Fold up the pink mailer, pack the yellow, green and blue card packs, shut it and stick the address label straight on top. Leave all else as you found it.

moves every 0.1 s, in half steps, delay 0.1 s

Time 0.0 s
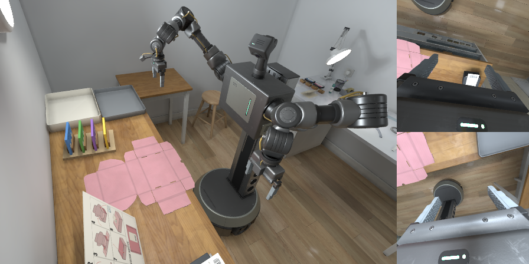C540 R457660553500600500453500588110e486584608 L571660378500600500547500412110e632580389

hold
B500500497
B500500491
B500500481
B500500471
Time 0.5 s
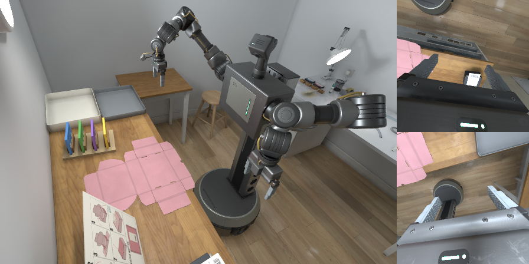C540 R458660557500600500455500589110e488584611 L567660378500600500545500411110e628580388

R499500504 B500500462
L496498503 B500500454
B500500446
R502500502 B500500439
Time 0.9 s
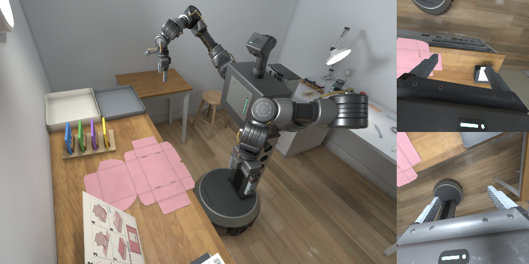C540 R462660573500600500465500594110e497584620 L551660383500600500535500406110e616580386

B500500433
R500500502 B500500428
R500500502 L498500502 B500500424
B500500421
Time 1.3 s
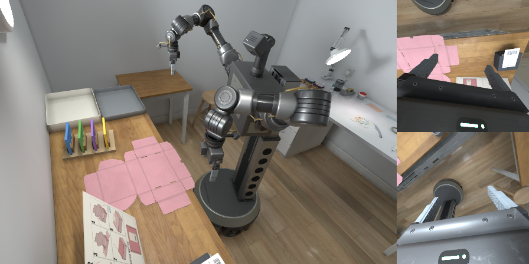C540 R477660603500600500488500599110e524584644 L519660398500600500512500401110e580580386

B500500418
B500500418
B500500419
B500500420
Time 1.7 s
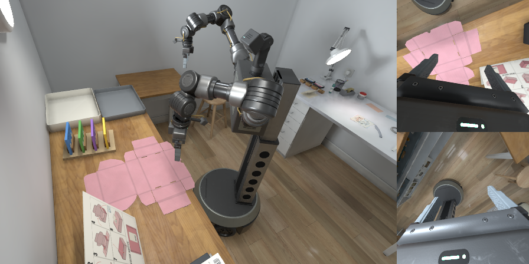C540 R497660628500600500509500600110e548584655 L494660419500600500490500400110e555580393

B500500423
B500500428
B500500432
B500500436
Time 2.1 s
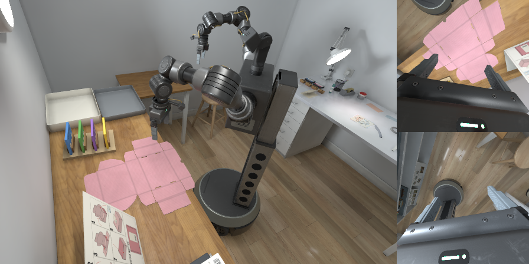C540 R527660650500600500534500594110e587584665 L470660449500600500466500406110e519580411

L502500498 B500500443
B500500450
B500500459
R498500498 B500500468
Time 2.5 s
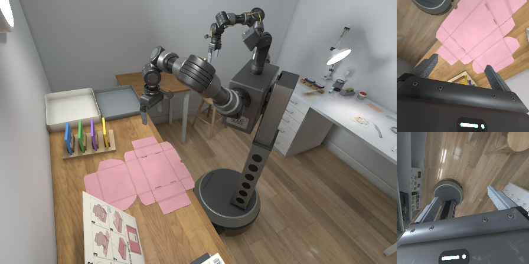C540 R545660659500600500547500588110e604584665 L461660467500600500453500412110e506580421

B500500476
L500500498 B500500487
R498498498 L501500496 B502500495
B511500500
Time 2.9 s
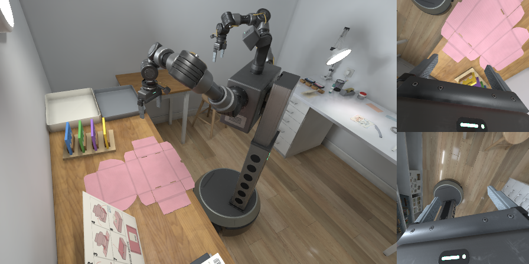C540 R553660662500600500552500585110e614584665 L458660476500600500448500415110e499580428

B525500500
B540500500
B551500500
B556500500
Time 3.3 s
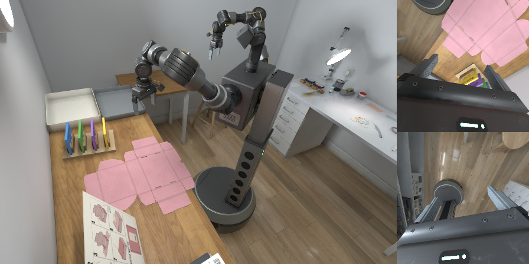C540 R543660668500600500552500585110e606584670 L448660481499600500448500415110e490580433

B556500500
B550500500
B539500500
B525500499
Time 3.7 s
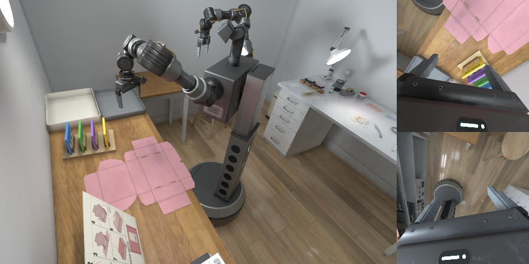C540 R520661682500600500552500585110e583584684 L426661495500600500448500415110e467580448

B509500501
B501500506
B499500515
B499500524
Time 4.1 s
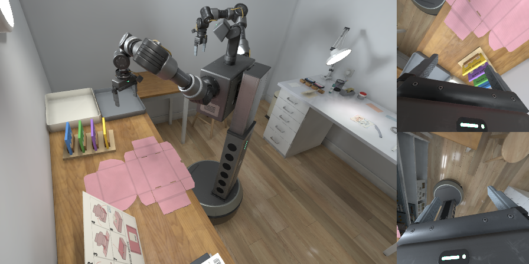C540 R517660682500600500551500586110e578584685 L426660493500600500449500414110e467580447

R494502499 B500500534
L496502499 B500500542
B500500550
R502498498 B500500557
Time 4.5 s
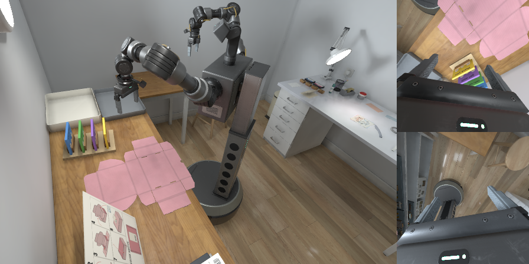C540 R500661675500600500540500592110e561584686 L433660477500600500460500408110e480580436

B500500563
R498500498 L500500498 B500500569
B500500573
B500500576
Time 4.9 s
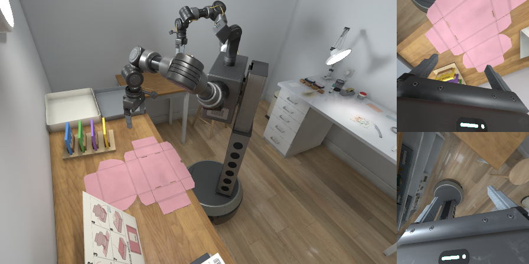C540 R475660659500600500520500598110e533584682 L449660451500600500479500402110e504580420

B500500580
L504500499 B500500583
B500500582
B500500582
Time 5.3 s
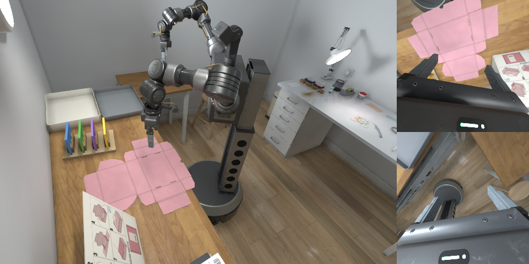C540 R451660633500600500496500600110e501584669 L476660426500600500504500400110e536580409

B500500581
B500500577
B500500574
B500500570
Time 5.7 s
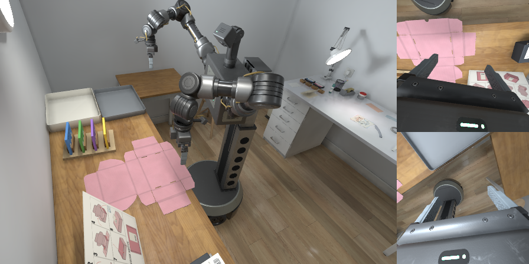C540 R433660604500600500473500596110e473584651 L506660408500600500527500404110e568580405

B500500563
B500500557
L498498502 B500500550
R500500502 B500500541
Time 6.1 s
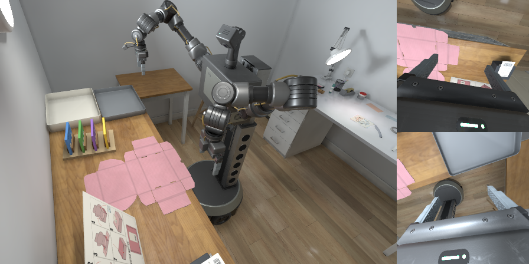C540 R425660582500600500458500591110e460584637 L529660400500600500542500409110e588580407

B500500533
R501500504 L498500500 B500500524
B500500515
R499500504 L496500501
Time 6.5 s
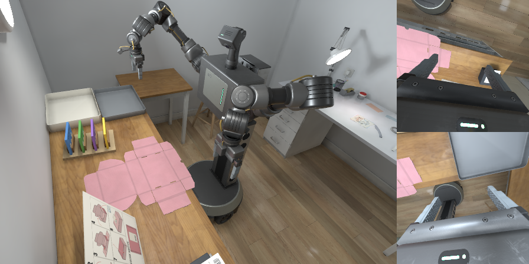C540 R423660569500600500450500586110e450584624 L542660397500600500550500413110e603580410

hold
L498498502
hold
hold
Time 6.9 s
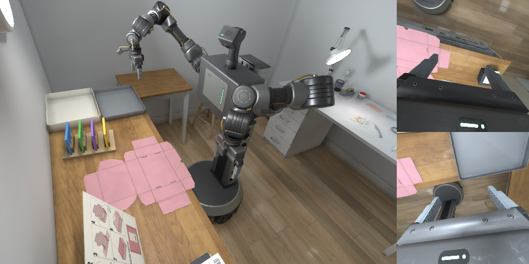C540 R422660569500600500450500586110e450584624 L542660397500600500550500414110e603580410

hold
R500518459499488506460 L482544493510496529460
R501536422499476515460 L465582487519490553460
R505536411501474514460 L466588482521490557460
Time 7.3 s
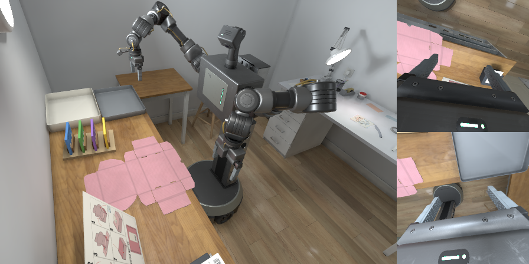C540 R422664563496600499444498583099e448584619 L539667397484599505552513415109e612592404

R505524424500478512460 L474570483518492548500e580644460
R501522445500484508460 L476552491512494538460e560626476
R498524460498484509460 L476544501509492535460e552626486
R498526460498484509460 L472542501508494531460e541610492
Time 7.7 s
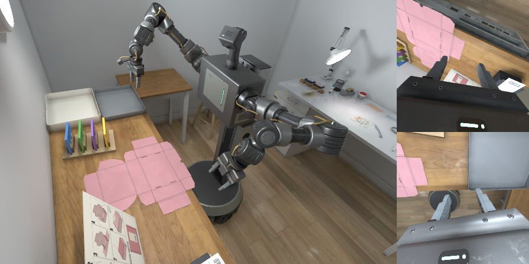C540 R423668551490599500435494575051e445584611 L535678394458590513549534420070e623613398

R500522449498484509460 L469546498508496529460e529570500
R503520442500484508470 L470550492507496527470e520522508
R501520445500484510500 L472548493507496527500e519492513
R499528443498482511500 L461546499504496520500e499522496
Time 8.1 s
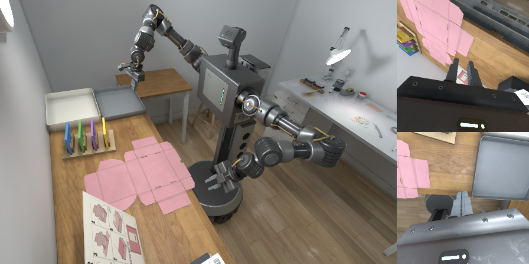C540 R423673539483599497426489567000e442585600 L528689393439578517542550424020e630628398

R499536423499474515500 L436552508493496505500
R501544400499468516500e493512403 L411562512487498494500e407672451
R500548386500466518500e498516394 L398566508484500491500
R502548385498468519500e500522398 L397560504482500489500e357632469
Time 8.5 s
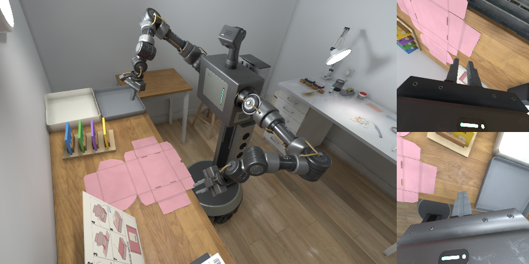C540 R423680525475597493417483553000e441587587 L515698395438577512542547422020e622645393

R503546391498466519500 L396556508481500487500e361580478
R502544398498466519500 L394548509481500487500e364540484
R502544396498466519500 L390548501482500489500e367514489
R503546389498466519500 L392548491482498489500e373498495
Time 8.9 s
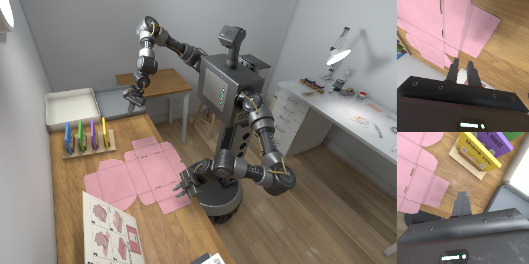C540 R423689503466593486410472534000e442592567 L494709397444583504545534417020e594664389

R502546387498466519500 L393546482482498489500e373502505
R503544389498466521500e509562421 L392540480482498489500e372508515
R503544391498466521500e510568425 L390536479482500489500
R501546392498468519500e516564427 L391530473480500490500
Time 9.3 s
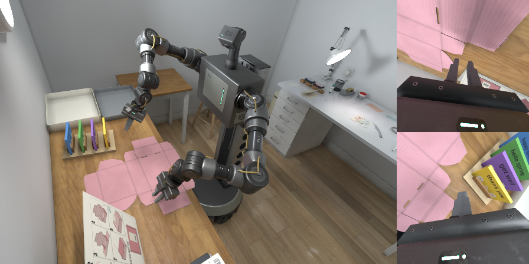C540 R424698481458588477409460512000e444602549 L472718394450586493547521414020e569665389

R503544389498466519500e521564431 L391526464482498489500
R504544387498466521500e522572435 L390522458482498489500
R505544389498466521500e521580441 L391518454482498489500
R503544389498466519500e520590445 L411510461484498491500
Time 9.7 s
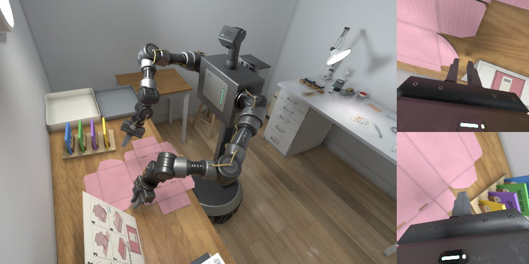C540 R425708458454582466414449492000e448615535 L449723387456588483547507412020e544664397

R503544391498466519500e518598458 L453506477
R505544391498466519500e527600452 L486502491
R505544391498466521500e542598453 Le500500500
R505548401498470519500e546596456 Le502498498
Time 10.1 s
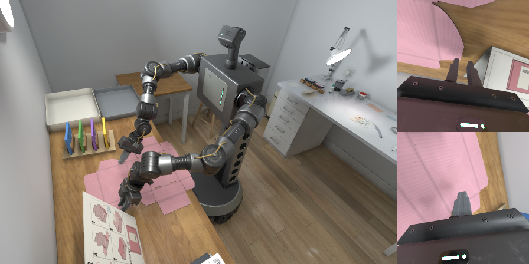C540 R425717437454576455425439474000e453634525 L440724383459588478548500412020e529661404

R502560426499478515500e546596466 L502502500500500500500
R498556460500486508500e533580481 L500500500
R497538484499494504500
R495518497
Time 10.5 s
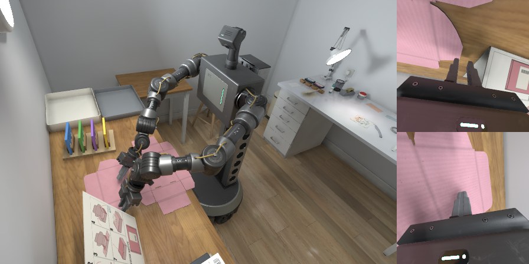C540 R426727423455573448434434464000e462652517 L440724383459588478548500412020e530660404

R498510500
R497508505
R491506516
R487504525
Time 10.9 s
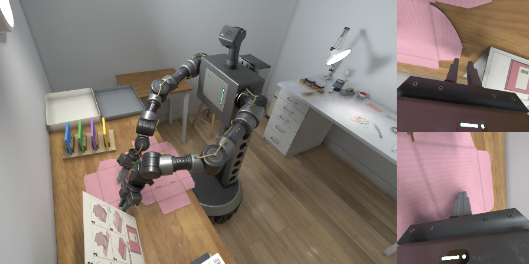C540 R426729424454572448435433465000e461655518 L441724383459588478548500412020e530660404

R483504530
R485506525
R489510514
R493512507
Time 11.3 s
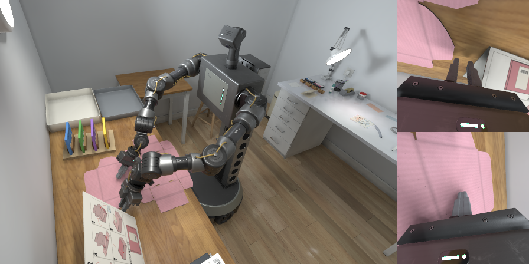C540 R424729428454572447435433465000e457653521 L440724383459588478548500412020e530660404

hold
hold
L498502500
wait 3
R496512503 L491512494500504500500
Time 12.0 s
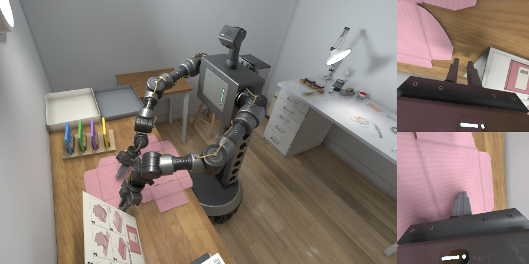C540 R424729428454571447435432465000e456654522 L441724383459588478548500412020e530660404

R496514503 L484524489498508500500
L484532493
L488530502
L493524507
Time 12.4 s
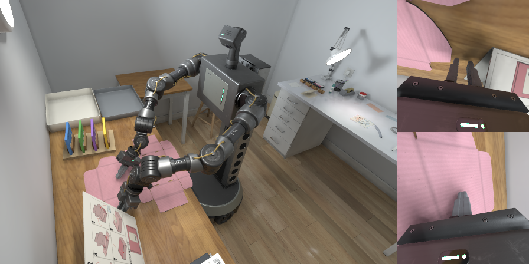C540 R424730428454571447435432465000e457654522 L438728382458588479545500411020e528661406

L493516507
L492510512
L491504516
L491498514
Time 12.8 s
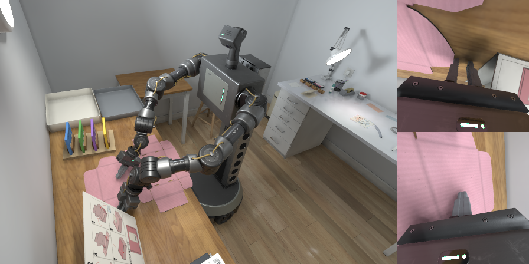C540 R424730428454571447435432465000e457654522 L437730384458588478545499411019e527664407

L494490509502502500500
L494482509
L494478509502502500500
L492478512
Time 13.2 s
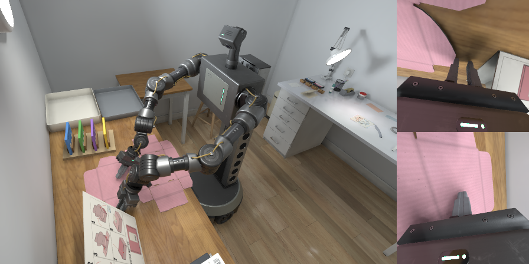C540 R423730428454571448435432465000e457654522 L437728385458588478545499411019e527662407

L490476512
L489474516
L487472519
L484474523
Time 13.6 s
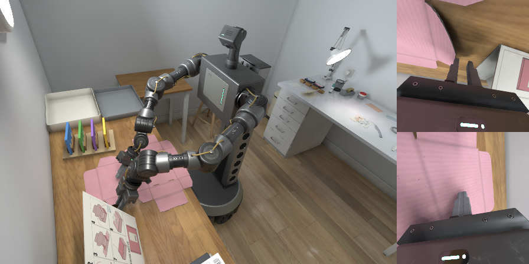C540 R423730428454571448435432465000e457654522 L436723386458588478545499411019e526660407

L483478526
L478480531
L472486534
L467494541
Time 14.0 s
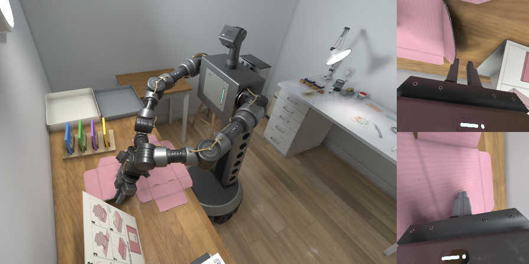C540 R423730428453571448435432465000e457654522 L434718391458588478545499411019e524658408

L469500541
L483484518
R500510500 L500462490502500502520
R502494500 L509464476512498510500
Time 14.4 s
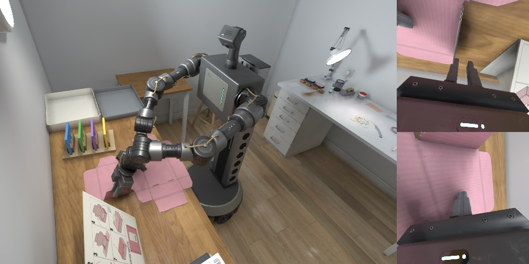C540 R423730428454571447435432465000e457654522 L430715396458588479544500410020e520657412

R507476503 L511490482522498518500
R535462522e471456520 L510508488529498523500
R566460544498500498500e458448533 L509506492530498527500
R586474565498498498500e455462539 L509502494530496527500
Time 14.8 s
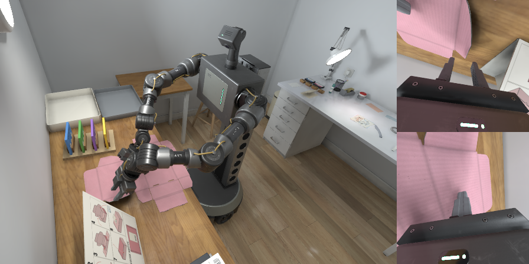C540 R427725431454572448435433465000e454650523 L432713392448585491545518412040e527658406

R592490574498498498500e464480536 L509502494530496527500
R592500574498500498500e474492523 L507502493529498525500
R592504574498500498500e487498515 L504506491529498525500
R596506575498500498500e495508505 L506506491531498524500
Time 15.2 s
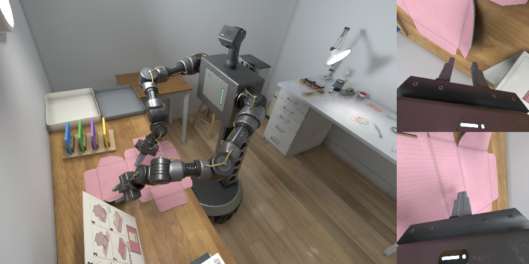C540 R446723445455571446434433466000e447644530 L433713391434575506541543420040e537666401

R594506573497500496500e506510497 L508502490532498526500
R584518565e511520486 L509500492530498527500
R569530552500500498500e517528480 L508502490527496525500
R543532532500500500500 L506502491518498517500
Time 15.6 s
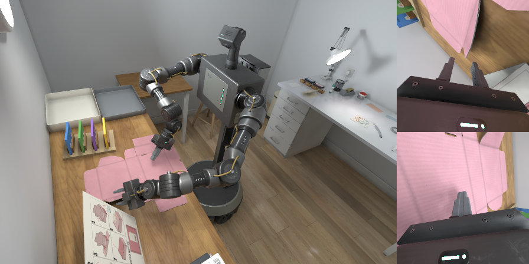C540 R465726459457571444433433467000e448648529 L435714389421558520532567433040e547675399

R517528513
R503522504
R498518502
R500514502
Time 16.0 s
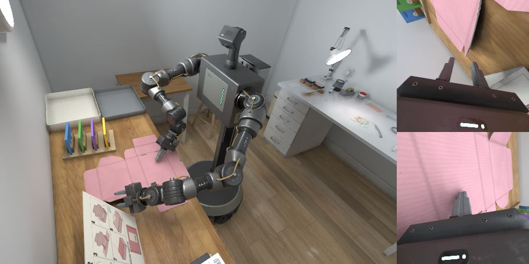C540 R467729461456570443434432467000e449651528 L435714389419555522530570436040e548676399

hold
hold
hold
hold
L483528528504502499497
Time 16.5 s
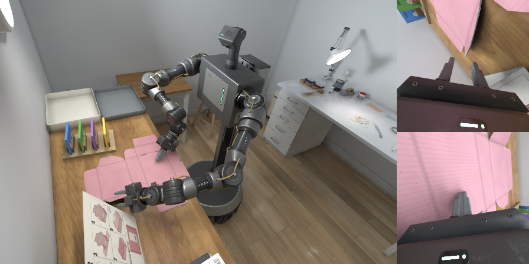C540 R467730461456570443434432468000e449652528 L435714389419555522530570436040e548676399

L472554552505504495496
L470554557497508484500
L481528538485510474500
L487508527478512470497
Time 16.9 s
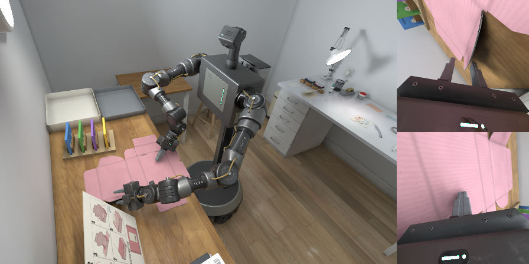C540 R467730461456570443434432468000e449652528 L431722397423559524532568434036e540676403

L490506522478514470500
L496508509488510482497
L501510496499504494500
L504510489504500499497
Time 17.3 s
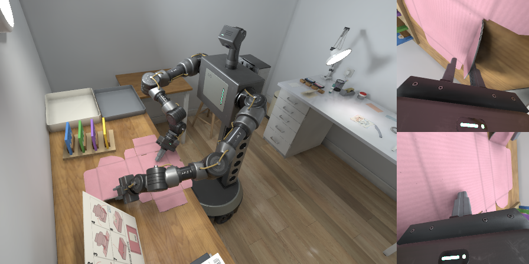C540 R467730461456570443434432468000e449652528 L430723400435573522536555425030e532670405

L502506491
L501504496500500500497
L501504496
L501502496500500500497
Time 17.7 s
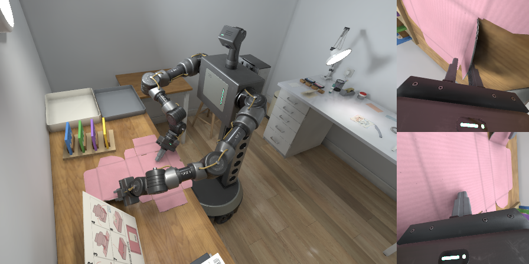C540 R467730461456570443434432468000e449652528 L430724399435573523536556425024e532670406

hold
L498502500500500500497
L498502500
L498502500500500500497
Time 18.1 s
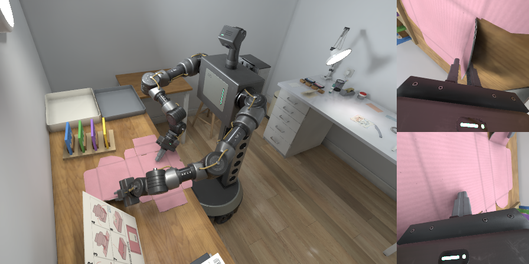C540 R467730461456570443434432468000e449652528 L431725399435572523536556425018e532670406

hold
L500500500500500500497
L500502498
L500502498500500500497
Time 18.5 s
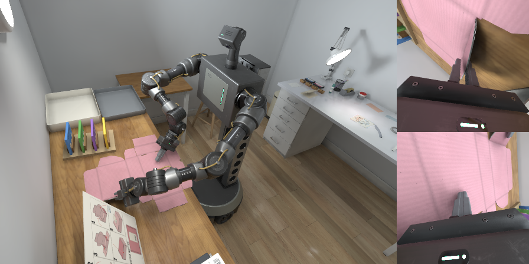C540 R467730461456570443434432468000e449652528 L431725399435572523536556425012e532670406

hold
L498500500500500500497
hold
hold
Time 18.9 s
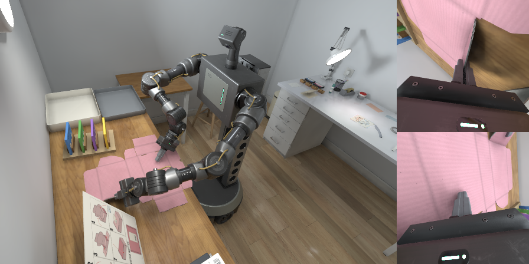C540 R467730461456570443434432468000e449652528 L431725399435572523536556425003e532670406

L507474503496506513500
L518446507493514526500
L529432511490520534500
L533432514489522535500
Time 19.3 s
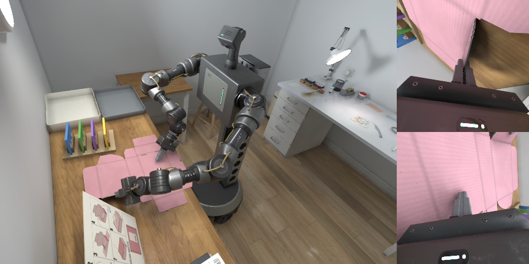C540 R467730461456570443434432468000e449652528 L432720399430567524528557423003e538672402

L538436517486522533500
L541438521486524531500
L547446523485526529500e573504477
L552450524483526530500e573502479
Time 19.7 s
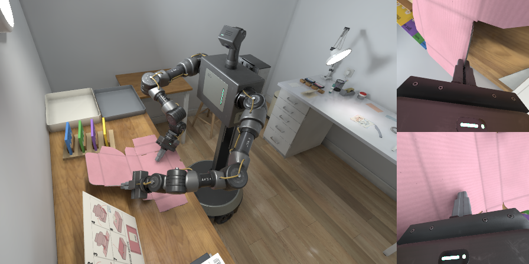C540 R467730461456570443434432467000e449652528 L440706403420551530501552415003e558677396

L554458526479524529500e574502483
L556464528479524527500
L556472528476522525500
L558478527474522523500
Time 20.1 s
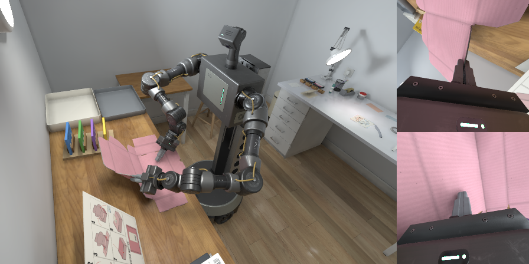C540 R467730461456570443434432467000e449652528 L450699407416541535481539410003e569677393

L559486529472520522500
L559492529469518520500
L559498531467514521500
L559504531467510521500
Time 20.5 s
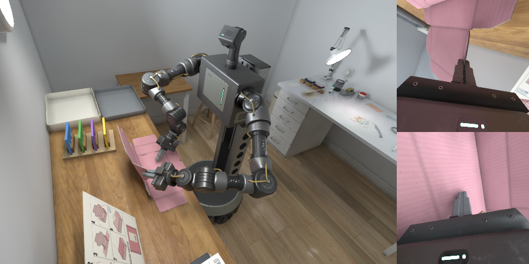C540 R467730461456570443434432467000e449652528 L463695413414534538464513408003e587677392

L559510531467506521500
L557516532465504521500
L557524530463500521500
L552530528465496519500
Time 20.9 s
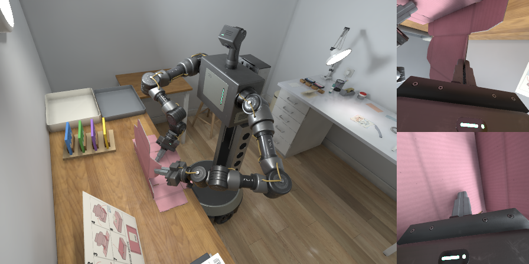C540 R467730461456570444434432467000e449652528 L474697418411530534462490408003e598677393

L550538527465494519500
L548542525465492521500
L543546524467492521496e545520524
L537546521471490518500e533524524
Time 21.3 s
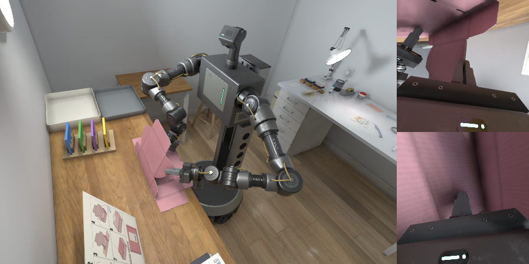C540 R467730461456570444434432467000e449652528 L484702422405522523470463412003e612677397

L510522508490494502500
L478496494509500482508
L458476486520502469500
R498512498 L454472485525502471500
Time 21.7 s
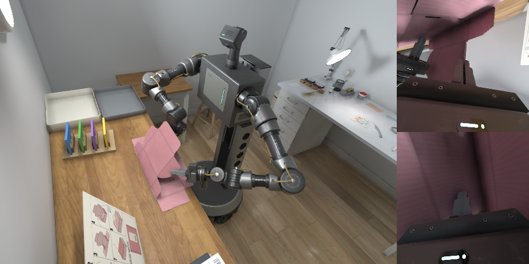C540 R467729461456570444434432467000e449652528 L488705424404520518475456414002e614678398

L453472481528502476500
L451472479530500478500
L447474478532500477500
L442476477532498477500
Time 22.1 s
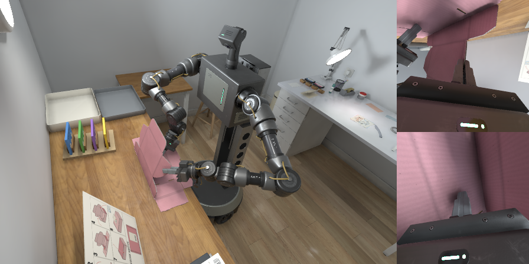C540 R467730461456570444434432467000e449652528 L478699420409535524468480407003e601675393

L440482475533498479500
L440488475533496481527
L442492485533496481500
L454492493531496480533
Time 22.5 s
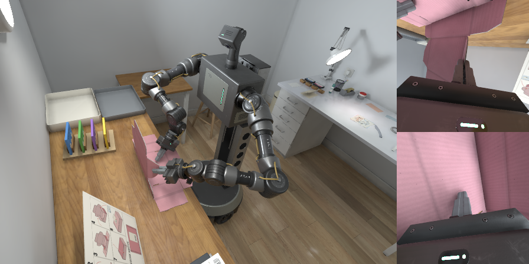C540 R467730461456570444434432467000e449652528 L469696416414541530468502405002e590675391

L504486481525496483500
L552478465516496489500
L559482466509498494500
hold
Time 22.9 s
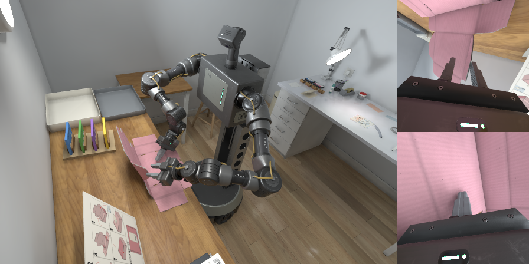C540 R467730461456570444434432467000e449652528 L470692412418545535472522407035e589670390

hold
hold
hold
R499494496510500480500 L497518486483514495464
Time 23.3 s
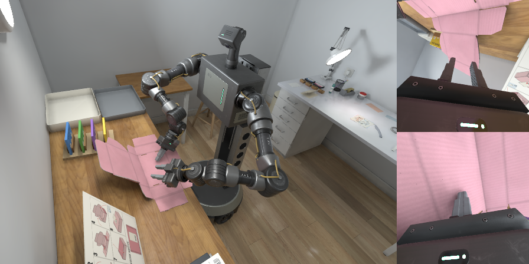C540 R467730461456570444434432467000e449652528 L472692411419546536471523407035e589670390

R500480492521500459500 L497536472464530491500
R500482490530500443500 L493544465453540489500
R504492491534500434500 L495544466453540489500
R508498490535500428500e484498522 L497542466453540487500
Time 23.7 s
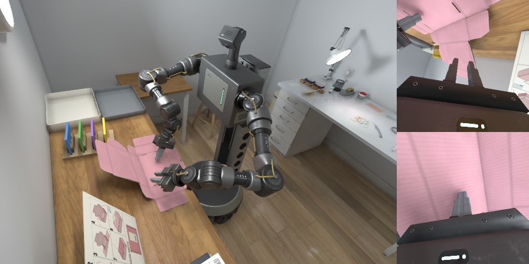C540 R467727460477587456419458460000e444648535 L471699405429558539454503411008e579666388

R508498490531500431500e497502505 L499542464451540487500
R505504493521500453500 L499544462451540487500
R504514497 L497548462453538487500
R502518500501500496500 L495550464455536488500
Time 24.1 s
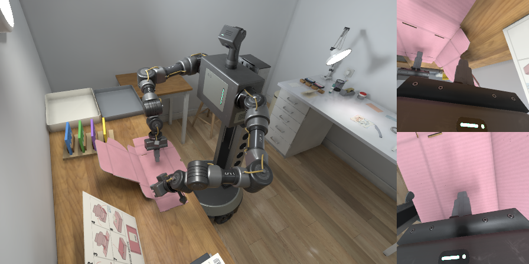C540 R468728458512595472410498456000e444648535 L471706399443574536433484427000e569661388

R500520502 L492560471459532490500
R500518500 L486574482472522493500
R500520500 L481582496483512495500
L479572506
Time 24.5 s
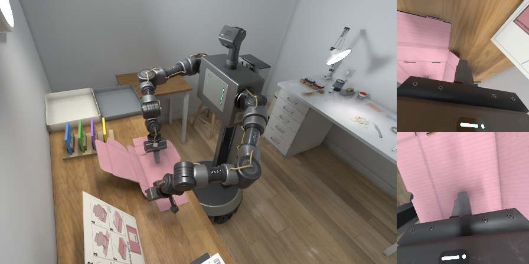C540 R468730458514595472410500456000e444650535 L468720393455586525418472451000e557660391

L480548512
L485520519
L493500526
L507484523
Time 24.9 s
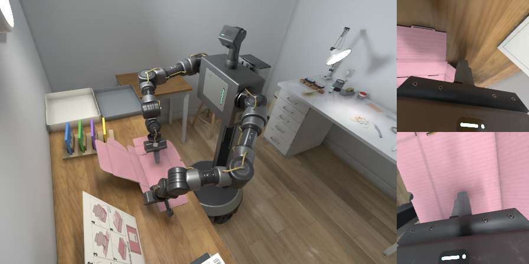C540 R468730458514595472410500456000e444650535 L465728397456587524417471452000e555664392

L519476525
L525466542
L524462560e533490490
L509464578e513492495
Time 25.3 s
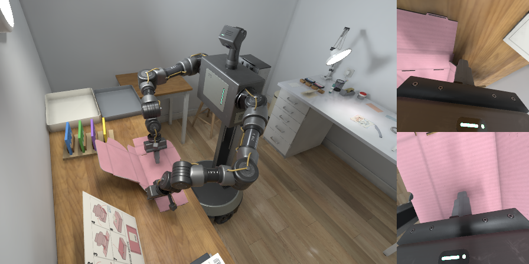C540 R468730458513595472410500456000e444650535 L469723401456587523418471451000e560663391

L493470581e494496501
L477480580e471500508
L468492574
L451508563
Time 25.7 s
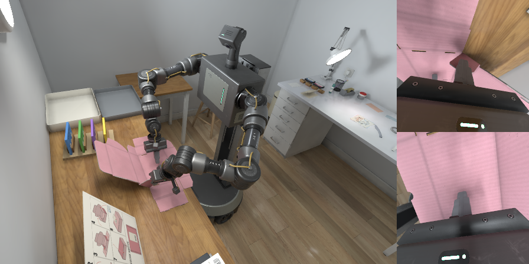C540 R468730458513595472410500456000e444650535 L469716418456587523417471452000e557662391

R500520500 L449514551
L488492543
L541464543e520470486
L577456548501502496500e542444473
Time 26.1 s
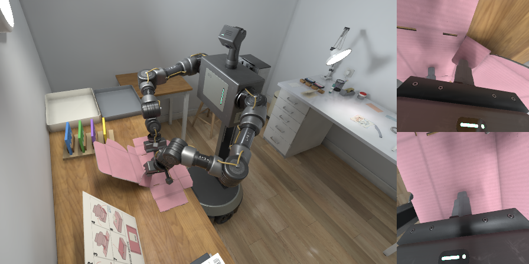C540 R468730458514595472410500456000e444650535 L462717428456587524417471452000e550663394

L587470556502502489500e531444480
L586496563502504481500e510452490
L587518569503504475500e499454494
L587528570504504471500e482462502
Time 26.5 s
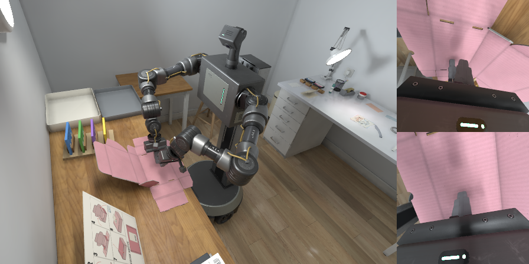C540 R468730458513595472410500456000e444650535 L481711440463590524415478453000e556651390

L587528570504504471500e474460505
L587532570503506473500e473478507
L583540567503504475500
L572558563503504483500
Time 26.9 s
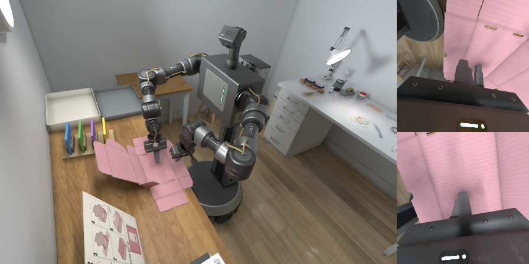C540 R468730458513595472410500456000e444650535 L498717455480594527411494455000e551648391

L553570551502502491500
L531552533
L513524512
hold
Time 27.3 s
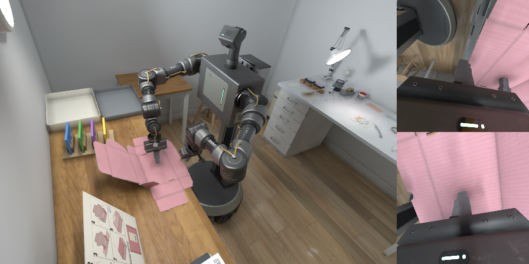C540 R468730458513595472410500456000e444650535 L508727464486595528410499456000e548655393

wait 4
L497502496
hold
hold
hold
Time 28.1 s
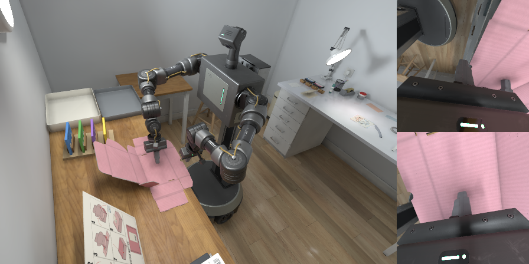C540 R468730458513595472410500456000e444650535 L508727463486595528410499456000e549655393

L495512497500500498500
L493520495
L491522496
L491516496
L486510493
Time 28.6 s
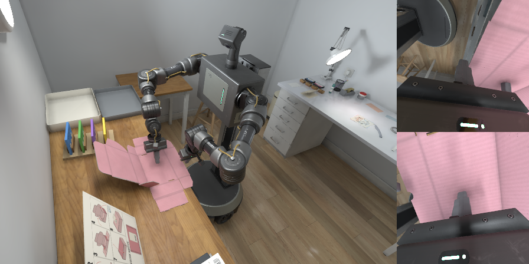C540 R468730458513595472410500456000e444650535 L507730463487595528410500456000e548657393

L482504489
L484498491
L489494494
R500520500 L489490496
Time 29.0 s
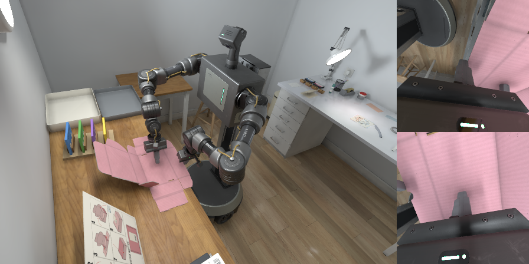C540 R468730458513595472410499456000e444650535 L505731462487595528410501456000e548658394

L489488496
L489482496
L489478494
L486472493
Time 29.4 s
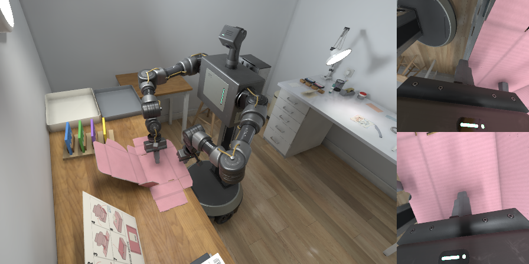C540 R468730458513595472410499456000e444650535 L505728462488595528410501456000e547655393

L482470491
L478466490e492464500
L473466489e490454500
L471468487e492452500
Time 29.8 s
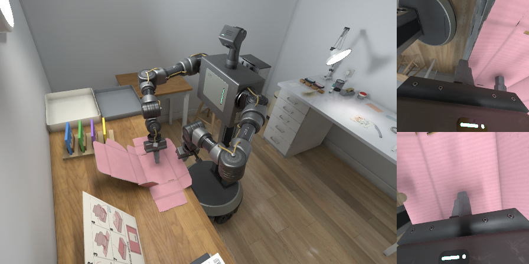C540 R468730458513595472410499456000e444650535 L503723461488595528410501456000e546649393

L467470486e490462502
L460474485e488474502
L456480484e486480503
L447490482e485488507
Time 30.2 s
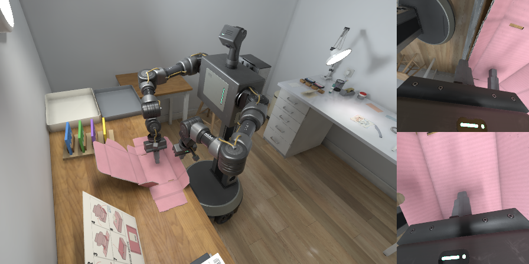C540 R468730458513595472410499456000e444650535 L499718459488595528410501456000e545644393

L441500479e481498508
L438512476
L442518475
L448522474
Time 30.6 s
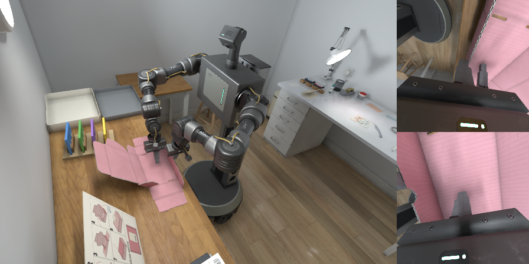C540 R468730458513595471410499456000e444650535 L488716455487595528410501456000e541643395

L461522477
L503496485
L546466487499498504500
R502520500 L570458464497496517500
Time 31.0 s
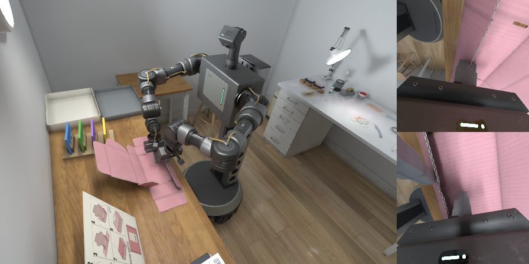C540 R468730458514595471410500456000e444650535 L483718452487595528410501456000e540644396

L570470439498496529500
L566484422497494535500
R500520502 L562492421496494533500
L562502423497496527500
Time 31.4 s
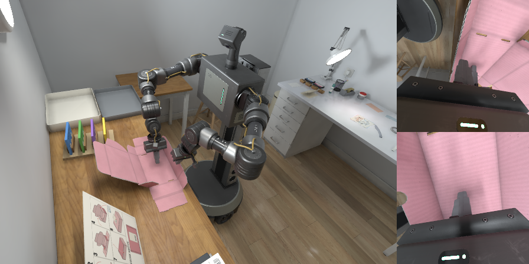C540 R468730458513595472410499456000e444650535 L498711440468591525413482453000e572644386

L564512422500498520500
L565526424500498512500
L561536429
L540528453500500500500
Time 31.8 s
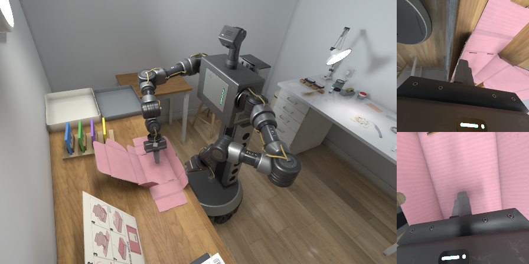C540 R468730458513595472410499456000e444650535 L509713427456587524417472452000e595646386

L515512481
L499502496
hold
hold
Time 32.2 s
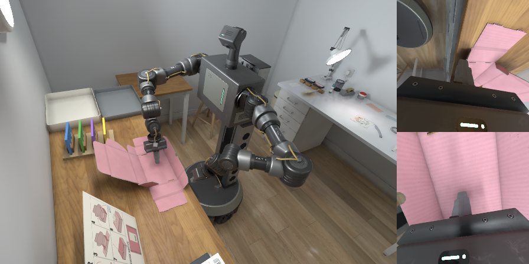C540 R468730458513595471410499456000e444650535 L515716421456587524417471452000e603647387

hold
L489534504
L482560510500502500500
L476552515
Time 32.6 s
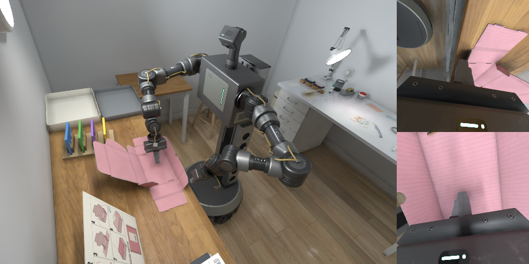C540 R468730458513595471410499456000e444650535 L514720422456587524417471452000e602647387

L474518513
L471494506
L466486494
L453480487
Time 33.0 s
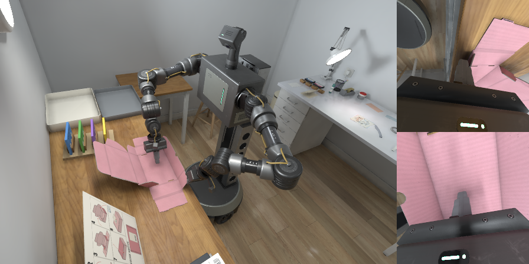C540 R468730458513595471410499456000e444650535 L508723424456587524417471453000e594650386

L441478491
L430476506e430490495
L427480524e420488497
L437486541e425492501
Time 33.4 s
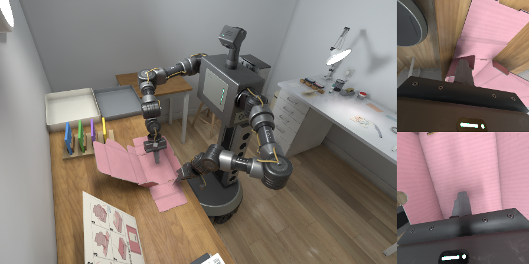C540 R468730458513595471410499456000e444651535 L495718425457587524417471453000e582649385

L453494552e434506505
L476502564e446510507
L490504565
L489474529494506501500
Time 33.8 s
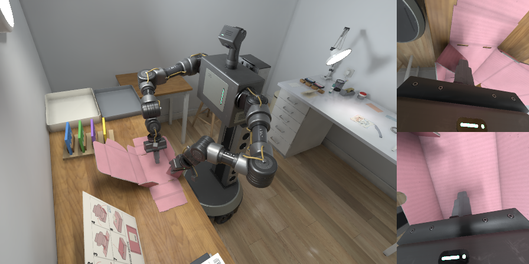C540 R468730458513595471410499456000e444650535 L490718437456587524417471453000e570650386

L482444483489516504500
L474440460475534507500
L475460458463548509500
L481478455457554510500
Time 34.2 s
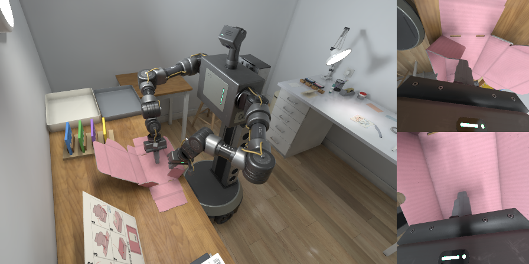C540 R468730458513595471410499456000e444650535 L486709433457588520412463470000e568645386

L491492445455554509500
L507504433454554507500
L519514423452554505500e528486497
L528520415452554503500e540494494
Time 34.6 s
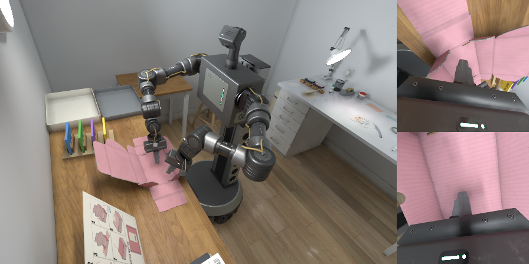C540 R468730458513595471410499456000e444650535 L487708420457590507413456522000e569641386

L528522415450554504500e544500493
L530524415451554501500
L528524415451554501500
L528534417451552501500
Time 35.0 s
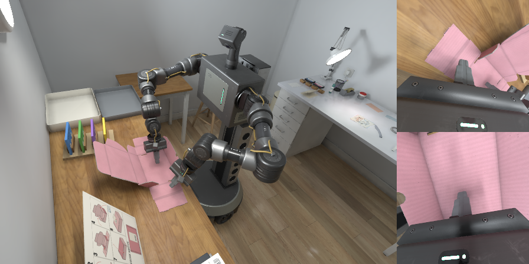C540 R468730458513595471410499456000e444650535 L492712403455589494430470565000e579642385

L527548419451550499500
L523570430456544492500
L517580444461534489500
L510560466476520492500
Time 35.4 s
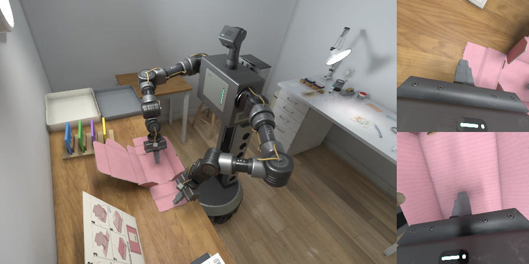C540 R468730458513595472410499456000e444650535 L497724389455587481453495588000e586647385

hold
hold
L498502500
hold
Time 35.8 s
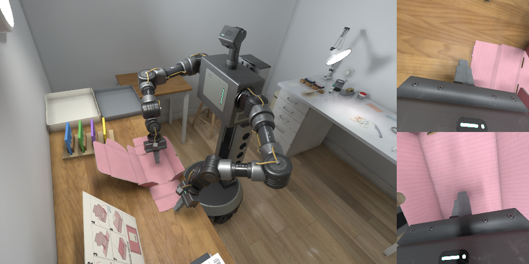C540 R468730458513595471410499456000e444650535 L498727388455586478457500590000e586649385

L496508501
L493518505
L491524508500500498500
L491522508
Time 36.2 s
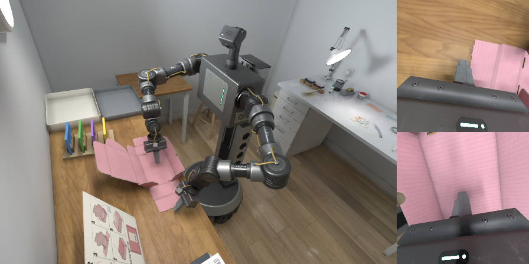C540 R468730458513595471410499456000e444650535 L497729388455586478456500590000e585649385

L491514508
L490506512
L489506516
hold
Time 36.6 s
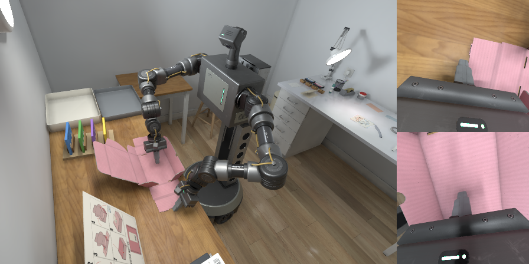C540 R468730458513595472410499456000e444650535 L496730390455587477456501590000e582651385

hold
hold
L491506508
hold
L490506510
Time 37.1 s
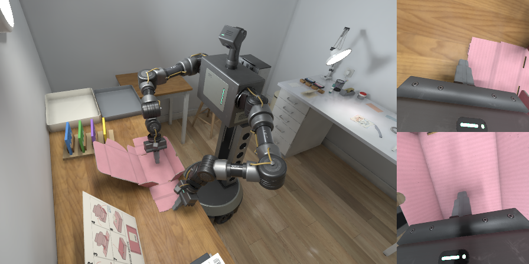C540 R468730458513595472410499456000e444650535 L496730391456587477456501590000e582651386

L490506510502502502500
hold
hold
L491502508513502506500
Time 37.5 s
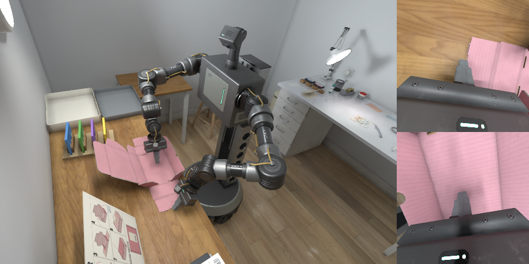C540 R468730458513595472410499456000e444650535 L496730391455586476456502590000e582651386

L491496506522502510500
L491492506531502514500
L491486506536502517500
L491482508538502519500e547496503
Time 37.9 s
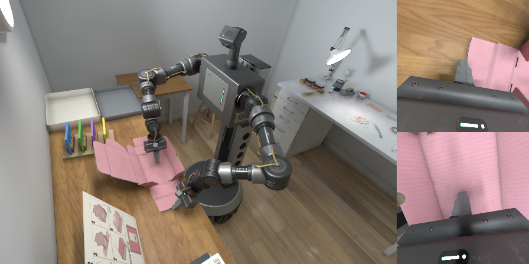C540 R468730458513595472410499456000e444650535 L496729391449586492457483589000e589651386

L492480510536500519500e537492503
R502520500 L490476512529500515500e529494502
L491474514520500510500e521496502
L487472519511502506500
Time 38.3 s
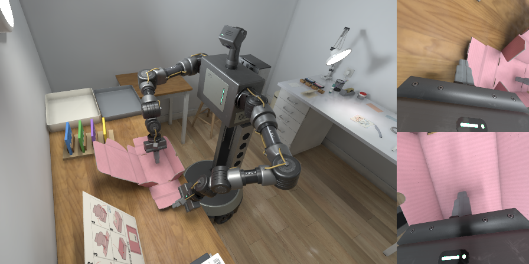C540 R468730458513595472410499456000e444650535 L495725392441581507459463583000e594650386

L484476523
L480482534498502500500
L477490539496502499500
L480500534498502498500
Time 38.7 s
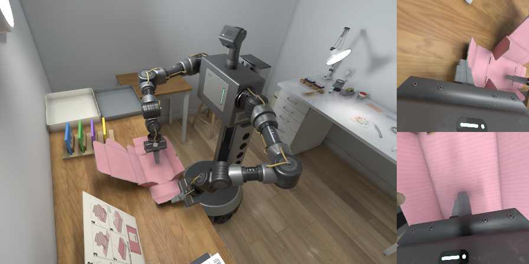C540 R468730458513595472410499456000e444650535 L494720396440580507459462583000e595649386

R502520500 L485504517
hold
hold
L500502498
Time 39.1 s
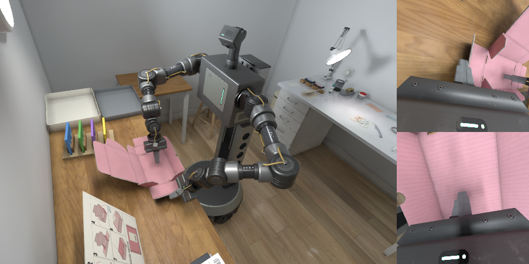C540 R468730458513595472410499456000e444650535 L492720399441580508460462584000e592649386

L496498503498500498500
L483482518493500495500
L468464535486500493500
L459452549482502491500
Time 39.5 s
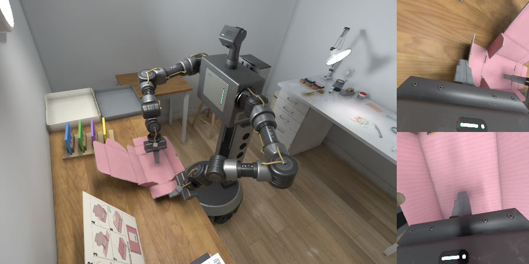C540 R468730458513595472410499456000e444650535 L490718401442581505459466585000e591648386

L458452555480500490500
L457462561480500490500e393460505
L455472564478500490500
L454484564475500489500
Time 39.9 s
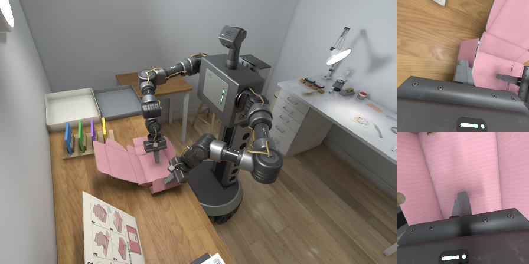C540 R468730458513595472410499456000e444651535 L483709414448585492458482589000e569641386

L454490564477500488500e357452538
L459488559480500490500e372434546
L465476548482500491500e392414552
L480442524e443394544
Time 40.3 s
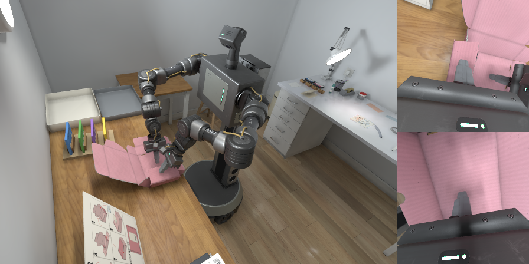C540 R468730458513595472410499456000e444650535 L475705426454587480457498590000e544629395

L493418504e492392530
L501436494e515426513
hold
L499498496
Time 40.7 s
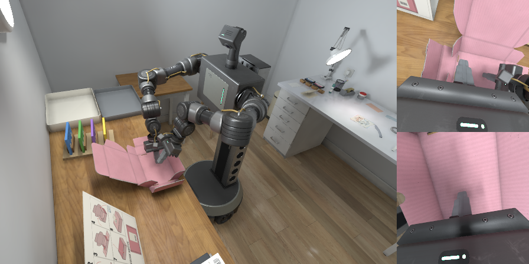C540 R468730458513595472410499456000e444650535 L475693426455586478457500590000e544614398

hold
hold
hold
R494476513 L473522528
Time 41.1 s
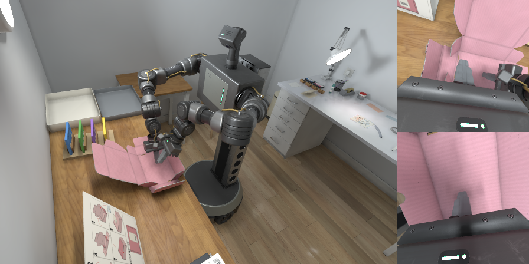C540 R468730458513595472410499456000e444650535 L475693426455587479457500590000e544614398

R487432529 L452542556
R482400544498500500500 L453562560
R486404564496500503500 L470568545498500500500
R497438586491502508500e449462583 L490574520
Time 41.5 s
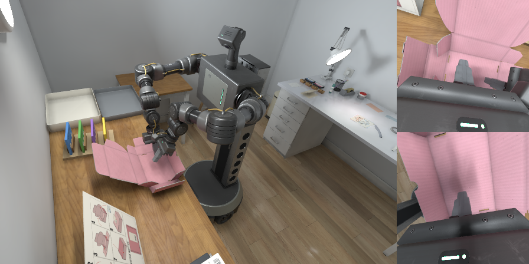C540 R466717464513595472410499456000e440644539 L467702435455587479457500590000e532617404

R504474601488504513500e446484598 L499576506
R504496615484504513500 L500578500
R503498618484504513500 L498576502500500500500
R507508619484504513500 L499576504e488552502
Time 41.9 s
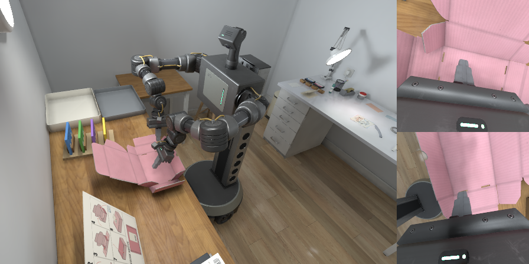C540 R466712487503592461410486459000e428640562 L467719437455587478457500590000e526631405

R516522611485504515500 L501570504
R528552588485504515500 L502552502
R534572561486502513500e502560512 L502532500
R527556531491502508500e501544496 L500520498
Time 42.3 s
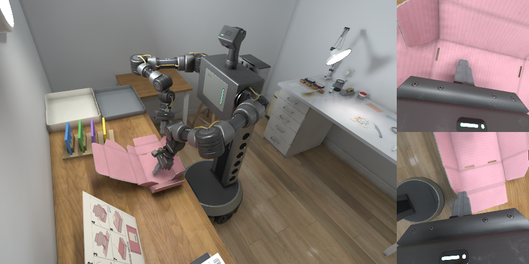C540 R471720505493587452411473464000e426648572 L467730437455587478457500590000e525639406

Re503514493 L500518500
hold
hold
hold
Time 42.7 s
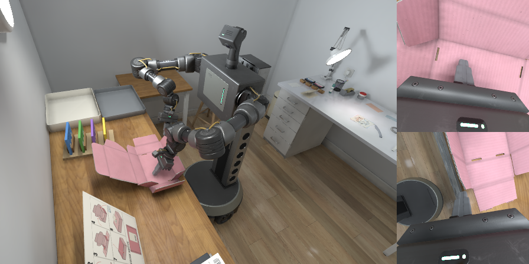C540 R473723507491586450411471465000e426650571 L467730437454586477457500590000e525639406

R498502498
hold
R497502496
hold
R497502496
hold
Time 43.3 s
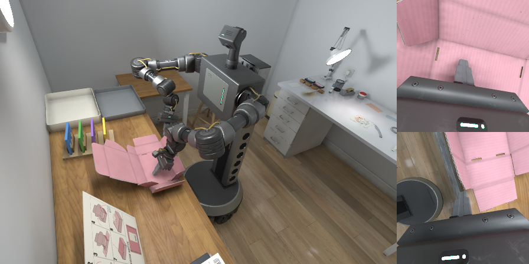C540 R473723507492587451411471465000e426650571 L467730437454586477457500590000e525639406

hold
R498520498
R499534494
R499528486
R499506472
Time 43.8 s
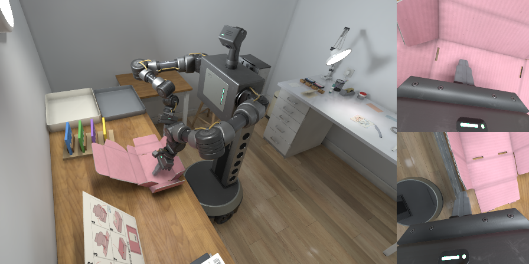C540 R473727506492587451411471465000e427655572 L467730437454586477457501590000e525639406

R495480462
R488466458
R473462454
R464466450
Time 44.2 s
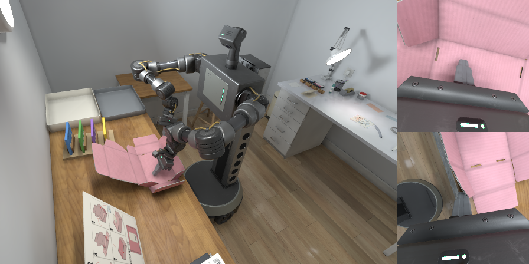C540 R471723500491587451411471465000e427650568 L467730437454586477457500590000e524639406

R466470439
R475474425
R495482424
R515492430
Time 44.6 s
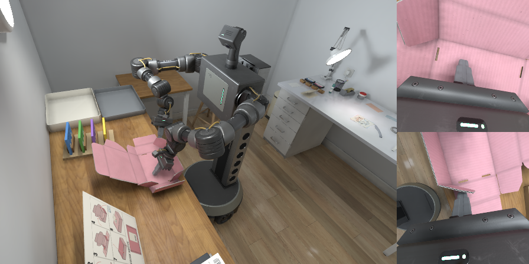C540 R466717487492587451411471464000e429647562 L467730437454586477457501590000e524639406

R535502442e524496434
R544502453e526492436
R518466478
R482430500500498500500
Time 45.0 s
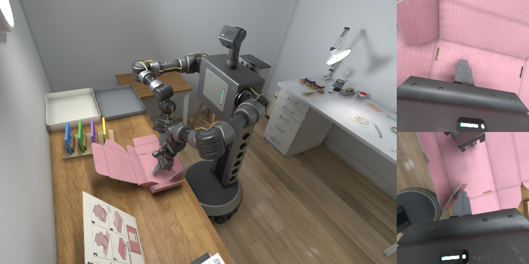C540 R473717477492587451411471464000e433644550 L467730437454586477457500590000e524639406

R440436516501496504500 L500518500
R414472521500492508500
R396512520500488512500
R387534518499486515500
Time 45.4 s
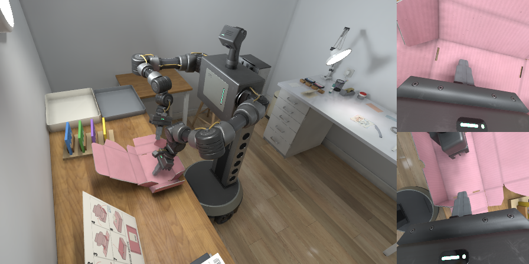C540 R461707480490586450414468461000e429639562 L467730437454586477457500590000e525639406

R385546517499486516500e476532574
R387546516499488516500e485534566
R387544518500488518500e486532564
R391546515499488516500e492536554
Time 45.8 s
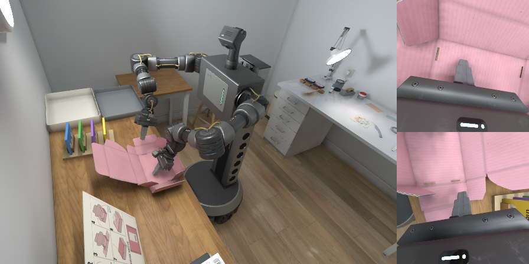C540 R439715483486585449422459454000e425646576 L467730437454586477457500590000e525639406

R409564504499490515500e497542535
R436576488500492508500e505548503
R475554476
R507516474
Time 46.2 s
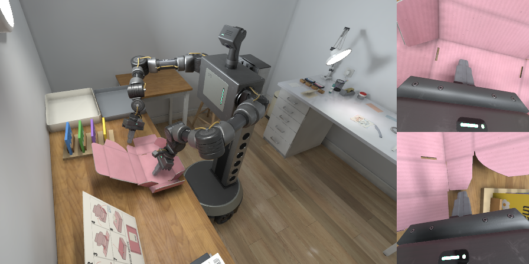C540 R424725484482583448428453449000e425653580 L467730437454586477457501590000e525639406

R524486485498500502500
R532474496
R549462488
R560458476 L500518500
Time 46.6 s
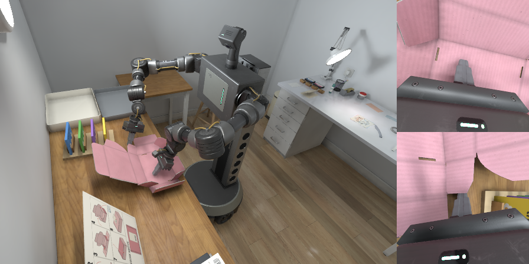C540 R427724483481583447429451449000e425652577 L467730437454586477457501590000e524639406

R567460456
R562472443
R552484433e521480420
R539494429
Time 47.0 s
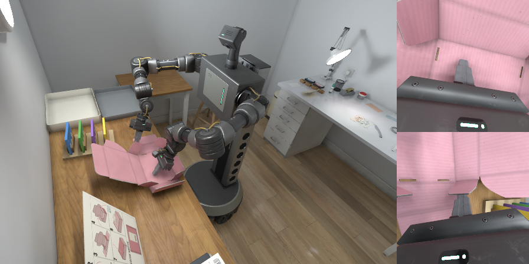C540 R439717475481583447429451449000e428647564 L467730437454586477457500590000e525639406

R520510425
R506514429
R508482466
R518442509502502498540
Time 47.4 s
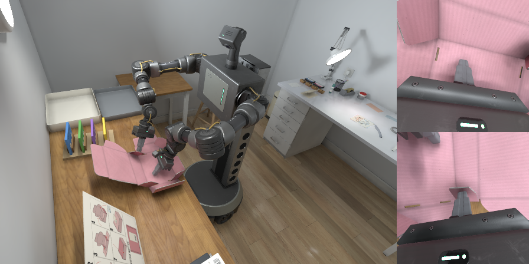C540 R443718462481583447429452449000e432648554 L467730437454586477457500590000e525639406

R518430541515506485540
R514448552531512471540
R508476551543518459540e515434475
R503492548550522453540e525426462
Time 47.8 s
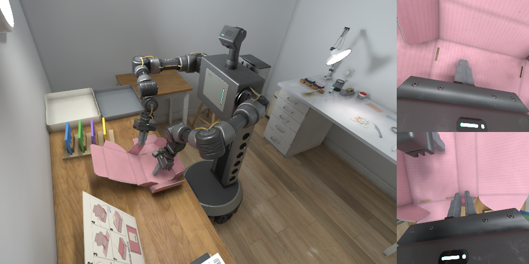C540 R447706469490591459421467447025e433635552 L467730437454586477457501590000e525639406

R501498547552522453540e532426457
R503496544548522456540e536440454
R500496529531514471540e526466466
R498498511514506487534e513486483
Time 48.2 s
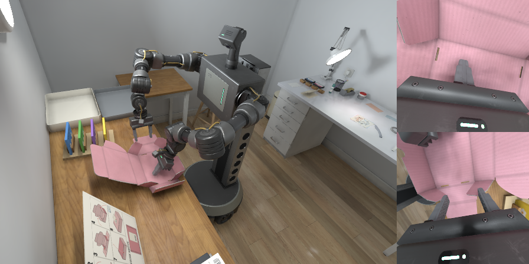C540 R448705477512598487411505455075e437625546 L467730437454586477457500590000e525639406

Re504494497
hold
hold
hold
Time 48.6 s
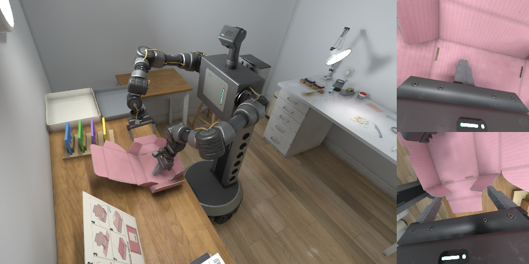C540 R448705479518598493410513458109e439623544 L467730437454586477457500590000e525639406

R494528499502508498500
R494550503504512497500
R505546507502510498500
R523520512
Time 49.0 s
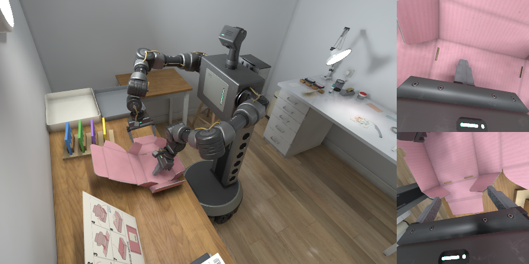C540 R447709479518598493409514462109e438627544 L467730437454586477457500590000e525639406

R533510514501500496500
R533514514503500495500
R522520508499500506500
R511524502494498520476
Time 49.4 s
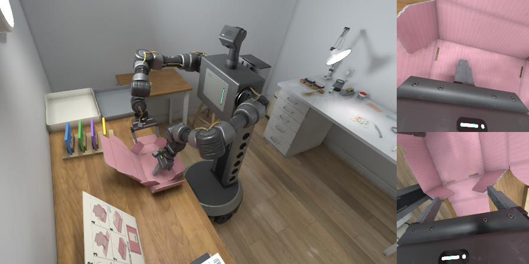C540 R452711482518598492408514464109e436628547 L467730437454586477457500590000e525640406

R509522492493494516500
R511514482497492505500
R514512477500490500500
R514512477500490500500
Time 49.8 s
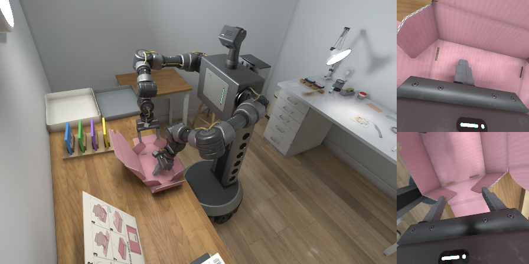C540 R454712481508599488408503461085e436629547 L467730437454586477457501590000e525639406

R511514484
hold
R503516495
hold
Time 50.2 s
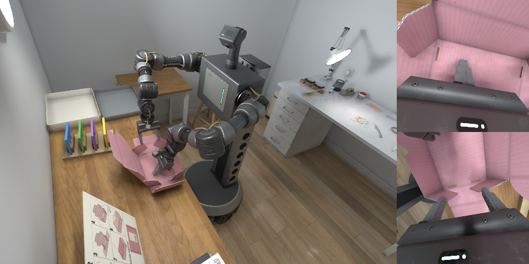C540 R456712479509599489410503457084e438628544 L467730437454586477457501590000e525639406

hold
L502476500
L504432499
L504392497
L511388494500500498540
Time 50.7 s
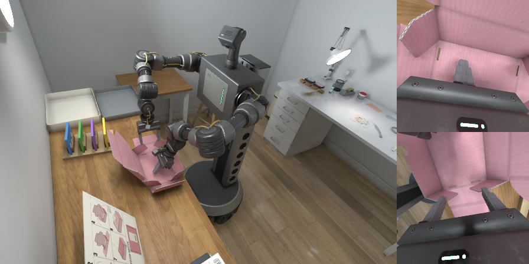C540 R456712478508599489410503457084e438628544 L467721437455586478457500590000e526631405

L524398475500500498540e544418485
L540414453500500500540e573434467
L553438428502500500540e601458452
L558460413502500500535
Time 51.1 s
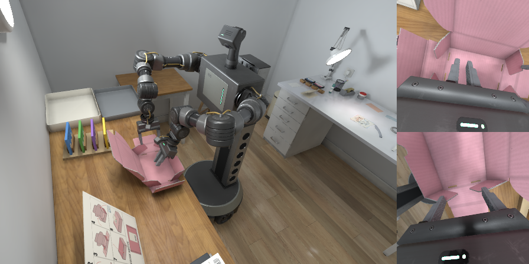C540 R456712479509599488410503457084e438628544 L471704433455586478457501590023e534620402

L554482402
L551498398
L549508399
L549508399
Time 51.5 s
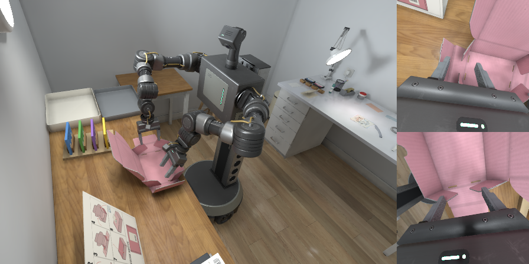C540 R456712478508599489410503457084e438628544 L482699415455587479457500590058e557620391

L549508397e604524480
L546514403
L531544439
L511572482502500502500
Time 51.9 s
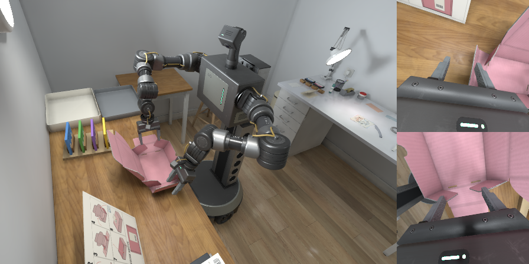C540 R456712478508599489410503457084e438628544 L492700395455587479457500590058e578626387

L483560530509500504500
L463528562516500507500
L452504579518500509500
L451502583520500510500e458500504
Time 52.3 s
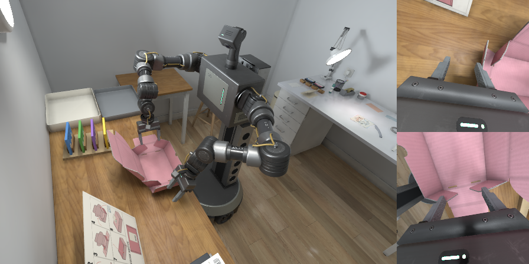C540 R456712478508599489410503457084e438628544 L490710400452586485457492590058e575632386

L449508583525500511500
L450512579529500513500
L455514572525500511500
R502516498500500500486 L461520563516500509497
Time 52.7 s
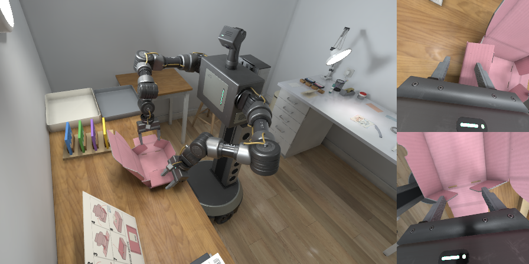C540 R456712478508599489410503457085e438628544 L482710414446584497458476588058e570634386

R502520498 L472520544
R499526496502500498464 L482518524498498498500
R499530494500500500500 L488516513493500495500
R497530494500500502466 L491514508491500494488
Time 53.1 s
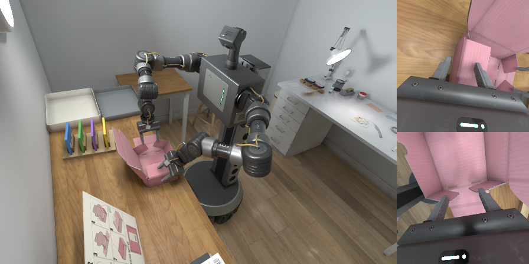C540 R456713478509599489410504457064e438629543 L477712424443582503460468586056e564637387

R497528496499500504500 L491510508491500494500
R496524499497500505488 L491506508491498496500
R498522500497500505500 L493504507491498496500
R498518500 L493504507493500495500
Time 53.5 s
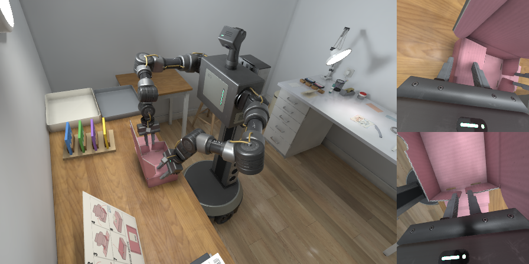C540 R456716478507599488410501457022e438631543 L475713427445583499459474587044e558635389

R498518500 L495504505495500497500
hold
hold
hold
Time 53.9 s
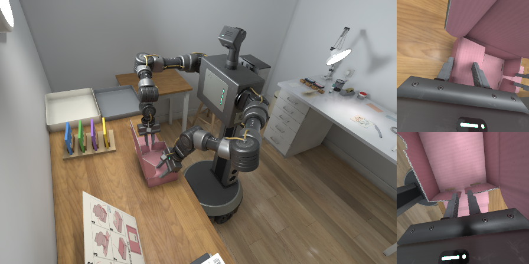C540 R456717478506599487410500457021e438631543 L475713428446584496458477588044e554634390

L496518499493500495500
L496532499486502493496
L497542496482502489500e447504519
L499546494482500489495e445504521
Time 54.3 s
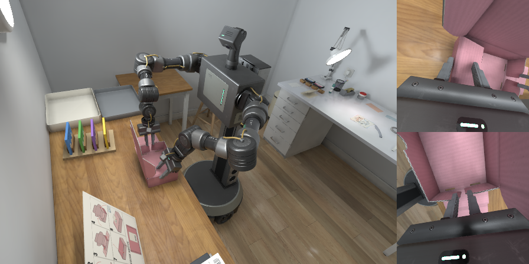C540 R456717478505599487410499457021e438631543 L474717428448585491458484589044e548635392

L502546489479500488500
L504540487480500490500
L504526487484500493500
L502514489493500495495
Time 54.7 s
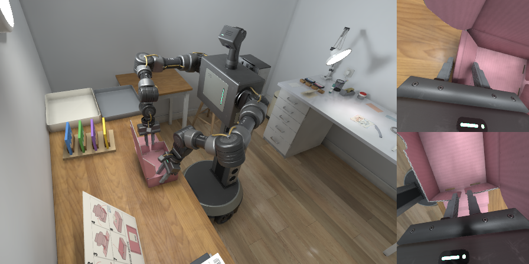C540 R456717478506599487410500457021e438631543 L475724427454586480458498591039e540636396

L502506489498500498495
L502500489500500500495
L502498489500500500495
L500496492500500500495
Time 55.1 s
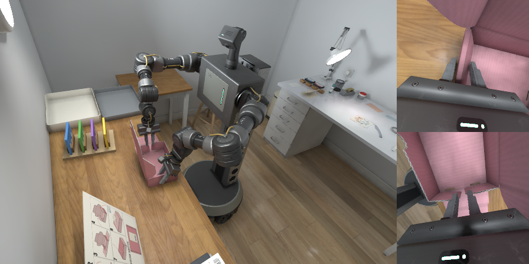C540 R456717478506599487410500457021e438631543 L476725425454586479458500591030e540636396

L502498491
L500498492500498498495
hold
R500516498 L499502494498500498495
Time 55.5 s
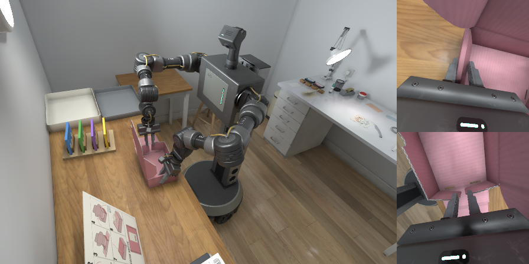C540 R456717478506599487410499457021e438631543 L476724425455587479458500591024e541636395

L499502494498500500500
hold
R500516498
L497502496498500498495
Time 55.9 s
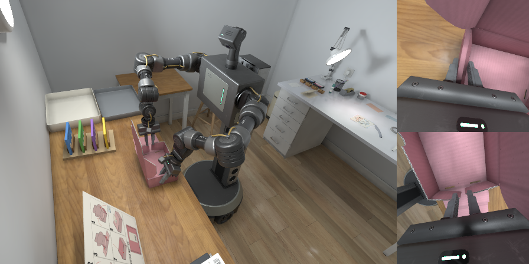C540 R456717478506599487410500457021e438631543 L476724425454587480458499591022e542636395

hold
L497502496498500498505
hold
L498504498498500498505
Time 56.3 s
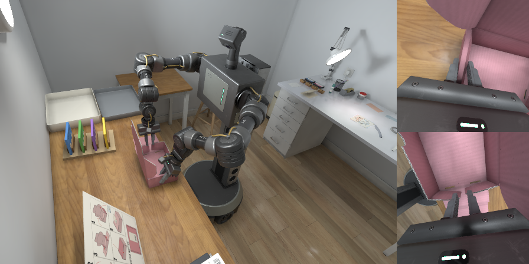C540 R456717478505599487410499457021e438631543 L476724424454587480458499591020e542636395

L498502498
L498498498495498497500
hold
L498498498496500499505
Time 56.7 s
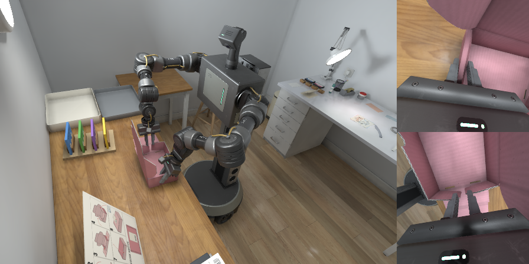C540 R456717478505599487410500457021e438631543 L476724424454587479458499591020e541636395

R500516498 L498502498498500498500
hold
L498502498498500498505
hold
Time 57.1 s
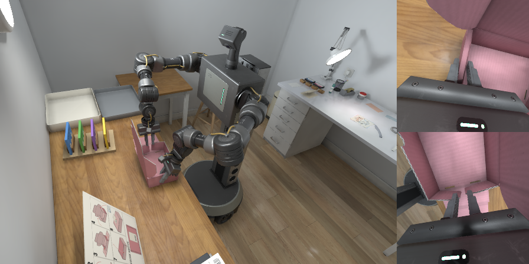C540 R456717478505599487410500457021e438631543 L476724424455587478457501590019e540635396

hold
hold
L498504498500500498510
L498504498500500498505
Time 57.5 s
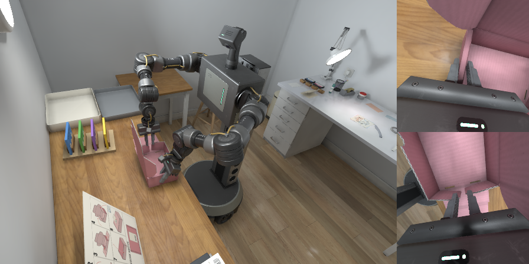C540 R456717478505599487410500457021e438631543 L476723424455587478457501590018e540635396

hold
hold
hold
hold
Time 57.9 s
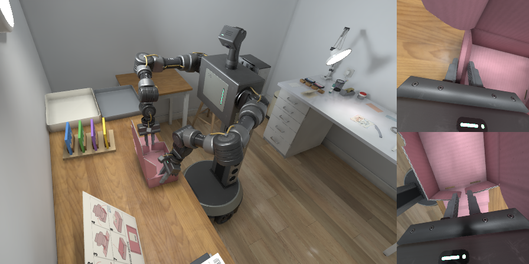C540 R456717478506599487410500457021e438631543 L476724425455587478457501590024e540635396

L498506498500500500497
L498512498
L498514498500500500496
hold
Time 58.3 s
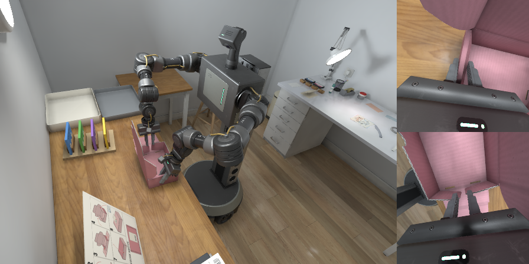C540 R456717478505599487410499457021e438631543 L476724424455587478458501591020e541636396

L498508498498498498496
L498506498
L498504500498498498496
hold
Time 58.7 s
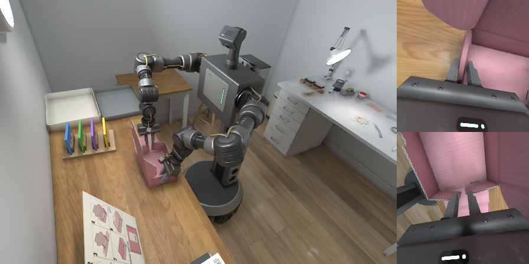C540 R456717478506599487410500457021e438631543 L476724424455587478458500591019e541636395

L498504500498500498505
hold
hold
L498500500498500498505
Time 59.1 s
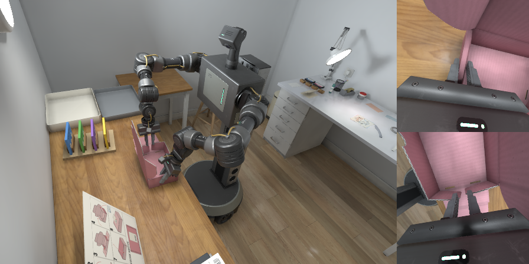C540 R456717478506599487410500457021e438631543 L476724424455587479458500591018e541636395

L498498500
L498498500
L498500500498500498505
hold
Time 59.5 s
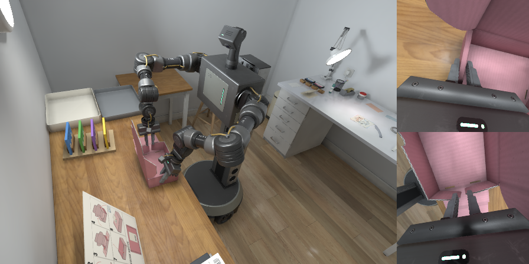C540 R456717478506599487410500457021e438631543 L476724424455586478458501591016e541635395

hold
L496502501500500498510
L496502501500500498505
hold
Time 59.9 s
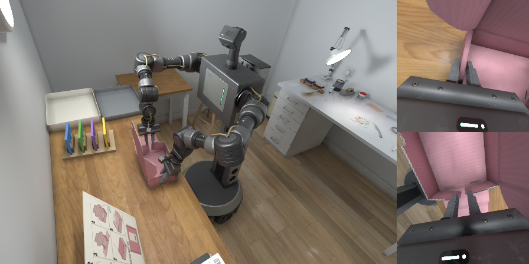C540 R456717478506599487410499457021e438631543 L476723424455587479458500591024e541635395

hold
hold
hold
L500504498
L498510498
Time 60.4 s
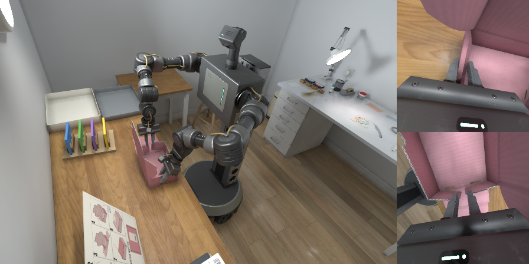C540 R456717478506599487410500457021e438631543 L476724424455587478458501591021e540635396

L498516498500500500496
hold
hold
L498502498500500500505
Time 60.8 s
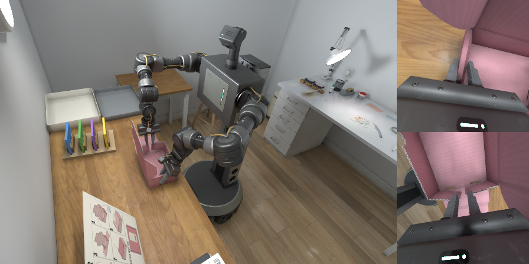C540 R456717478506599487410500457021e438631543 L476725424455587478458500591019e541636395

L498500498498498498505
hold
hold
hold
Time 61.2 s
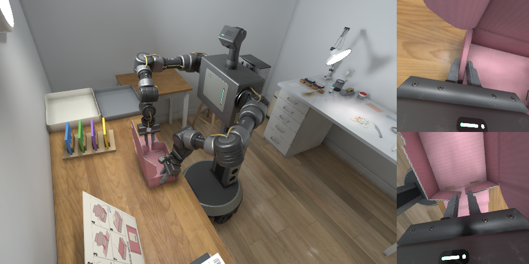C540 R456717478506599487410500457021e438631543 L476724424455587478457501591018e541636395

L498502500500500498505
hold
L496504501498500498500
L496504501498500498505
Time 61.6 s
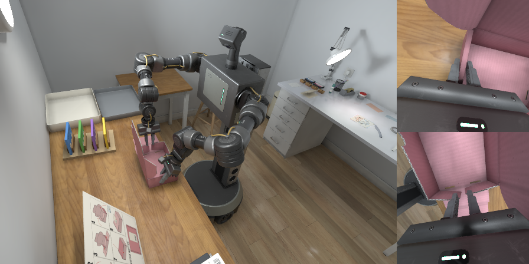C540 R456717478506599487410500457021e438631543 L476724424455587478457500590016e541636395

hold
hold
L496500501
L496496501
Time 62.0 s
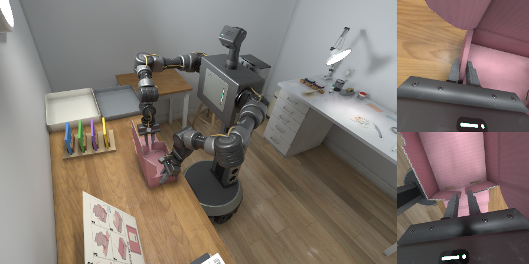C540 R456717478505599487410500457021e438631543 L476724424455587478457500591015e541636395

L496496501498500498505
hold
L496502503500500500505
hold
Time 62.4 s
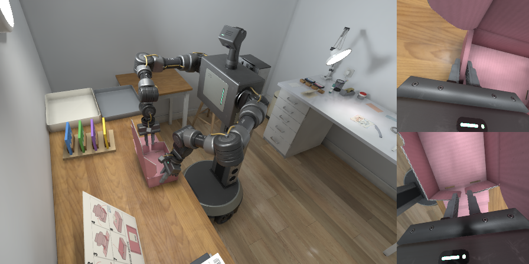C540 R455717478505599487410500457021e438631543 L476724424455587478457501590014e540635396

L496502503500500500505
hold
L496502503500500500505
L496500503500500500504
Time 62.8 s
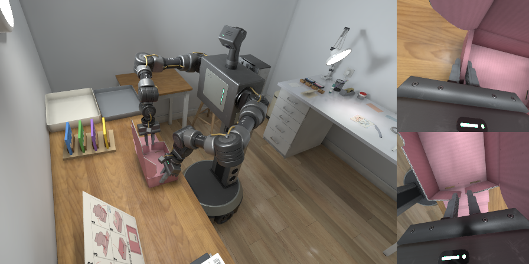C540 R456717478505599487410500457021e438631543 L476724424455587478457501590012e541635395

L496500501
L496500503500500500504
hold
hold
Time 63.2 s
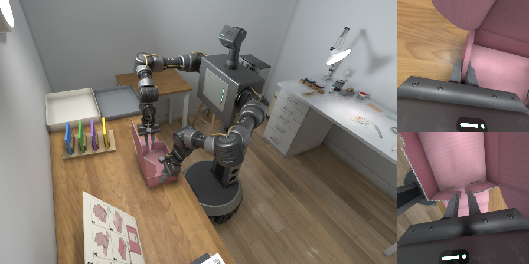C540 R456717478505599487410500457021e438631543 L476724424455587477457501590009e541635395

L496500503500500500504
hold
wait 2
L496512503502500500506
L496524503
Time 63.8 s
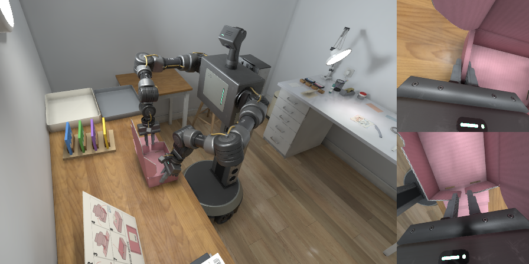C540 R456717478506599487410499457021e438631543 L476724423455587477457502590009e541636395

L496530503500502500500
L494534503e487516505
L496544503
L496550503
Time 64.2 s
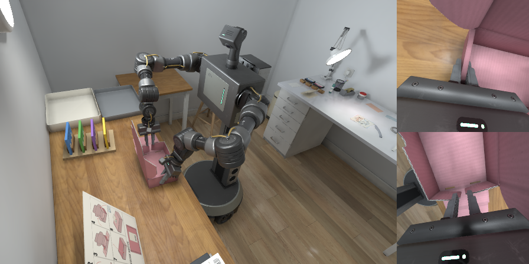C540 R456717478505599487410499457022e438631543 L476727423454586478458501591009e541638395

L496542503
hold
L494528501
L494524501
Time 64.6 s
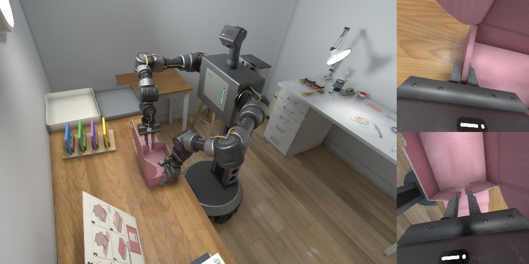C540 R456717478505599487410499457022e438631543 L477728424456587478458501591009e541638395

hold
hold
R485500527502500498514
R472490554
R467514561
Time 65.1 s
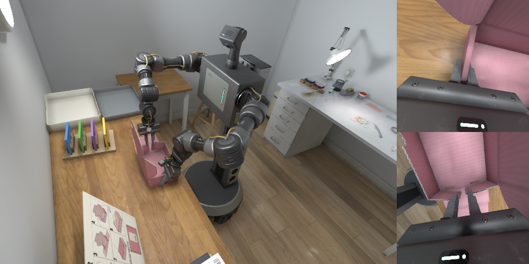C540 R455716479505599487410499457023e437631545 L477728424456587478458501591009e541638395

R475544540500502500515e480520534
R501548485 L494524501498500502500
R526528434
R539510411
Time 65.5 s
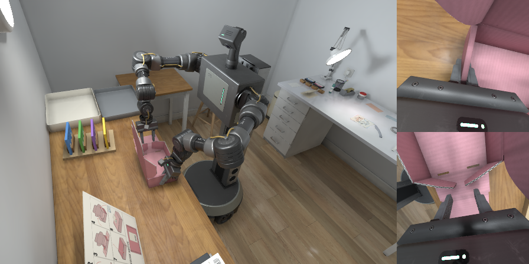C540 R451722487505599487409500458050e433634551 L477728424456587479458501591009e541638395

R537504419500500500528
R525502440
R516502458500500498540
R507504474
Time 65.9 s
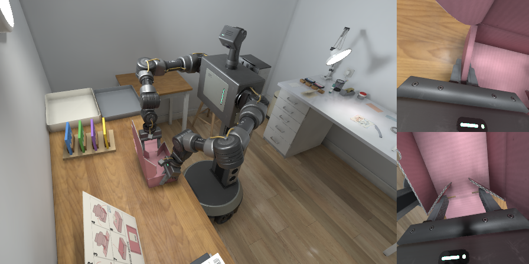C540 R459722472505599488409500458078e442636537 L477728424456587479458501591009e541638395

R503504483
R500504490
R500502492500500500490 L496524499
R498492498500500500490
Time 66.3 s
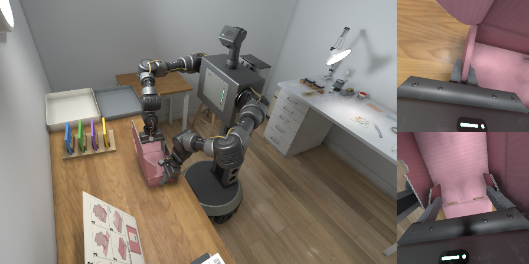C540 R460722469506599488409500458104e444636534 L477728424456587479458501591009e541638395

R491476508500498500490
R483448526500494502490
R476432542499484506460e478434543
R470446553499464516490e480438543
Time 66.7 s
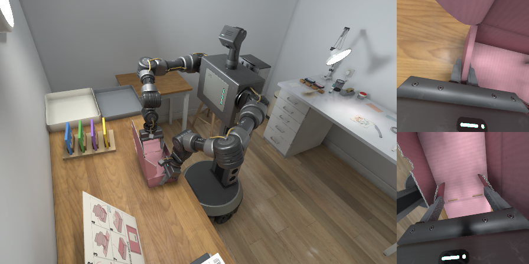C540 R459717471505599488410499456094e443632536 L477728424456587479458501591009e541638395

R470476555501446526460e485450538 L496522499
R471498551502436532460
R471502549501432535460
R471504549500432533460
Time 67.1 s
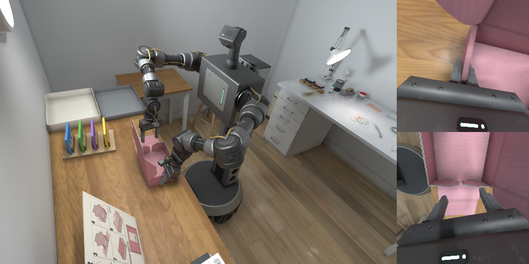C540 R454710481493599487430486430067e439622544 L477728424456587479458501591009e541638395

R473502548500432533460
R471504549501432535461
R473504548503434534500
R470512555507434535500e485486540
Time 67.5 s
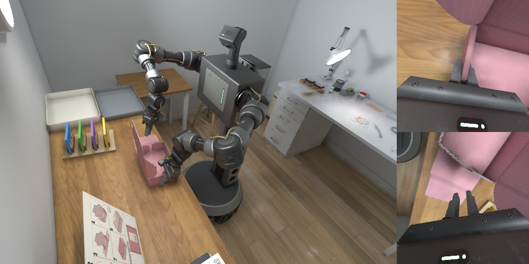C540 R449710493476595478480473406003e435617554 L477728424456587479458501591009e541638395

R465520562513436536500
R456534576522442539500
R455548580528450537500
R461570563527464531500
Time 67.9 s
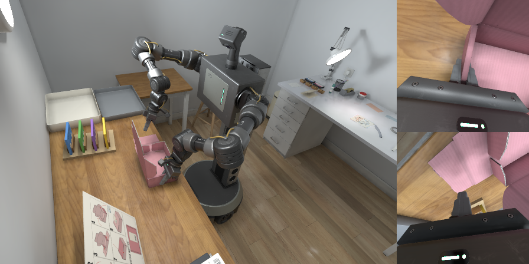C540 R442714507462589475527485405000e433618559 L477728424456587479458501591009e541638395

R476582533518476521500
R488562513511488512500
R494528503
hold
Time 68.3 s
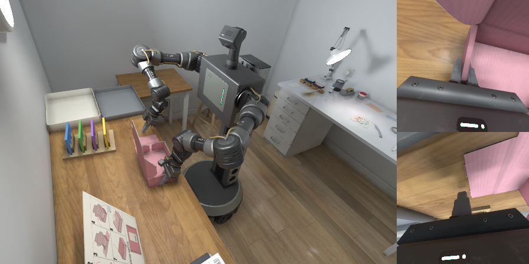C540 R438727514454586479542500409000e432627556 L477728424456587479458501591009e541638395

hold
hold
hold
R497502494
hold
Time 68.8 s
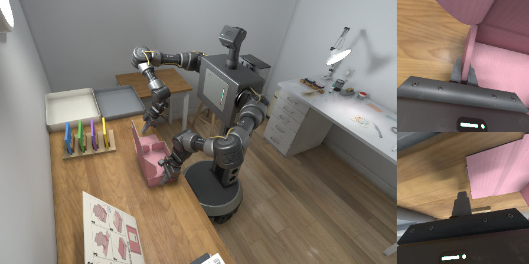C540 R438727514454586479542500409000e432627555 L477728424456587479458501591009e541638395

hold
hold
R501514496502500498500
R505524493
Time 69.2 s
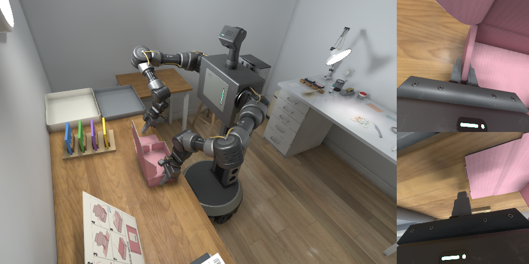C540 R438727513454586479542500409000e432627555 L477728424456587479458501591009e541638395

R504526491
R502518489
R503510485
R506508480500500498500
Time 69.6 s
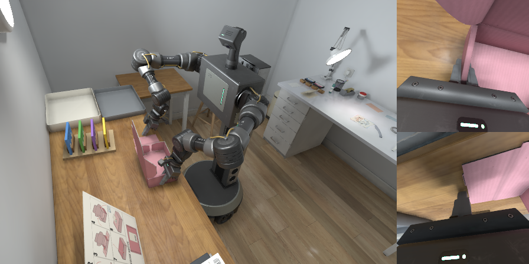C540 R439730512454587480542501409000e433631553 L477728424456587479458501591009e541638395

hold
hold
R502508487e504500491
L496522499
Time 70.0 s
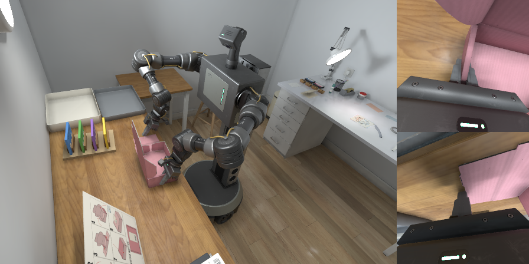C540 R440730511454587480542501409000e434630551 L477728424456587479458501591009e541638395

hold
hold
R500502488489500494500
R500498490479500488500
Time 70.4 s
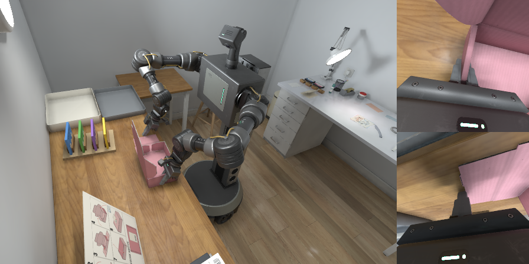C540 R440730511454587480541501409000e434630551 L477728424456587479458501591009e541638395

R500492490468500484500
R500486490464498483500
R502484489462498483500
R502480489462500483500 L496522499
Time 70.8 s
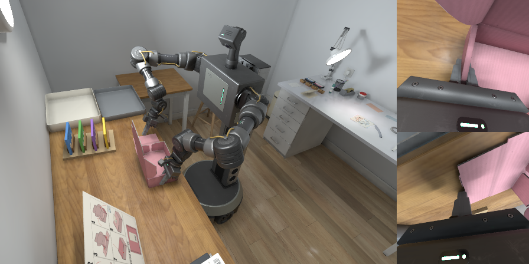C540 R440729511463585463541479411000e428632567 L477728424456587479458501591009e541638395

R504478487471500485500
R505474483480500490500
R508474476
R509474472
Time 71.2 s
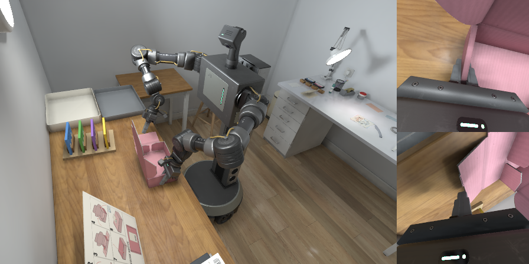C540 R440723509469580448538460416000e424637587 L477728424456587479458501591009e541638395

R515482460500500500500
R519490451504500501500e515466420
R516498458e513476430
Re506490468
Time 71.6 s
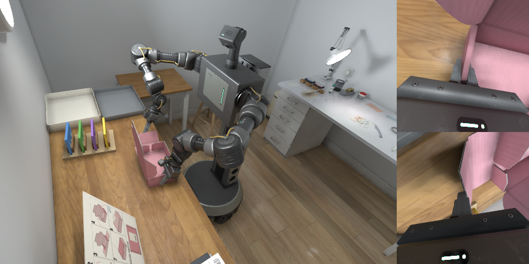C540 R443720503468580449538462416000e425633578 L477728424456587479458501591009e541638395

R499502494
hold
hold
R499482476507498503522
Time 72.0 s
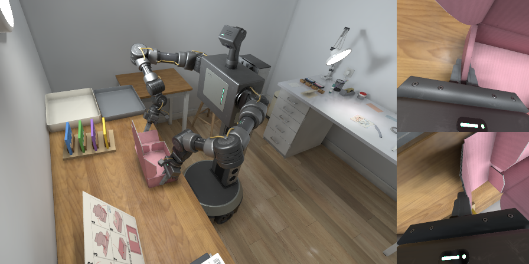C540 R444720502468580450538462416000e426631575 L477728424456587479458501591009e541638395

R502462457513498506540
R506450440511498506540
R514454434507500503540
R517470429504500501530
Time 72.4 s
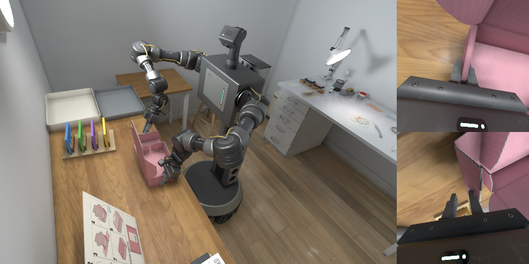C540 R445713495467583454541469414035e430623565 L477728424457588478457501590009e540638396

R518486427e536482426 L494522501
R520506427500502500500e533498430
R519520433498502500500
R517528444500500502500
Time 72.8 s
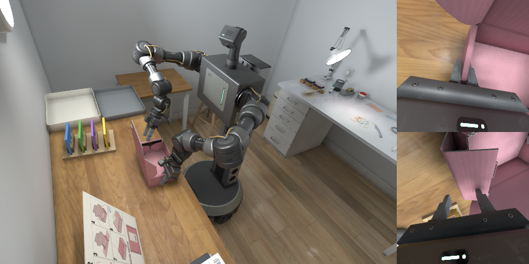C540 R450711480467583455540469414057e437620548 L477728424457588478457501590009e540638396

R515524452507500503487
R511516463511500504500
R509508472513500506500
R503504483
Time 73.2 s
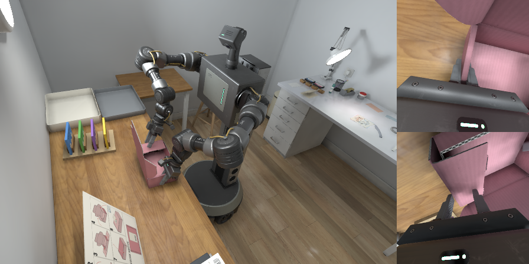C540 R453714472464584460541476412045e443622538 L477728424457588478457501590009e540638396

hold
hold
hold
hold
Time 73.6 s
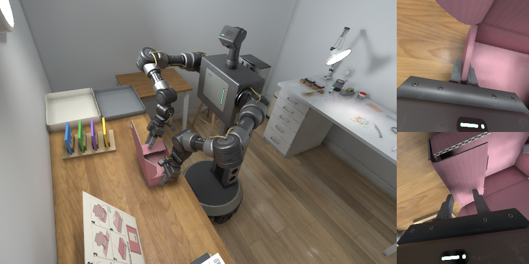C540 R454714472464585461541477412045e444622537 L477728424457588478457501590009e540638396

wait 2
R497518494509500504500
R496532491516500509495
R495544493518500511500
R494544499518500509493
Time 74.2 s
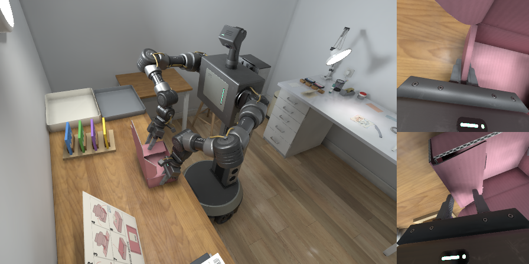C540 R454716471461585465542483411042e447623533 L477728424457588478457501590009e540638396

R493546504520500508494
R495544505522500508493
R493532505516500507500
R493520505507500503493
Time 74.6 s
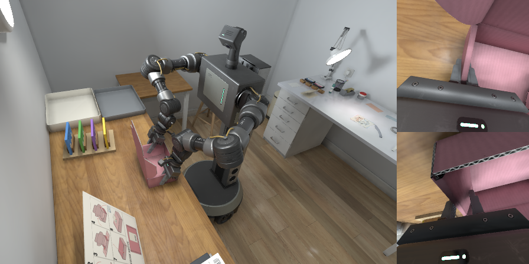C540 R453723472455586477543498410029e453627526 L477728424457588478457501590009e540638396

R491508508
R491504508500500500493
R491502508
R491502508
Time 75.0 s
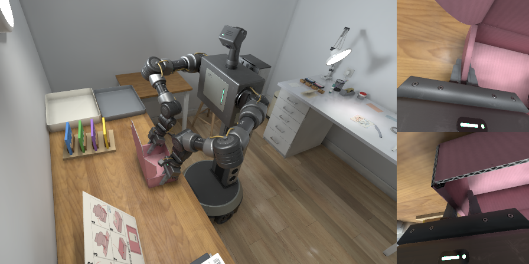C540 R453725473455586477543499410023e453628525 L477728424457588479458501591009e540638396

R491502506504500501493
hold
R493504504504500501493
hold
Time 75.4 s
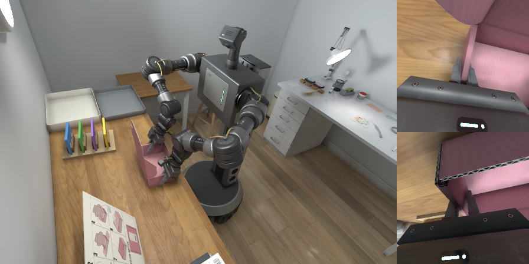C540 R452724474455586477543499410017e452628526 L476728424457588479458501591009e540638396

R494504501504500501494
hold
R494506499504500501495
hold
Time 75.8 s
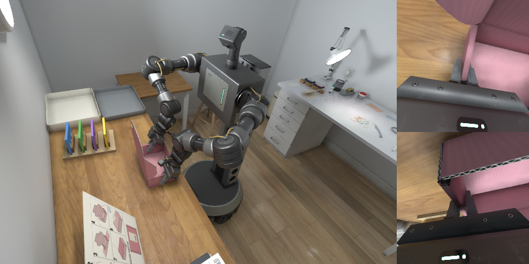C540 R452724474455586478543499410014e452628526 L476728424457588479458501591009e540638396

R494506499504500501495
hold
R497506494502500500497
L496522499
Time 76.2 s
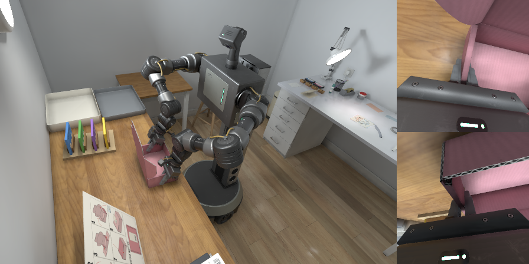C540 R452724475454586479543501410009e453628525 L476728424457588479458501591009e540638396

R497506494500500498497
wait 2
R497520494
R497534494
R497548494e504528491
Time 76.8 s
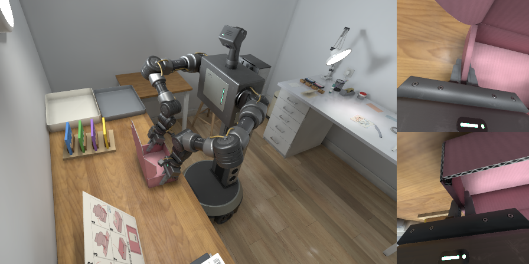C540 R452724475454586479543501410009e453628526 L476728424457588479458501591009e540638396

R497560494500500498506
R497558494
R497546494
R493506495502500500500 L493506495502500500500
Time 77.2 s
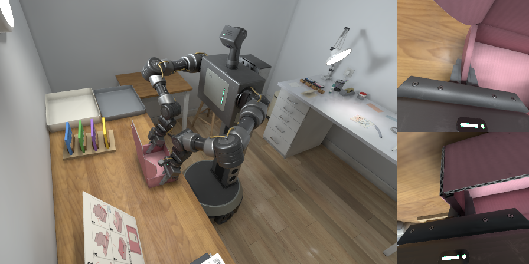C540 R452728475454586478543500410010e453630525 L477728424457588479458501591009e540638396

hold
L493506495500500500500
hold
hold
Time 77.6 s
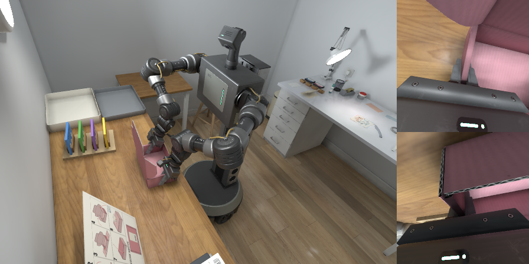C540 R451728474455587479543500410009e453629525 L476728423457588480458500591009e541638395

hold
R499504496498500502515 L500506498500500500490
hold
hold
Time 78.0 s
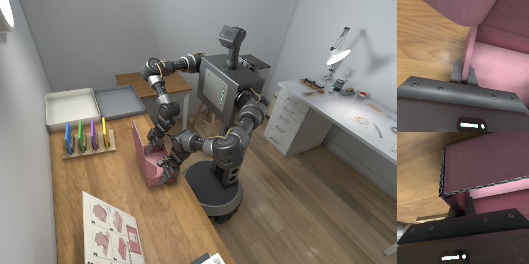C540 R451728474455587479543500410024e453630525 L476728423458588480458501591009e541638395

R501498496
R508460500
R515420505498502500476
R513400514496512493500
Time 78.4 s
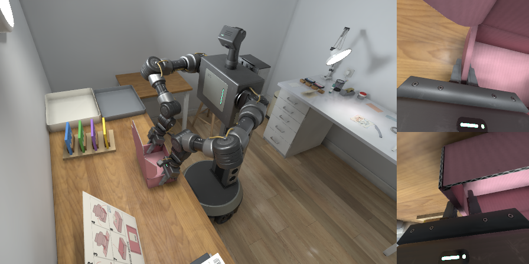C540 R452723474454586478543500410024e453628525 L476728423458588480458501591009e541638395

R504410520492526481500e493418536
R491438524490542469500e479434549
R483460526486554462500e461464561
R476472533487562456500e443490574
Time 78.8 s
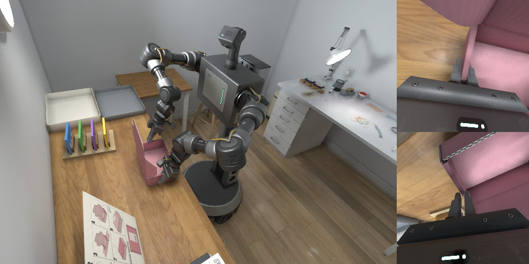C540 R453707478465592482518488402000e449612535 L476728423457588481458499591009e541638395

R473482530484564452500
R472486526485562454500
R473486520485560456500
R473484518485560456500
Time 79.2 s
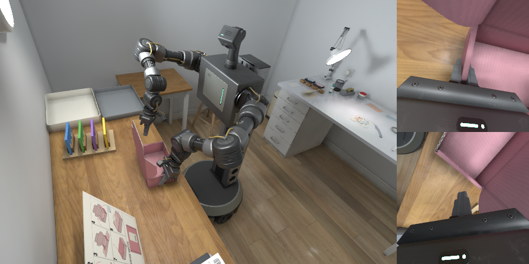C540 R448704483485597482476479405000e440614547 L476728423458588480458501591009e541638395

R469484518485560454500
R466486515483560454500
R465488511483560454500
R465488509485560456500
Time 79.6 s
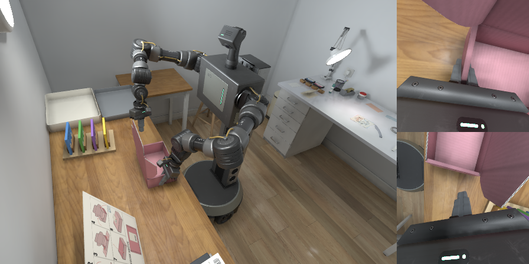C540 R441700487509595471430485430000e429622567 L476728423458588480458501591009e541638395

R460488502486558458500e476540566
R446490482488542468500e488526533
R438496463492526479500
R471498447496512491500
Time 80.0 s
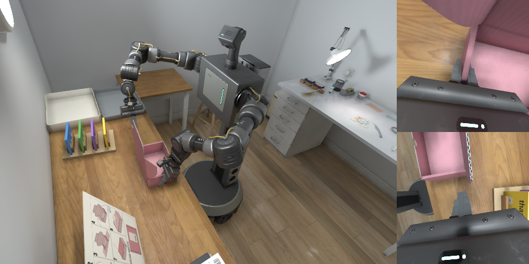C540 R431698484519589459410499456000e426628574 L476728423458588480458501591009e541638395

R522502445
R573500465
R600500482
R598504469 L496506509
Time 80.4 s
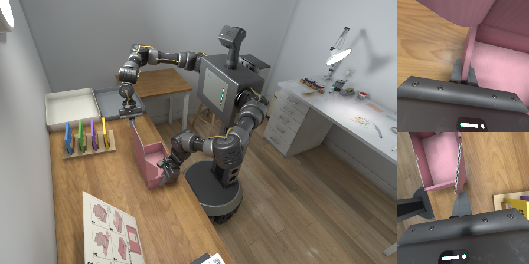C540 R438698478519589459409500458000e428629568 L476728422459588478455501589009e540638395

R575504457
R556502493e504496489
R542500547500500500520 L498506502500502502515
R524492589 L498506500498500502500
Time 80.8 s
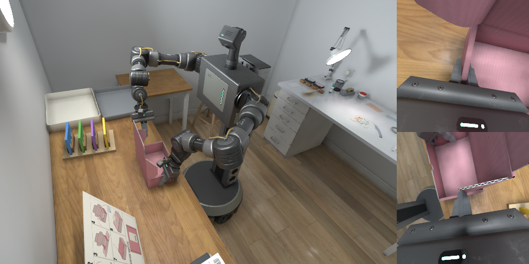C540 R454698477519589459409500458000e428629566 L476728423458588480458500591009e541638395

R508486602500502500540 L496504499497500505500
R488486604502506500500
R471494603504510501500 L497496496497500507500
R457502600506514501500 L506464499
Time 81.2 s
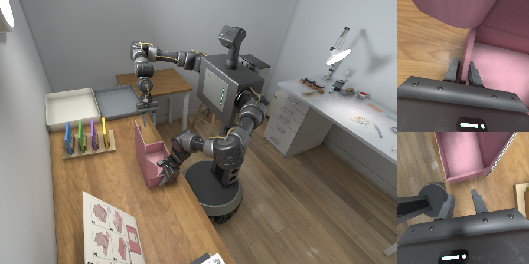C540 R453696497517589458408499462040e425629585 L476728423456588479458500591024e541638395

R448506600508516500500e499494596 L515426505
R446506600509516502500e502492595 L525398513
R449506602507516503500e510496590 L536398517498500500503
R448506600507518503500e512500593 L556416524
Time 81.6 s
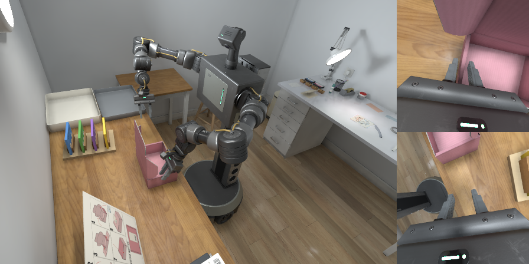C540 R442697517511591461404500472040e425628604 L480711425454586479458500591024e545626395

R446508598509518502500 L569440527
R446508596509518502500 L553466520
R450506596507518503500
R448506598507518503500
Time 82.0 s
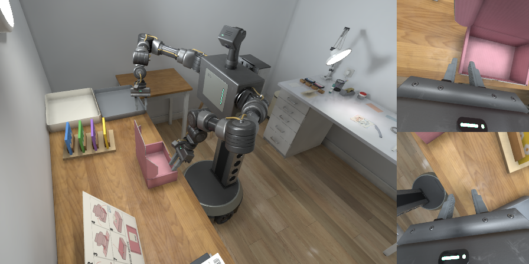C540 R433698534506593464402500483040e428629618 L490703429454586478458501591027e548619395

R449508592506516501500
R467504560504510501500
hold
hold
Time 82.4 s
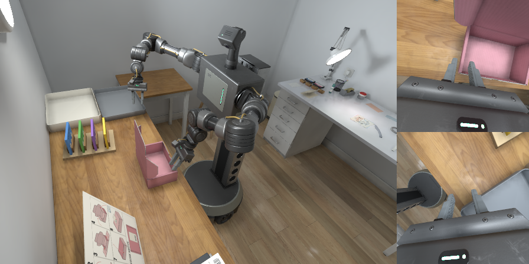C540 R425699549502594466400499492040e433631632 L490703429455587478458501591027e547618395

hold
hold
hold
R500500502
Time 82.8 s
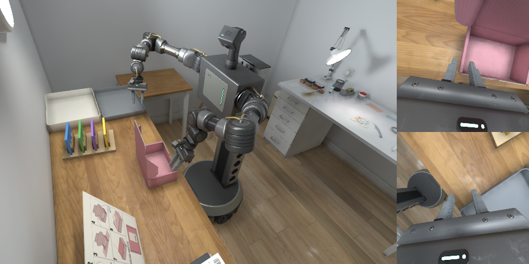C540 R425699549502594467400499492040e433630632 L490703429455587478458501591027e547618395

R503500504 L503498504
R503498504 L503498504
hold
hold
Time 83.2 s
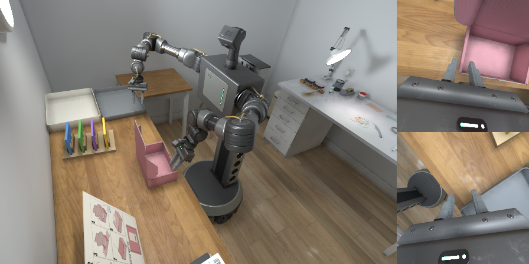C540 R426699549501594467400499492040e433630633 L490703429455587478458501591027e547618396

hold
hold
R500496500e502488498 L500496500
R500486502e500478500 L500486502e500482500
R500468502e500464500 L500468502e500464500
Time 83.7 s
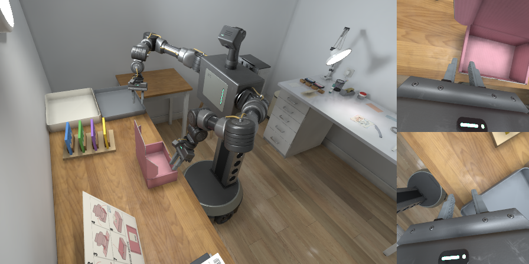C540 R426699549502594467400499492040e433630633 L490703429455587478458501591027e547618396

R502452500e500454500 L500452500e502450500
R502442500e500448498 L502442500e504444501
R502446500e500450498 L502446500e504448501
R500456500e500458498 L500454500e502456500
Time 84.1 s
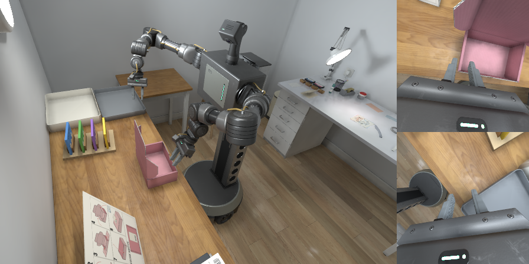C540 R426689550501594467400499492040e433619633 L490693429455587478458501591027e547606396

R500460500e500460498 L500460500e500460500
R498460500e500460498 L500460500e500460500
R500464500e500462498 L500466500e498464498
R502480500e498472498 L500480500e496476499
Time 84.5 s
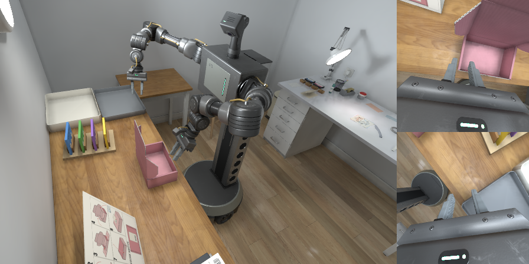C540 R426681549502594467400499492040e433613633 L490685429455587478458501591027e547600396

hold
hold
R498500500
hold
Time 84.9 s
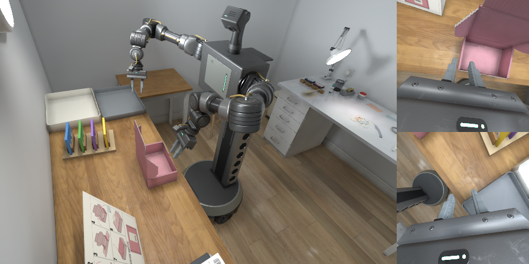C540 R426679549502594467400499492040e433609633 L490683429455587478458501591027e547597396

hold
B501500502
B507500512
B517500529
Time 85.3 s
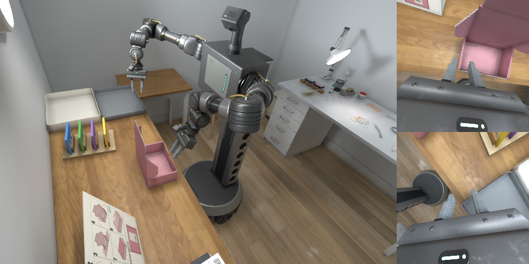C540 R426679549502594467400499492040e433609632 L490683429455587478458501591027e547597396

L499502494 B526501546
R496502489 B533502558
L500506492502498500500 B536502562
B536502561
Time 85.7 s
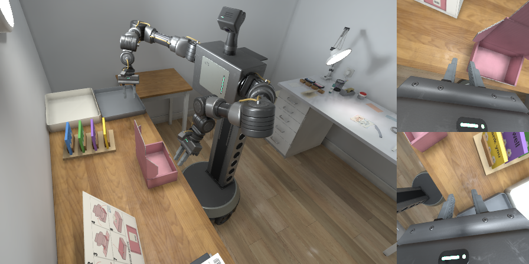C540 R416679521507594467403499477040e408609600 L498683412459587472444501583027e562597387

L502498502 B531502553
B523501541
R501498506500500500500 B514500524
R502498508
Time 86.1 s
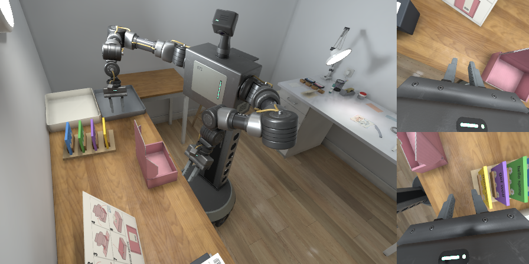C540 R411679492511594469407499463040e394609574 L508683396463587466433500574027e573597382

L499496506
hold
L498498502500502500500
hold
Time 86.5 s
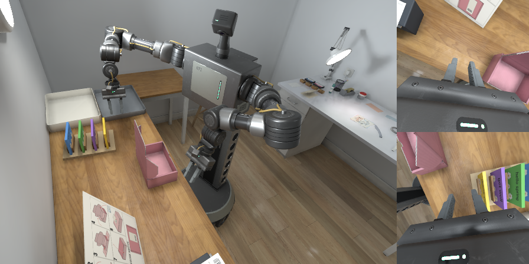C540 R412679493512594469407499463040e394609574 L508683397464587466432501573027e572597382

hold
R500500500
hold
hold
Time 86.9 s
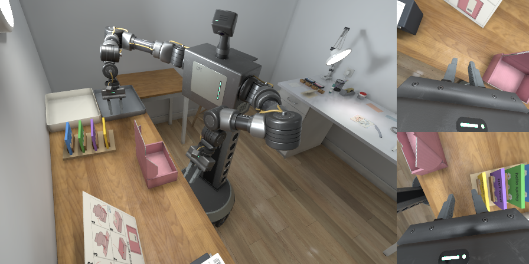C540 R411679492512594469407499462040e394609574 L508683396463587466433500574027e573597382

hold
hold
R475522499 L490496512518478498473
R451544498 L481490526534458497500
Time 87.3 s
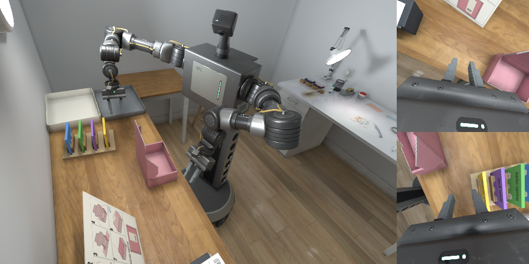C540 R411679492512594469407499462040e394610574 L508683396464587467432500573027e572596382

R432560497498502500500 L472486534544446497500
R430560497 L470486534544446495500
R432558497 L472486534546444497500
R440552496 L474486534546444497500
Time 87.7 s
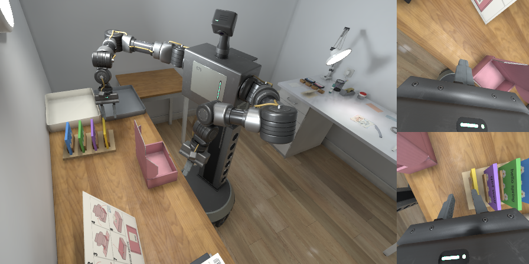C540 R398690491512594468407499463040e393616573 L503680403475595482411485542000e567593384

R463534497 L476486533546444497500
R484514499 L472484534544444497500e496504499
L470484534544446497500e498506498
L470482536544446497500
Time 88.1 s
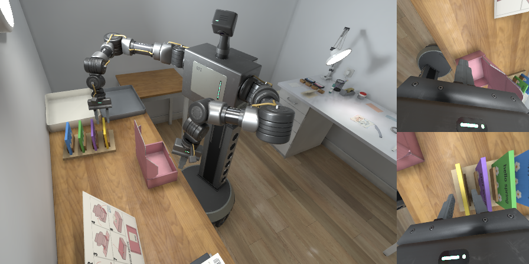C540 R392696491512594468407499463040e393618572 L498678409480598502402480504000e566594383

L470482534544446497500
L471484530542450498500
L482490520528466499500
L492494510
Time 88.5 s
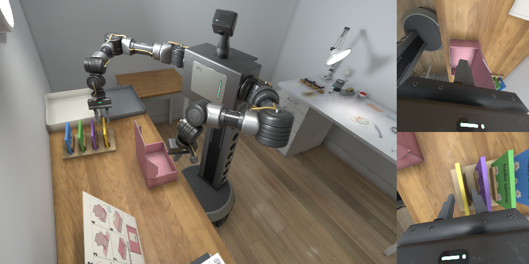C540 R392696491511594468407499463040e393618573 L492674416477594525409488460000e567599382

L498498502502498500500
hold
hold
hold
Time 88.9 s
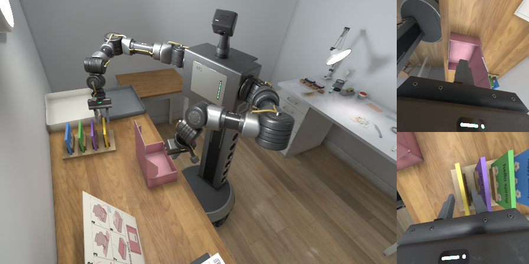C540 R392696491511594468407498463040e393618573 L491674417476593527410490457000e567599382

hold
R502500498 L504502497
hold
R502500498
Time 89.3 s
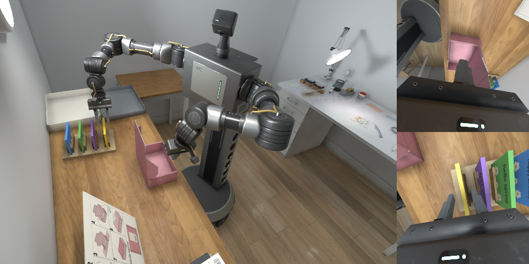C540 R392696491511594468407499463040e393618572 L492674416476593527410490457000e567599382

hold
hold
hold
R500522502500502498496
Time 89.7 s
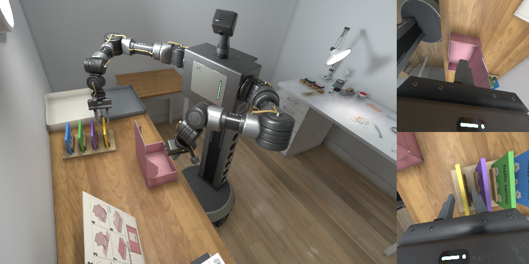C540 R392696491511594468407499463040e393618572 L492674416476593527410490457000e567599382

R500544502499504496484
R500552502
R500542500
R500524500
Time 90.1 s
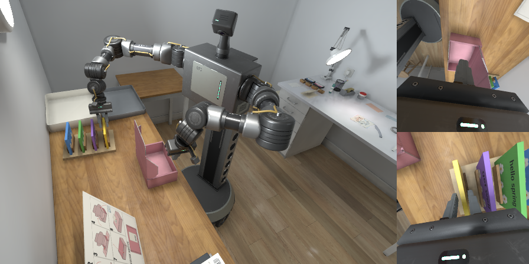C540 R392704491512594468406500465024e393622572 L492674416476593527410490457000e567599382

hold
hold
R500500500500500500476
R500500500
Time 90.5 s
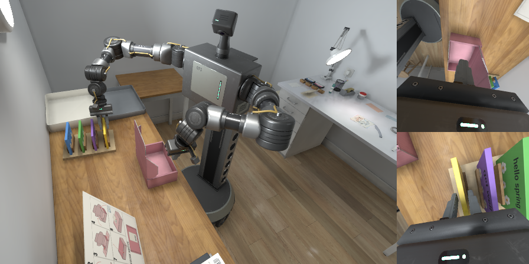C540 R392706491512594467406500465024e393623571 L492674416476593527410489457000e567599382

hold
hold
hold
hold
R500454500e500470502 Le502500500
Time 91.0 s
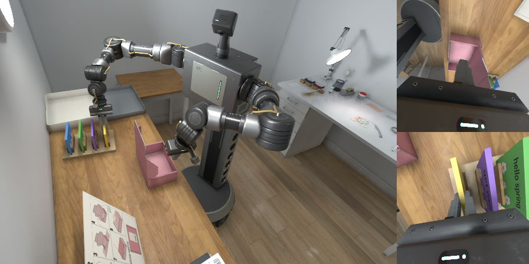C540 R392706491512594467406500465010e393623571 L492674416476593527410490457000e567599382

R502408500
R511384496500500502500
R531396492501498504500
R561426478498498509500
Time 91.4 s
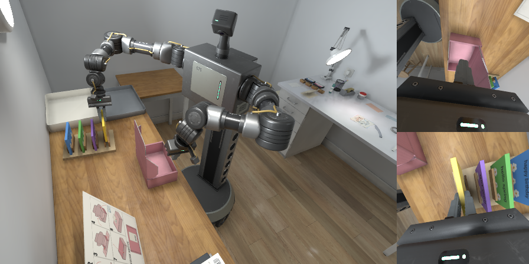C540 R394687490511594467406499465010e393614573 L492674416476593527410489457000e567599382

R590458468496496513500
R607472463495496515500e498476460
R608470460493496516500e501470441
R610466460493496514500e504462426
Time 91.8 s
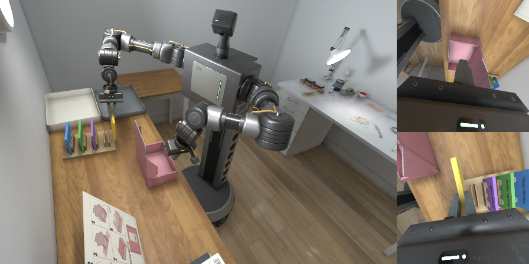C540 R410681484503594465408490463010e393611568 L492674416477594527410490457000e567599382

R609466462493496514500
R609470462493496514500e521440392
R609476462495496515500e536428371
R609488462495496515500e557416354
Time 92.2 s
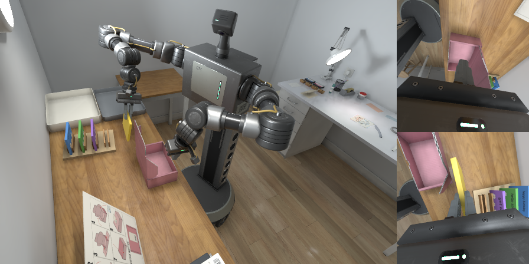C540 R432674476495592460410478462010e395602551 L492674416477594527410490457000e567599382

R613500461494496513500e581416341
R611518462493496514500e607422330
R605536465493496514500e634444323
R597552467493496516500e655472323
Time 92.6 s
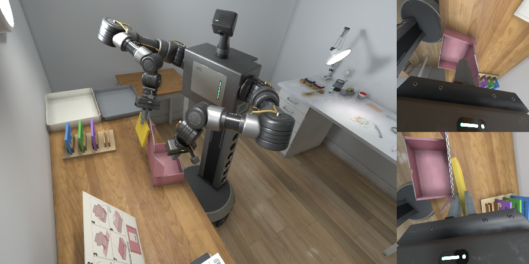C540 R456677468485588456414466461010e416583511 L492674416476593527410490457000e567599382

R588558470494498513500e669490342
R557540481496498509500e623496400
hold
R500510500
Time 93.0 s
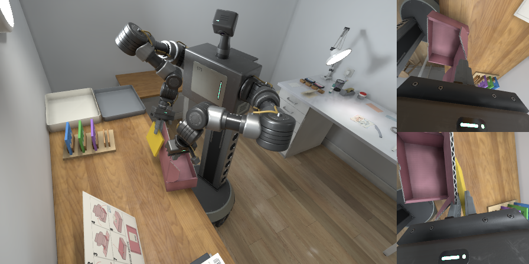C540 R468684464480586453417459461010e438581490 L492674416476593527410489457000e567599382

hold
hold
hold
L505498493500500500520
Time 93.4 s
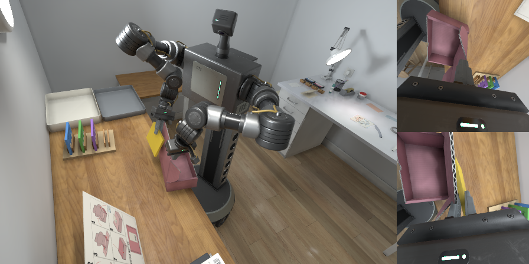C540 R468684464481586452417460461010e439581490 L492674416476594527410489457000e567599382

L523494463
L545494436498504500534
L552504451487524505500
L547516493475544509500
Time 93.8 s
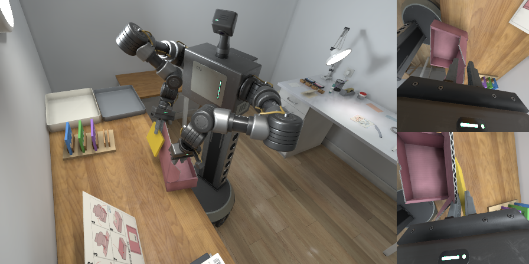C540 R468684464481586452417460461010e439581490 L499674408477594525408487463034e575599381

L537528523465558511500e511490502
R496508499 L529534535461562510500e493488504
L523540534461564510500
L520544531462564512500
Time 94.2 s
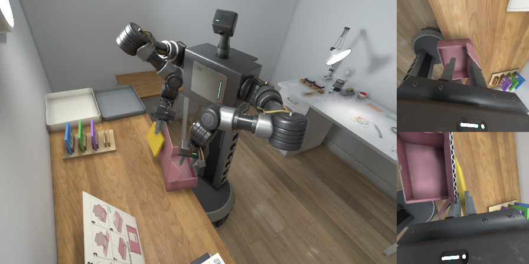C540 R468684464480586452417460461010e439581490 L506680414477597510403476508034e575598381

L515550526463564511500
L511554522462562512500
L503558518462562512500
L496558513462564512500
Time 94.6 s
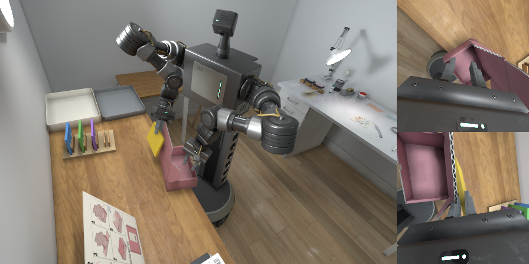C540 R468684464480586452417460461010e439581490 L508690418470595496419477553034e569603381

L489558508463564511500e473556495
L487558505463564511500e481562496
L484560501462564514500
L484560499464560513500
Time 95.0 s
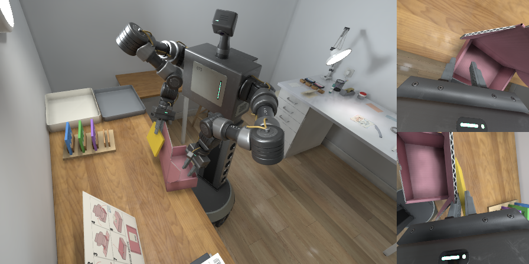C540 R468684464481586452417460461010e439581490 L506702420459590488453490587034e565616380

L487566496473542509500
L493570497485524505500
L496572499
L498566498498502500496
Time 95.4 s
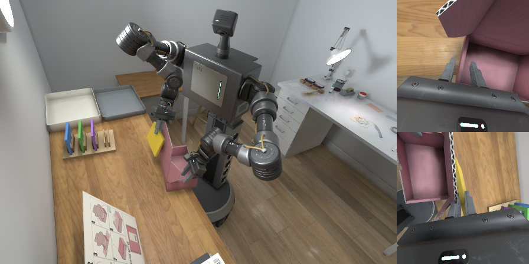C540 R468684464481586452417460461010e439581490 L504715420452587486473500596034e571634379

L499544496
L500518498
L498502498500500502496
L498500500
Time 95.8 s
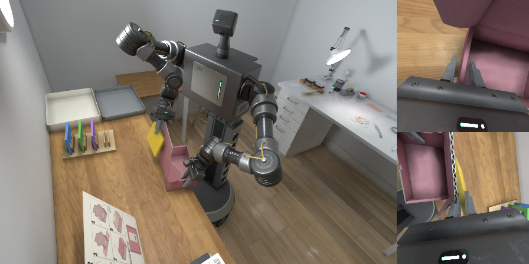C540 R468684464481586452417460461010e439581490 L504721419452587486472501596026e573640380

L500502500502500500496
hold
L500500498500500500496
hold
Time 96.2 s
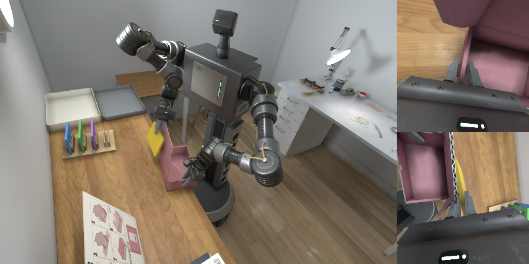C540 R468684464481586452417460461010e439581490 L504721420452587486473500596018e574640380

L498500498500500500496
hold
L498500498500500500496
hold
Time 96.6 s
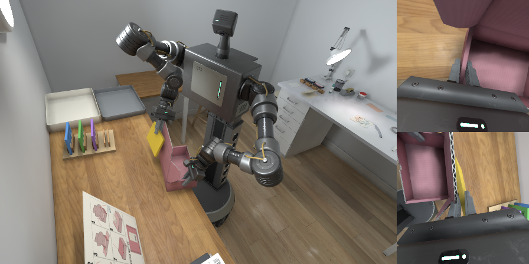C540 R468684464481586452417460461010e439581490 L504721420452587486473500596010e574640380

L500500498500498500497
hold
hold
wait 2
R485488497
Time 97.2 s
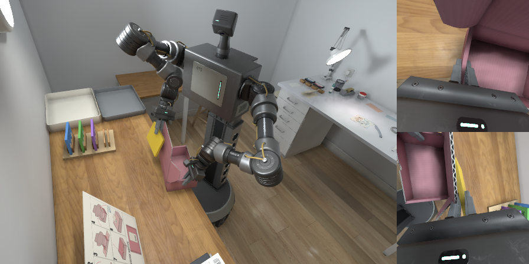C540 R468684464481586452417460461010e439581490 L504721420452587486472500596009e574640380

R471470496502500500500
R438462498503496495500
R412468507506492491500
R396478519509488486500
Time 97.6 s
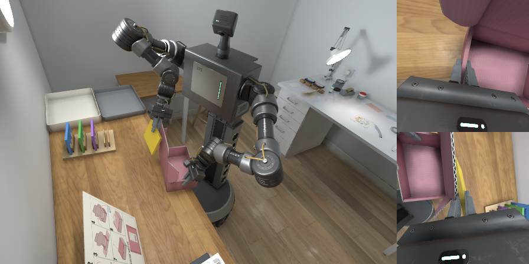C540 R460679463482587454417462459010e422580506 L504721419452587486472500596009e574640380

R394488529511486484500e371542672
R399494534513486481500
R403498537512484479500
R404504541512484479500
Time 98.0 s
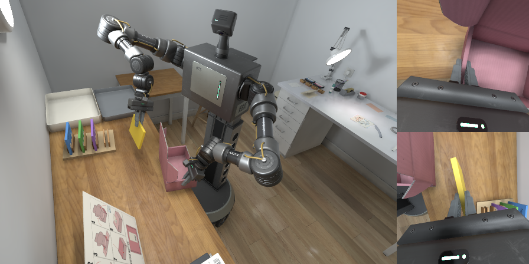C540 R442677468495591459418473450010e404586531 L504721419452587486472500596009e574640380

R401508544512484479500
R401516544513484481500e480532585
R410516540513484481500e490522555 L496502499
R444510525508490488500e496512529 L478502492500490500500
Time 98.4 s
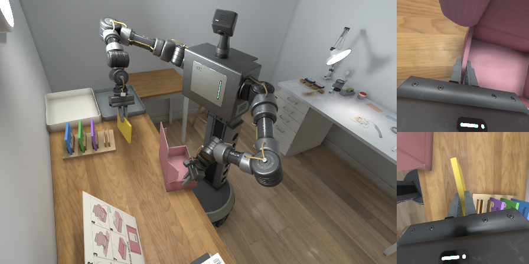C540 R423678477513594468421490440010e396595555 L504721419452587486472500596009e574640380

R478504511 L458500482500478500500e426480506
L443500479500470500500
L438500477500468500500
L439500481500468500500
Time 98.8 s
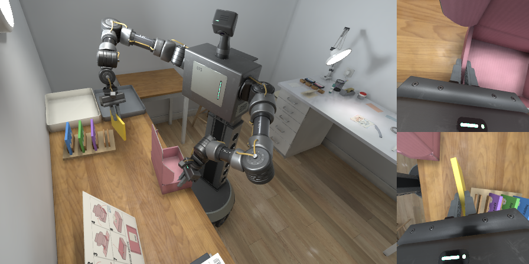C540 R416680480519594471423496436010e396597559 L497721417454587480461500592009e563637381

L442500483500470498500
L442500485498472498500
L446500486498474500500
L464500493500482500500
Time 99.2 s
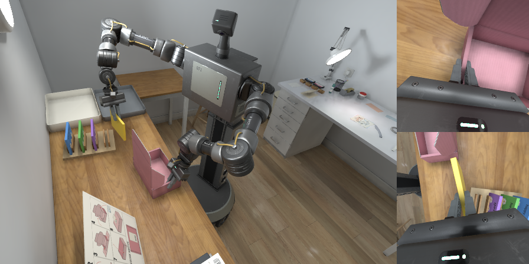C540 R416680480519594471423496436010e396597559 L485721413460587471442500582009e546635386

L485500497
hold
hold
hold
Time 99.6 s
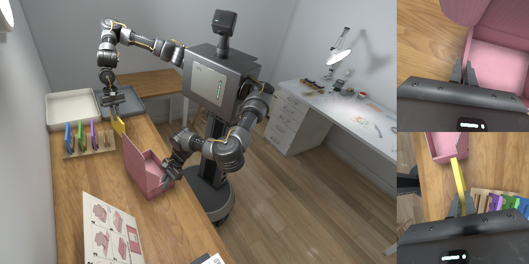C540 R415680480519594471423496436010e396597559 L480721412462587468436500577009e540635389

R520502496498498502500 L500500500498500500519
R542504494495498505500
R555504491493500507500
R557502489494500509500
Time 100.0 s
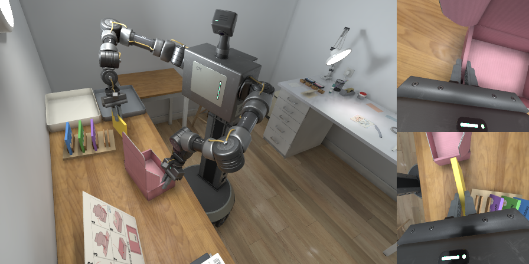C540 R420680479517594470424493436010e396597557 L480721412462587468436500577016e540635389

R551502482494500509500
R550504472493500507500 L500494500
R544506467491500506500e510492449 L505454503502496500500e485444499
R544506467491498508500e512490445 L511414506508490500472e484394501
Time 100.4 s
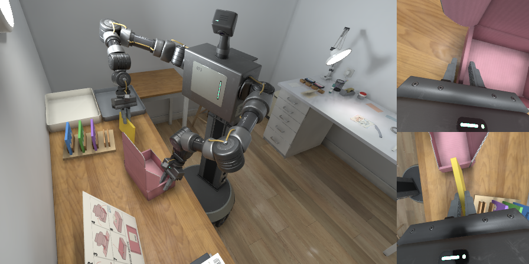C540 R430681476512593466424486436010e396596552 L480720412462587468436500577028e540635389

R546504466491498508500 L521400502520470500500e494372499
R544504465493500507500 L526416497535448499500e519396494
R543504461493500507500 L527432491543434500500e540430486
R543506459494500509500 L524442487547432501500e555452481
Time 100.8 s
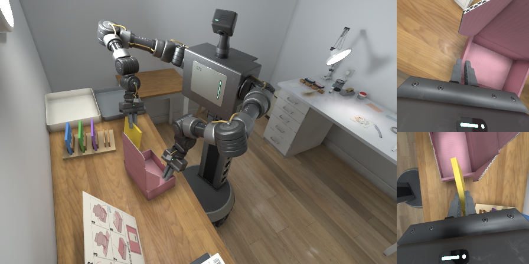C540 R438682469507592461425479437010e399594540 L484704413467590472423491563001e539614389

R543506459494500509500 L524444487547432501500
R541504461493500507500 L520444490547432501500
R541504461491500508500 L521442494547432501500
R541504459491500508500 L519442494547432501500
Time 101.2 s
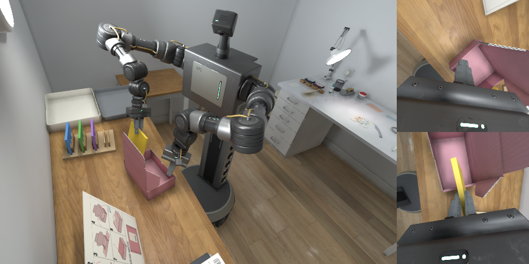C540 R447684460501590457427471438010e405594523 L489691410476597491403477509000e554606384

R539504458492500510500 L519444492545434501500
R539504458494500509500 L518442488545432501500
R539506458493500507500 L518442490545434501500
R535506460493500507500e543496441 L515446491541438502500e564496492
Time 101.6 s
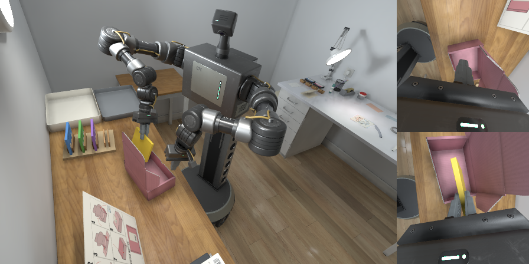C540 R454685452496588453429464440010e410594513 L492681409476597508409480464000e565604381

R524502475 L509466496527460501500
L502484500512484500500
hold
hold
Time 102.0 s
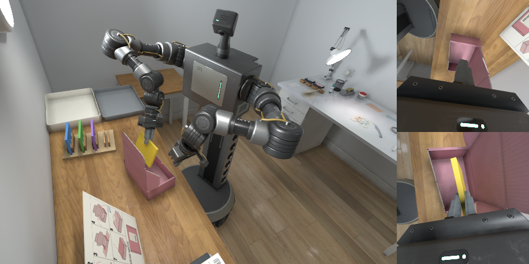C540 R459685446493586450430460441010e416593504 L494674407471594520424490436000e573604380

hold
hold
L504500499
hold
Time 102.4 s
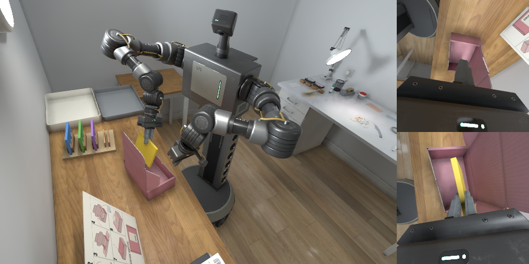C540 R459685447493586450430460441010e416593505 L494674408471594520424490436000e573604380

R500500502
hold
hold
L502500500
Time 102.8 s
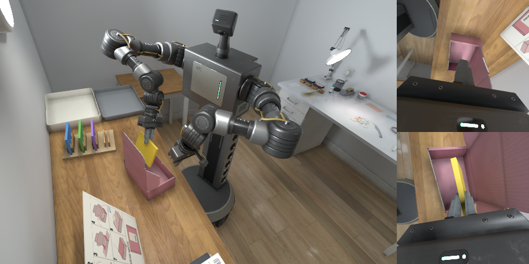C540 R459685447493586450430460441010e416593504 L494674408471594520424490436000e573604380

hold
R502514487498500502500
R506542466495500505500
R508566449493500507500
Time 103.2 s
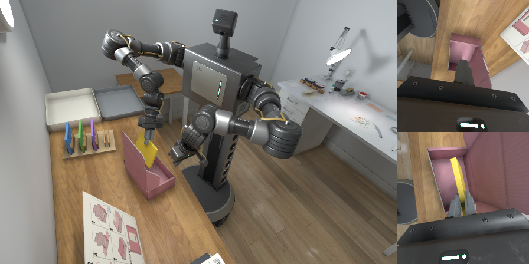C540 R459689444492586449431459441010e417596501 L494674408471594519424490436000e574604380

R509574441493502507500
R504572446493502507500
R498568458e515560473
R488558470496500503500
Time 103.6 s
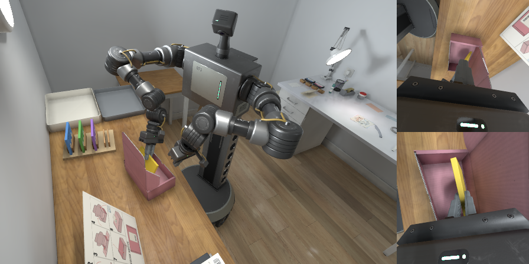C540 R461702434488584446432454443010e421608494 L494674407471594520424490436000e574604380

R481554477
R483542487498500500520
R493524495
R505514503500500498540
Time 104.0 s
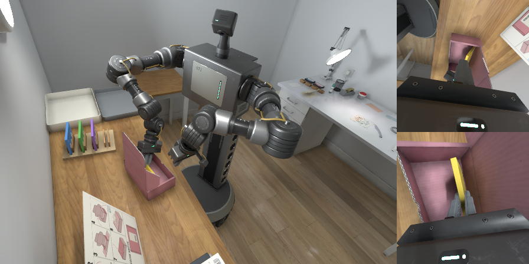C540 R458712430488583445432453444014e420618493 L494674408471594520424490436000e574604380

R517518513503500495500
R522526520509500492531
R525536522511500486500
R524542520515500481500
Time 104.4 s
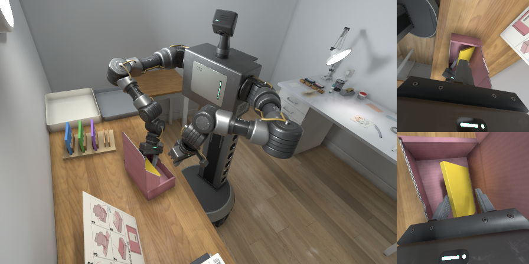C540 R462716433492586449430459442060e420622493 L494674408471594520424490436000e574604380

R522548520518500478500
R520526517515500483500e494510503
R515492513510500490500
R507470507
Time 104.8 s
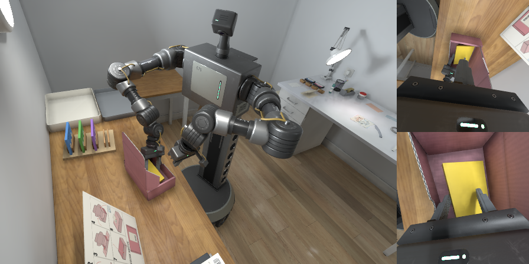C540 R465722436502590457426473439060e419626495 L494674408471594520424490436000e574604380

hold
R500494502
hold
hold
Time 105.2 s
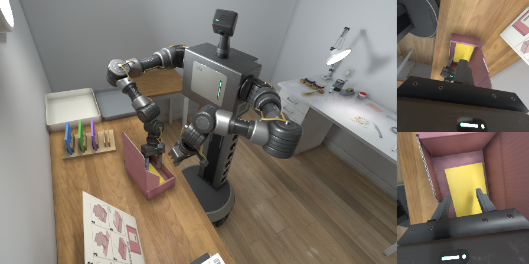C540 R466719437503591458426474439060e419623495 L494674408471594520424490436000e574604380

hold
hold
R496454503
R490412510500500498480
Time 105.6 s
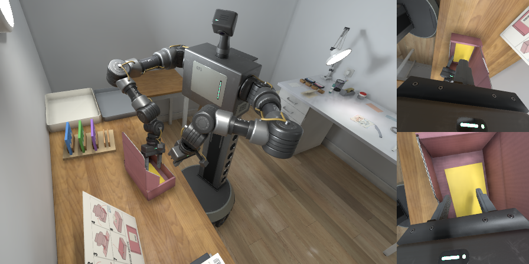C540 R466719437503591458426474439060e419623495 L494674408471594520424490436000e574604380

R476396531e473414538
R464416556501504496500e461424559
R452436575503506495500
R442454587505508493500
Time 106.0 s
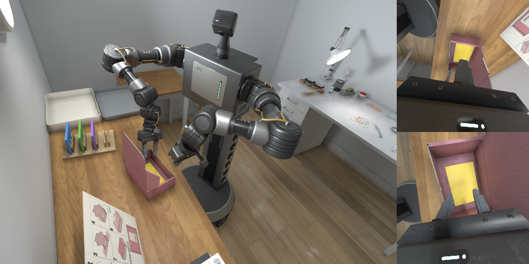C540 R459699446504591458424476440040e412606506 L494674408471594520424490436000e574604380

R434464590505508493500
R430466589505510493500
R425468584505510495500e450476620
R420472581505508495500e459480624
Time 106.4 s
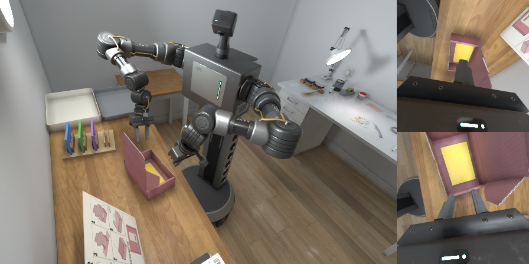C540 R448693462505592460420480444040e403602522 L494674408471594520424490436000e574604380

R413476576505508495500e465486631
R408480569505510493500e473498630
R402486560505510493500e481506620
R398490551503508493500e489510608
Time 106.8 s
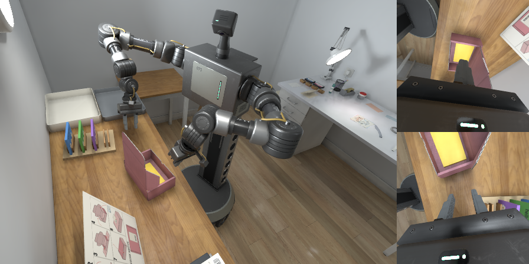C540 R428688478507592462415486449040e395600553 L494674408471594520424490436000e574604380

R394496541503508495500e495508589
R390498532505510495500
R388506522505510495500
R384510513505510495500
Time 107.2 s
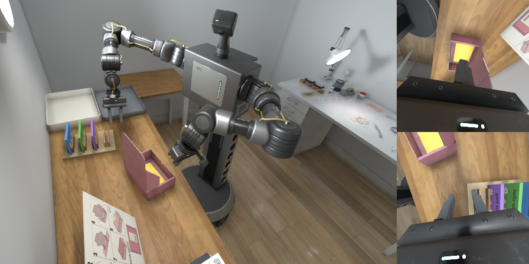C540 R406687485509593464412491454040e394602567 L494674408471594520424490436000e574604380

R387516504503508495500
R385518496503508495500
R389522487503510495500
R390524481505510495500e497512442
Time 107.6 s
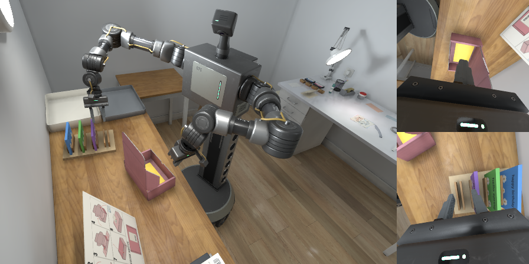C540 R384691485511593466409495459040e394606565 L494674408471594519424490436000e574604380

R391526475503510495500e499512425
R397526473503508495500
R433518483502506498500
R474506491
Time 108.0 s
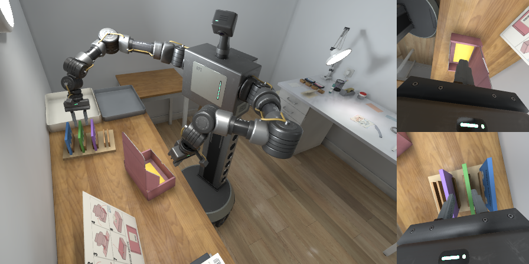C540 R366695481513594468407500463040e394608553 L494674407471594520424490436000e574604380

hold
hold
hold
R500526500502502502496
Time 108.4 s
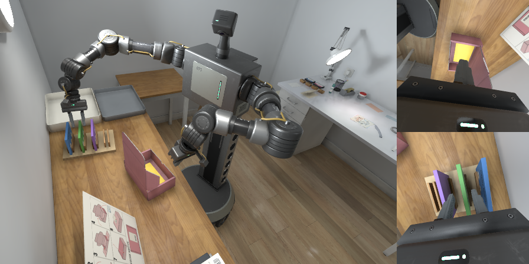C540 R364695480512594467407500464040e394609550 L494674408471594520424490436000e574604380

R500550500502504502484
R500556502
R500542500
R500524500
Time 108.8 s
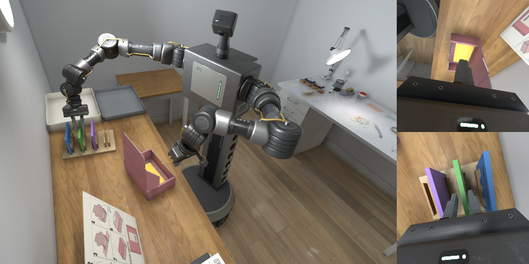C540 R364704480511594468406499466024e393613549 L494674407471594520424490436000e574604380

hold
hold
R500500500500500500476
R500500502
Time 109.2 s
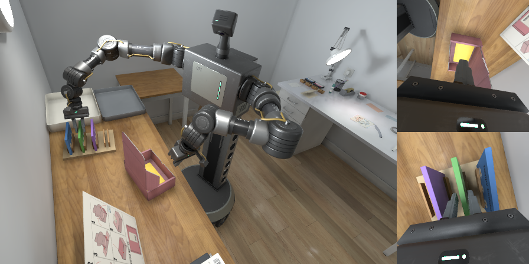C540 R364706480511594468406499466024e393615549 L494674408471594520424490436000e574604380

hold
hold
hold
hold
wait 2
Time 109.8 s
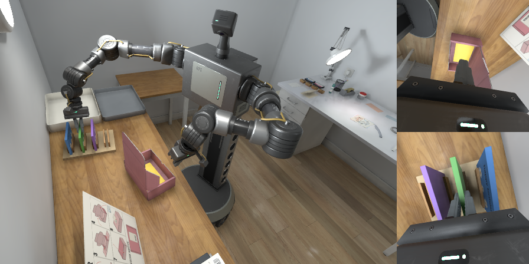C540 R364706480511594468406499466010e393615549 L494674408471594520424490436000e574604380

R500452500
R502406500
R506376499e507426517
R513378502498500500500e510426520
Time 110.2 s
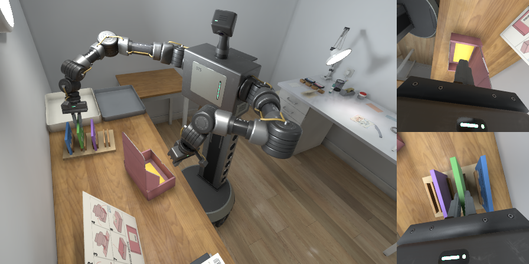C540 R364692480511594468406499466010e394607551 L494674408471594520424490436000e574604380

R532384506498498500500
R553400510496494503500
R582428512497492507500
R603460514497492507500
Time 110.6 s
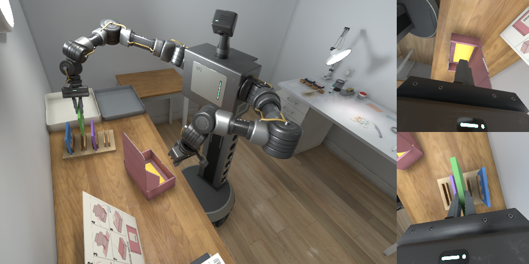C540 R374672482509594466407496463010e396596561 L494674407471594520424490436000e574604380

R617480516495492507500
R619488513495492507500e505490548
R621490513495492507500
R620492511495492505500
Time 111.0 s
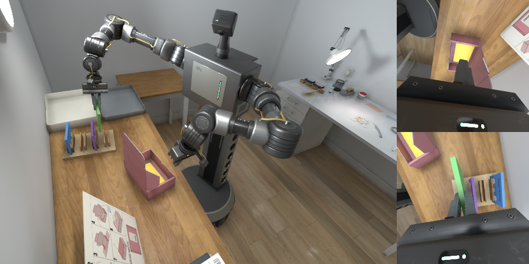C540 R397669484505593464409489459010e397594570 L494674408471594520424490436000e574604380

R621498503495492505500
R621506493495492507500
R617514481496490509500e503480442
R614520469494490509500e506476417
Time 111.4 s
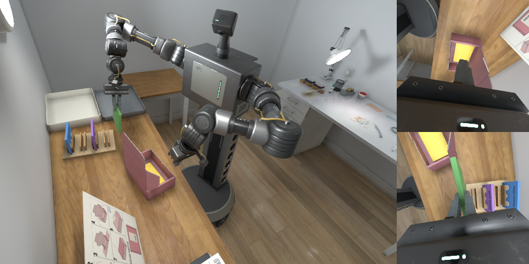C540 R421670484502592461413483455010e397591566 L494674408471594520424490436000e574604380

R610524456494490509500e511478390
R603528443494488509500e519484368
R590532427492486512500e528492354
R579534415491486514500
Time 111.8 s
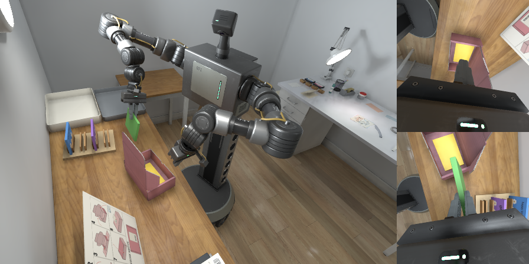C540 R439675475499591458417476450010e399588548 L494674408471594520424490436000e574604380

R569534407491486514500
R565534404491486514500
R562534402491486514500
R557532407491488514500e562524390
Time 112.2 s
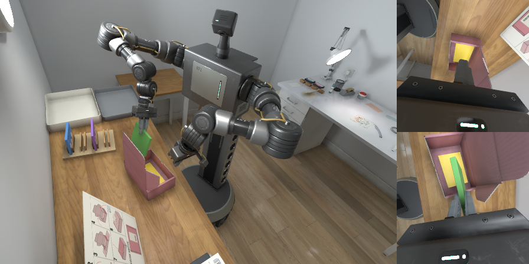C540 R454683454494587451426464443010e410592513 L494674407471594520424490436000e574604380

R539520437494492509500
hold
hold
hold
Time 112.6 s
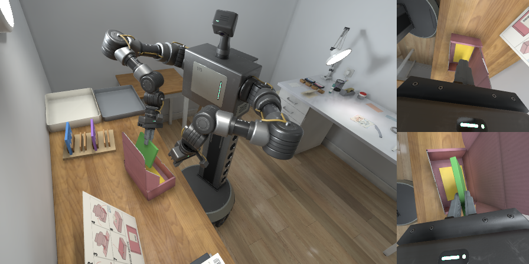C540 R459685446493586449430459442010e416594504 L494674407471594520424490436000e574604380

hold
hold
hold
R500500498
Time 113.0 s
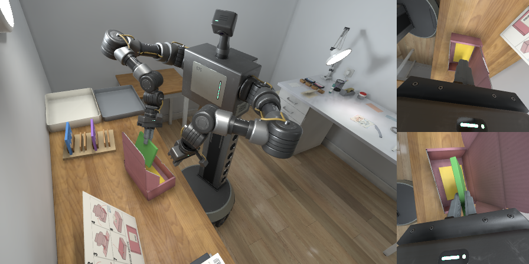C540 R459685446493586449430459442010e416594505 L494674408471594520424490436000e574604380

R498500498
hold
hold
hold
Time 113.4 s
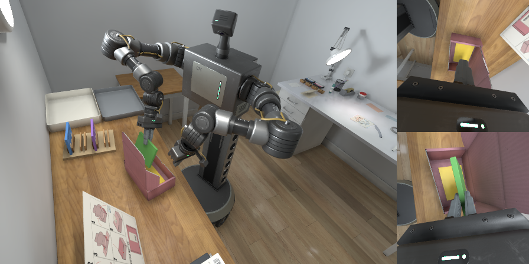C540 R458685446493586449430459442010e416594504 L494674408471594520424490436000e574604380

R507532472497500505500
R512566445495500507500
R511586433493500507500
R506584438495500507500e526574454
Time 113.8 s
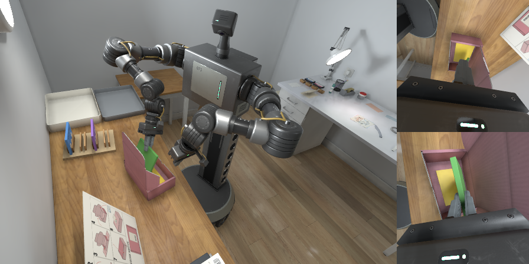C540 R460696437490584447431455443010e419604497 L494674408471594520424490436000e574604380

R495576456497500505500
R487566474498500502520
R488542490
R496522501498500500540
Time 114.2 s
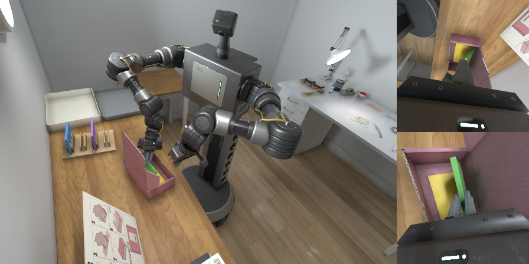C540 R459708431488583446432453443011e421614493 L494674407471594520424490436000e574604380

R510514508502500498500
R520522517505500493527
R526532519510500488500
R525540522513500483500
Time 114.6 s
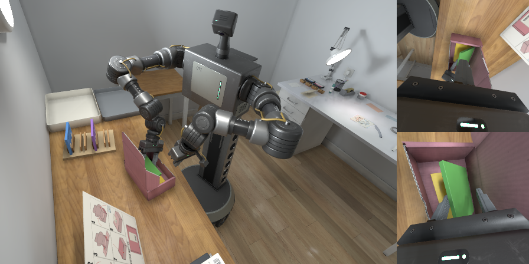C540 R462713433491585448430458442060e420619493 L494674407471594520424490436000e574604380

R523546522516500478500e491526508
R520540520518500478500e489522508
R517510515513500485500
R512478508
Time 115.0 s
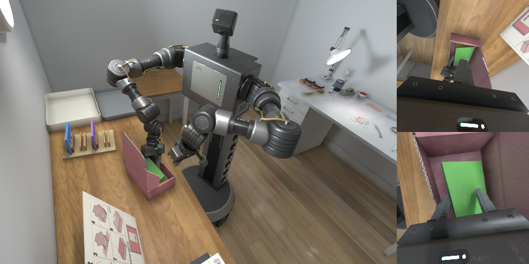C540 R466720437503591458426474438060e419623495 L494674408471594520424490436000e574604380

R505470503
hold
R500498502
hold
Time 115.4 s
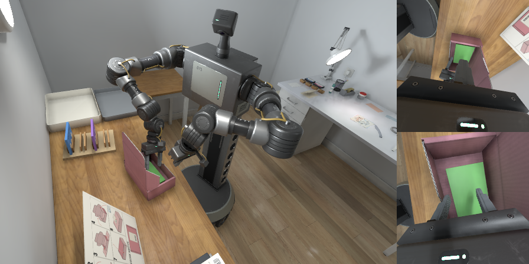C540 R466716437503591458426474438060e419621495 L494674408471594520424490436000e574604380

hold
hold
hold
R500500502
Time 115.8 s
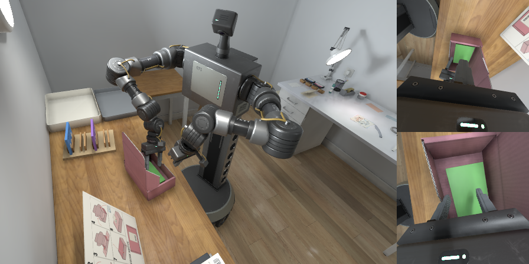C540 R466716437503591458426474438060e419621495 L494674408471594520424490436000e574604380

R500500502
R500500502
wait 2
R495454505
R488412513500500500480
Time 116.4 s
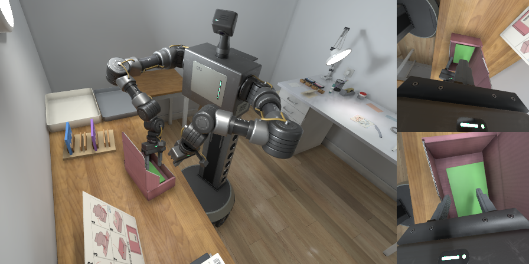C540 R466716438503591459426475438060e419621495 L494674408471594520424490436000e574604380

R475392529500502500500e475408540
R467402547502504498500e468414555
R453414560501508496500e456426576
R440428569503508495500e452440589
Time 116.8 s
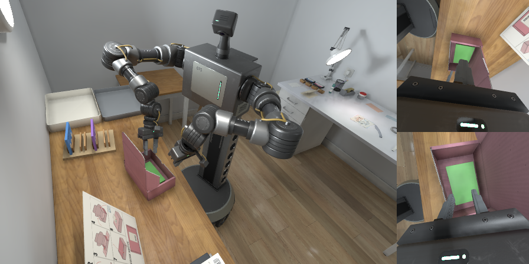C540 R461696444503591458424475440040e414606502 L494674408471594520424490436000e574604380

R430440571505508493500e451452601
R424446568505508493500
R415454564505508493500
R408460561503508495500
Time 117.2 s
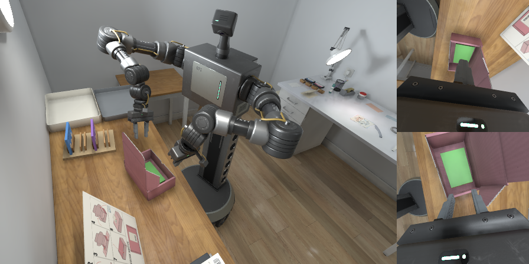C540 R447684458505592460420480444040e405595521 L494674408471594520424490436000e574604380

R401470554503510495500
R396478549505510495500e474498607
R390488542505508493500e482504595
R389494536503508495500
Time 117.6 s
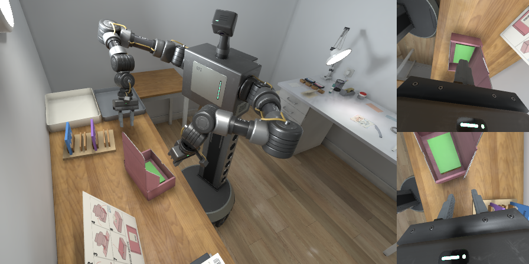C540 R425678470506592462416485448040e397594549 L494674408471594520424490436000e574604380

R388502530503508495500
R387508524503510495500
R387516518503510495500
R387520514505510495500
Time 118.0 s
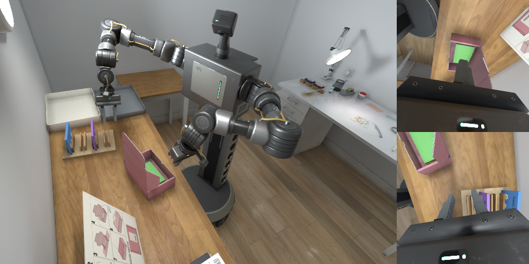C540 R403679475508593464412489453040e395599560 L494674408471594520424490436000e574604380

R386526510505508495500e497512494
R385528508503508495500
R389532504503508495500
R390536501503510495500
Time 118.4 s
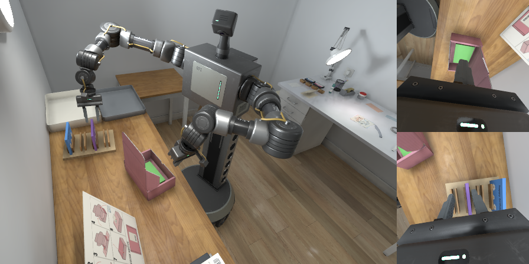C540 R383684477510593465410493457040e395601559 L494674408471594520424490436000e574604380

R391538497504510497500
R389540495504510497500
R393542493503508495500
R399542493503508495500e517550391
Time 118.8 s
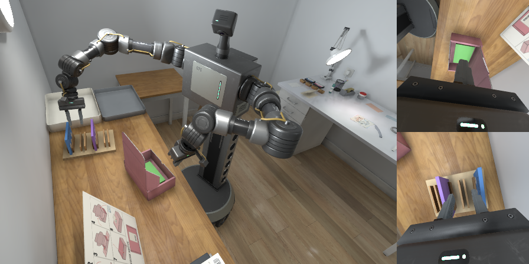C540 R358693476512594467407499463040e395609542 L494674408471594519424490436000e574604380

R435526492
hold
hold
hold
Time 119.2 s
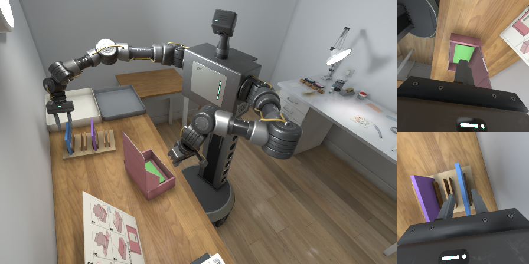C540 R350696475512594468406500465040e397614532 L494674407471594520424490436000e574604380

hold
R500526498500502502496
R500548498500504502484
R502556500
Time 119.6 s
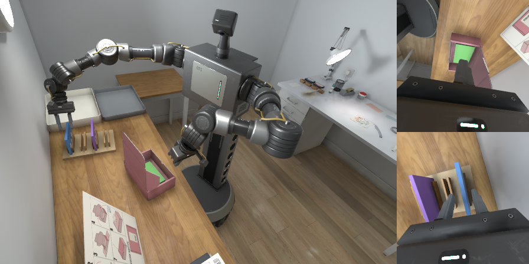C540 R350699476511594468406499466040e397615532 L494674408471594520424490436000e574604380

R500542500
R500524500
hold
hold
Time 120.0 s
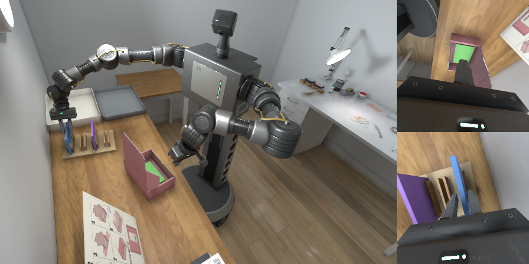C540 R350706475510594468406499467024e397621532 L494674408471594520424490436000e574604380

R502500500500500500476
hold
hold
hold
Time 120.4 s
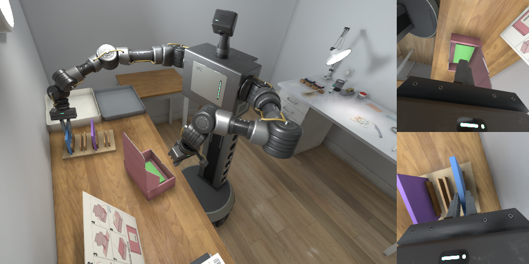C540 R350706475510594468406499467011e397621532 L494674408471594520424490436000e574604380

hold
hold
R500452502
R502406502500500498500
R504374501e500428510
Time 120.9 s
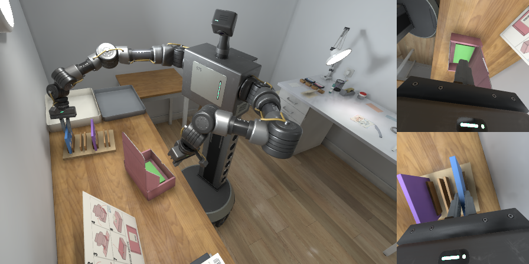C540 R350698476511594468406500467010e397615533 L494674407471594520424490436000e574604380

R515378501498498500500e505436513
R534386506498496502500e499430545
R555400512498494502500e495428578
R581432519497494505500
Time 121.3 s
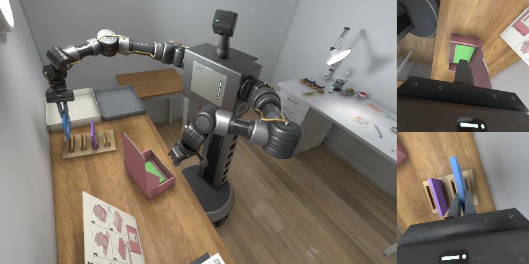C540 R354678476510594467406498466010e397605538 L494674407471594520424490436000e574604380

R604462522497494505500
R616482522495494505500
R620490519497494505500
R620496519497494505500e501500567
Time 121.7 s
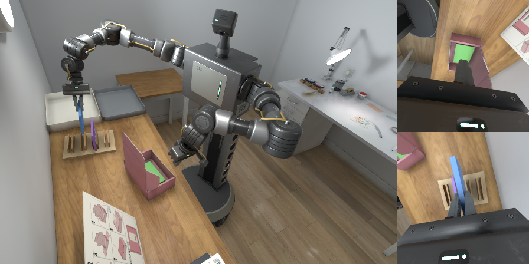C540 R377671481507593465408492462010e395599562 L494674408471594520424490436000e574604380

R620496519497492505500e503498555
R620496521496492503500e504498540
R620496519497494505500e503498526
R620502511495494505500e503496506
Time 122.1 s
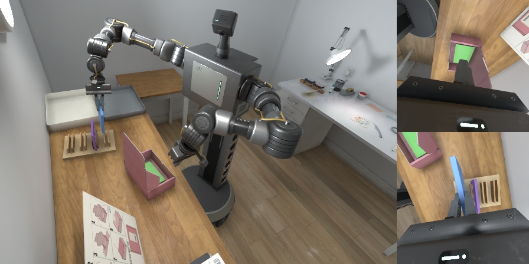C540 R398670484505593463410489458010e395599570 L494674408471594520424490436000e574604380

R622508498495492505500e500492482
R619514483495490507500e499490451
R617520471496490509500e501486420
R610526458494490509500e506486395
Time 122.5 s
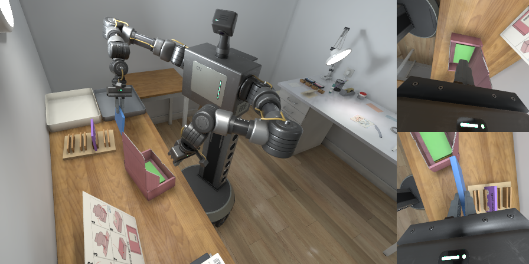C540 R424673482501592460413481454010e396597563 L494674408471594520424490436000e574604380

R606528447492488510500e514486375
R594528430492486512500
R584528418493486514500
R574528410493486514500
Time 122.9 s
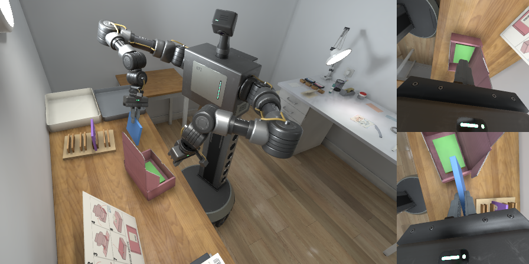C540 R443678469497590456420472448010e400595535 L494674408471594520424490436000e574604380

R569530407491486514500
R569530405491486514500e562520370
R564528410491488514500e563518386
R541516441494492509500e543510430
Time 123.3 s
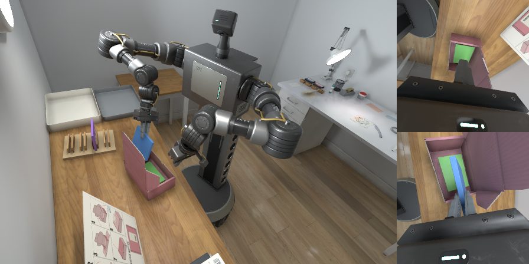C540 R456684450493587450428461442010e411598509 L494674408471594520424490436000e574604380

R518506476
hold
hold
hold
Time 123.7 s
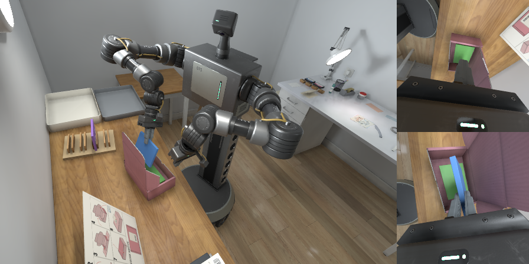C540 R458685447493586449429459442010e413599505 L494674408471594520424490436000e574604380

R500500498
R500504492
R506528466497500505500
R511552441493500507500
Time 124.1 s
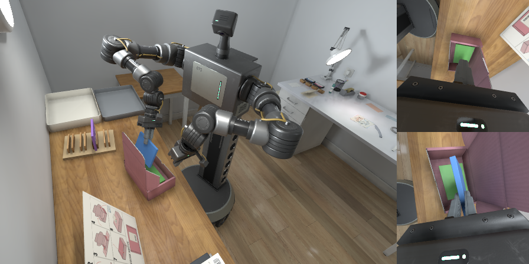C540 R458686446492586449429459442010e413599505 L494674407471594520424490436000e574604380

R510570429493500507500
R505572434495500507500
R495570456e513560475
R489562476498500502520
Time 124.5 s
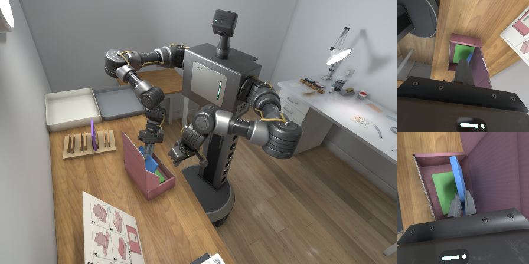C540 R460701432488584446432454443010e419614495 L494674407471594520424490436000e574604380

R490540492
R498522500498500500540
R510514510502498498500
R520522517505500493528
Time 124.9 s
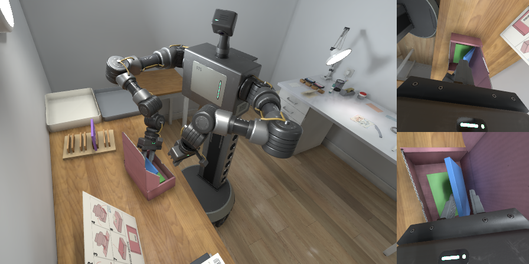C540 R459707431488583446432453444039e419619495 L494674408471594520424490436000e574604380

R524532520510500488500
R525540522513500483500
R523546522517500480500
R520542520518500478500
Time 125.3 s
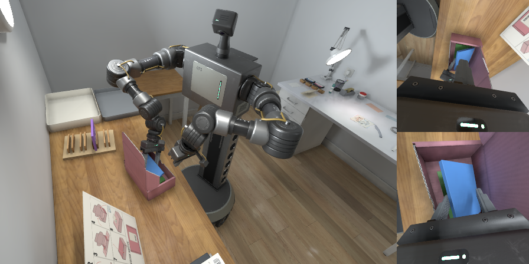C540 R464713435496588452428464440060e418623496 L494674408471594520424490436000e574604380

R517510513511500486500e495504505
R512476508e500478500
R507470505e497472496
hold
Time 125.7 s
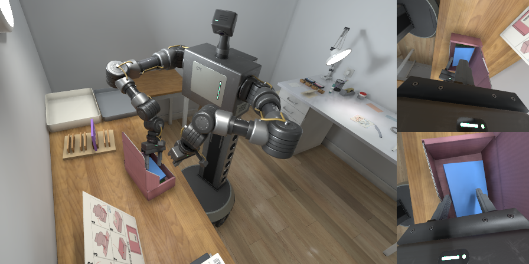C540 R466714437503591458426474438060e417625497 L494674407471594520424490436000e574604380

hold
hold
hold
hold
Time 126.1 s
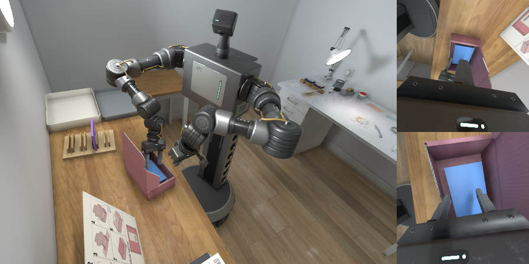C540 R466714438503591458426474438060e417624497 L494674408471594520424490436000e574604380

R498460511500500498491 L491518475514500507540
R492424524499500496500 L480536449525502515540
R477428551496498489500 L474548432532502518540
R464458576492496481500e418490614 L468548433532502520540
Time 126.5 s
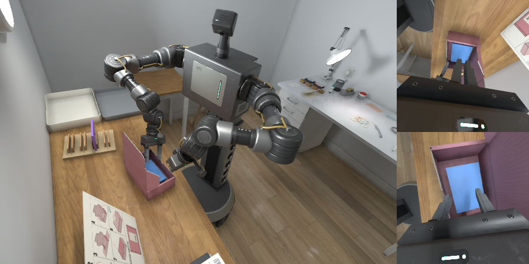C540 R465703442506590457425475438051e412617503 L491679399465588533424493436022e577612378

R449476594491496475500e407514651 L451548447534502520529
R439476594489496474500e415518668 L434548464534502520500
R431476585489496474500 L424548476534502520500
R424476572489496474500 L427546484532500518500
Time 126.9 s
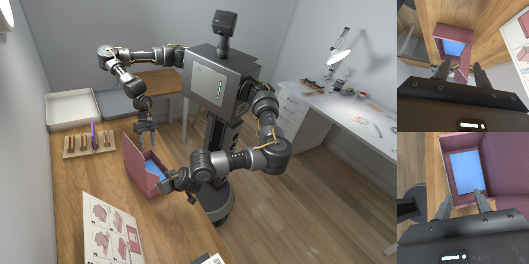C540 R456699458520585451423482438051e399619525 L481688392456574551423498436051e573621378

R415478545489496474500 L453530491521500514500
R404478519489496474500 L479512496
R407482484489496474500
R411486454489496474500e499508515
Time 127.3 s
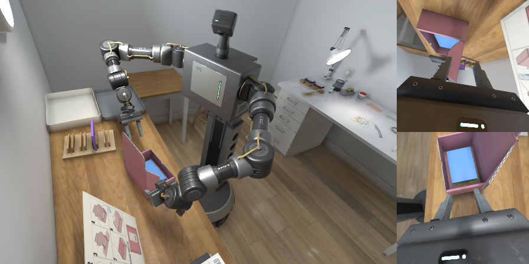C540 R436694464537575445423492437051e392624559 L473693390451564559423500436051e563629380

R419492430489498476500e501512475
R426494425489498478500
R457498449493498485500
R484498481
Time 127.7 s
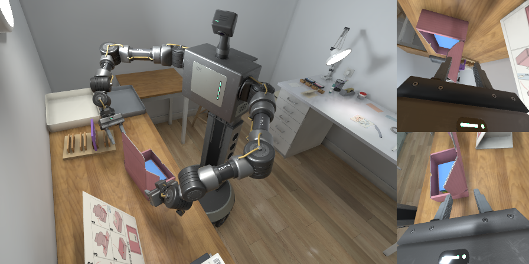C540 R423693453548565442423499436051e392626555 L473693390451564559423500436051e563629380

hold
hold
R500500500
hold
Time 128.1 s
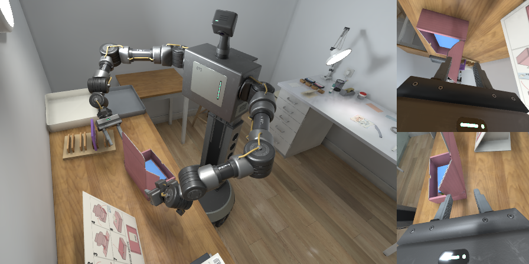C540 R422692452549564441424500435051e393627553 L473692390451564559423500436051e563629380

hold
L498500500
L498500500
hold
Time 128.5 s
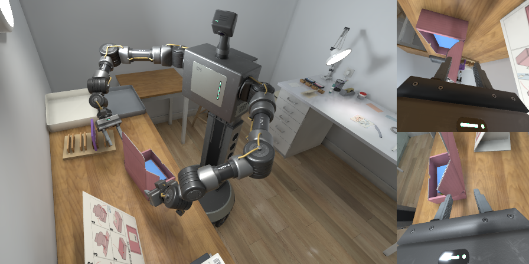C540 R422693452549564441424500436051e393627553 L473693390451564559423500436051e562629380

hold
R533500481502502498500 L483500538500500498500
R566500461502502498483 L466500576500500498483
R580500441500502500500 L449500594e481518508
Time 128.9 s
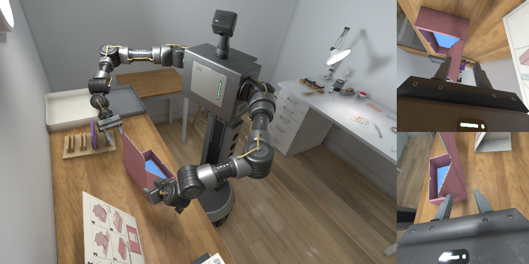C540 R426693449549564441423501436051e393627552 L471693394452565559423500436051e562630380

R566500432498502500461 L441498583500500500461e465510511
R541500441 L448500555
R518500458 L461500528
R504498479500500500500 L480500510
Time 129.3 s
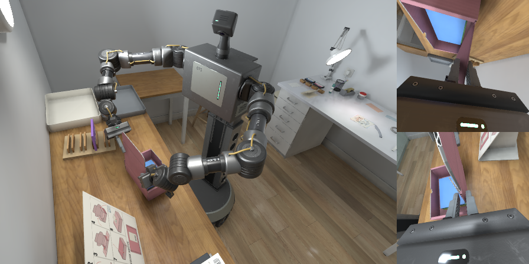C540 R436693438549564441423501437012e395629541 L461693408452565559423501436012e557632382

hold
hold
R502498500500500500494 L500500502500500502494
hold
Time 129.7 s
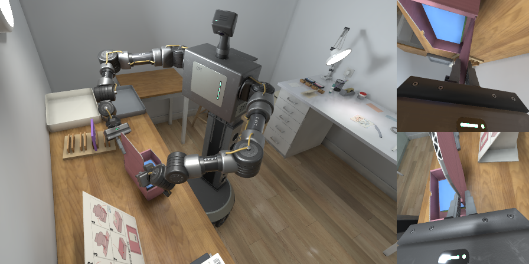C540 R437693436549564441423501437012e395629538 L459693409452565559423500436012e555633383

L500500500500500500500
R500500500
R498500500500502500523 L502500500500498500522
R498500509 L510500498500498500500
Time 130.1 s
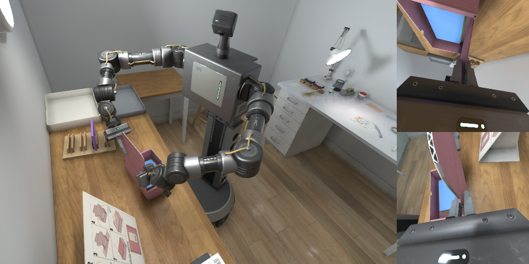C540 R437693436549565442423501436007e395629538 L459693409452564559422500437007e554633383

R494500522500502500540 L521500492500498500540
R480500545498502500532 L541500471500498500537
R464500564e486492566 L556500452
R449500573 L563500437
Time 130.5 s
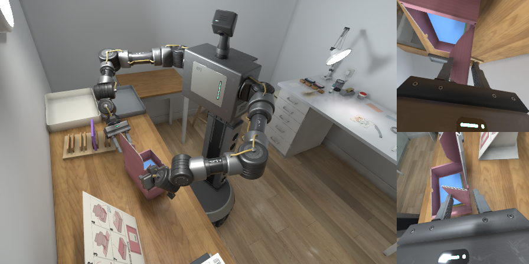C540 R433693444549564441423500437050e394629546 L466693404451564559423500436051e561632381

R446500570 L557498436
R466502545 L537500458
R485502519 L515500481
hold
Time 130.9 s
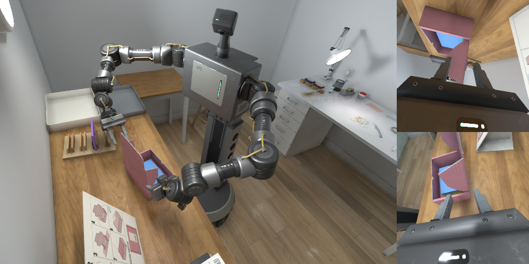C540 R426693454548564440422500437050e393628556 L474693395451564559423500436051e566630380

R500500498
hold
hold
L500498502
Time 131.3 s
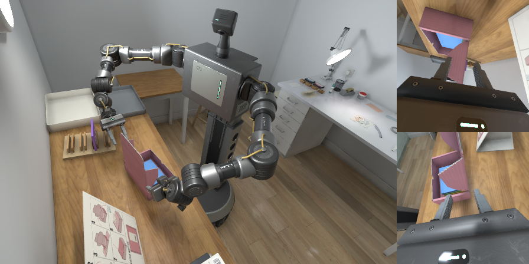C540 R426693453549564441423500437050e393628556 L474693395451564559423500436051e566630380

L500498502
L500498502
hold
hold
R537524513514500511460 L487460509491500494460
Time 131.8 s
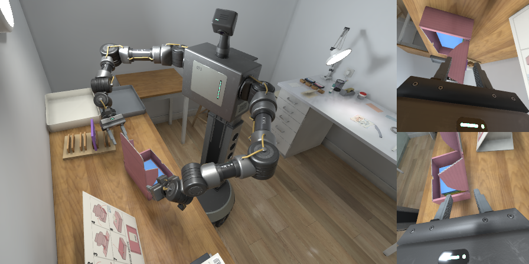C540 R426693453549564441423500437050e393628555 L474693395451564559423500436051e566630380

R572550526527498521460 L472418516479500488460
R597564536534498528460e507484431 L468388514473500487460
R593566539534498528465e513486412 L476388511473498485467
R578568532529498525500 L471392516475498485500
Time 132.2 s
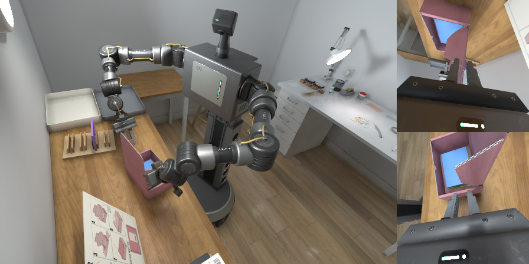C540 R440702458539579453423501436013e393626549 L470677397456575550423497436011e562620380

R555566522520500518500 L459404529475498485500
R529552513512500510500 L442432548475498485500
R507530507 L431454565475500487500
R498518502 L432476568477500488500e411446554
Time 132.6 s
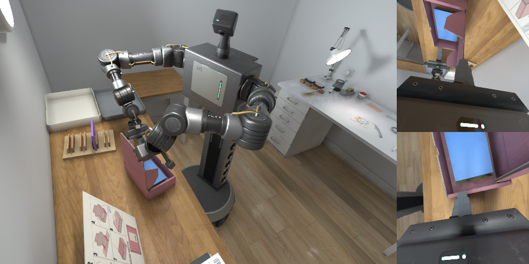C540 R449714462530588464423500436000e396629534 L459660406464587533424493436000e546600388

R498514502 L441490561480498490500e417458555
R500514502 L451498552482498491500
L458502543486500493500
L471502526491500496500
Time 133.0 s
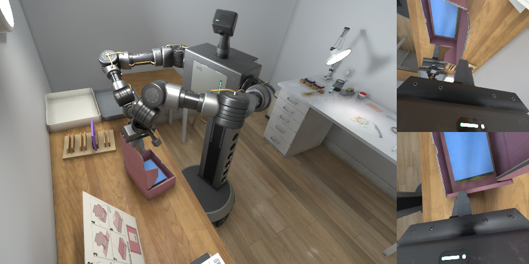C540 R449714462530588463423500436000e396629535 L449658417470593521424490436000e531593398

hold
hold
hold
hold
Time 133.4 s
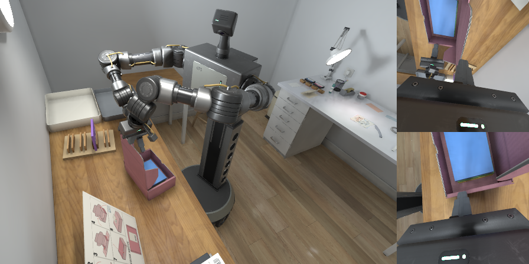C540 R449714462531588463423500436000e396629535 L448658418470593520424489436000e529592400

hold
L498502498
L495504497
hold
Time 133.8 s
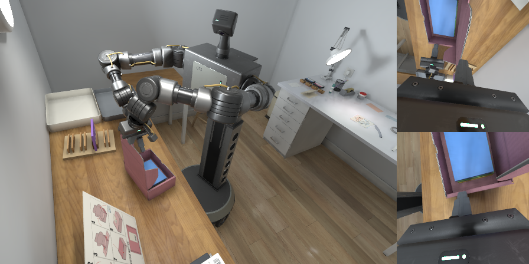C540 R449714462531588463423500436000e396629535 L447658418470593520424489436000e530593400

hold
hold
L500512502500498500500
L503524506
L518528519502498500500
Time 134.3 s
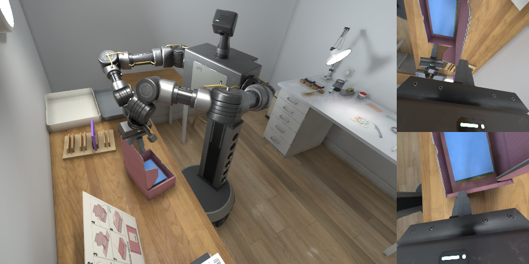C540 R449714462531588463423500436000e396629535 L447660419470593519424489436000e529594399

L534520530
L546516538
L547522540500500498500
L546524538
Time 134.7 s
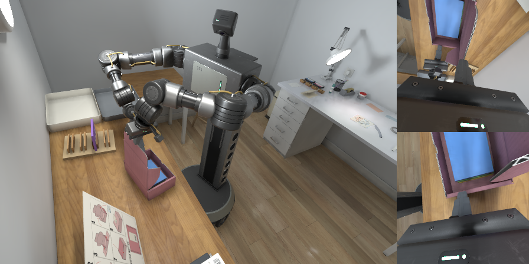C540 R449714462530588463423500436000e396629535 L453662424470593520425489435000e534596396

L544526536
L534530528
L524532520
L517536515
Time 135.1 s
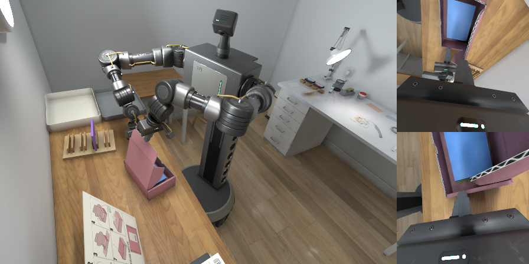C540 R449714462530588463423500436000e396630535 L462665431470593519425489435000e538598392

L514540511e505516493
L510544508
L507544507
L507540507
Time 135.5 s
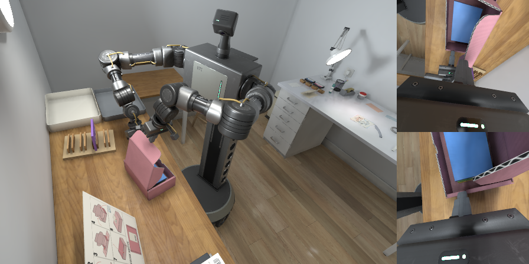C540 R449714462530588463423500436000e396630535 L465670435470593520425490435000e539601391

L510538508
L507546507
L505554503
L497554496
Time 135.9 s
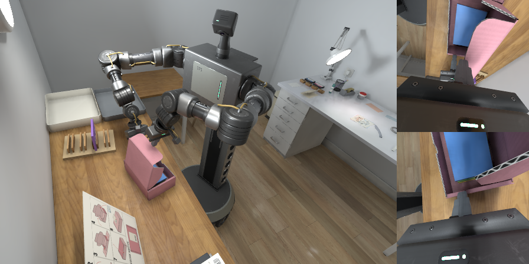C540 R449714462530588463423500436000e396630535 L468677436470593520424490435000e539605390

L490550490
L483542485
L485530485
L500490498
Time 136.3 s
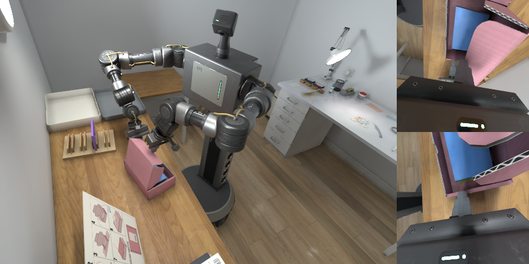C540 R449714462530588463423500436000e396629535 L466686435470593520424490435000e538613390

L514448511500500500540
L507418507498498500540e507436507
L490416490494498501540
L465436466484494503532
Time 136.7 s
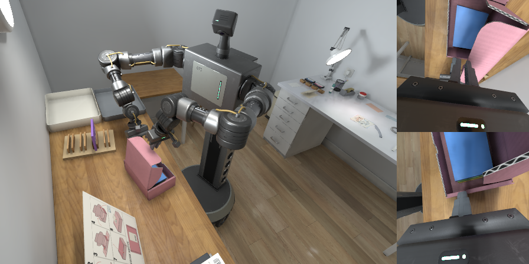C540 R449714462530588463423500436000e396629535 L467676436470593519425489435025e539603391

L445460450476490505500
L436474443471488508500
L438478443471488508500
L460486463481492506500
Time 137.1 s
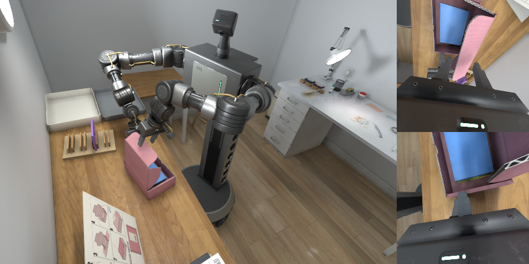C540 R449714462531588463423500436000e396629535 L457667427465594502430475433050e532595397

L482494483
L497500494
hold
hold
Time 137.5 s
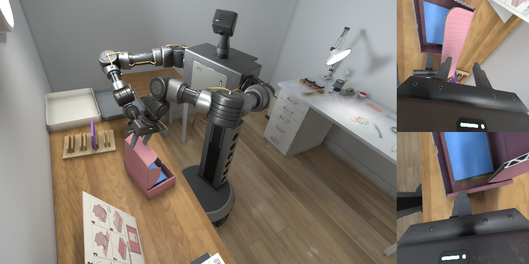C540 R449714462531588463423500436000e396629535 L454666423464593496432470433050e531595398

hold
L500532500
L500564500
L502586500e489546494
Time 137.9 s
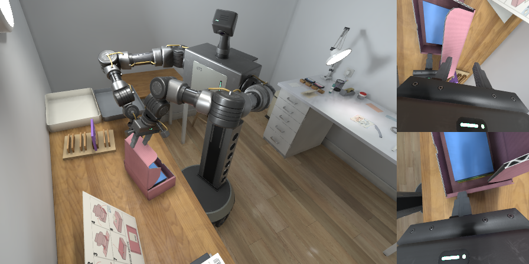C540 R449714462531588463423500436000e396629535 L454670424464593495432470433050e531598397

L502584502498500500500e491548494
L517574515e496542493
L534564530498500500505
L549558541
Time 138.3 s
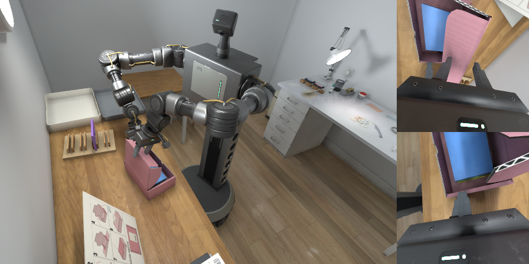C540 R449714462531588463423500436000e396629535 L455683425464593495432470433049e529605396

L554560544500500500506
L550570539
L545576530
L527556515
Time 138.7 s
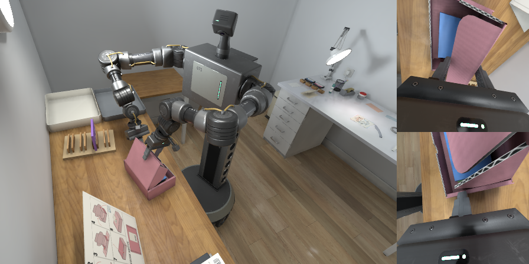C540 R449714462530588463423500436000e396630535 L466696434463593494432469433056e530615394

L511528504
hold
hold
hold
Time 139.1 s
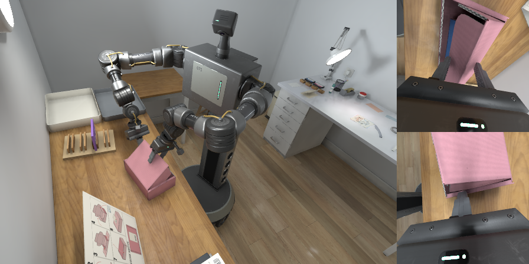C540 R449714462530588463423500436000e396630535 L469701435463593494432469433056e530617394

L501518494
L503532493
L505540495
L508536498502500498530
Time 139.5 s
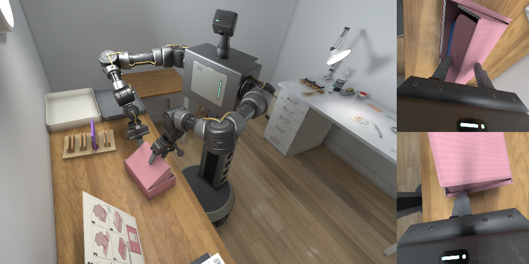C540 R449714462530588463423500436000e396630535 L469704435463593495432469433056e530620394

L509526506506500491500
L510512510513500485500
L511504514517500480500e494490503
L509504515517500480500
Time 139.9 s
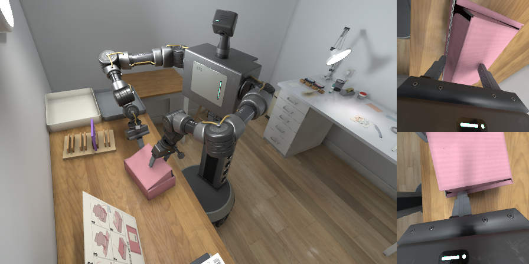C540 R449714462530588463423500436000e396630535 L471708437469595500430477432082e530623394

L506518511512500487500
L504534507
L500536502
L498528500
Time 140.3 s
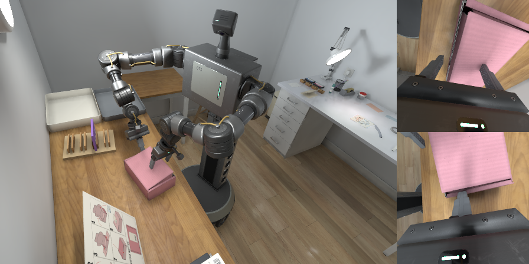C540 R449714462530588463423500436000e396629535 L473712439476597505429486431086e530624394

L498522498
L498520498
L498514498
hold
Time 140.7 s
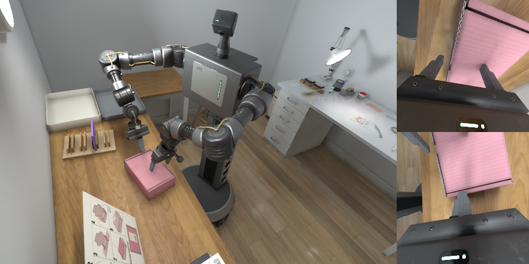C540 R449714462530588463423500436000e396629535 L473716439476597505429486431086e530628394

hold
R490476510 L500474490501500494474
R478444514504498501514e493450516 L504446477500502490500
R469436480505500505500e501438485 L512450449497504484500
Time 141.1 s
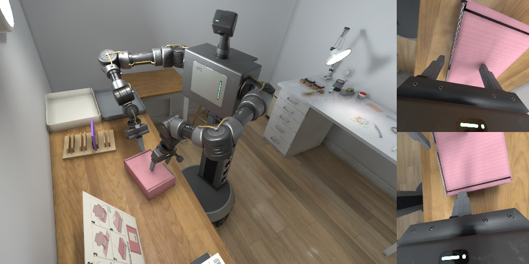C540 R448712463530588464423501436000e396629536 L473713438478597505429487431075e529627394

R468458443508500509500e517452444 L524480424493504477500
R470478410510498510500e533466410 L528502405493504473500
R473490403512498508500e537474409 L528510403493504473500e493468505
R481496434 L525520418494504479500e491470508
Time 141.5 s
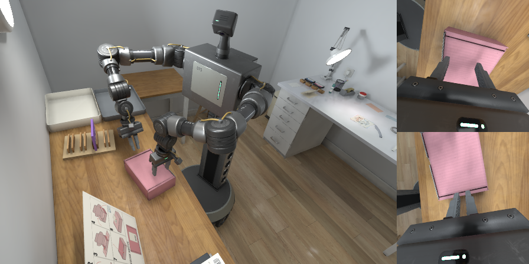C540 R442704452526592469424500435014e398619528 L477709423493600502425496434060e531619393

L522530445495504487500e496494503
L513528473e500512500
R501498504498500502500 L507522493e496512503
L502520498498500500500e493512505
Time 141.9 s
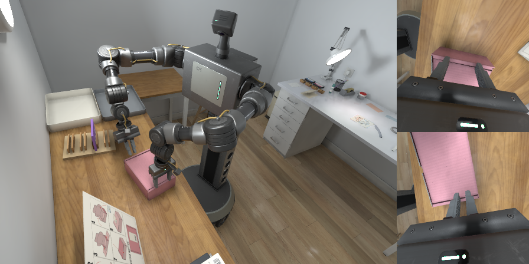C540 R440704447525593471424500435014e402617520 L480714413501600499424500435060e530617394

L502522498
hold
L503518495500500500470
L515492483499502504500
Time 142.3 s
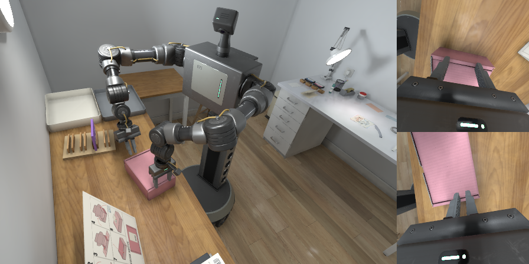C540 R440703447524593471424500435014e402616519 L480714413501600499424500435060e530617394

L531464461498504511500
L553462437496508523500
L568480421496512531500
L579500413495514536500
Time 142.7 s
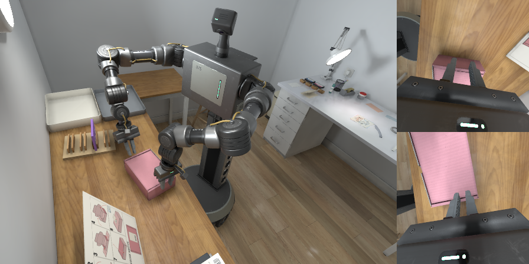C540 R440704446524593471424500435014e402616519 L487709404491600497422491438030e541613388

L578504409495514536500
L576504410495514536500e684522474
L575502414495512536500e678524491
L577500414495512536500e675530506
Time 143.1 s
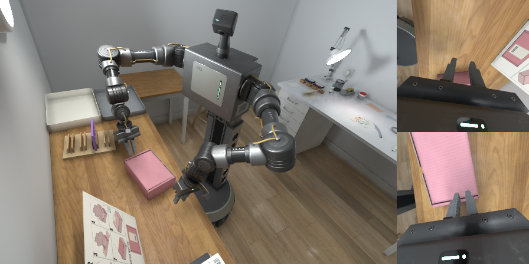C540 R440704446524593472424500435014e402617520 L504710384464593496421468448030e584618378

L578498411495514538500e663530519
L579504413495514536500
L576502412495514536500
L574500412497514535500
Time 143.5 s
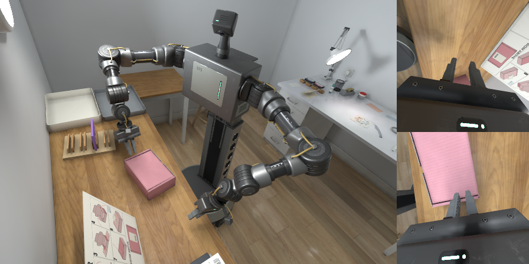C540 R440704446524593471424500435014e402617520 L518710369445583498426450455030e608623381

L575500414497514537500
L577500414495514538500
L579500413493512538500
L580498411495512536500
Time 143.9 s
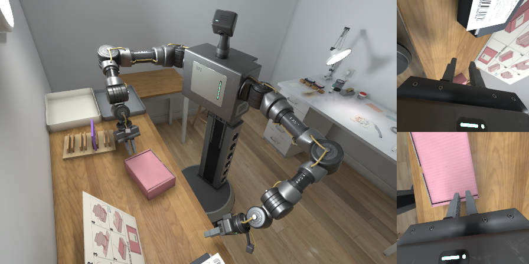C540 R440704446524593471424500435014e402617520 L533710351426567502437431463030e623628387

L581498413495512536500
L574496418494512534500
L569498425494512532500
L549500450496510523500
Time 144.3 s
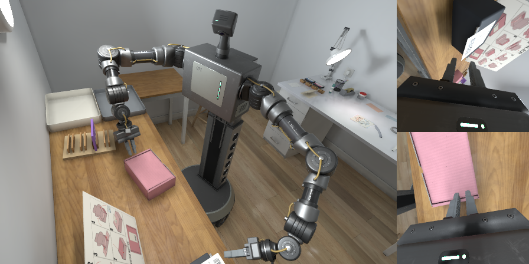C540 R440704446524593471424500435014e402617520 L550709332411546507454416472030e622640388

L524504479
hold
hold
hold
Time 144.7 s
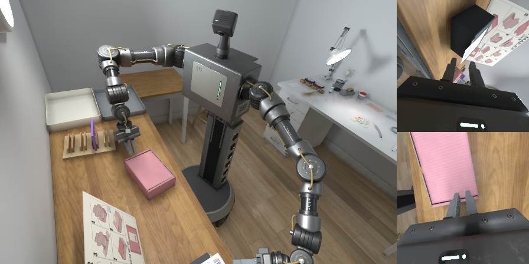C540 R440704446524593471424500435014e402617520 L553709329409541509458413473030e619646388

hold
hold
R498500500 L502500500
R498500500
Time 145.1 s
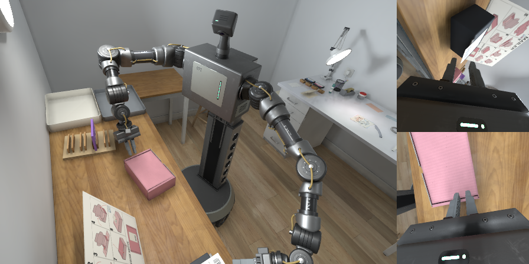C540 R440704446524593472424500435014e402617520 L553709329409541509458413473030e619646388

hold
hold
hold
L478500500
L456500503502500502500
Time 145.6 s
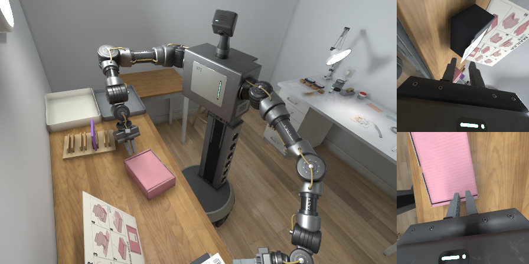C540 R440704446524593471424500435014e402617520 L553709329409541509458413473030e619646388

L442500503502502502500
R498502500 L445502503
L464502503
R500500500
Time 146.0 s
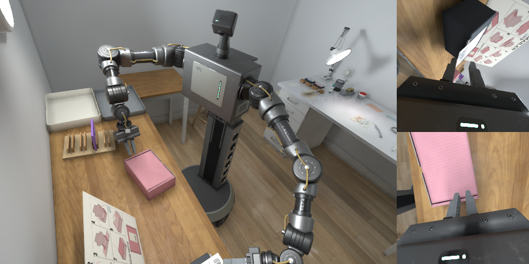C540 R440704446524593471424500435014e402617520 L543709329409541510458413473030e614646387

hold
L498500500500500500470
L498500500
hold
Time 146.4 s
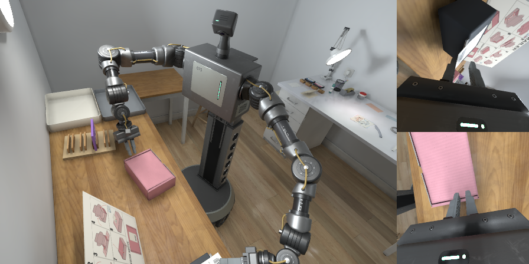C540 R440704446524593471424500435014e402617520 L542710330409541510458413473030e613646386

hold
hold
hold
hold
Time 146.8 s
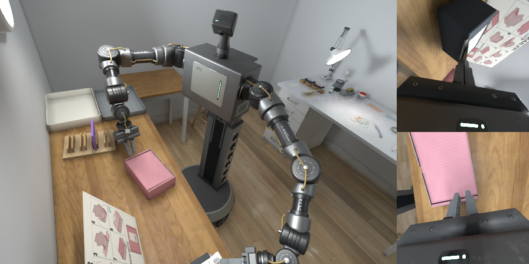C540 R440704446524593471424500435014e402617520 L541710330409541510458413473000e613646386

hold
L498478502
L495452505
L495416505500498500500
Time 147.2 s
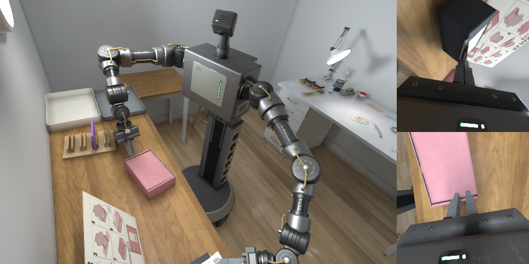C540 R440704446524593472424500435014e402617520 L541709330409541510458413473000e614645386

L496400509
L486410531
L469442561
L451476583500498500500
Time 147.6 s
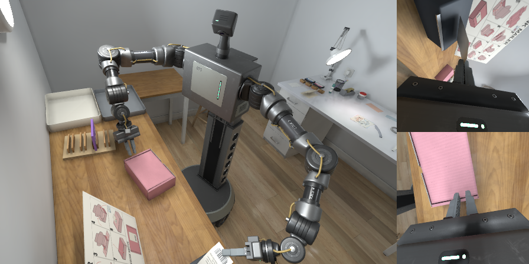C540 R440704446524593471424500435014e402617520 L539690334409541509458413472000e625630388

L440494589e529482515
L433502595500496500500
L431504595
L430506597500498500500
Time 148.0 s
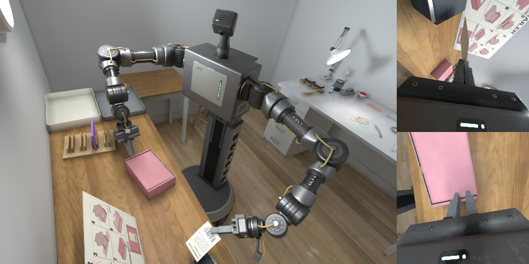C540 R440704446524593471424500435014e402617520 L529689349409541507459413472000e630628390

L431506595500498502500
L433506595500496502500
L433506595e475508487
L431506597500498500500e466508482
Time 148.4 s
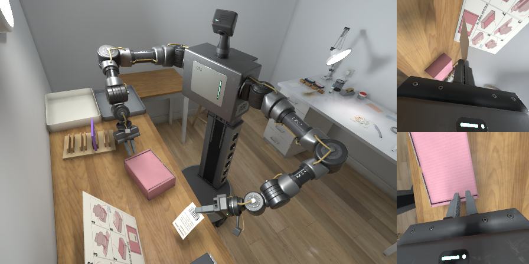C540 R440704446524593472424500435014e402617519 L514690371409540505460413471000e627630389

L431504595500496500500e459510479
L433506595
L433506595502498500500
L433506595502498500500
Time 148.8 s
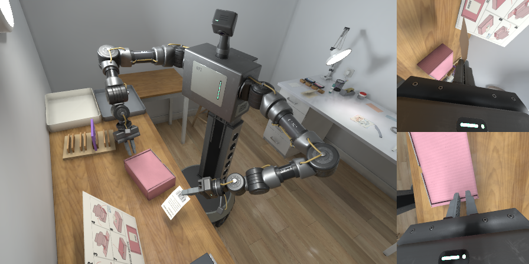C540 R440704446524593471424500435014e402617520 L500692390409541503460413470000e617634385

L431506595500496500500
L433506595e413540482
L431506595500496500500e405540484
L433506595e398546491
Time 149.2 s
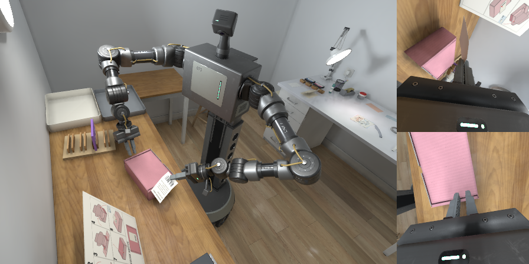C540 R440704446524593471424500435014e402617520 L488693406409541501461413469000e606639382

L433506595500496500500e394554500
L433506597e391556507
L431504595500496500500e387560518
L433504593e387562528
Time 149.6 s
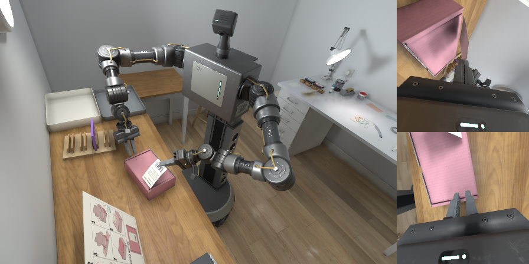C540 R440704446524593471424500435014e402617520 L475694425409541499461414468000e585649382

L438506588500496500500e397562535
L459504561e432544528
Le472520514
hold
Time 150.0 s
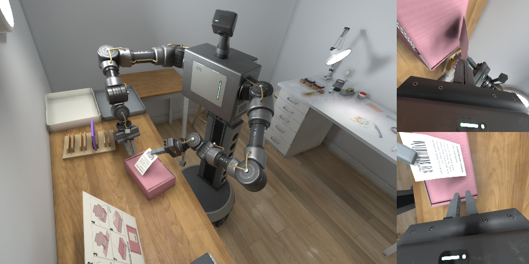C540 R440704446524593471424500435014e402617520 L463695442409541497462414467000e564661388

hold
hold
hold
L500512498498502500500
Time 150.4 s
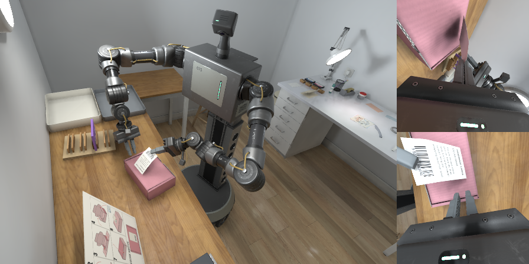C540 R440704446524593472424500435014e402617520 L463695442409541497462414467000e565661388

L504524497
L508534498503502495500
L509534504509500492500
L508534509513500485500
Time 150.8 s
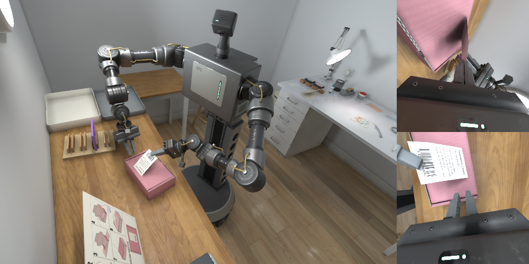C540 R440704446524593471424500435014e402617520 L464700442409542498460415466000e566662389

L506536511517500480500
L507536507518500478500e468446484
R504500497 L509538504517500480500
R524506475 L507526503509500486500
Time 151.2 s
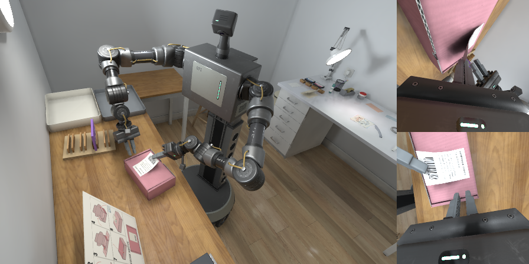C540 R440704446524593471424500435014e402617519 L465707444415553504451424457000e562655386

R546514452 L504512501505500493500
R561520437
R559522437
R545528450500500500500
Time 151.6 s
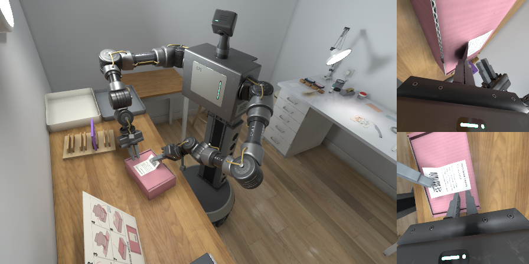C540 R448707437524593472424500435014e409621507 L466710444418556505448428455000e561654386

R531536469
R514534487
R503526495e507514493
Re503500495
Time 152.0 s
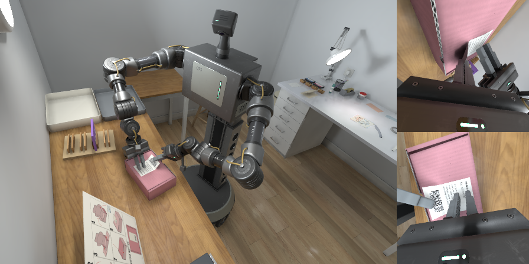C540 R454713431525593472424500435014e412625502 L466709444418557505447428455000e561654386

R500510500
hold
hold
L498496500500500500512
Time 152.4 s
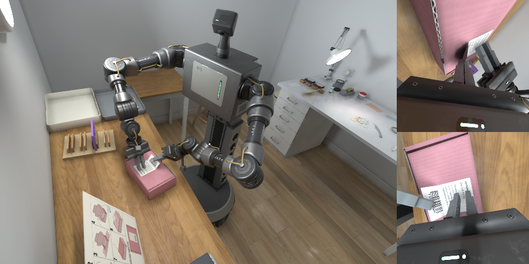C540 R454713431524593471424500435014e413624502 L466710444418557505447428455000e561654386

hold
L498494500
L505494505
L523492522
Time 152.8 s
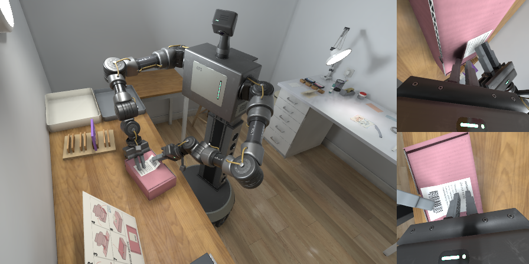C540 R454713431524593471424500435014e413624502 L466709444418557505447428455012e560653386

R500508500502500500512 L545488532500500500540
R502498502 L560476504500500500540
R510490508 L566460465500500500534e574460473
R532486526 L570448439e591430466
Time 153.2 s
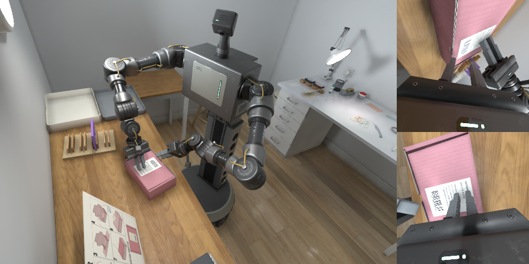C540 R454713431524593472424500435014e413624502 L473707447418557505447428455041e565655386

R549488543 L571446437e598422470
R550498545 L570446441e602424480
R537510533 L564450444e602430488
R520518517 L542468463e570454494
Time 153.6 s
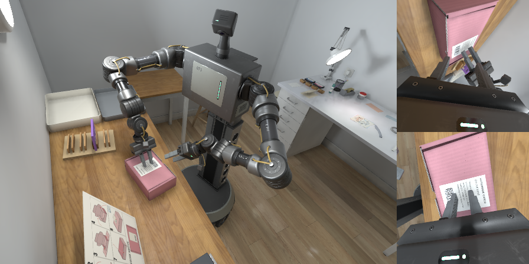C540 R462711438524593472424500435026e411624504 L489695434418557505448428455060e589637379

R507520505 L517488482e528478499
R498514500
hold
R498510500500500500500
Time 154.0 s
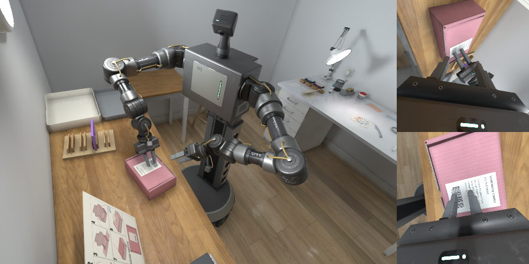C540 R464713440524593472424500435025e412625504 L493692430418557505447428455060e593635379

hold
hold
hold
R493466507502500500534
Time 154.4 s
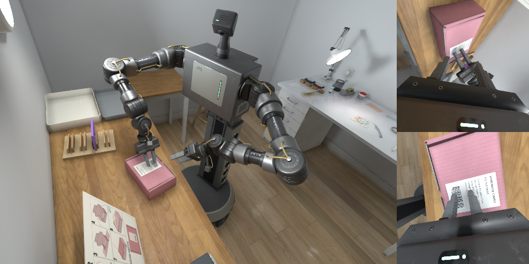C540 R464713440524593471424499435025e411625504 L493692430418557505447428455060e593635379

R485426519
R468410543
R452430575
R441446591e450456596
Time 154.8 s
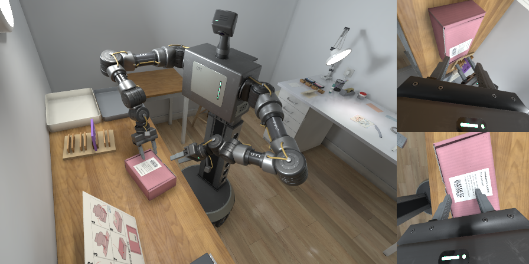C540 R460701445524593472424500435060e408618509 L492692430418557505447428455060e593635379

R435450594e450460608
R437452592e458462610
R444458587e464472609 L500500500
R465472558e481480571
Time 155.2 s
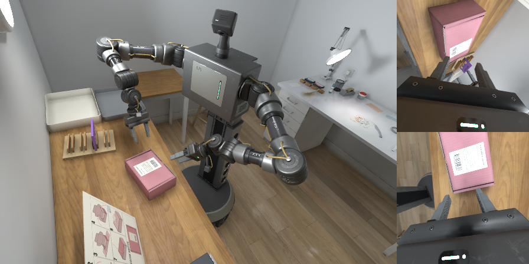C540 R448691464524593471424500435059e398610529 L492692430418557505447428455060e593635379

hold
hold
hold
R500500498
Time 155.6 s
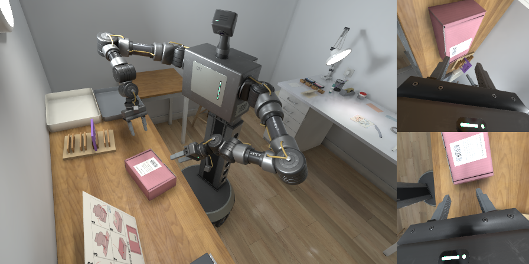C540 R445689469524593472424500435059e396607538 L492692430418557505447428455060e593635379

hold
hold
hold
hold
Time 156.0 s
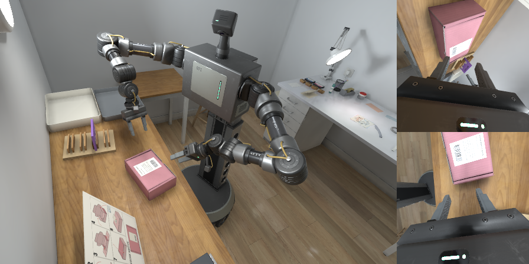C540 R445689469524593472424500435059e396607538 L492692430418557505447428455060e593635379

hold
hold
hold
hold
hold
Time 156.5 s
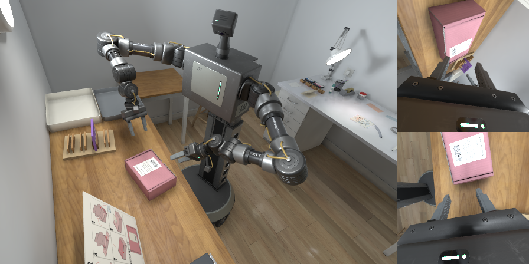C540 R445689469524593472424500435059e396607538 L492692430418557505447428455060e593635379

hold
hold
hold
hold
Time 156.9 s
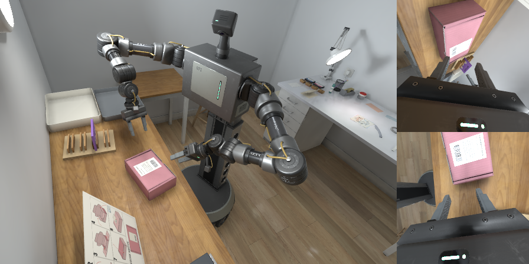C540 R445689469524593472424500435059e396607538 L492692430418557505447428455060e593635379

done
